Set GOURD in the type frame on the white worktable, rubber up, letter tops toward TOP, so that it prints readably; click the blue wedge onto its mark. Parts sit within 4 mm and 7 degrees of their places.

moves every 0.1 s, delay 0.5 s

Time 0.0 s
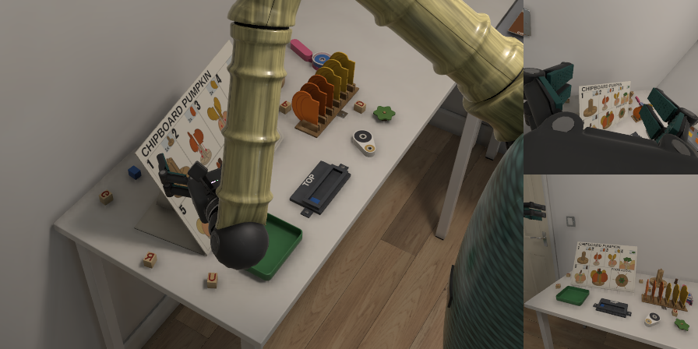C547 R473732479467511594593486535112e513622484

hold
B500500497
B500500489
B500500478
B500500468
R501500502 B500500458
B500500449
B500500441
R501499500 B500500435
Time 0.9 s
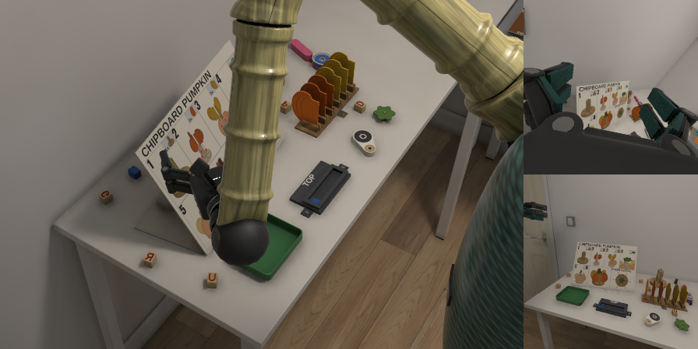C547 R475732484470511595594486531112e516622488

R502499500 B500500429
B500500425
R501500500 B500500423
B500500423
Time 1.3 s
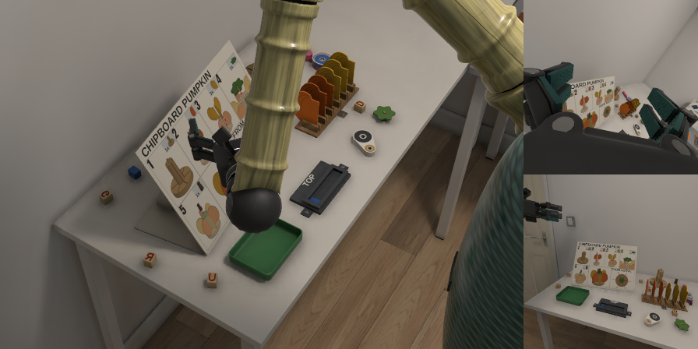C547 R491732505485511598598486517112e531622502

B500500423
B500500426
B500500430
B500500435
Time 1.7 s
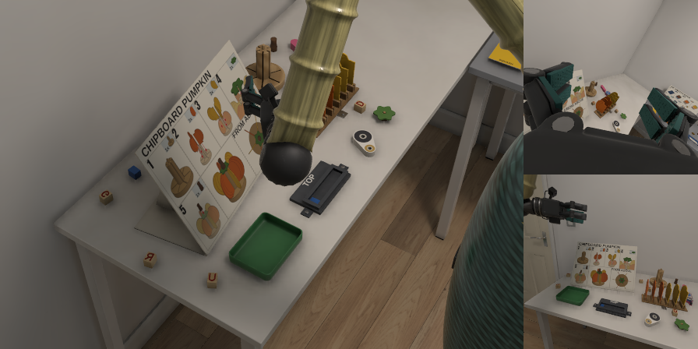C547 R519732531507511599599486494112e558622519

B500500442
B500500450
R498499499 B500500459
B500500469
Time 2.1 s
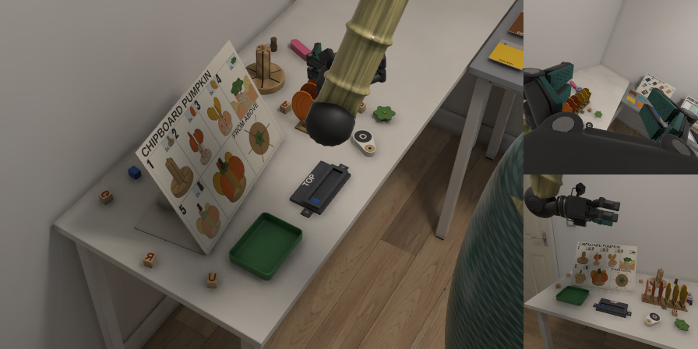C547 R552732550530511595595486472112e588622529

B500500479
B500500490
R498500499 B502500503
B508500517
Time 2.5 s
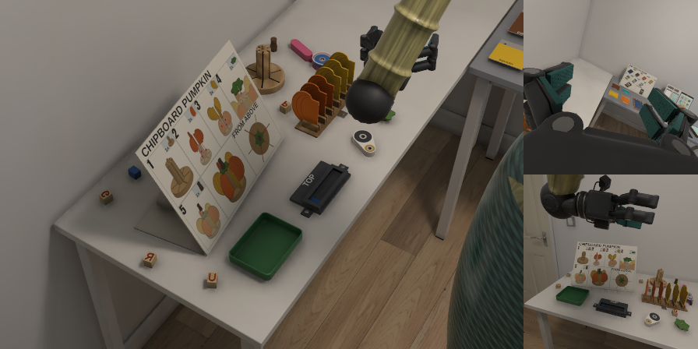C547 R577732558544511589589486458112e609622532

B515500531
R496502502 B522501544
B527501556
R497500500 B531502563
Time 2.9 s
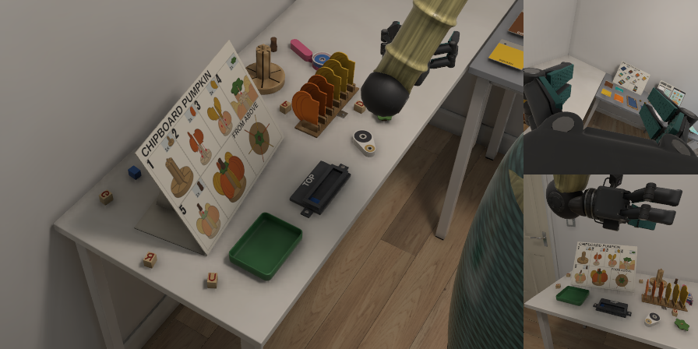C547 R583731559547511588588486454112e613622533

B534502569
B535502570
R499500499 B535502570
B533502567
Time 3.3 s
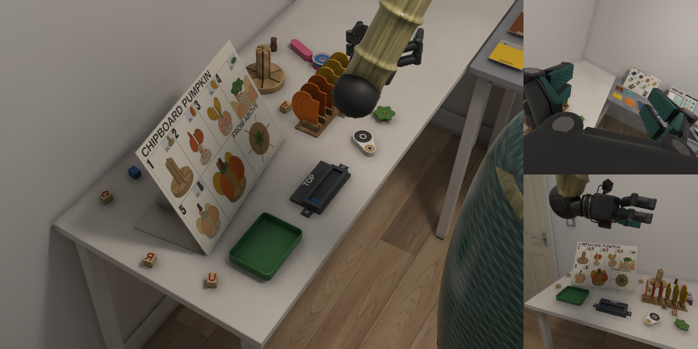C547 R557732561535511593593486466112e591622539

B530502559
R501499499 B525501549
B518501536
R503499500 B511501523
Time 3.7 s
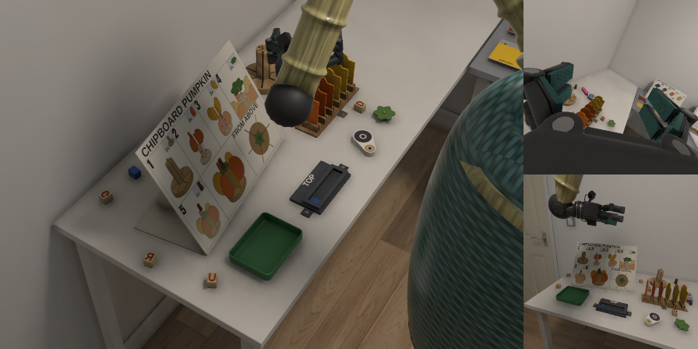C547 R514732557515511598598486487112e552622542

R504499500
hold
hold
hold
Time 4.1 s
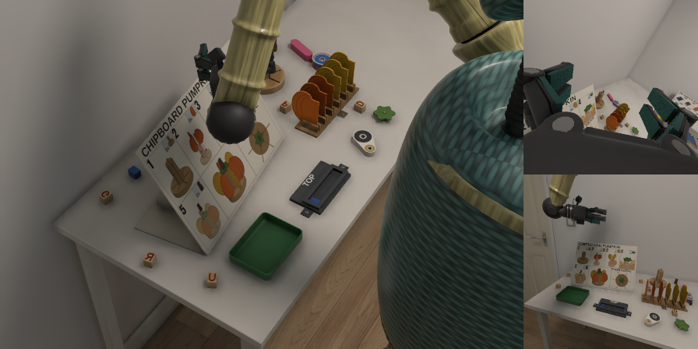C547 R484732548500511599599486502112e524622539

R499500500
hold
hold
hold
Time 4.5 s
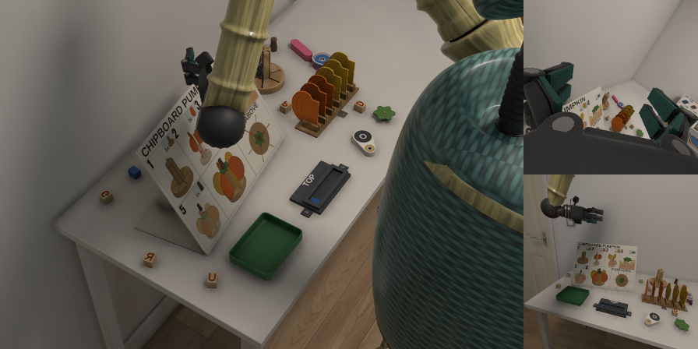C547 R482732547498511599599486503112e522622539

hold
R498501500500500500460 B500500500
R490506499497497500460e496496489
R480512498495493500460e494493481
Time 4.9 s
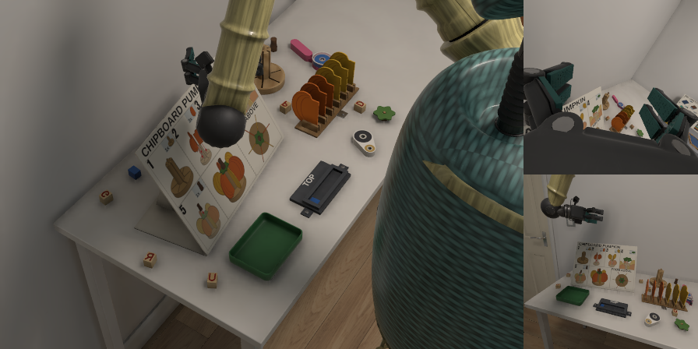C547 R482732547498511599599486503112e522622539

R468517495492490500464e494500490
R457522492490486499500
R450524491488483499500
R447524488488481499500e499517521
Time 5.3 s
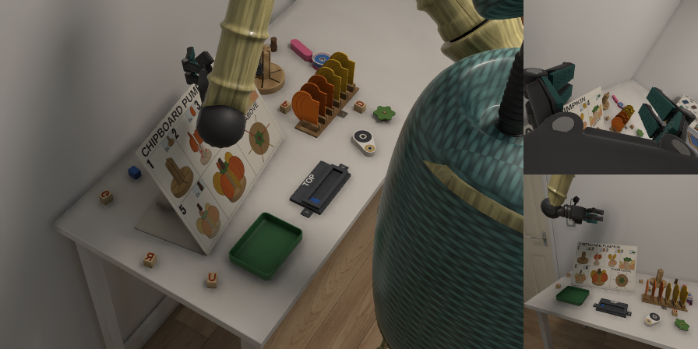C547 R480733548497513599599486505092e521621537

R445521484489479498500e499517520
R445519481490478498500
R445516477492476498500
R445514474493475498500
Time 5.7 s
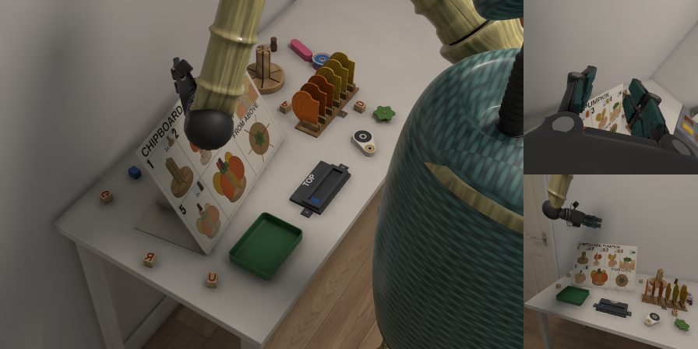C547 R465741545481524595597487522057e519622535

R446511471494474498500e498509505
R448508469495473498500e498507504
R449506465497471498500e497508505
R450504463499469498500e497509506
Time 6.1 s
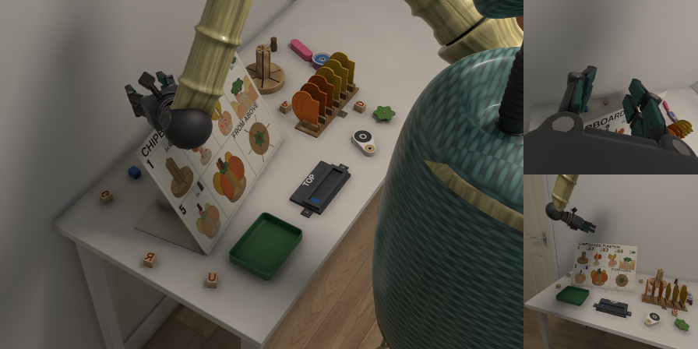C547 R438751537452540578583490556057e516630542

R454503461501467498500e498510506
R458501460503466498500e498512508
R464501461505466498500e497514510
R470502463507466499500e498516512
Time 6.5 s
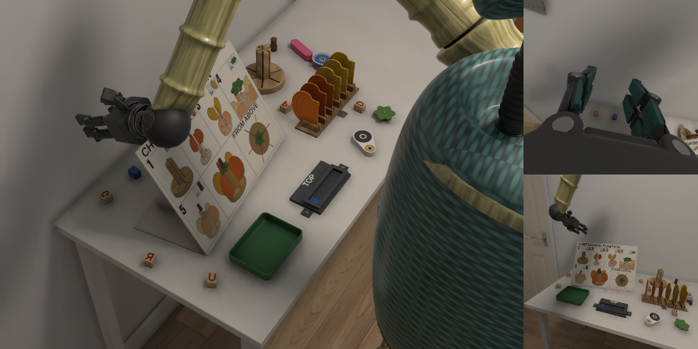C547 R414755523428547551555493583057e514634542

R477504466510467499500
R483506470511467499500
R488508474512467500500
R493512479514468500500
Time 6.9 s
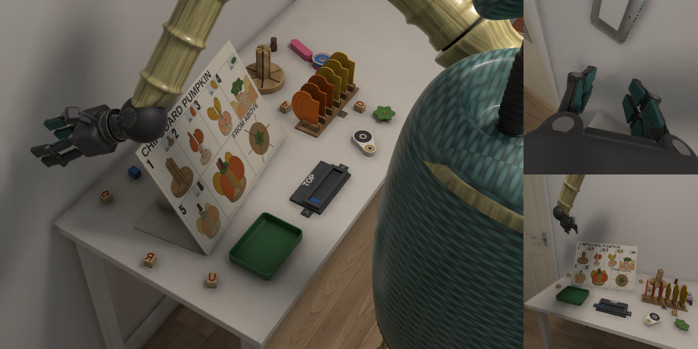C547 R395757506414548514509487599057e512639543

R498516486515470499500
R501519491516470499500
R505523497517471499500
R508528505518471499500
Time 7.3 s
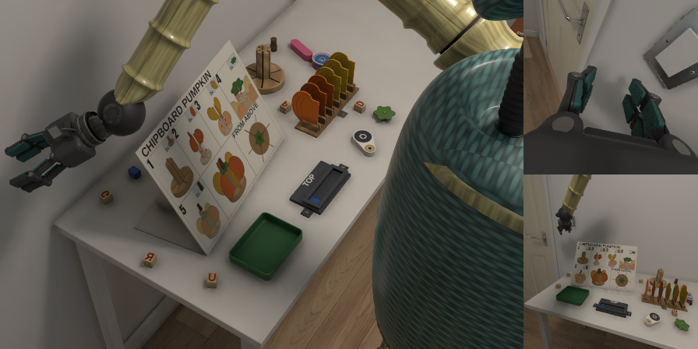C547 R386759492416550479461471587057e511647549

R510532512519472498500
R512536518520473497500e501531513
R514538525521474496500e500529510
R515540531521475495500
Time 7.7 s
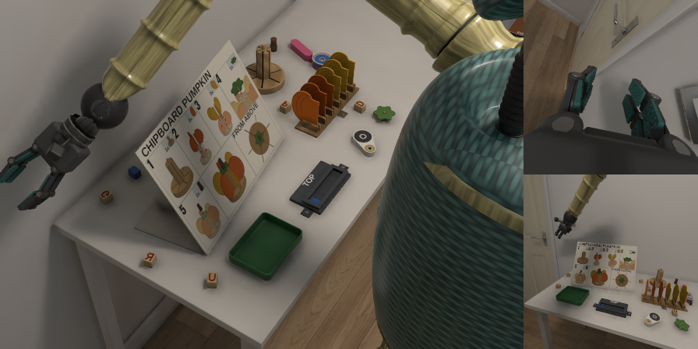C547 R387768488431560458428454552057e511661558

R516540538521477494500
R516539541521478494500
R516538543520480493500
R516536545519482492500e491508491
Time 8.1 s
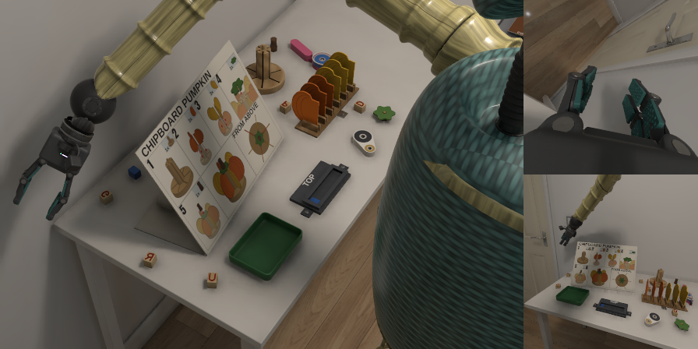C547 R392783495453576455414449503057e512675564

R517533548519484491500e491508491
R517531548518486491500e490506489
R515526544516488491500e488506487
R513521537514490492500e489506488
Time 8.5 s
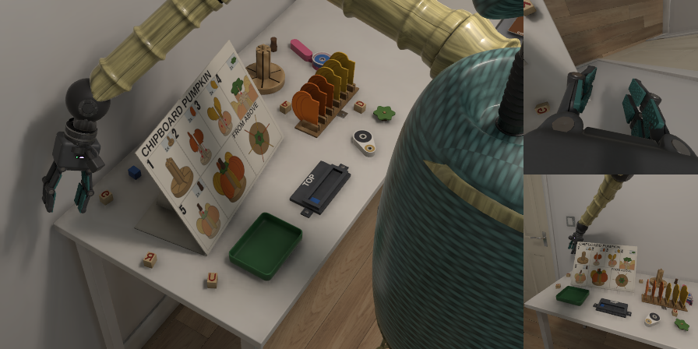C547 R399801513475591468417463459057e509681563

R510515529511493494500e493505492
R507510520508496496500e494503493
R503505510504498498500e496501495
hold
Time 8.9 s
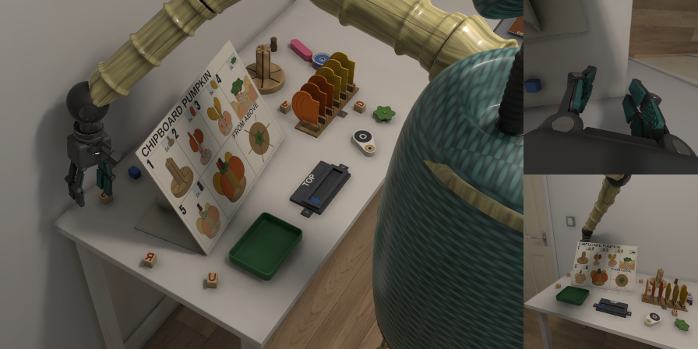C547 R407815534493599488426487434057e506685560

hold
hold
R502507497
R503515495500500500483
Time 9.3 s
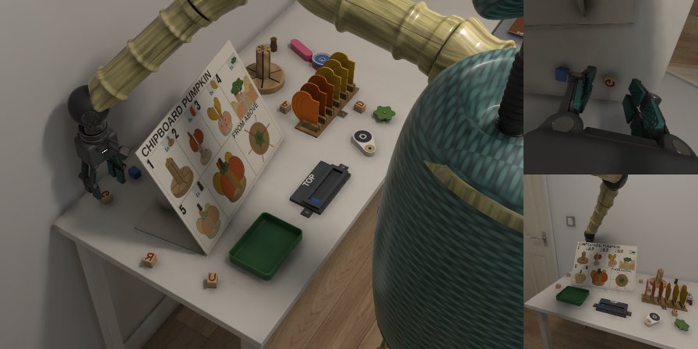C547 R410821544500600499431499428057e504687557

R503520494
R502520495
R501517497
R500512499
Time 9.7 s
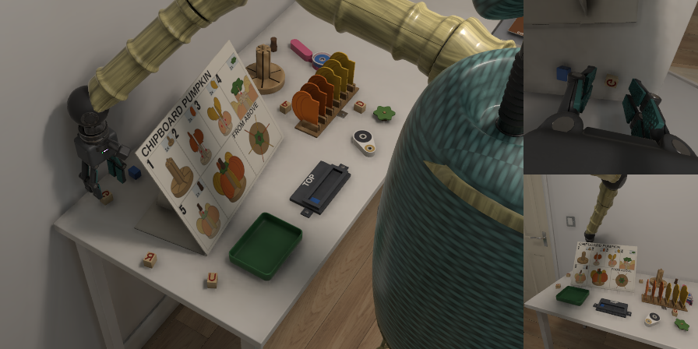C547 R410822543500600500431500428057e503688557

R500505500
hold
hold
R500499500500500500476
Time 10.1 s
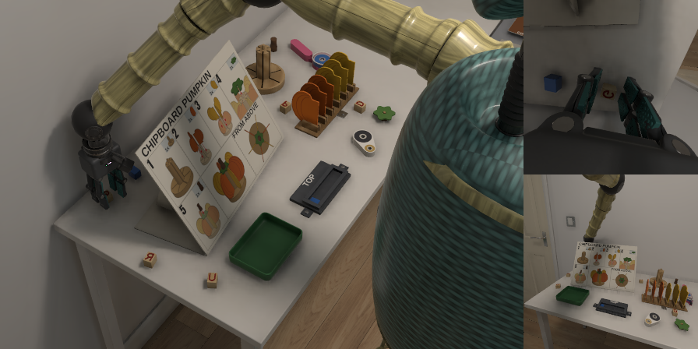C547 R411830541500600500431500427040e501693555

hold
hold
hold
hold
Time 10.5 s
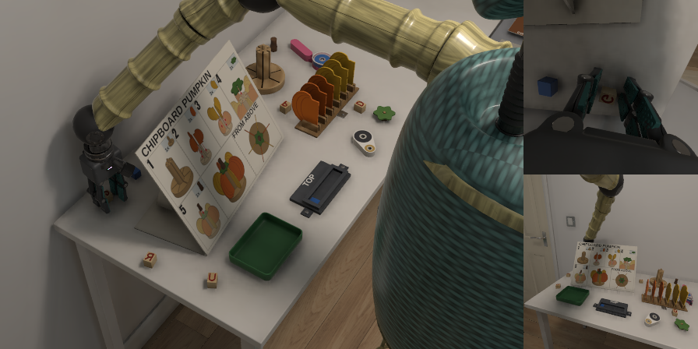C547 R411832541500600500431500428040e501694555

hold
R500491500e501495502
R500480500e503487504
R500467500e506476505
R501458499500502500500e506469504
R500449499500506499500e509464504
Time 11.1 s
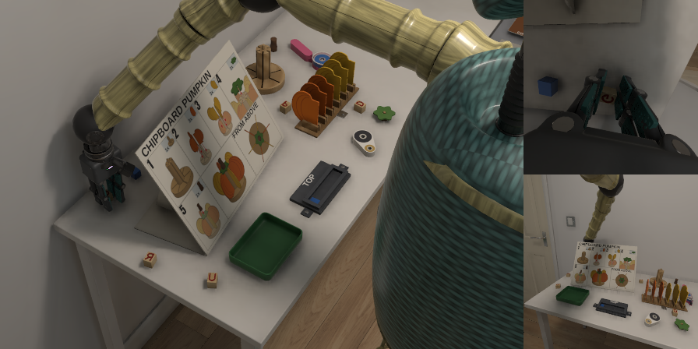C547 R411832541500600500431500428025e501694555

R500443499500509499500e510461503
R500441499500511500500e511458501
R500440499500513500500e512458499
R500440499500514499500e512462498
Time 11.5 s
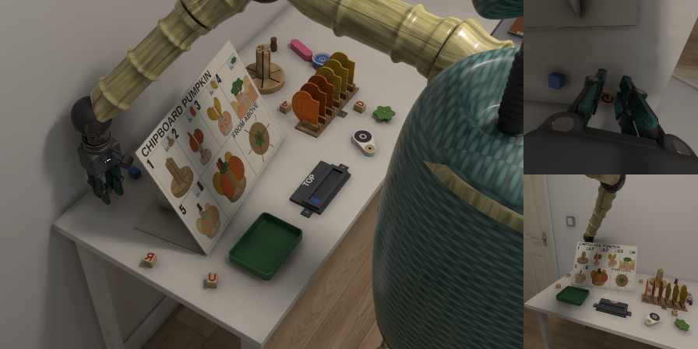C547 R411821541499600500431500428025e504684557

R501441499499514499500
R503441501499514499500
R509441501500514499500e519460498
R519445502500514500500
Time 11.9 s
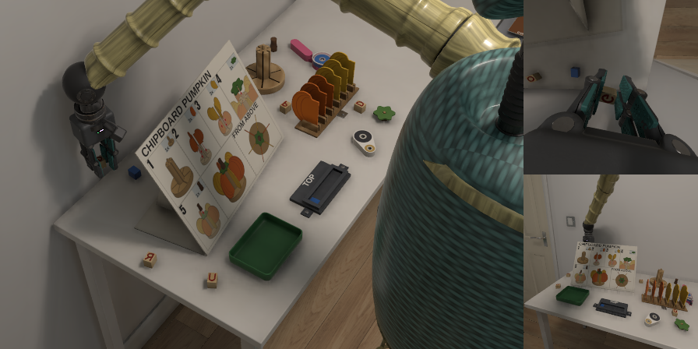C547 R411796541499600500421500439025e509665557

R531453503500514500500
R544468505499514499500e537461508
R553483507499514499500e540467511
R557499507500514499500e538473511
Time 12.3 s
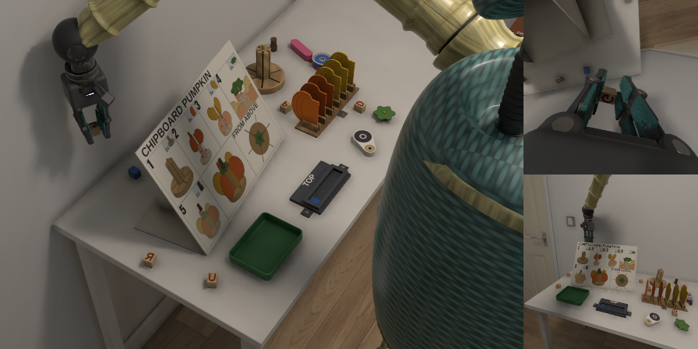C547 R412770541500600500410500457025e516647556

R557509507500514499500
R556515507500514499500
R557517507500514499500e527483505
R557518507500514499500e526485505
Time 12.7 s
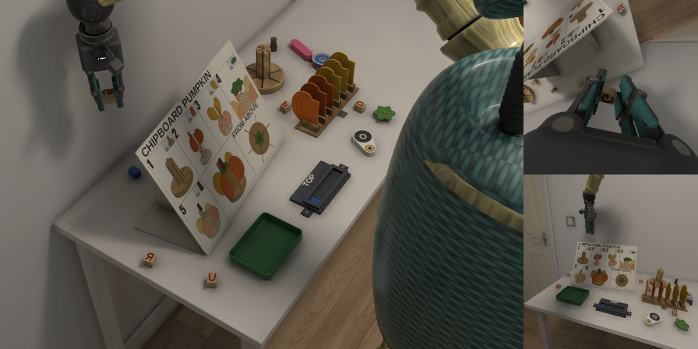C547 R428753543499600500403499477025e532629559

R557518507499514499500e524485502
R556517507500514499500e521485499
R556517506500514499500
R556517506500514500500
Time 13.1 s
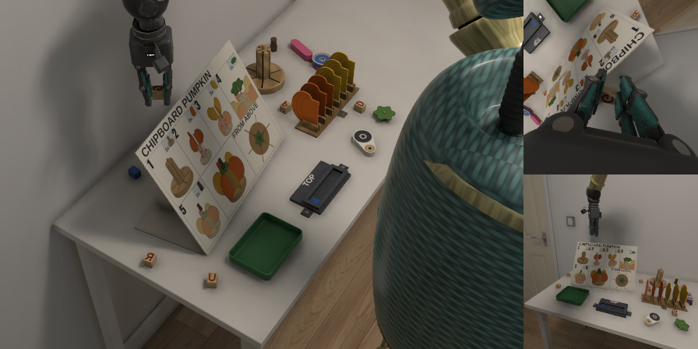C547 R453757546500600500400500498025e546620561

R555517506500514500500e513487493
R555517507500513499500e510489493
R556518507500513499500e505489491
R555519507501513499500e497491488
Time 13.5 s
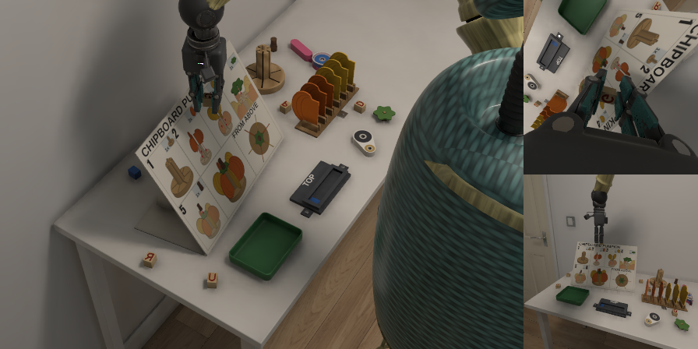C547 R478765549500600500402500520025e556613561

R553522506501512499500
R550527505500509499500
R547533505500505499500
R541540505
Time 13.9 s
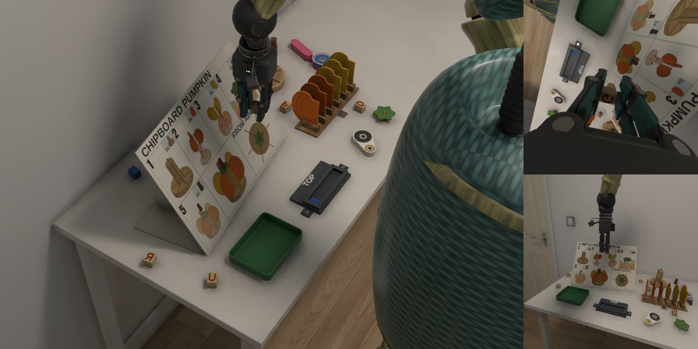C547 R500771551500600500407500538025e560609559

R534546504501501500500
R525549503e421555478
R517550502e436562489
R511548502e449561493
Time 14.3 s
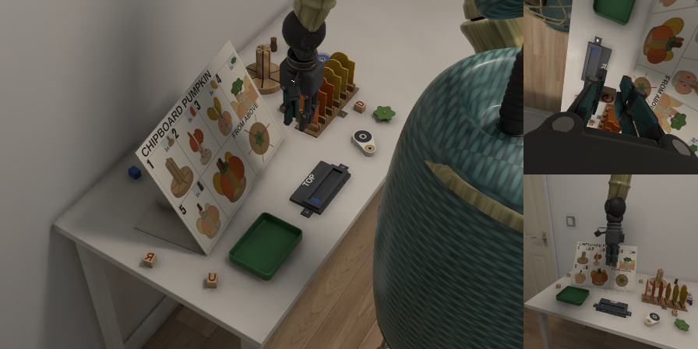C547 R527783554500600499416500554025e550609552

R506543501e460554494
R502532499e474541497
R500522499e483528497
R500511500
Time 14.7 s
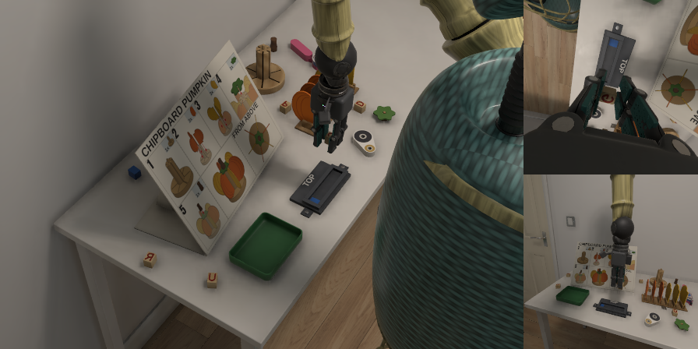C547 R540804556500600500417500556025e518631545

hold
hold
R500500499
hold
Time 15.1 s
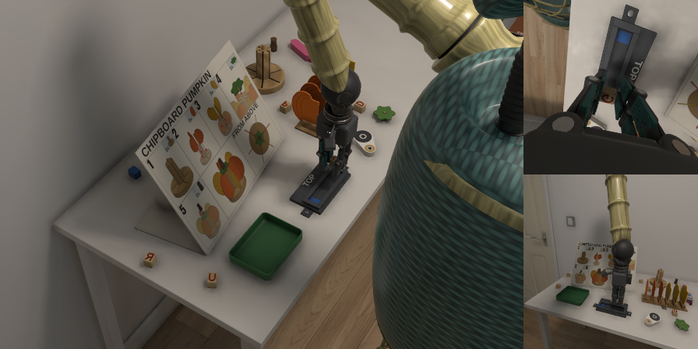C547 R543821556500600500417500556025e506650544

R500502500
R501504502
R502505502
R502504502
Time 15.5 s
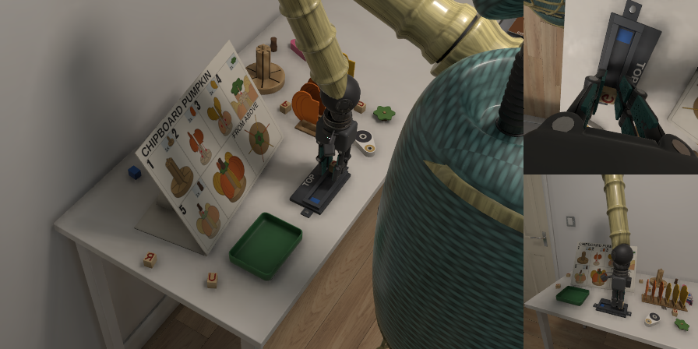C547 R543823556500600500417500556025e505651544

R501503502
R500504501
R500505500
R500504500
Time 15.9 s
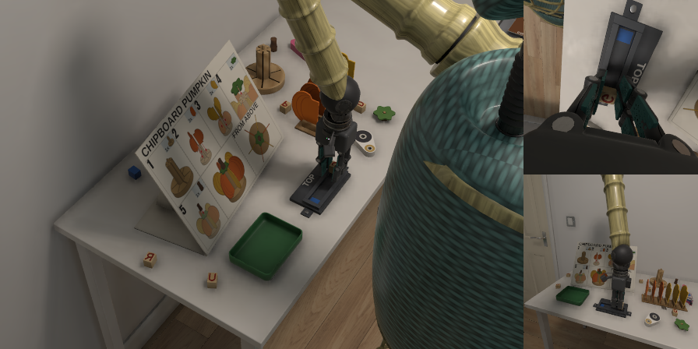C547 R543824557500600500417500556025e505653545

R501503501
R501503501
R501503500
hold
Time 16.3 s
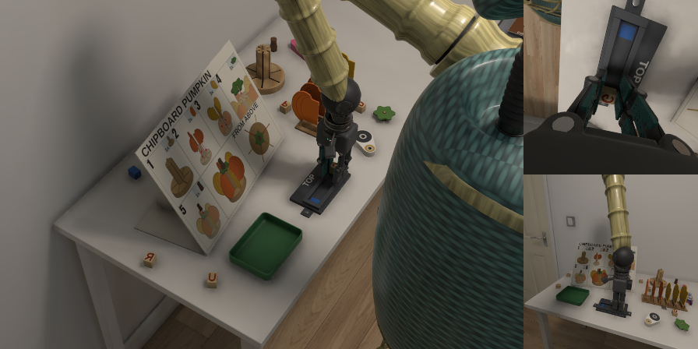C547 R544826557500600500417500556025e504655545

hold
hold
R500500500500499500514
hold
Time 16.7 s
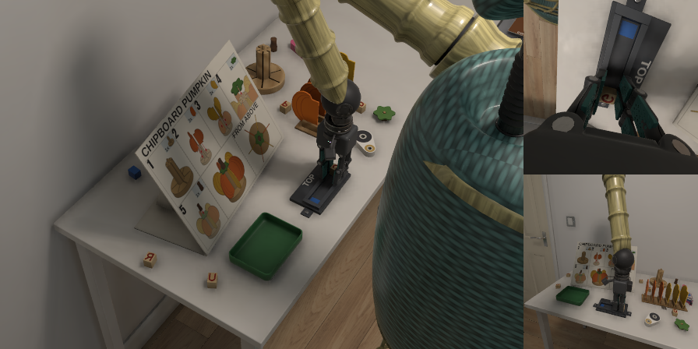C547 R544828558500600500417500556025e504657546

hold
hold
R499495499
R498487499e505485498
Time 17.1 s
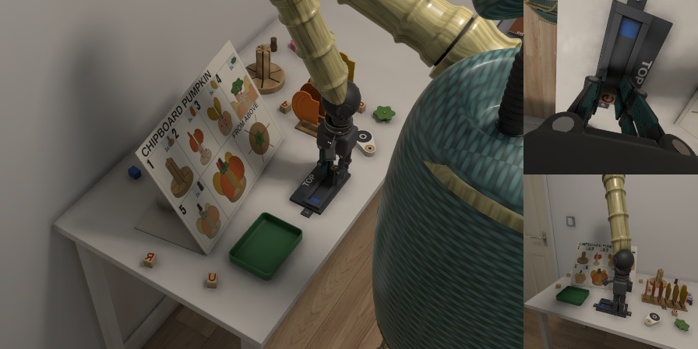C547 R544828558500600500417500556025e504657546

R493477499e511471497
R486467498e520458498
R478461497e530448501
R469458496499499500500e542444506
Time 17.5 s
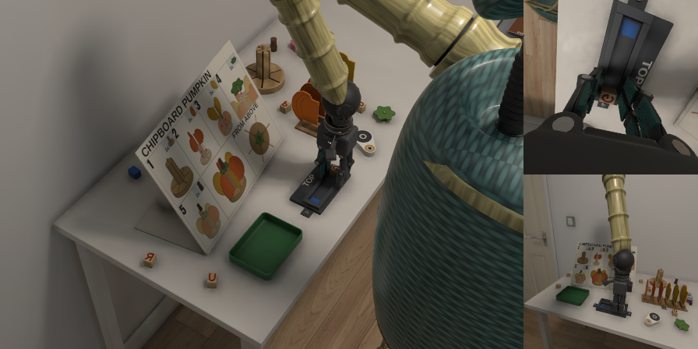C547 R544828558500600500417500555039e504656546

R463459496499495499500e553447515
R459460496499490499500e564455529
R456462496498487499500e570468540
R455464496498485499500e567483543
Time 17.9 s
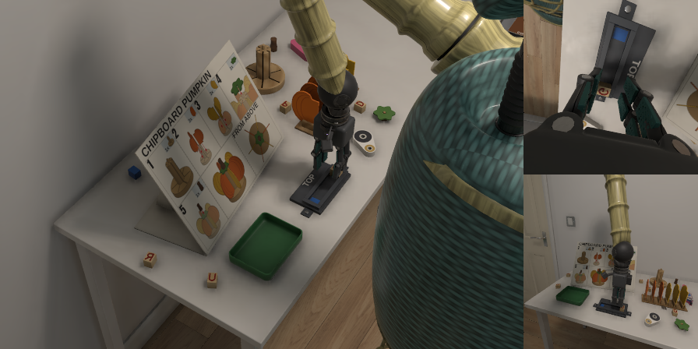C547 R541819557500600500417500555039e508645544

R454465495498483498500e555495538
R453466495498483498500e539502529
R452467494498483498500e524505521
R452468494498482499500e513507515
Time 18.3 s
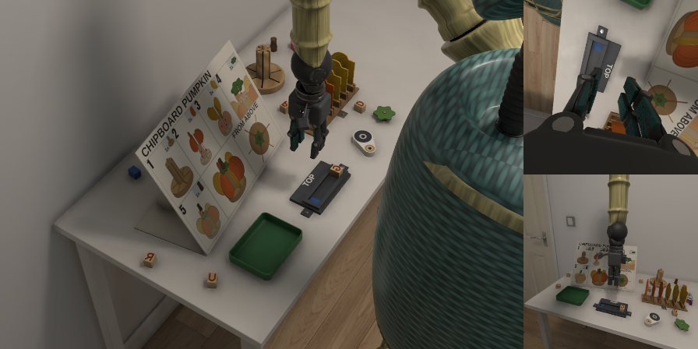C547 R522798555501600500411501546039e537619554

R452468494499482499500e504508510
R452469494499483498500
R452469494499483498500
R452469494499482498500
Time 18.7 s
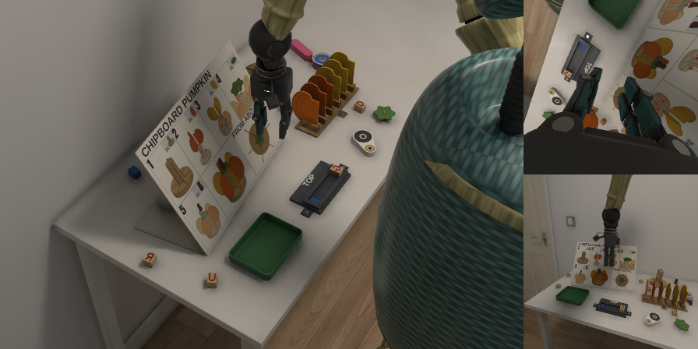C547 R502783554504600498402505522039e556618566

R452469494499482498500e484509498
R451470495499483498500e481511497
R450475498499483498500e475512493
R447480501500482498500e469515491
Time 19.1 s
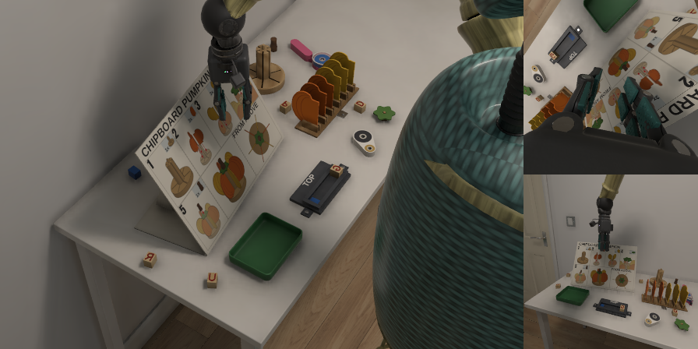C547 R481768552508600498400508495039e555621568

R446492505500482498500e464522492
R450510513501483498500e462531494
R461529520501483498500e465538499
R476544525501482499500e473539504
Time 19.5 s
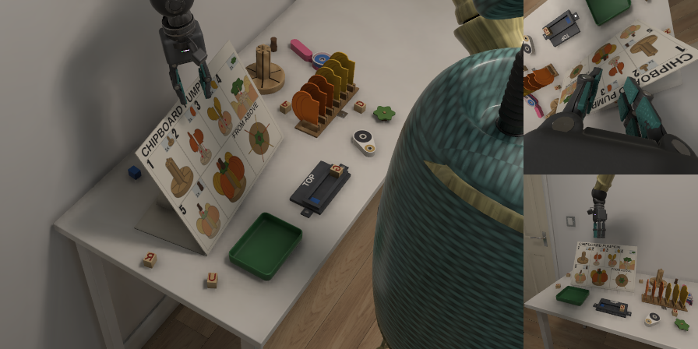C547 R459754550511599499406510468039e547625566

R489552526501482499500e481537507
R498555525501482499500e486536509
R503555524501482499500e490533510
R506556524502482499500e492533510
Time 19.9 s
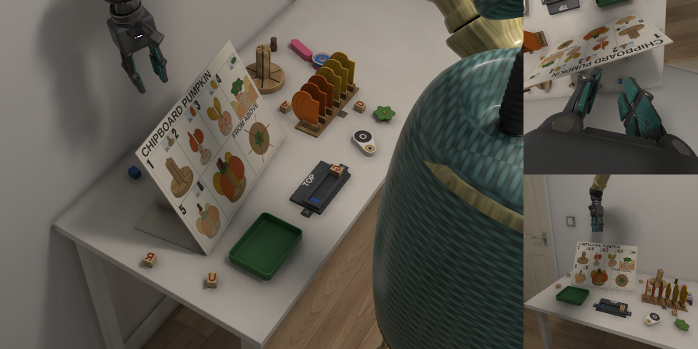C547 R437753555515599503418514444039e531638565

R507556524502483499500e493533509
R508556523502483499500e493534508
R508556523502483499500e494534507
R507556523502486500500e494535506
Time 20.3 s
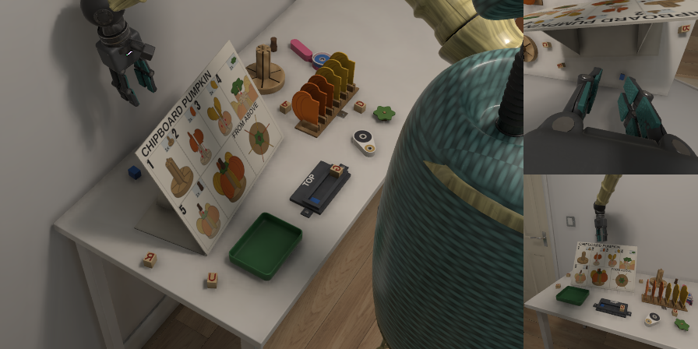C547 R433774566516598507437516424039e525654569

R507552521501490500500e493534504
R506545518501494500500e496531504
R505536513501497500500
R504526509
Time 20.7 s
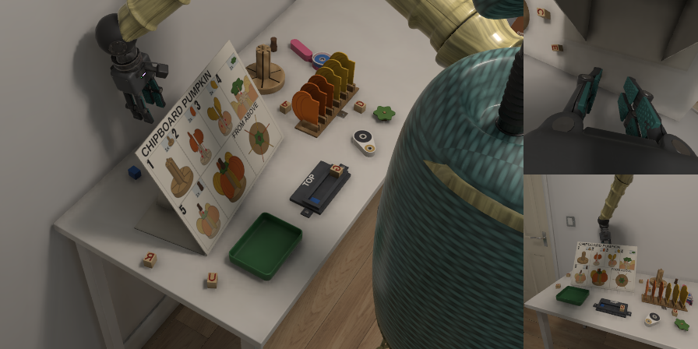C547 R436797577516598514459519411039e522669572

R502516505
R501507501
hold
hold
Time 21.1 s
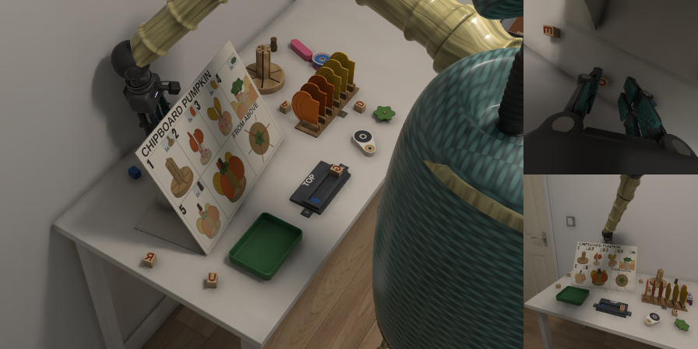C547 R439818586515597517471520406039e520682574

R501508503
R502516506500499500500
R502517507
R502513505
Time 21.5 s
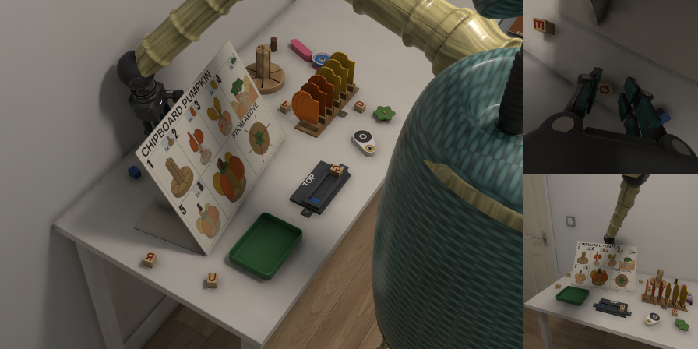C547 R440824589515597517472521406039e519685574

R501506502
hold
hold
R501500500500500501477
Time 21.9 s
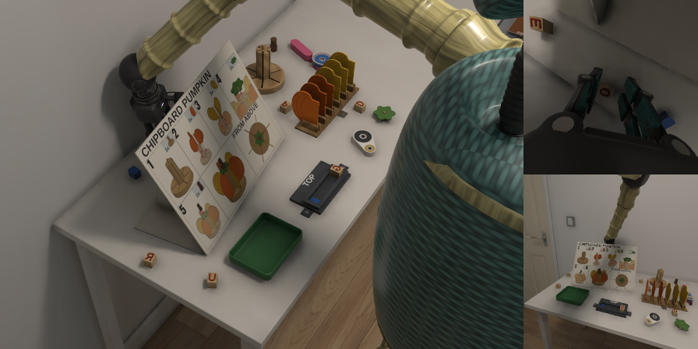C547 R440828590515597517473521406039e519689574

hold
hold
R499499499
hold
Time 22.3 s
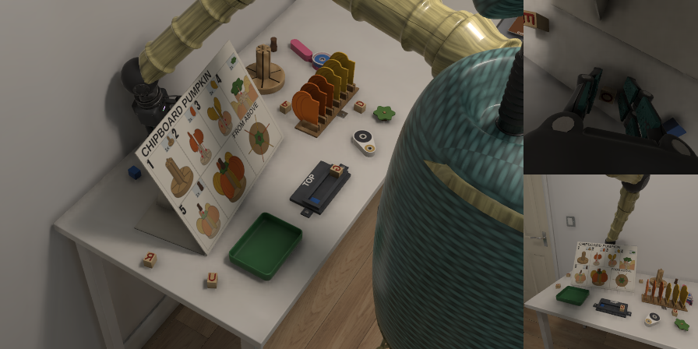C547 R440830591515597517473521406039e519690574

hold
hold
R499491496e502494501
R498481491e502487501
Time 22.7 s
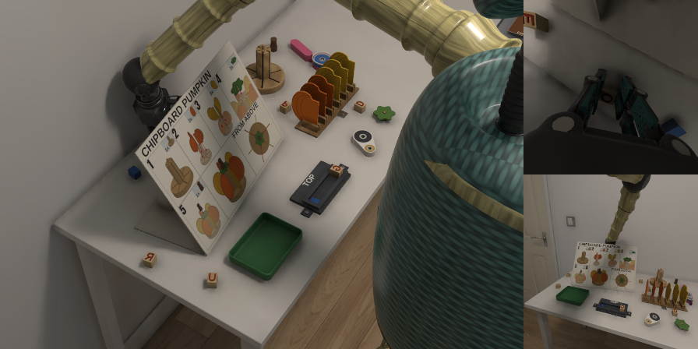C547 R441831591514598517472520406026e519690575

R496469486500501499500e502477498
R495461482500503499500e501472496
R494452478500507500500e502464494
R494447475500510500500e502462492
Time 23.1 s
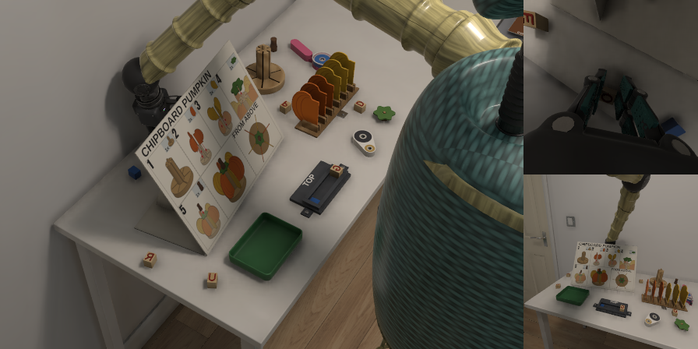C547 R440830591514598517472520406026e519689575

R493444474500514499500e502464491
R493444474499517499500e502466490
R492445475499517499500e503467489
R493445475499517499500e503468488
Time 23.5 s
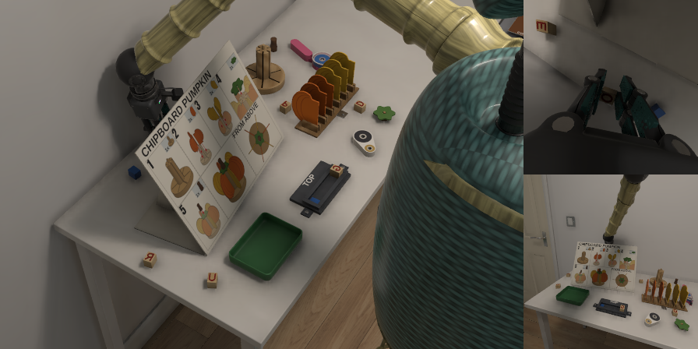C547 R438816585514597517469521407026e520676573

R493444474500518500500e503468487
R494444474500518500500e504468487
R498444474499518499500e507468488
R505446476499518499500e512467490
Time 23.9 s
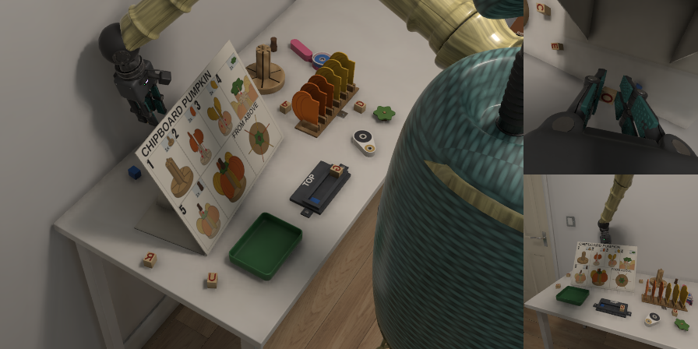C547 R435791574518598514450521416026e522660569

R520453480499518500500e523464496
R537463486499517500500e533463503
R550481495499517499500e539470511
R557499504499518499500e541480516
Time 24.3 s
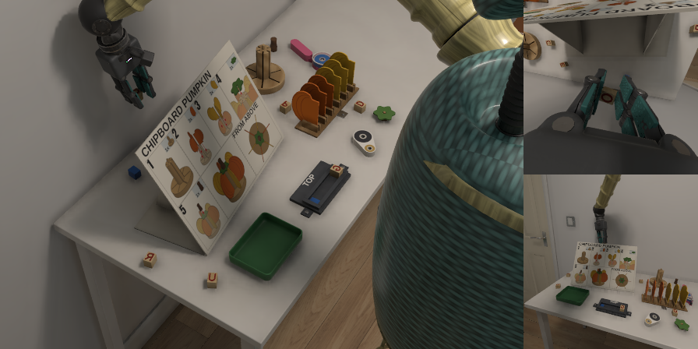C547 R432767563520598509430521432026e524645563

R557512510499518499500e540487518
R557519512499518499500e538491518
R557521512500518499500e536493518
R556521511500517499500e535495516
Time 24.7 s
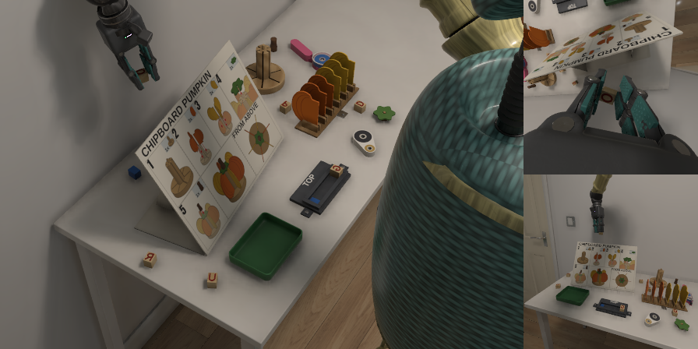C547 R441750556521598504416520450026e533633562

R555522510500517500500e534496514
R554525508500517500500e532497513
R553526505500517499500e529498511
R553528502500517499500e525500509
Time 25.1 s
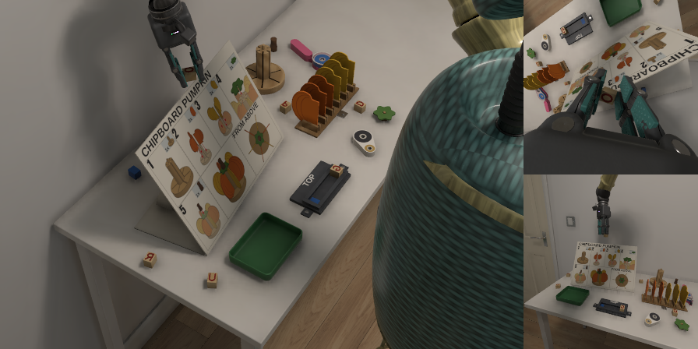C547 R469754559522598496405520478026e555625572

R551530497500517500500e520500507
R549532493500517500500e514501506
R547535490500517499500e505503504
R544537487500517499500e497505502
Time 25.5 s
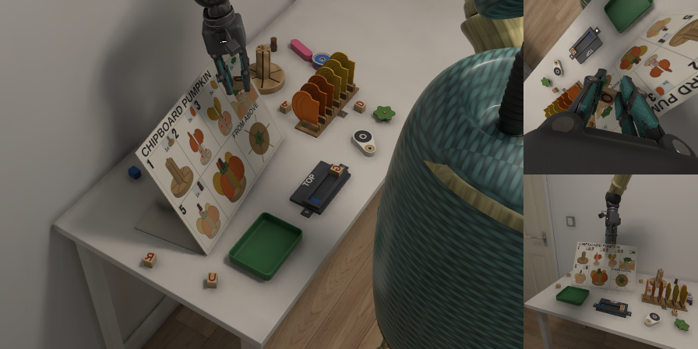C547 R493765563520598491402520503026e569624577

R539541485500516500500e486508502
R535545485500514500500e475514502
R529549488501511500500e463522501
R523552491501507500500
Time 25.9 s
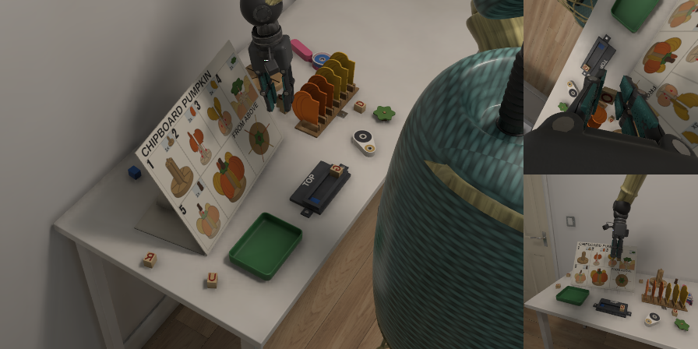C547 R516779561517597485407521529026e576624580

R515549493500503500500
R509542496
R504531498
R502521499
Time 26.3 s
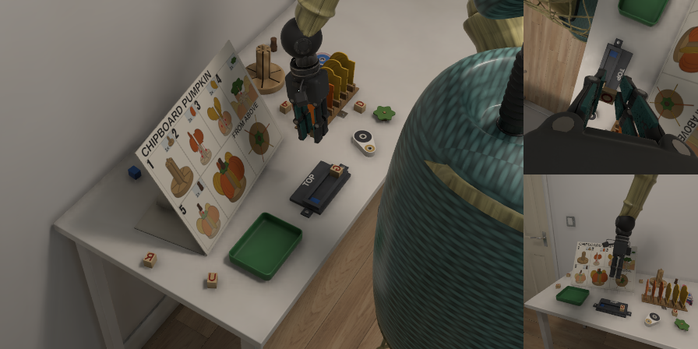C547 R533798555514597482416521550026e565631581

R501510499
R500502500e499503501
Re503501502
R500500500
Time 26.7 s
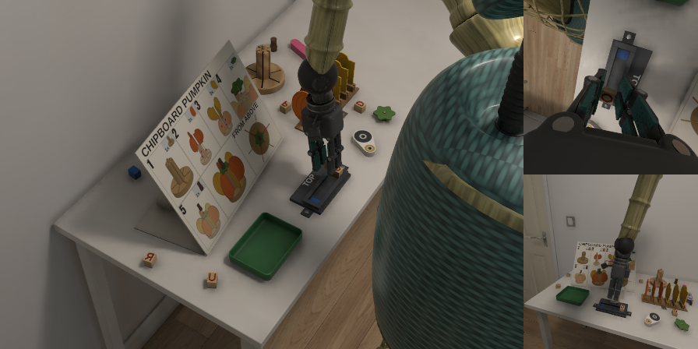C547 R539819552513597481419522554026e547645581

hold
R500501501
R500503502
R501504503
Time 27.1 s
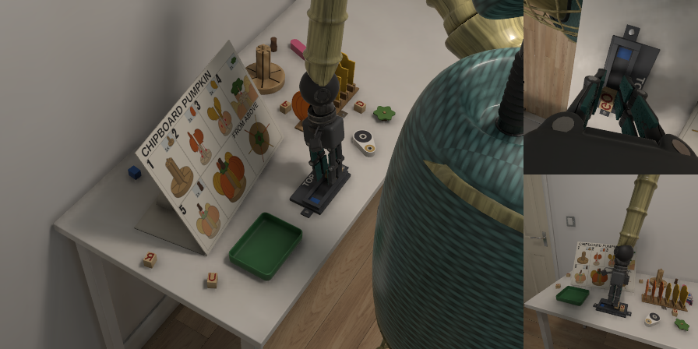C547 R540823552513597481418521554026e545647581

R501504502
R501504501
R500504500
R500504500
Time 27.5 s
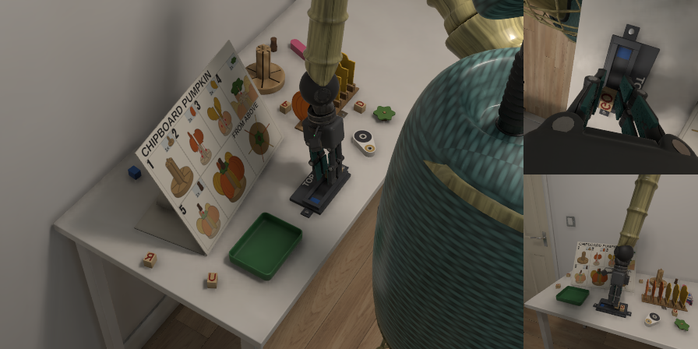C547 R540823553513597481418521554026e545648581

R501504500
R501503501
R500502501
R500502500
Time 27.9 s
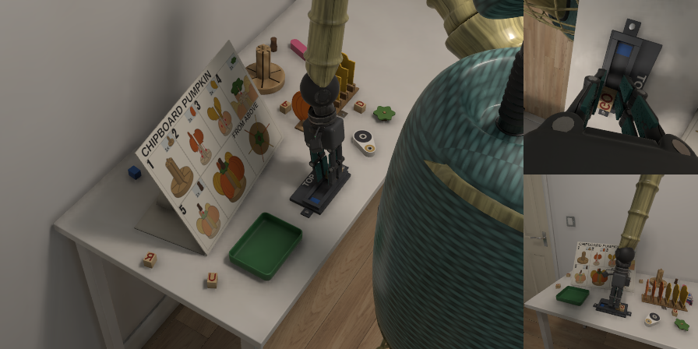C547 R540825554513597481418521554026e545650582

hold
hold
R500500500500500500514
hold
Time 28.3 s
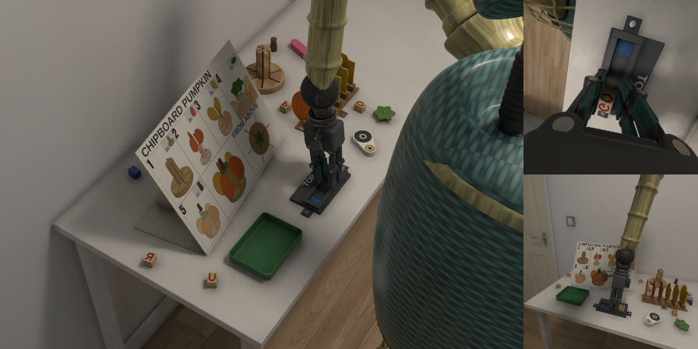C547 R540827554513597481418521554026e544652582

hold
hold
R500498499
R500491499
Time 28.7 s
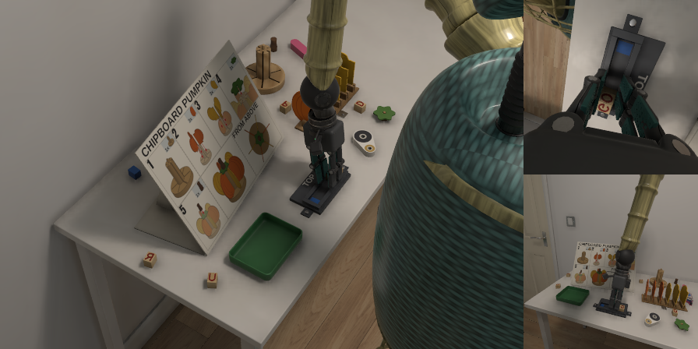C547 R540827554513597481418521554027e544652582

R498482498
R495472493500497500500e518476498
R489465488499492501516e523472498
R480464481497483503500
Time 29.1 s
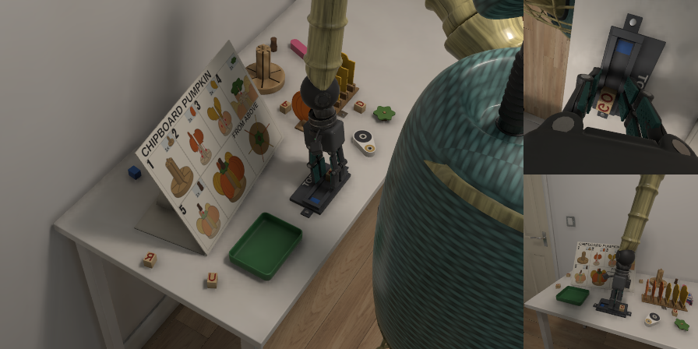C547 R540827554513597481418521554040e544652582

R473468473494475505500
R467477468493470505500e516500508
R465485465493469504500e504512509
R463492464492469503500e494521509
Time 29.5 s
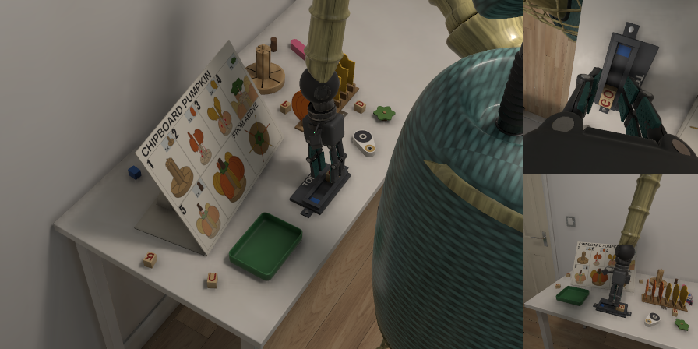C547 R538818552513597481416521551040e551642581

R462496463491469502500e487527508
R462499463491469501500e480531505
R463501463491470501500e474532501
R463503463491470500500e468531496
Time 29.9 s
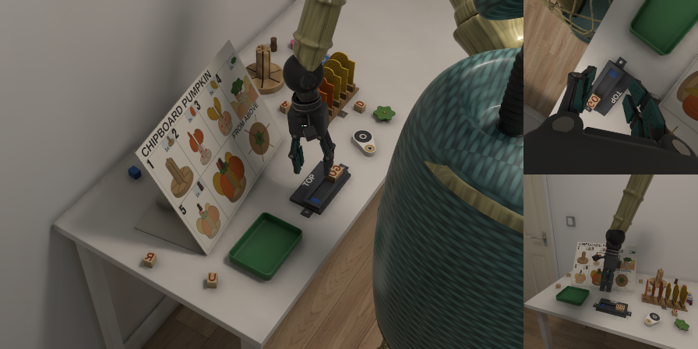C547 R526805540514597479402517513056e556640582

R463503463491470499500e463532490
R463503462491470498500e459533485
R464503463492470497500e456531479
R465505464493470496500e454530473
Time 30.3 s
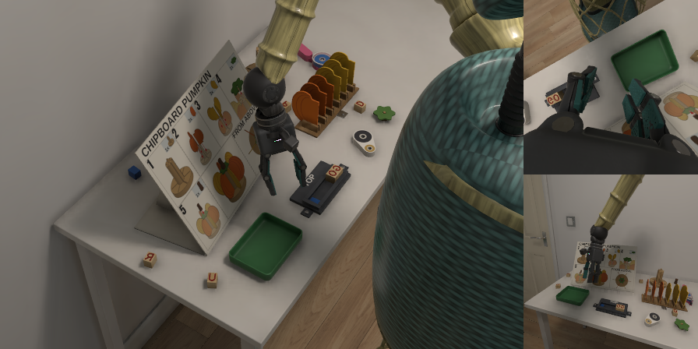C547 R509803524523594476407513464056e547652584

R465507463493470495500e452531466
R466511463494470494500e451532460
R468515464495472494500e453533456
R476521469496480496500e463531462
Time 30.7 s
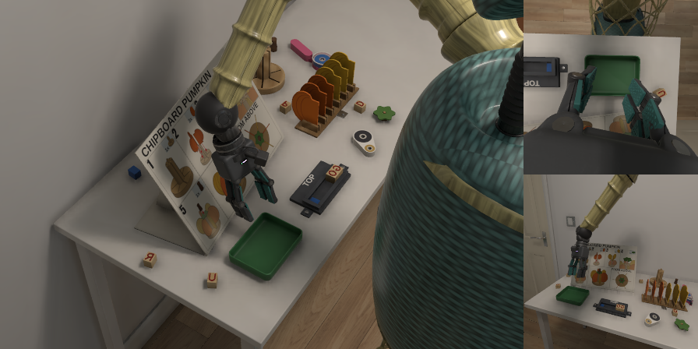C547 R493805508536590477434507425056e528665577

R484525476498489498500e475529473
R494524487500495500500
R501519495
R502510499
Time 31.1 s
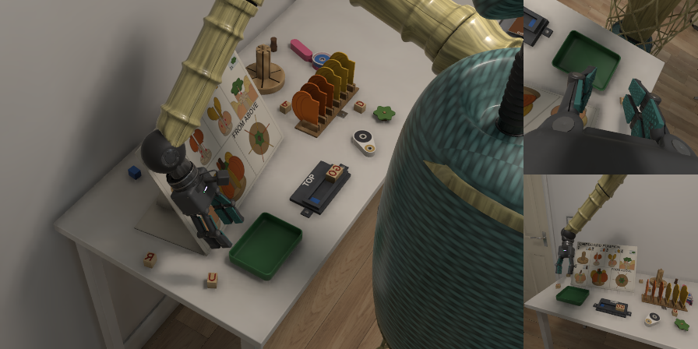C547 R477809492552585489476502403056e507680560

hold
hold
R503506501500500500489
R505512501500500500483
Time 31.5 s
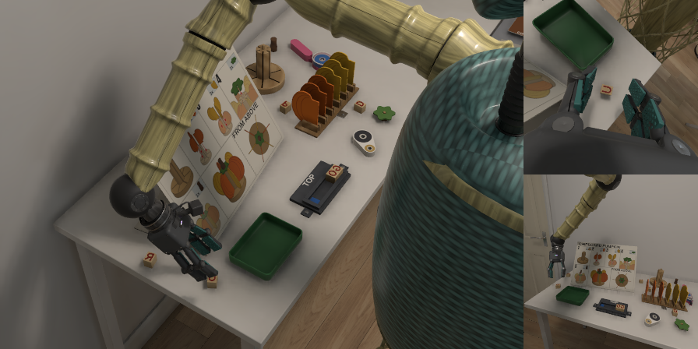C547 R472819484557582495492500400056e499689551

R505515501
R505514501
R505512500e501508502
R503508500e501507502
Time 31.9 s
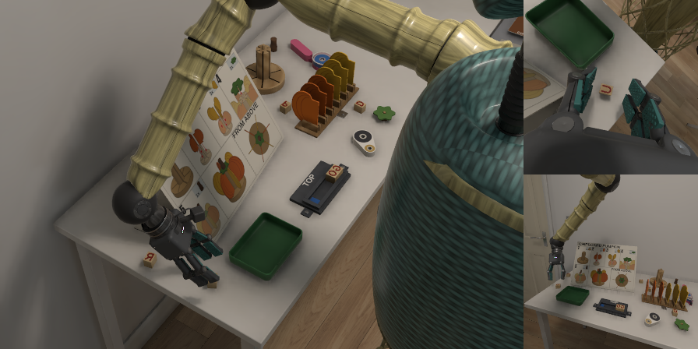C547 R472820483556583495492500400056e499690551

R501504500
hold
hold
R500500499500500500477
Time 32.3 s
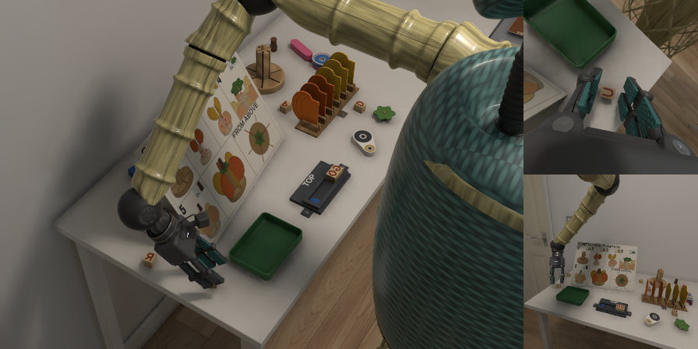C547 R474827484556583495492500400039e498694551

hold
hold
hold
hold
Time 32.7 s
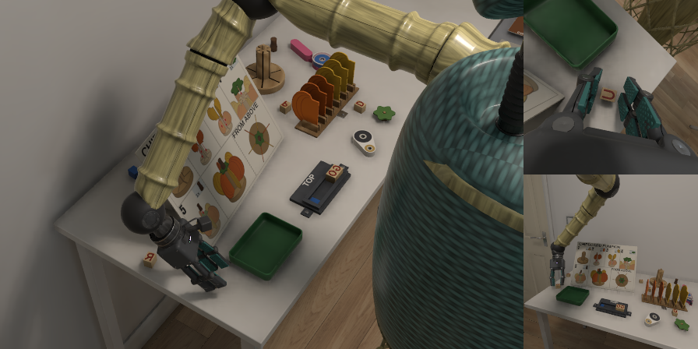C547 R475828484556583495491500400039e498695551

hold
R501491501
R503480503
R508471508500498500500e509476510
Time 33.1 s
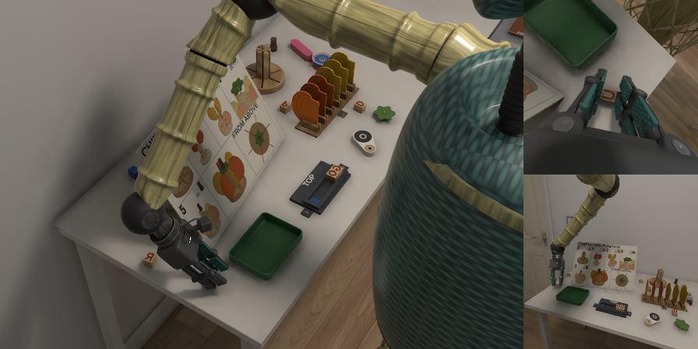C547 R475828484556583495491500400025e498695551

R516467515500494500500e514471515
R526469527500487500500e517469517
R534475536500482499500e520469519
R539484541500480499500e521474519
R540491542501479499500e520478517
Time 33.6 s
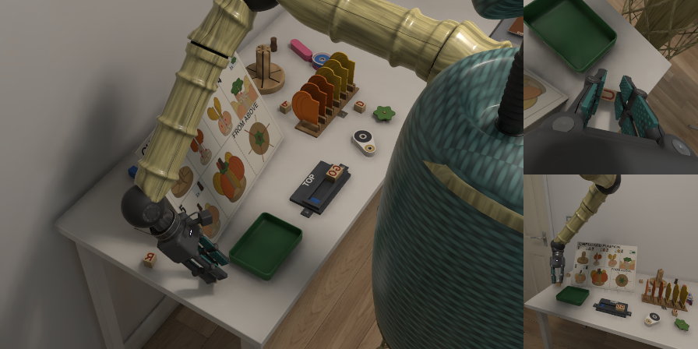C547 R477821485556583496493500400025e501688553

R541496543501478499500e519481515
R541500543501478499500e519483515
R540502544501479499500e518485513
R540502544501479499500e519485513
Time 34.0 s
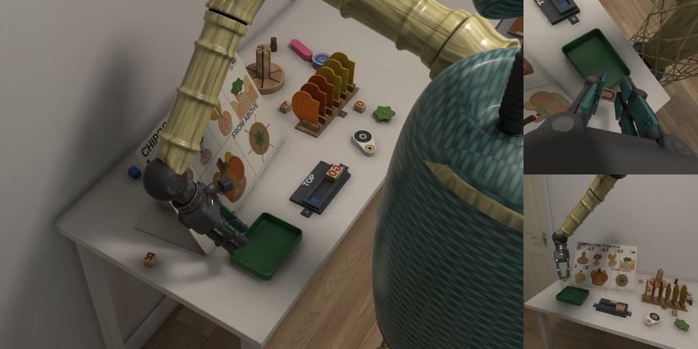C547 R491810500554584509517499401025e510675562

R541503543501478499500e519487513
R541505543501478500500e519488512
R540507543501479500500e520491514
R539509542501480499500e520495515
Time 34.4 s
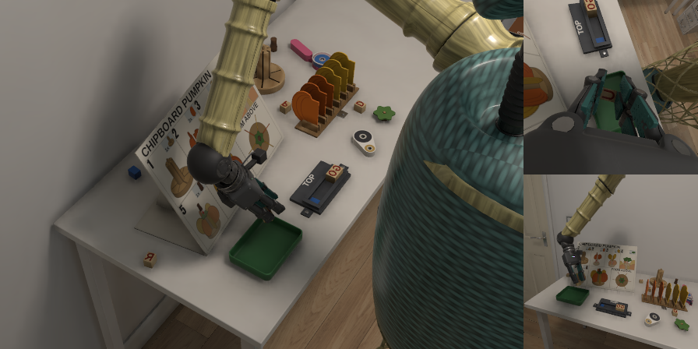C547 R507809517550583524544500410025e517669568

R534512536501485499500e517502514
R527515529500491500500e514508512
R518516519500496500500e508511510
R510515510e502513506
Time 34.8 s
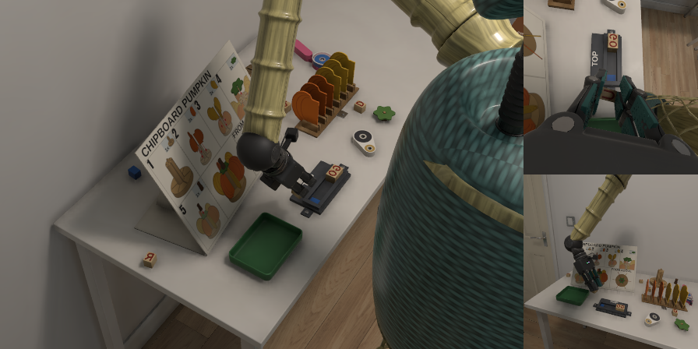C547 R527812538538583541573500432025e528662576

R504509504501499500500e499509502
hold
R500499499500500500500
hold
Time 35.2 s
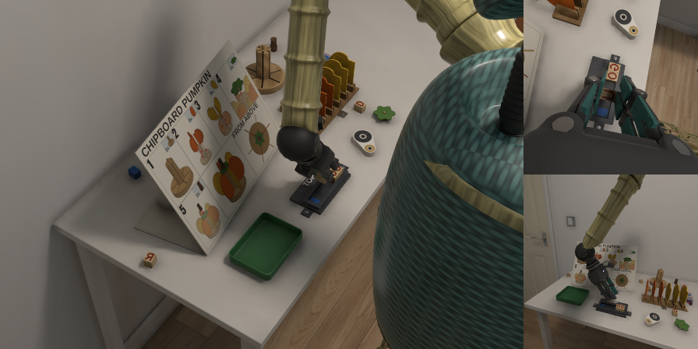C547 R539818551531583546583500444025e535664581

R500501500
R501503501
R501504501
R502504502
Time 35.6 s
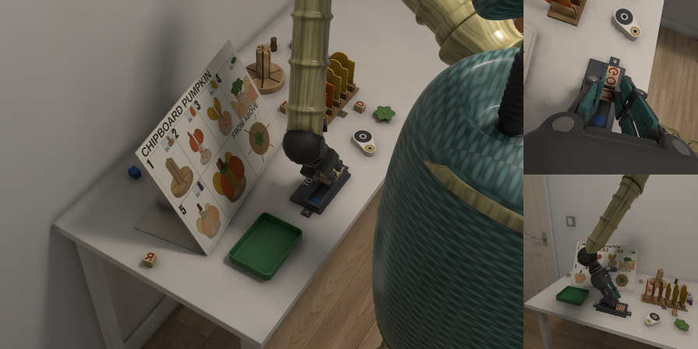C547 R540820552531583547583500445025e535666582

R502504502500499500500
R501504502
R501504501
R501504501
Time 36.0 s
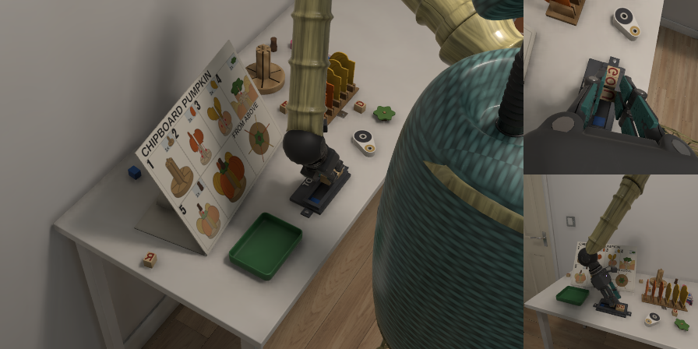C547 R540821552531583547583500445025e535667582

R501504500
R500504500
R500503501
R501503501
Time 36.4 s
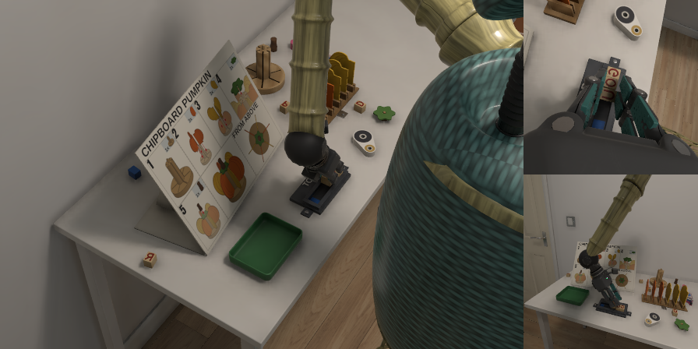C547 R541823553530583547584500445025e535668582

R501503500
hold
hold
hold
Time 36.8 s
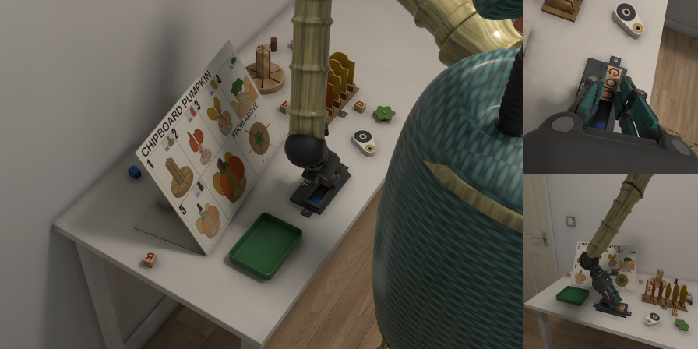C547 R541825554531583547584500445025e534670583

R500500500500500500514
hold
hold
hold
R500495499
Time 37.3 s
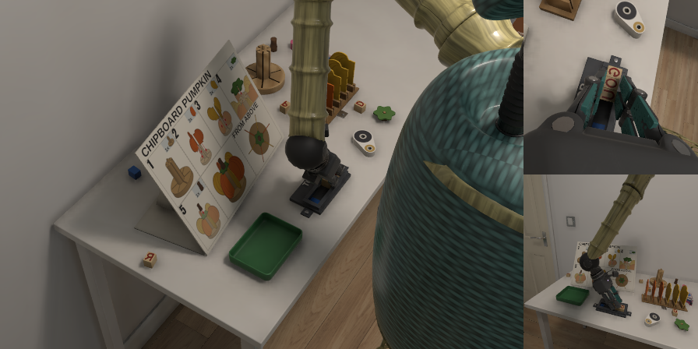C547 R541826554530583547584500445025e534671583

R499487499e506490501
R497476497500499500500
R493466494500497500500
R485461487500492500500e499465485
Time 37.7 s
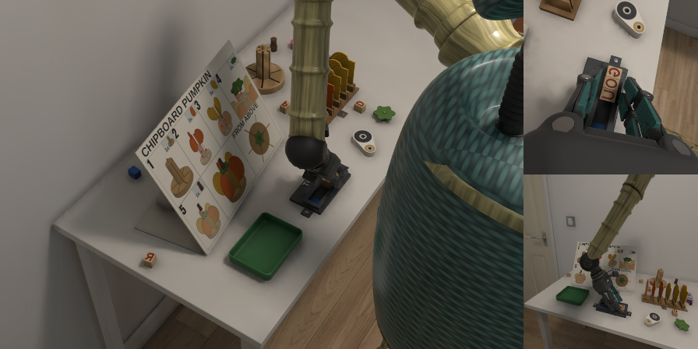C547 R541826554530583547584500445039e534671583

R473461479501485500500e489465477
R464467472501480499500e477471468
R458477467501477499500e468480463
R454488464500475499500e464489462
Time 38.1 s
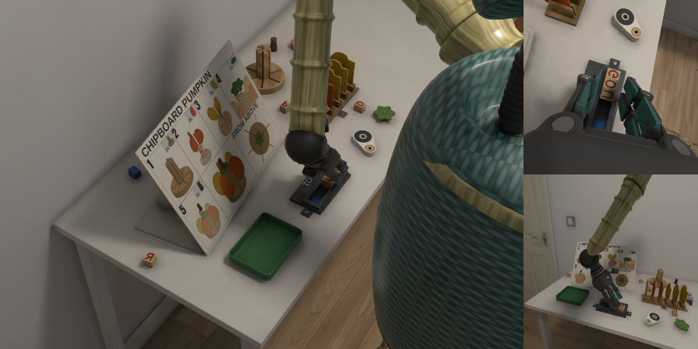C547 R541820553530583547584500446039e536666583

R452495464500475500500e465495462
R452500464500475500500e466500461
R452503463500475500500e469502464
R452505463500475500500e472504465
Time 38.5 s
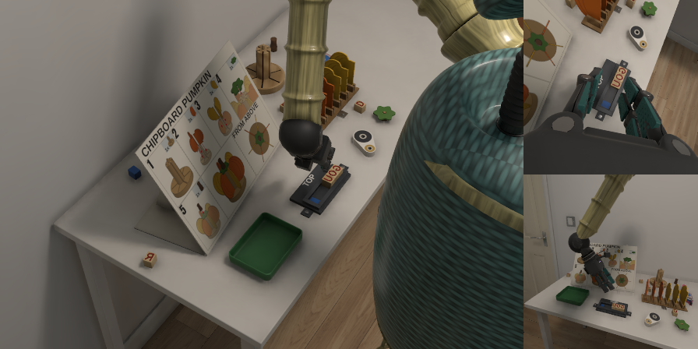C547 R528803543517583553595500469039e527649569

R453505463500474501500e475504466
R453505463500474501500e478503467
R452505462500475500500e481502470
R452505462500475500500e483502471
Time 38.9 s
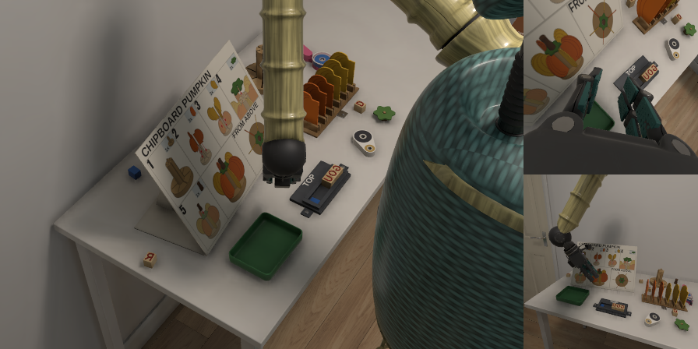C547 R507801528496583556600500507039e512648552

R451505463500474501500e485502473
R451507465500474501500e487504477
R451510467500474501500e488506479
R450514472499475501500e489511484
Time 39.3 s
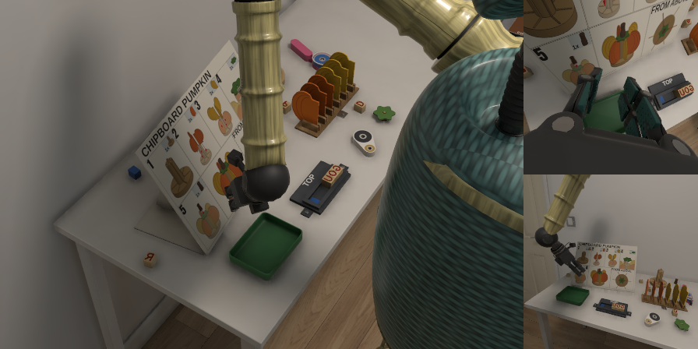C547 R486803512475582551590499544039e502649537

R449520480499476500500e490517492
R454525491500480500500e491523500
R465528503500487501500
R477526512499494501500
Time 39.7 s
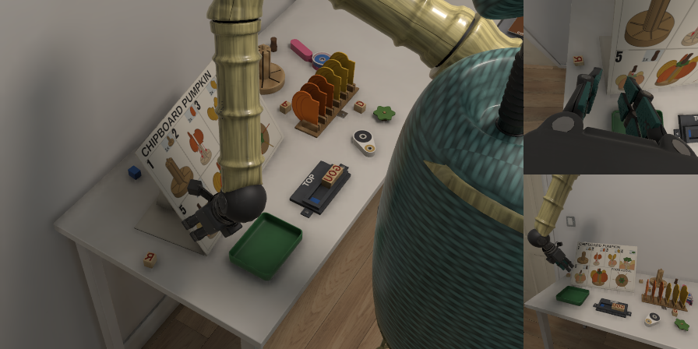C547 R464806496458582539566499575039e495651524

R487519514
R494512511
R498506505500499500500
hold
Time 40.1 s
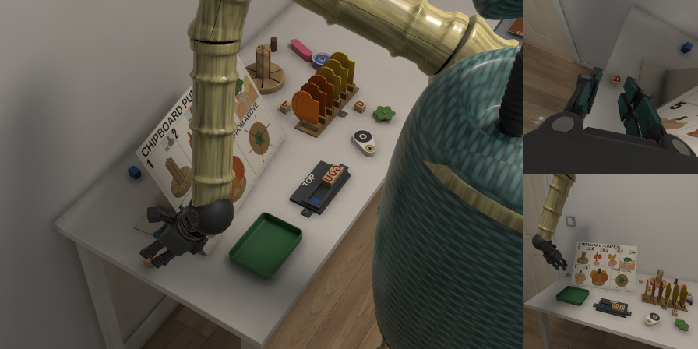C547 R444816489448582524540499592039e491660522

hold
R499505506
R498510512
R497511512
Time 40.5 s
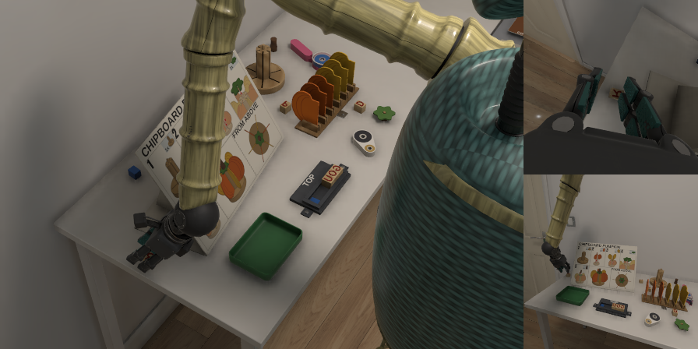C547 R439823493447582521537500593039e490665525

R498508509
R499504504
hold
hold
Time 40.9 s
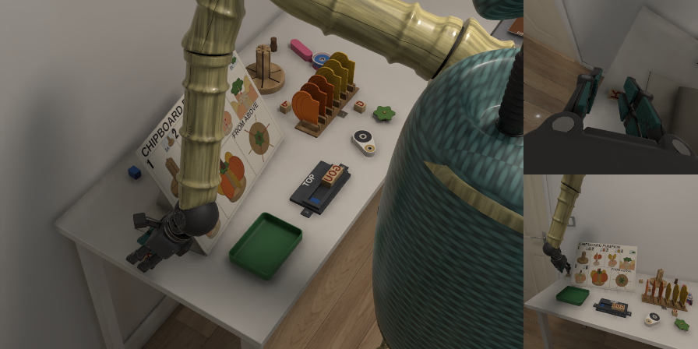C547 R438825495447582521536500593039e490667527

R500500500500500500476
hold
hold
hold
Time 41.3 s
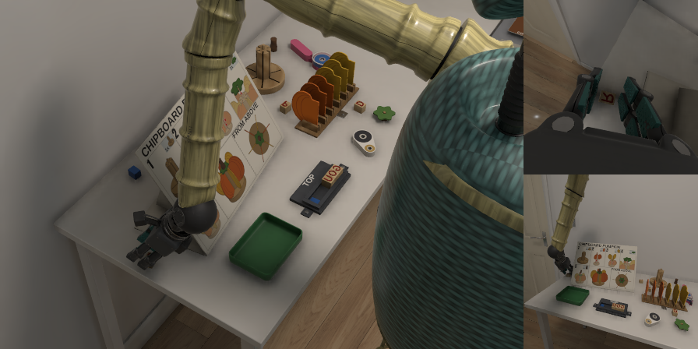C547 R437828498447582521536500593039e490669528

hold
hold
R503493494
R506485487500501500500
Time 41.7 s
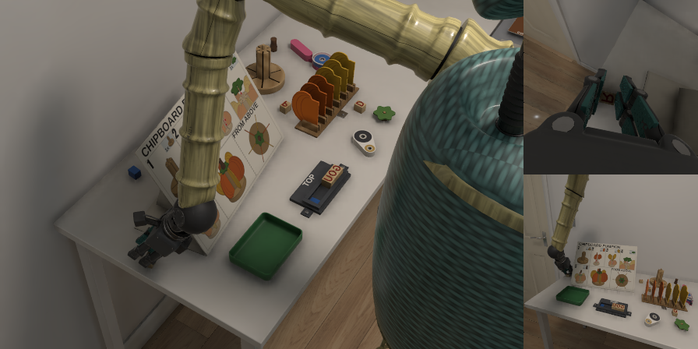C547 R437828498447582521536500593025e490669528

R511476481500507500500
R517471479500514500500
R520472483500523500500e499479478
R522476489500531500500e499485481
R524481495500534500500e498491483
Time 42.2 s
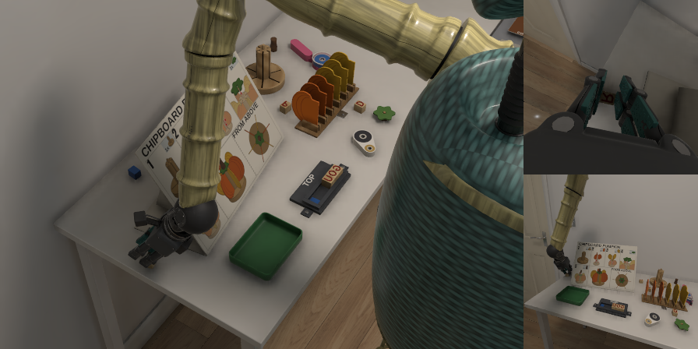C547 R438825496447582521537500593025e490666527

R524483500500534500500e500493492
R525486503500534500500e500498497
R526488506500535499500e501500503
R526490509500535499500e502503509
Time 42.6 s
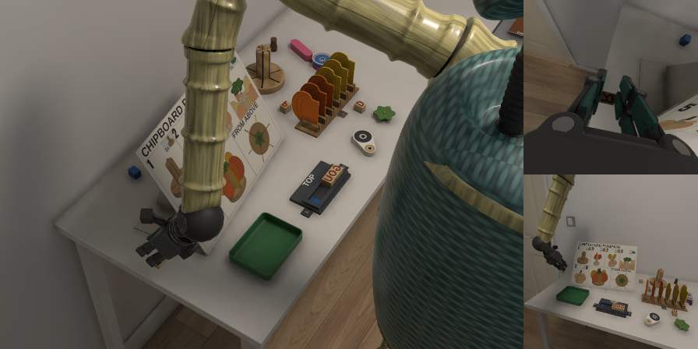C547 R447813489456582537565501576025e490657518

R525492511500535499500e504504515
R525494512500534500500e505505518
R526495514500534500500e506505522
R525496516500535499500e508506526
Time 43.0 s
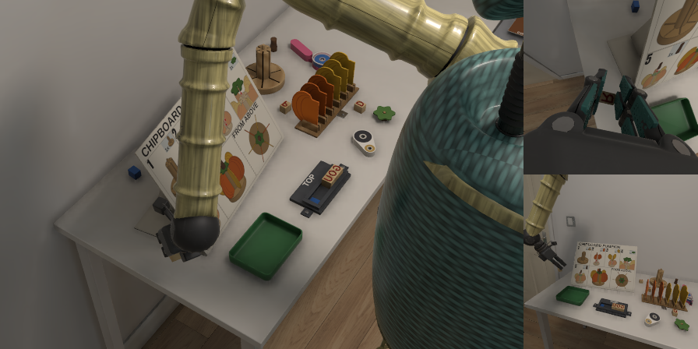C547 R458806490480582553594501534025e491655517

R524498516500535499500e510506529
R524499516500534500500e512506531
R524498517500534500500e515505533
R524499517499535500500e518506536
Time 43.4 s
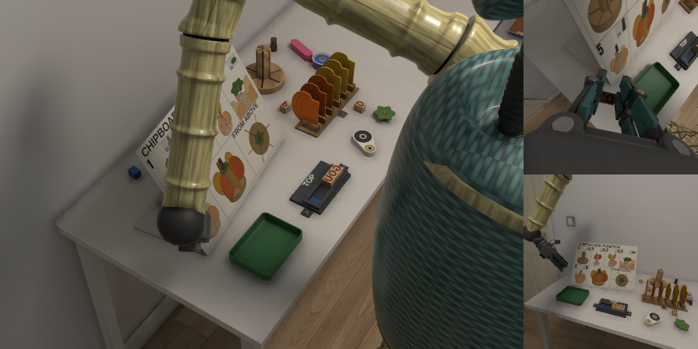C547 R469803495509582556599501483025e493656525

R523499517499535500500e521506538
R523499517500534499500e524505540
R523499517500534499500e526505539
R523499516499534500500e530502539
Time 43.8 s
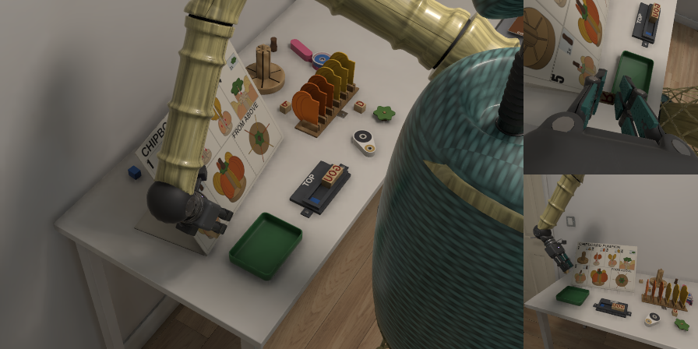C547 R480802502536582544577501436025e498658538

R523499516499534500500e534501540
R523499516500534500500e537501540
R522499516500534500500e541501540
R521499517499534500500e544502539
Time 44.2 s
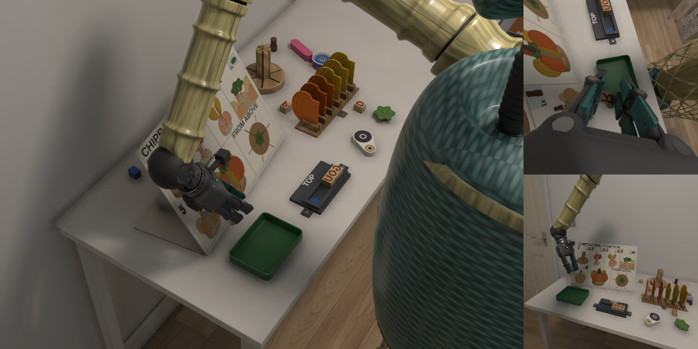C547 R490801509554582520535500406025e509660555

R522499516499534500500e547501537
R522499516500533500500e549500534
R521499516500533500500e553499532
R521499516500534500500e556499530
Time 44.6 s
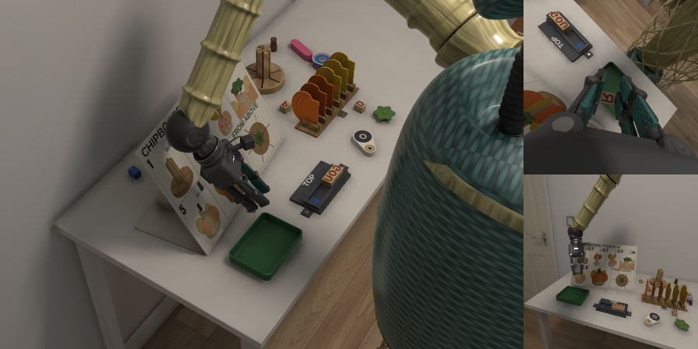C547 R500801516556582491483500401025e525660572

R521500516500534500500
R521501517500533500500
R521502517500533500500e560501521
R520504516500533501500
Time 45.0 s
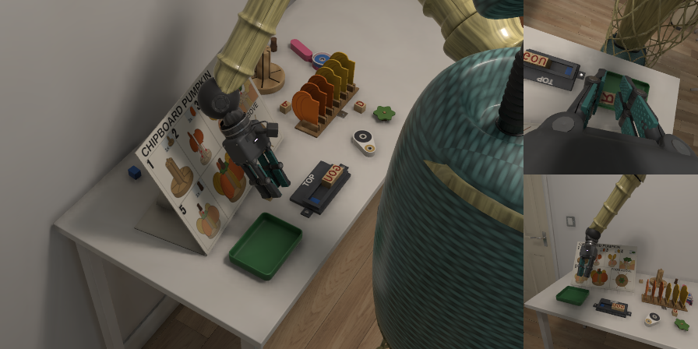C547 R509800523544582464436500423025e547660587

R520505516500533501500
R520507516500533500500
R519509516500533500500e552503507
R519513516500533500500e549506506
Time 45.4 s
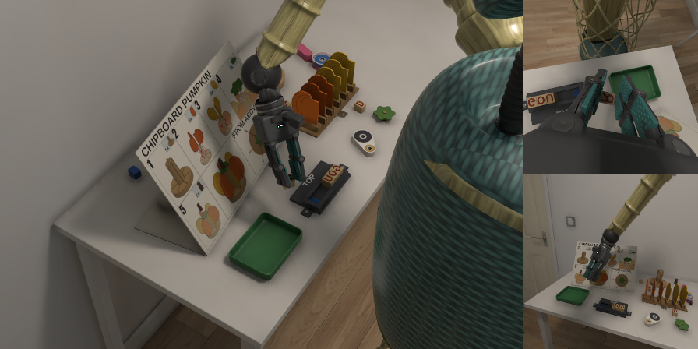C547 R518801531520582446406500465025e573659598

R520518516500532500500
R518526514500526500500
R514532511501518500500
R507529507501509500500
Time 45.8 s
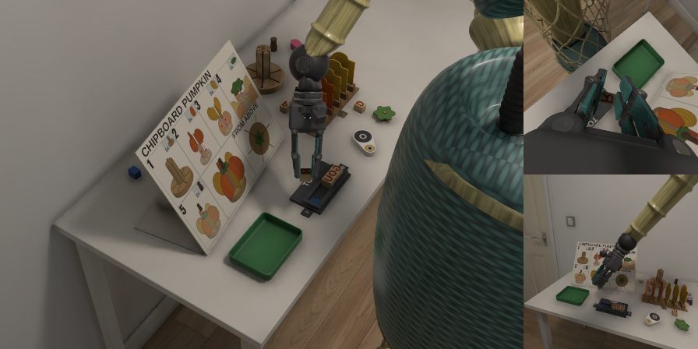C547 R527804538490582443401500516025e598660602

R503521503
R501511500
hold
hold
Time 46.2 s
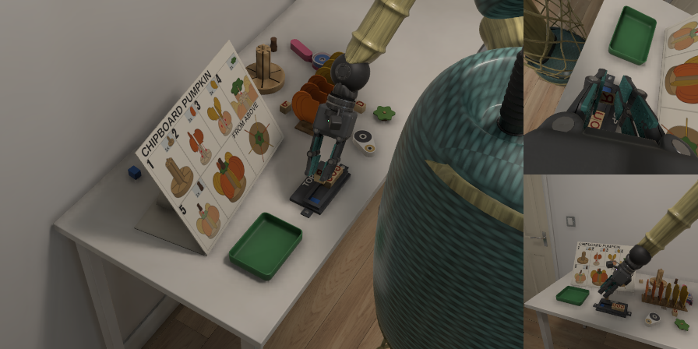C547 R535815544469582451415500553025e611668605

hold
R500500500
hold
R500500501500501500500
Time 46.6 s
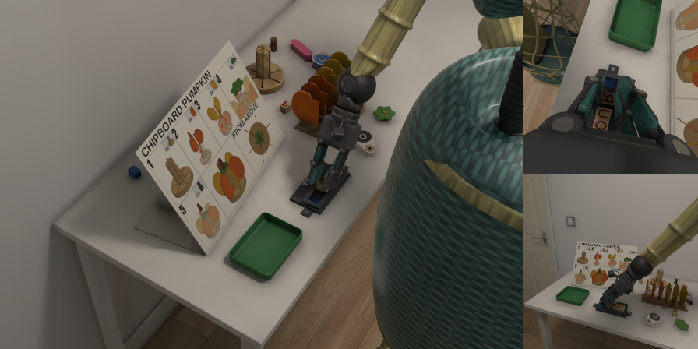C547 R536821545468582452417500555025e611672606

R500502502
R500503503500501500500
R501503503
R501503502
R501504500
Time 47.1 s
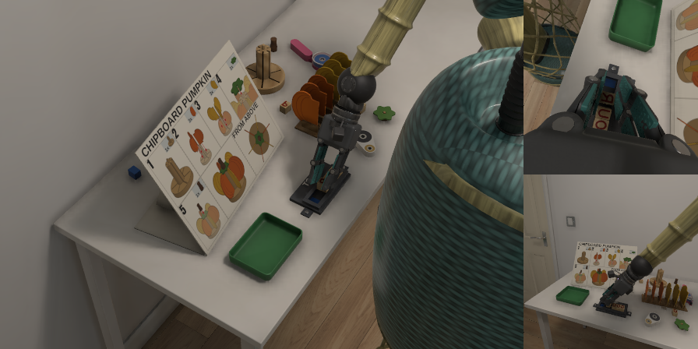C547 R536821545468582452417500555025e611672606

R500504500
R500504500
R500504500
R500503500
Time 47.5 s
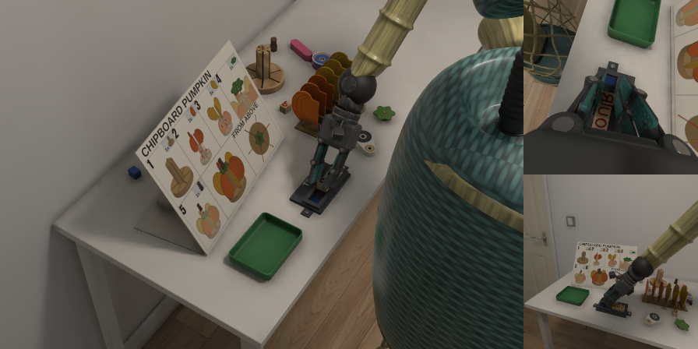C547 R536822547468582452417500556025e612674606

R500502500
R500502500
hold
hold
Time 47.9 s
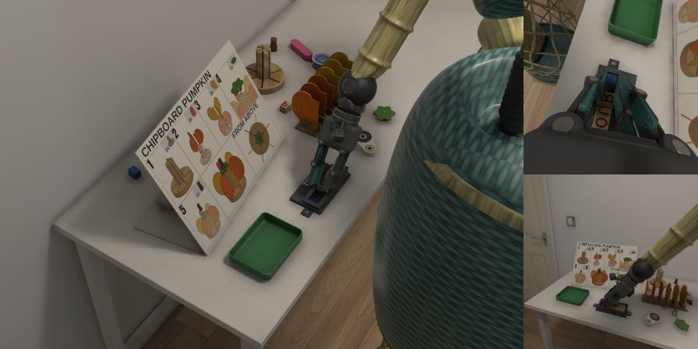C547 R536824547468582452417500556025e612676606

R500500500
hold
hold
hold
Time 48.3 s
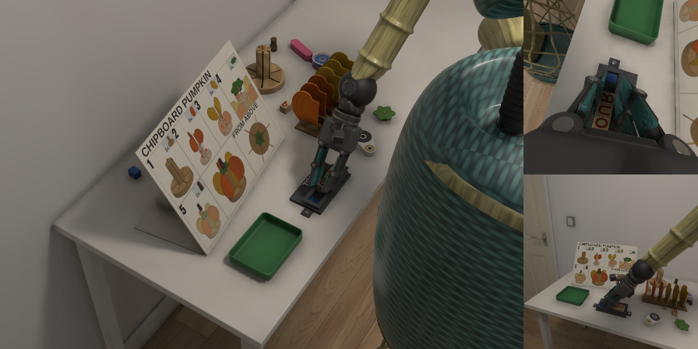C547 R536825547467582452417500556025e612676607

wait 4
R500500499500500500514
hold
hold
hold
R500498500
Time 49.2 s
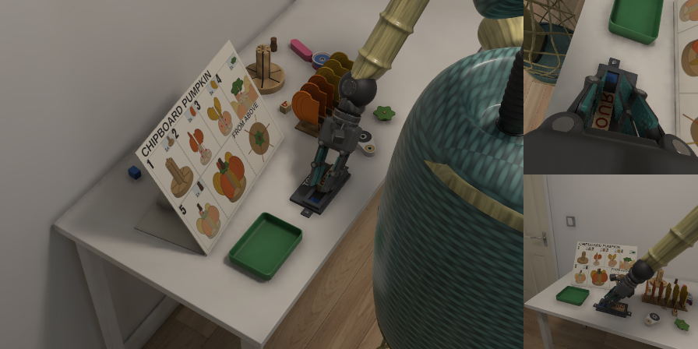C547 R536825547467582452417500556025e612676607

R500491501
R501484502500499500500
R505476506500493499500
R509471511500485499500
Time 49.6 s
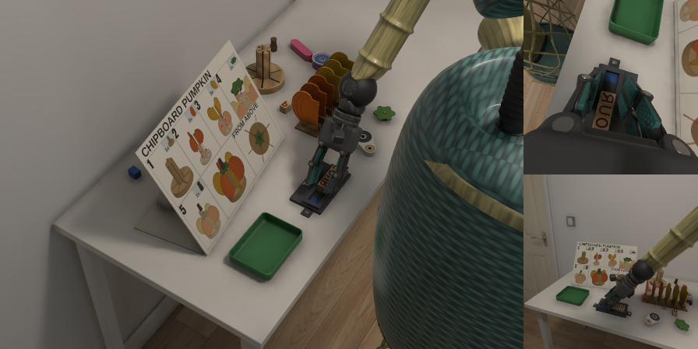C547 R536825547467582452417500556039e612676607

R511474516500476499500
R512482518499469498500e502492498
R513488520499467497500e492497500
R514491522500467497500e483496500
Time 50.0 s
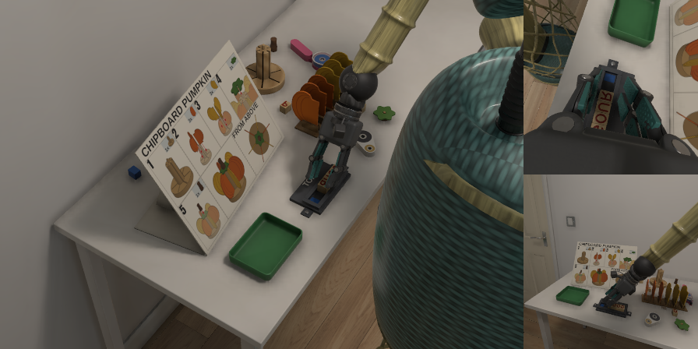C547 R537820548468582452416500555039e614673606

R514494522500466498500e477495500
R515496522500466498500e472495499
R515498523501467497500e468492498
R514499523501467498500e469494498
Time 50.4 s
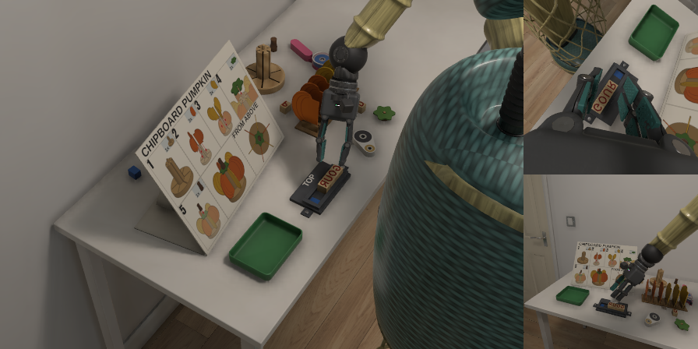C547 R543809557494582443401502513039e617665604

R514500524501466498500e469493497
R515501524502466498500e467492495
R514502524502467498500e470493495
R514503524502467498500e471491494
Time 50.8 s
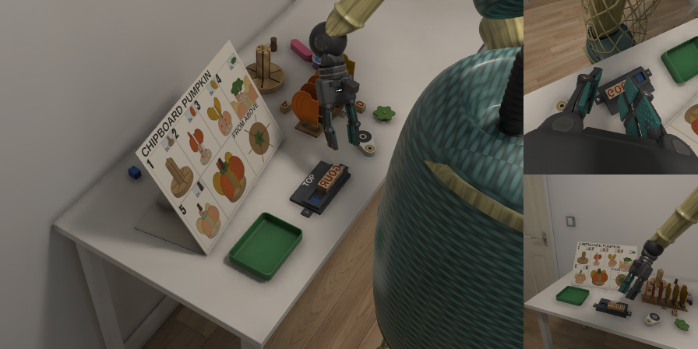C547 R550807567524582448407504464039e607663603

R514503524502466498500e473491494
R513503524502466499500e476491493
R513504524502466499500e478491493
R512504524502466499500e480491493
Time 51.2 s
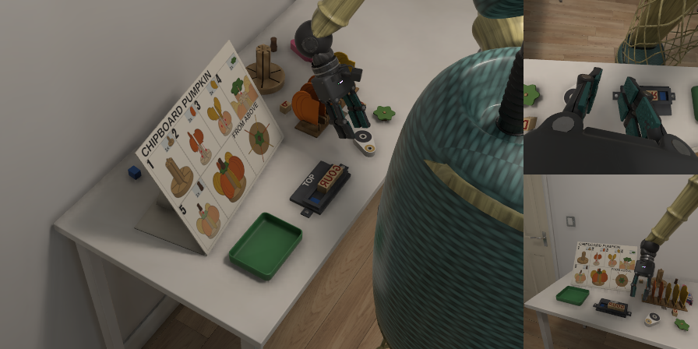C547 R556808578547582467436506424039e595660602

R511505525503466500500e483491493
R510506525503467500500e485492494
R510506525502467500500e488494495
R510507524502466500500e491495496
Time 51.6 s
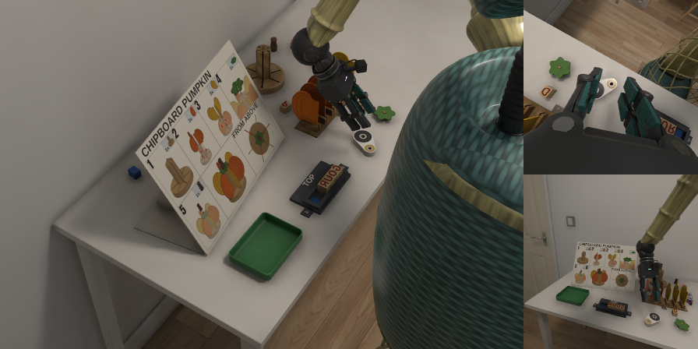C547 R562810588558582496481508402039e586656599

R509508524502466500500e495498498
R507510525502468501500e501502501
R506513526501473501500e506507504
R505516527501479500500e507512506
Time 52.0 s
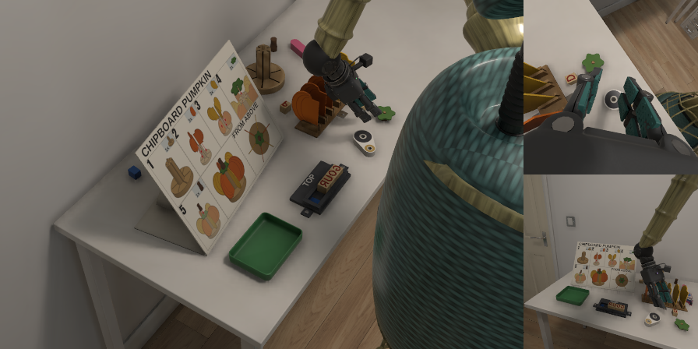C547 R567812600552582526530511405039e580653597

R502515523501488500500
R500512515
R499507507
hold
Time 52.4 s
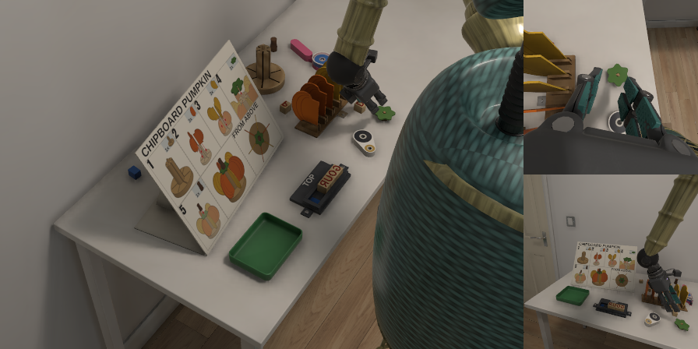C547 R571817611534581547569513429039e580653597

R500499500
R500499500
R499500501
R495505506
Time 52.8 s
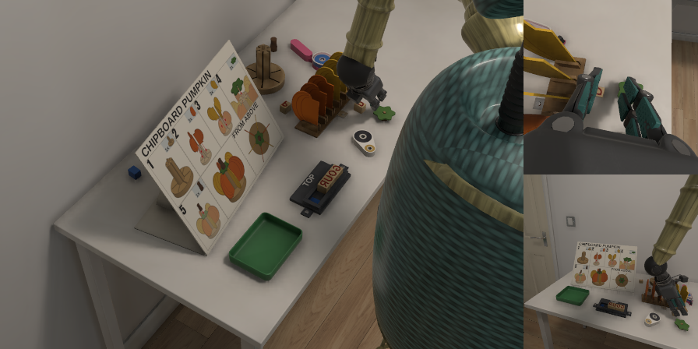C547 R571823619529581551576513436039e580658599

R492510510
R494511510
R497509509
R499505505
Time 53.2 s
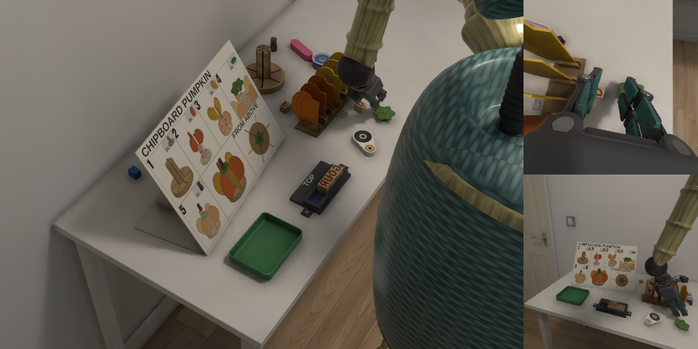C547 R571823619528581551576513436039e580658599

hold
hold
R500499499500499501477
R500499499
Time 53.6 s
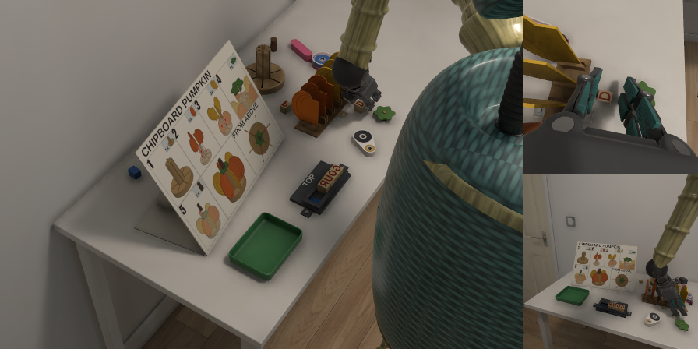C547 R569827623529581551576513436039e577662600

R500499499500500500500
hold
hold
hold
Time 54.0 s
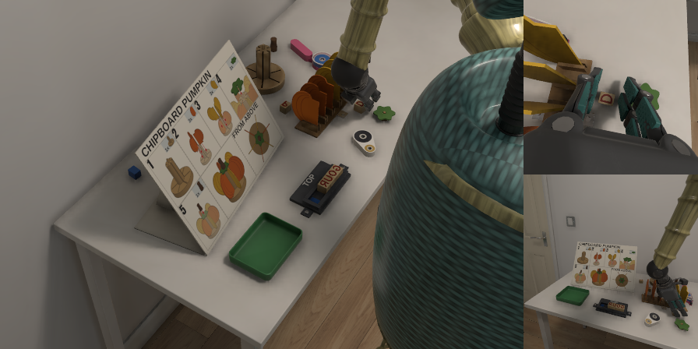C547 R569828624528581551576514437037e578662600

hold
R501493493
R502486486500501500500e506488498
R504477477501506500500e505482495
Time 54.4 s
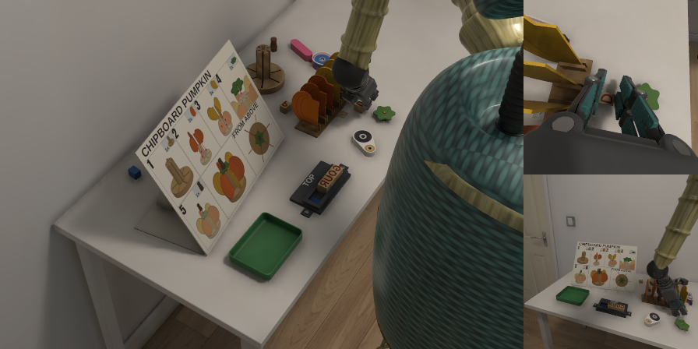C547 R569827624528581551576514437026e578662600

R505472470501513500500e504477493
R503471467500522499500e501478492
R501473467499530499500
R499476468499534500500
R497477469499534500500e507488496
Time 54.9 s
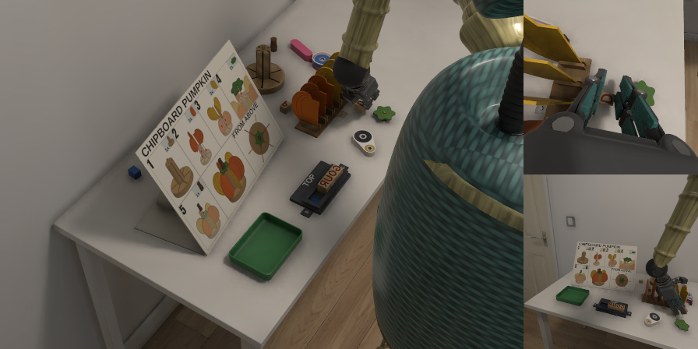C547 R569823620528581551575514436026e580657599

R495478468499534499500e512492499
R494479467499535500500e514495500
R491481466499534500500e515496501
R488483466499534500500e515499502
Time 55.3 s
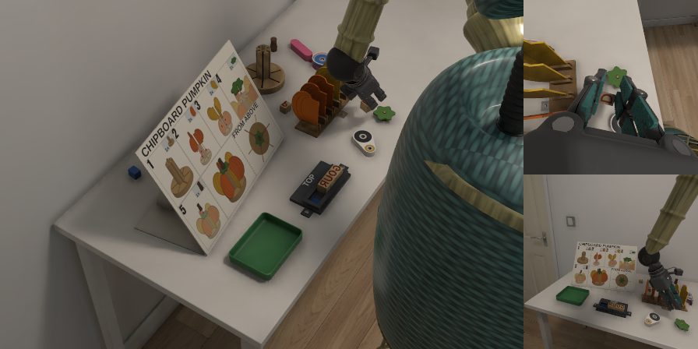C547 R570811606544581538548515413026e581648596

R485485467499534500500e515501503
R483486467499534500500e516503504
R482488467499534500500e516504504
R479490467499535500500e516505504
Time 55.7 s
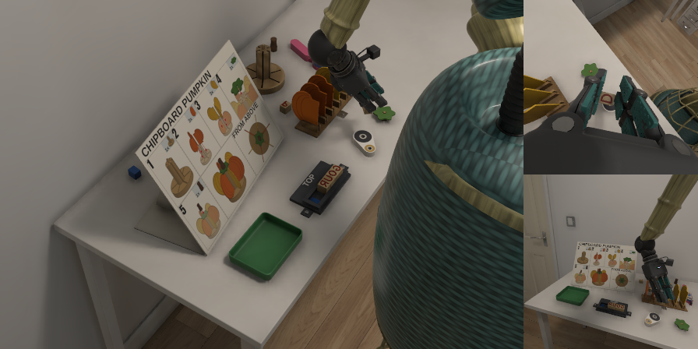C547 R568801592557582511499514401026e587645595

R477493468499535500500e516506504
R475495469499534501500e516506504
R474497470500534501500e517507504
R474500470500534500500e516509505
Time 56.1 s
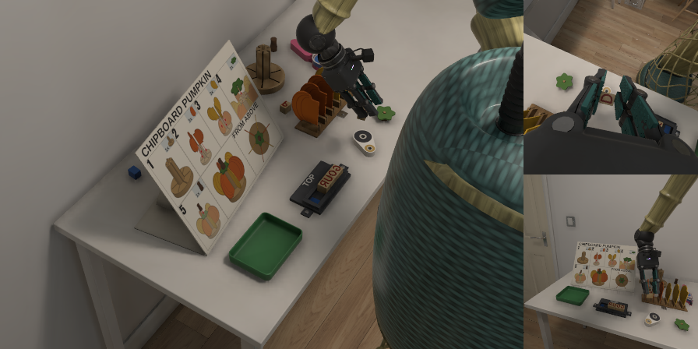C547 R561795577555581482451514414026e593645596

R475505470499534501500e514509505
R475509471499535501500e511510505
R477515474499535501500e510514506
R479521477500534501500e508517507
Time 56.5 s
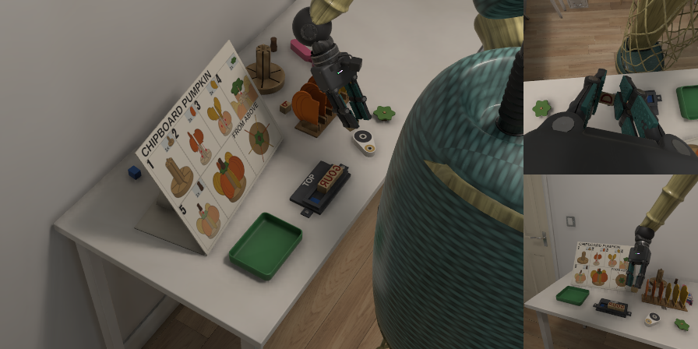C547 R553792565542581459418514444026e598646597

R482528481500534501500
R485534484500533501500
R489538490501526501500
R494539494501518501500
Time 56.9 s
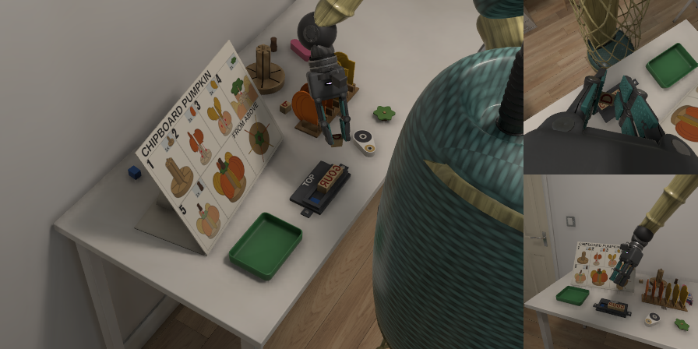C547 R540795551513581443401515498026e602651599

R497532497500510501500
R499522499
R500511500
R500504499
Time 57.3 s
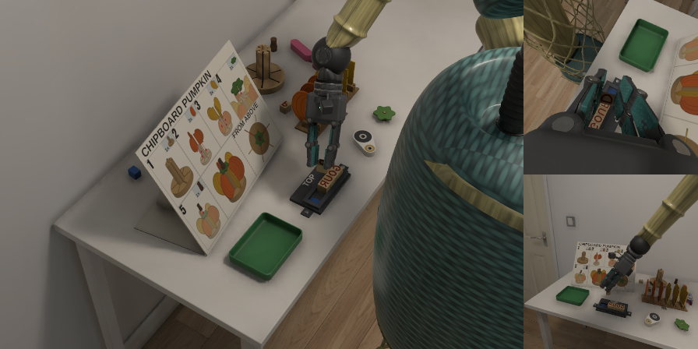C547 R533808543485581443412515544026e601662603

hold
hold
hold
R501501501
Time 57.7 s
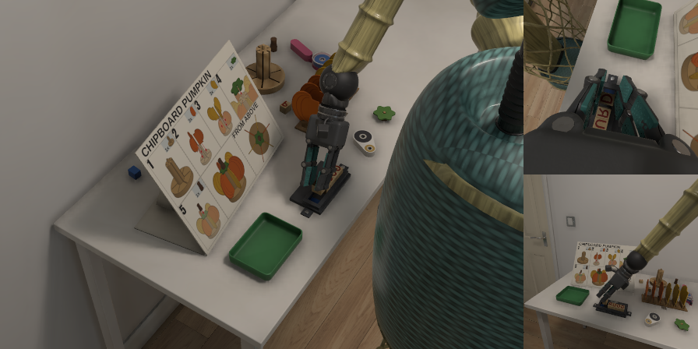C547 R531820542478581445417514554026e599671605

R502503502
R502504502500499500500
R501504501
R501504501e503507501
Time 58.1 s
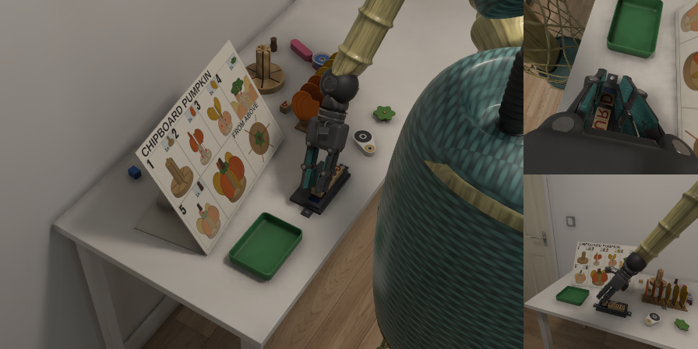C547 R531820542478581446417514555026e599671605

R500504501
R500504500
R500504500
R500503501
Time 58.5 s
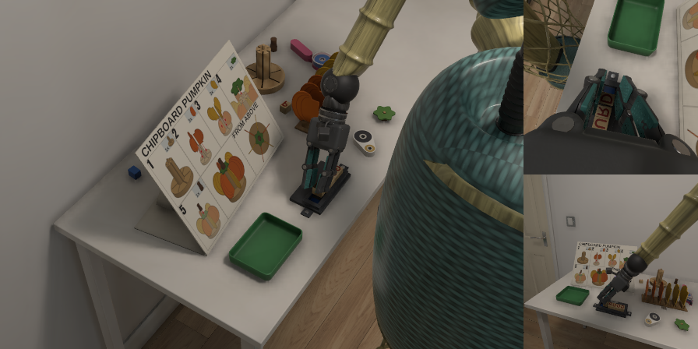C547 R532822543478581445417514554026e599672606

R500502501
R500502500
hold
hold
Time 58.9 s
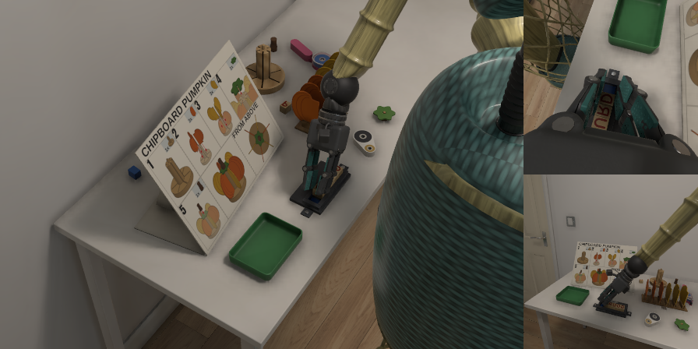C547 R532824543478581445417514554026e600675606

R500500500
hold
hold
hold
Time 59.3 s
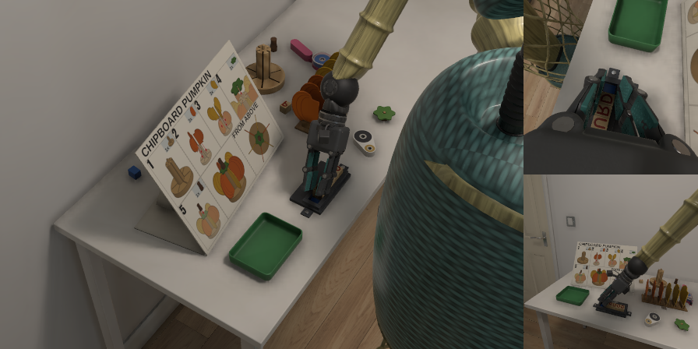C547 R532824543478581445417514554026e600675606

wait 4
R500500499500500500514
hold
hold
hold
R500497500
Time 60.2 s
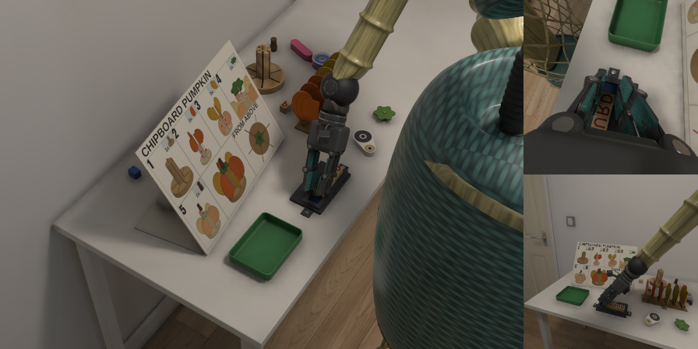C547 R533824543478581445417514554026e600675606

R500490500
R499481499
R498469500
R497458500500500500516
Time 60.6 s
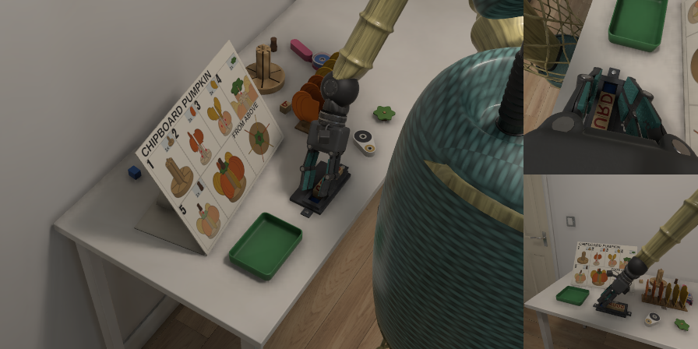C547 R533824543478581445417514554040e600675606

R494450500e514459488
R491445501501500500500e515456485
R487444503502501499500e511453482
R483444504503501499500
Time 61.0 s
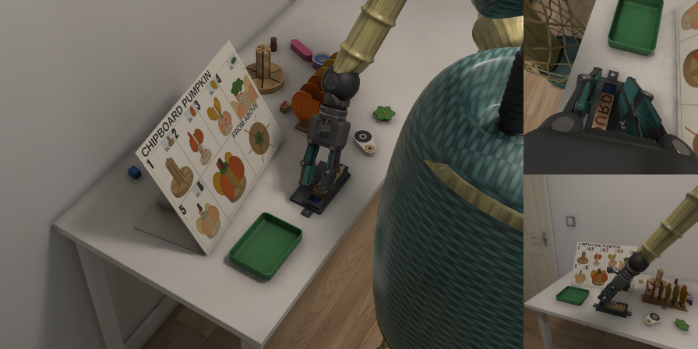C547 R532816544478581445417514554040e603668605

R478445505503501499500
R471447507504502499500
R465453509504502500500e490464478
R459458511504502500500e486472481
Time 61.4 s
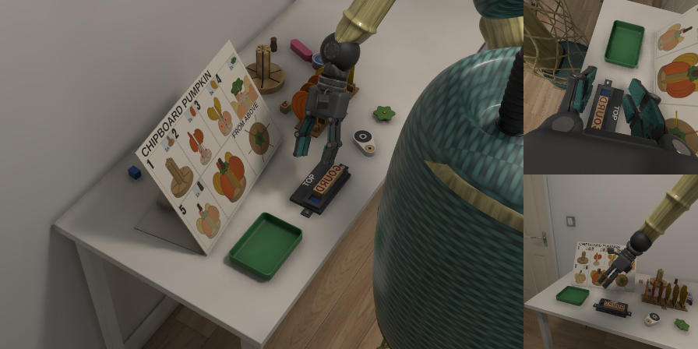C547 R529793545477582447418513555056e609648598

R455463513504502500500e478476483
R451468514504502500500e472480484
R449473514505502500500e468485486
R447477514505502500500e465489486
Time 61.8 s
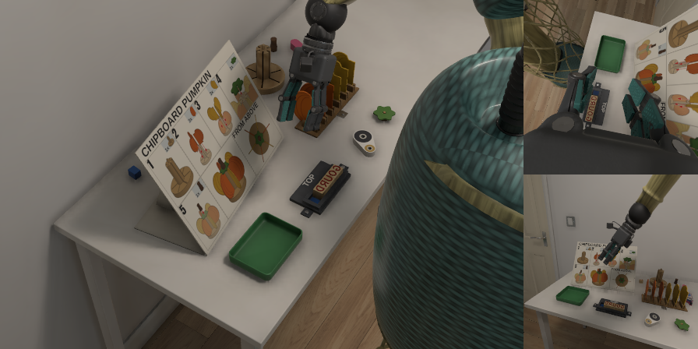C547 R519772548477585452419511558056e608632590

R445482515504503500500e461493487
R445487516504503500500e458497488
R443490517505502500500e457500488
R443494517505502500500
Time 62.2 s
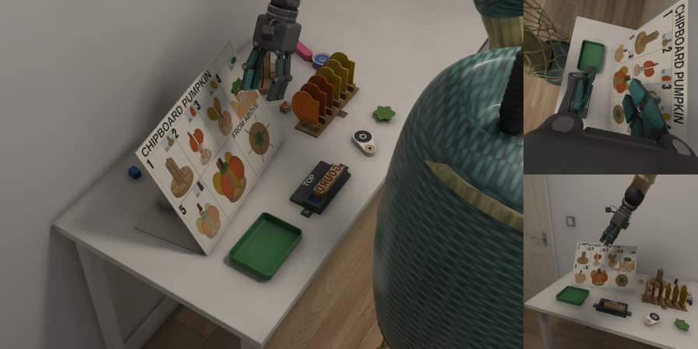C547 R496756555476588460421507561056e595619580

R444500516504503500500
R445507514504502500500
R447519512503501501500e453525497
R451531509e457534503
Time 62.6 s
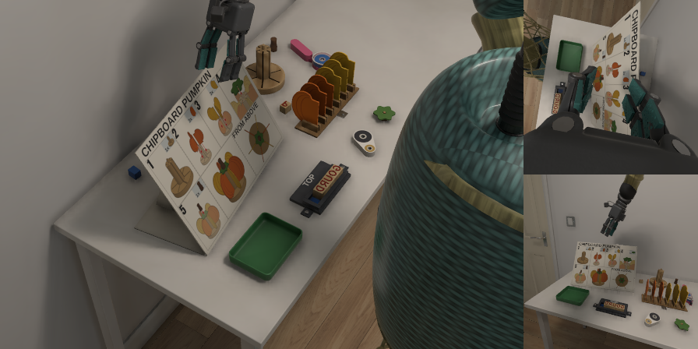C547 R471750562476591466423503564056e576617575

R459541506e459538504
R467548502e462540503
R474553498e467540503
R480556496e470541502
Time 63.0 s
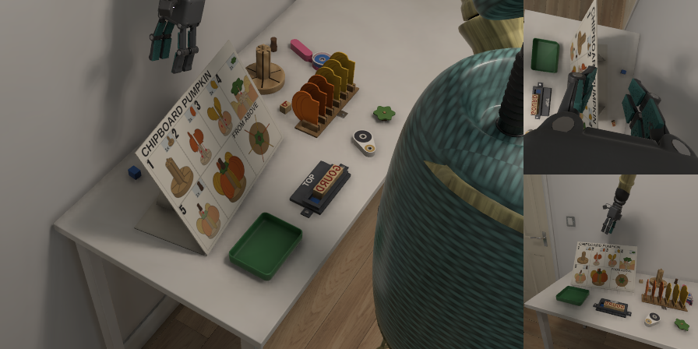C547 R447753569476593471425501566056e554624571

R485557495e474541502
R489559494e476542502
R491559493e478542501
R493558492e480542500
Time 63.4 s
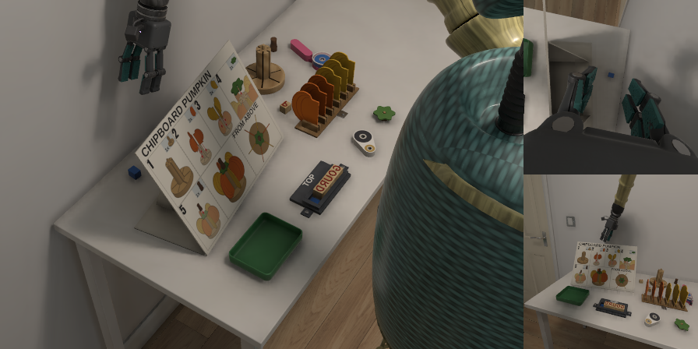C547 R431773570476593471425501566056e536642572

R495552492e483539499
R496544494e487534499
R498532496e492526500
R499522497
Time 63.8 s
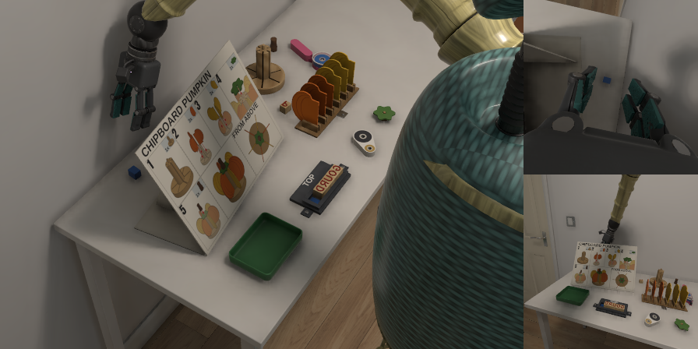C547 R425798567476593471425501566056e525661572

R500511498
hold
R500499500
hold
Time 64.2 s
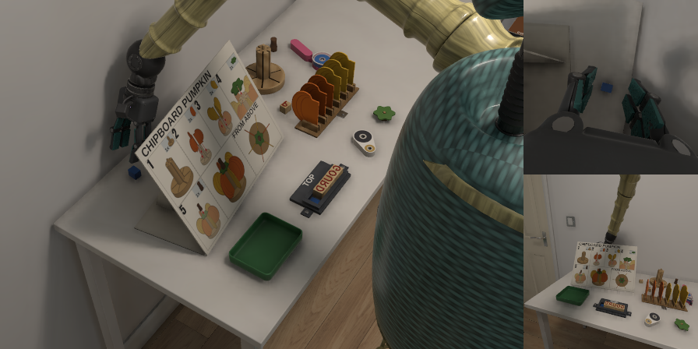C547 R422818564476593471425501566056e519676572

R500501500500500500489
R499506499
R499512498500500500485
R498516497
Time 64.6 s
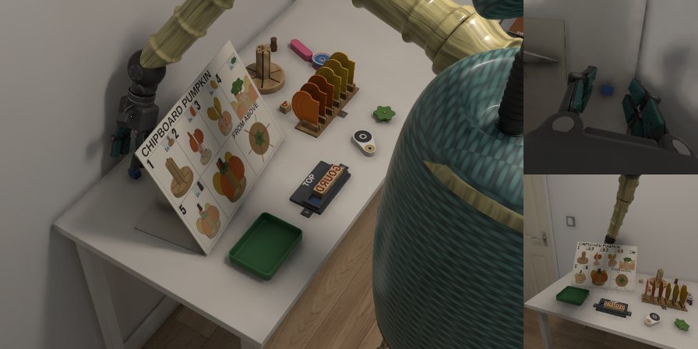C547 R422821564475593472425500566056e518678572

R498516497
R499513498
R499508499
R500504499
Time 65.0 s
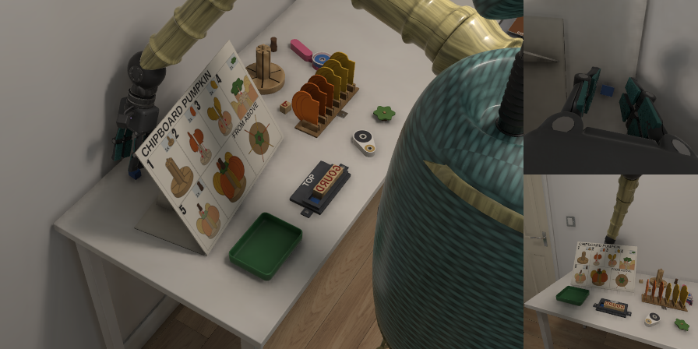C547 R422823563475593472425500566040e517680571

hold
R500500500500500500476
hold
hold
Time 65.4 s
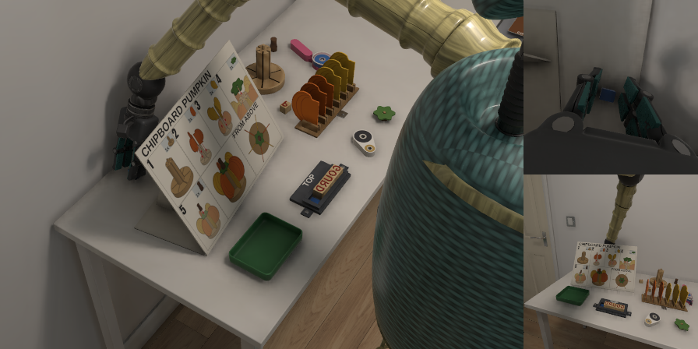C547 R421829563475593472425500566040e515685571

hold
hold
hold
R500490499
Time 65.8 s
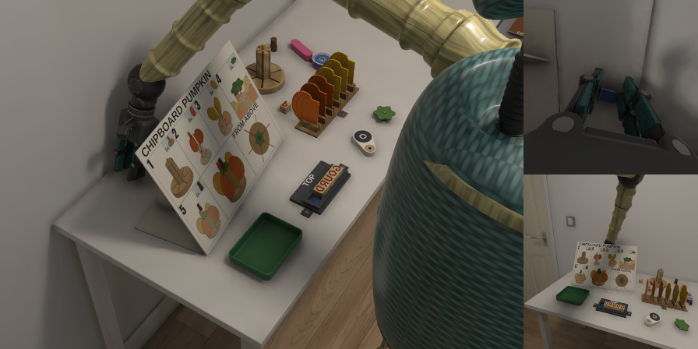C547 R421830563475593471425500566025e515686571

R500479499
R500466500
R501456500e508466500
R500447500500499499500e512460500
R500442499e514457498
R500439499500498500500
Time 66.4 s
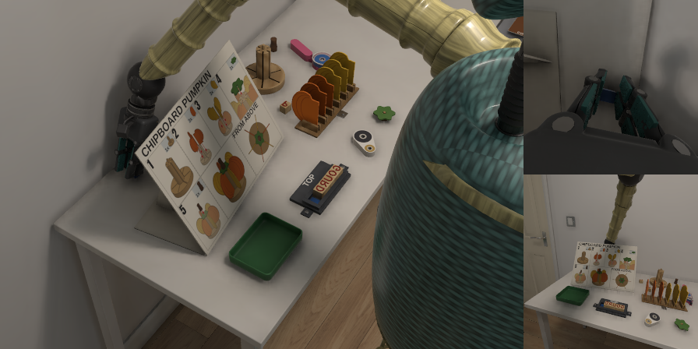C547 R421827562475593472425500566025e516684571

R501439499
R500438499500498499500
R501439498e516463494
R504440497500498499500
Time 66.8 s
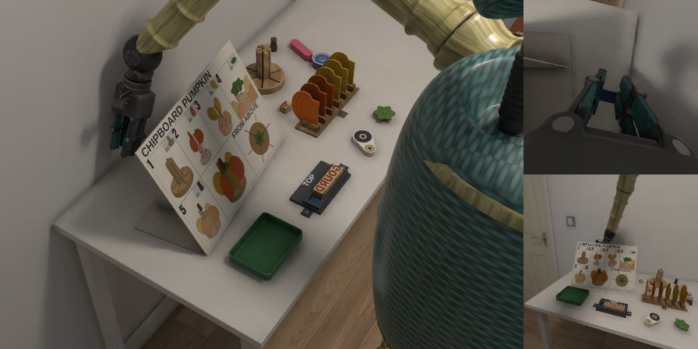C547 R421803563475593472425500566025e521664570

R511442497499498500500
R524447494499498500500
R536457491
R548476488500498499500e539468503
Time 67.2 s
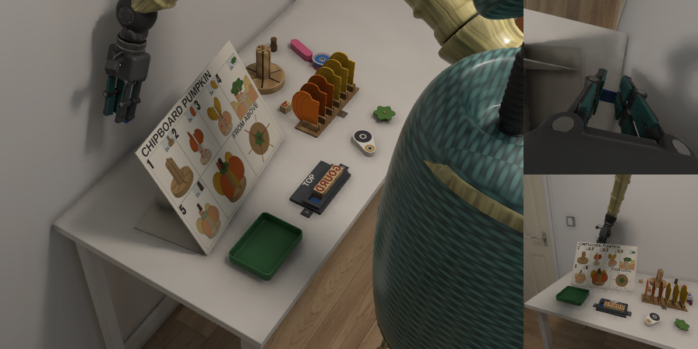C547 R422776562476593472423499564025e528646567

R555494487e540477508
R556508487499498499500
R556517487499498499500
R556521486500498499500
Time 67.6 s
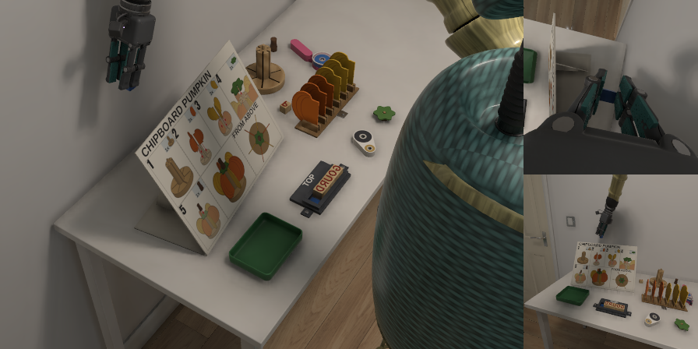C547 R431753560476593471422499562025e542628565

R556521486500498499500
R556521487500498499500e525497509
R556522487500498499500e525499510
R555522487
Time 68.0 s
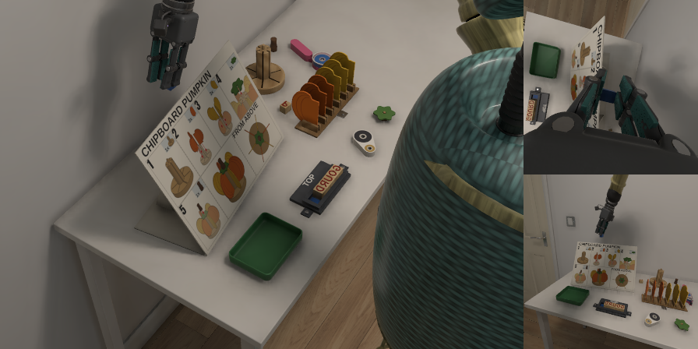C547 R453754555477593470420499560025e555620568

R554522487500498499500
R554523486
R553525487500498499500
R550530488
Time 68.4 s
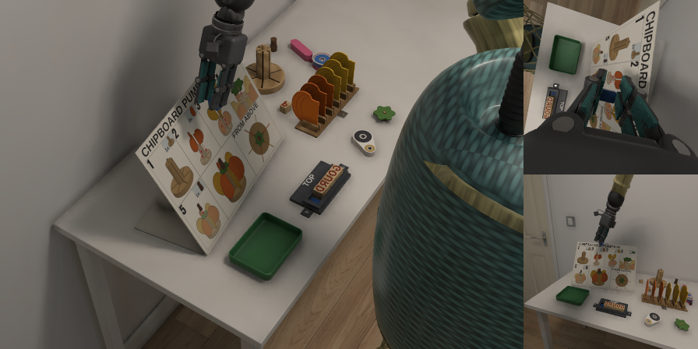C547 R481764548478593470419499558025e570617572

R546536490
R540542491
R534548492
R526553494
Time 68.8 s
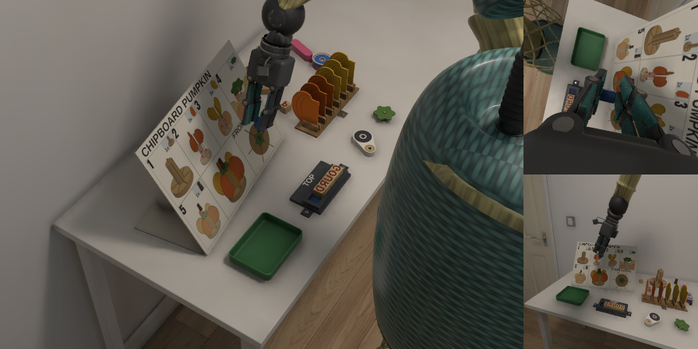C547 R505775542479593469417500556025e577617575

R519555495
R511550497
R506543499
R503532499e483531508
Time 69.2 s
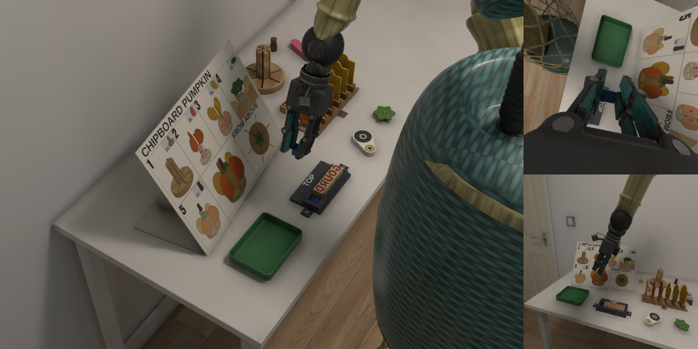C547 R523793538479593469417500556025e573628582

R501522499e487521504
R499510499
hold
R500499500
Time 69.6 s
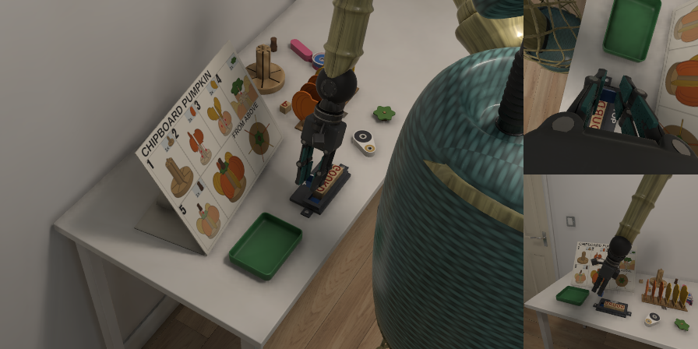C547 R529815537480593469417500556025e562648590

hold
R500500500
R501501501
R503502503
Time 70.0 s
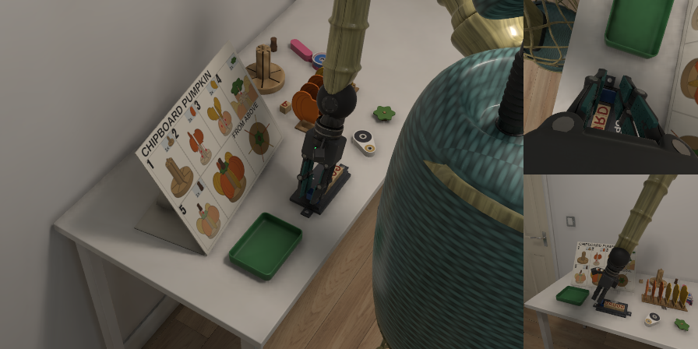C547 R529821536479593469417500556025e559654591

R504502503
R503503502
R501503502
R500504501
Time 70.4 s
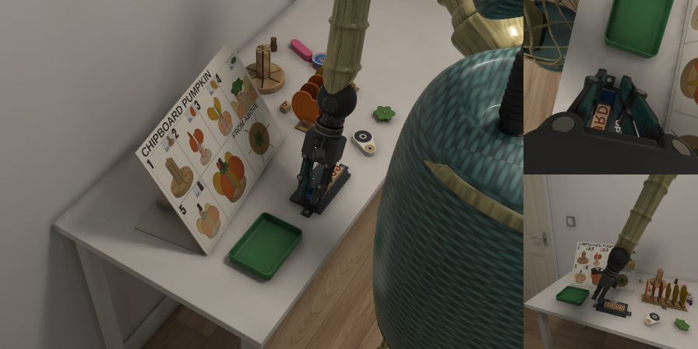C547 R529822537479593469417500556025e559654591

R500505500
R501505499
R500504499
R500505499
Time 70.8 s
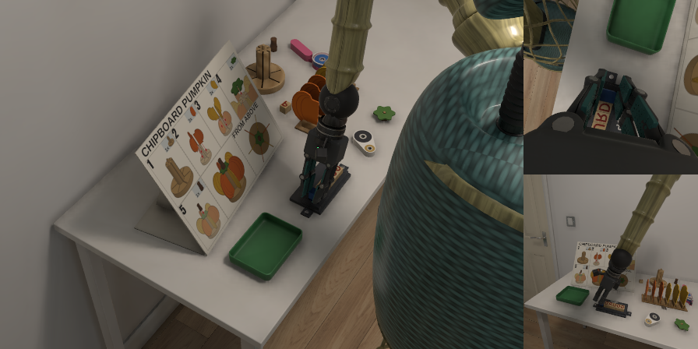C547 R531823538479593469417500556025e560655592

R500507499
R500505499
R500504499
R500506499
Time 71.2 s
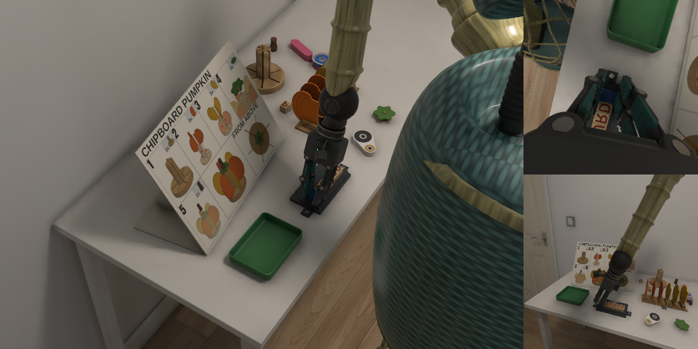C547 R531825538479593469417500556025e560657593

R500507499
R499500500500500500500
R500500500
hold
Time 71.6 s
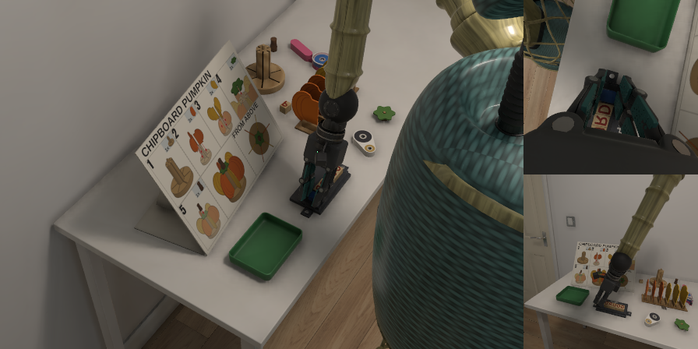C547 R530826538479593469417500556025e559659593

hold
hold
hold
hold
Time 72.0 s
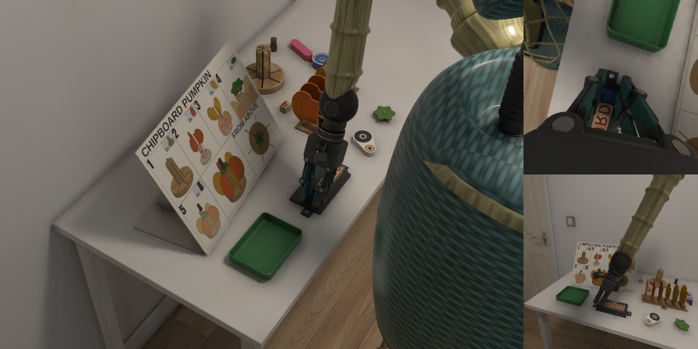C547 R530826538479593469417500556025e559659593

hold
R500499499500500499500
hold
R501498500
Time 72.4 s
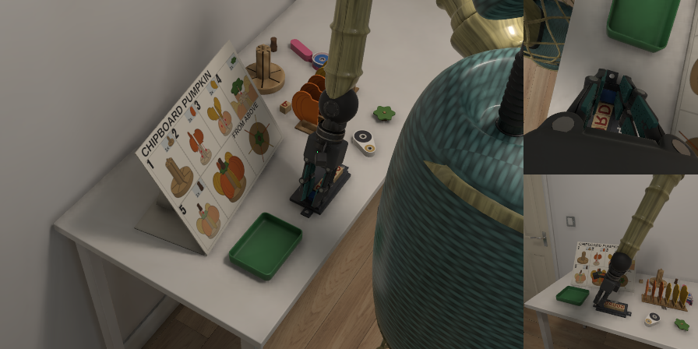C547 R530826538479593469417500556025e559659593

hold
R500500499500500500500
hold
hold
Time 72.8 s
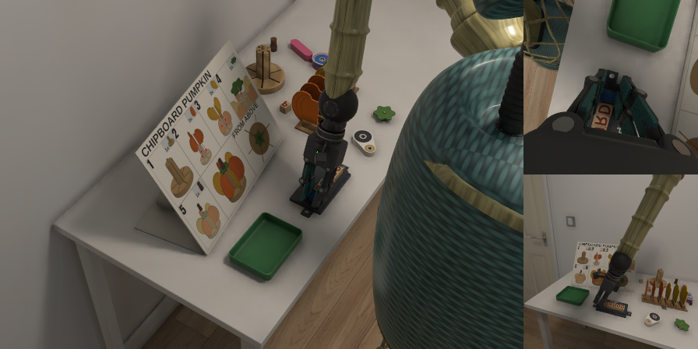C547 R530826538479593469417500556025e559659593

hold
hold
hold
R500500500500500500514
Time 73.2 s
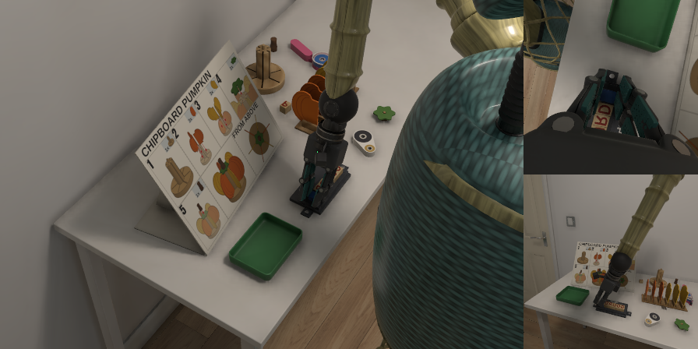C547 R530826538479593469417500556025e559659593

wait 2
R500499499
R500496499
R501490500
R502481502
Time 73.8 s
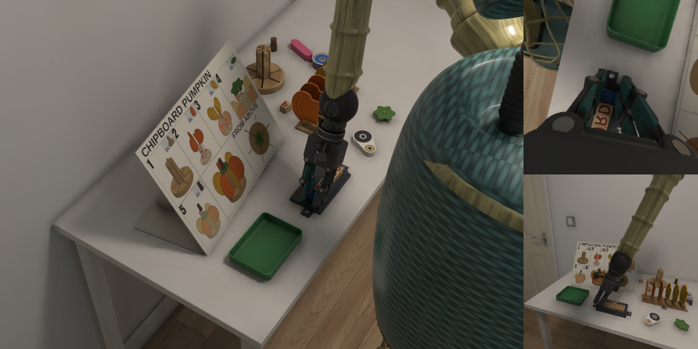C547 R530826538479593469417500556036e559659593

R503471505
R507464509500500499517
R511459515
R513458519
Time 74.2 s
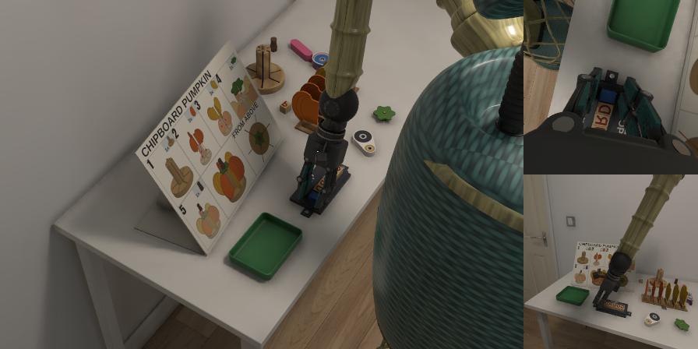C547 R531826538479593469417500556039e560658593

R514462521
R514470520499500500500
R511478517
R507486511
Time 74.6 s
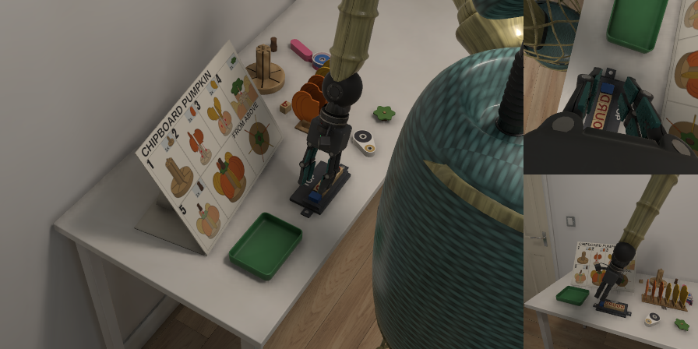C547 R533811542479593469417500556051e573642590

R502494505
R500499501
hold
hold
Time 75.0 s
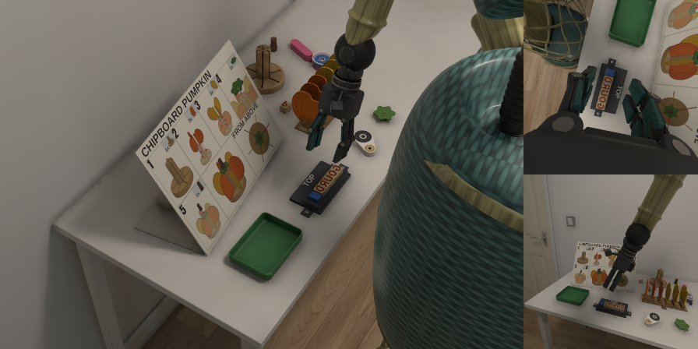C547 R539796550479593469417500556056e595630588

hold
hold
hold
hold
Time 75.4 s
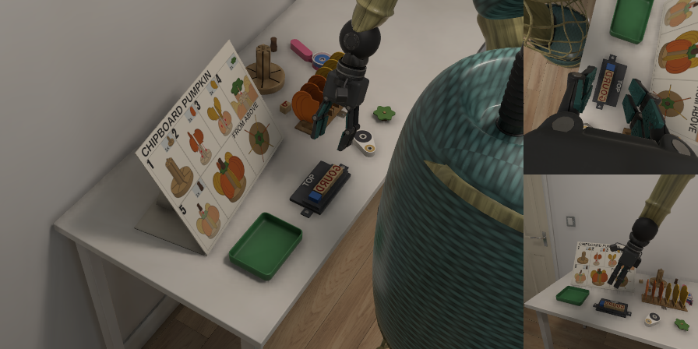C547 R540794553479593469417500556056e597629587

hold
hold
hold
hold
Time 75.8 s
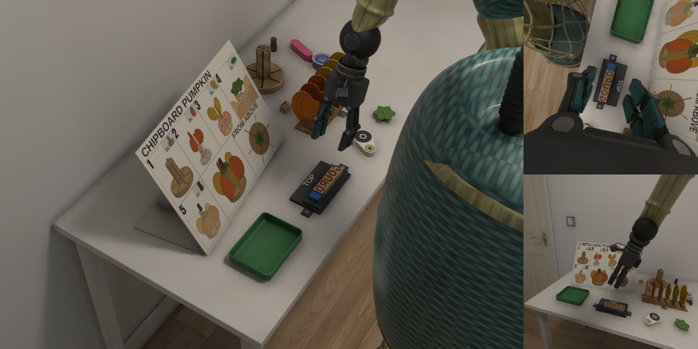C547 R540794553479593469417500556056e597629587

hold
hold
hold
hold
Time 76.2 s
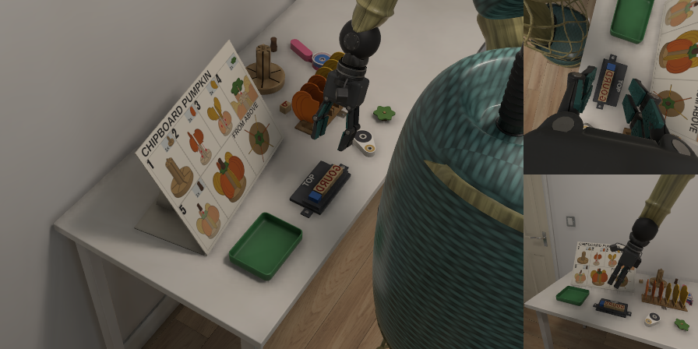C547 R540794553479593469417500556056e597629587

hold
hold
hold
hold
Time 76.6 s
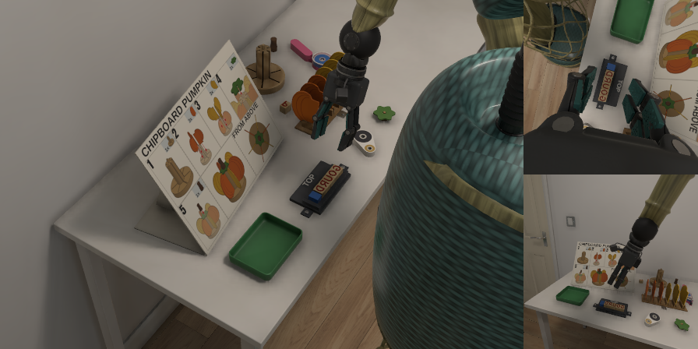C547 R540794553479593469417500556056e597629587

done
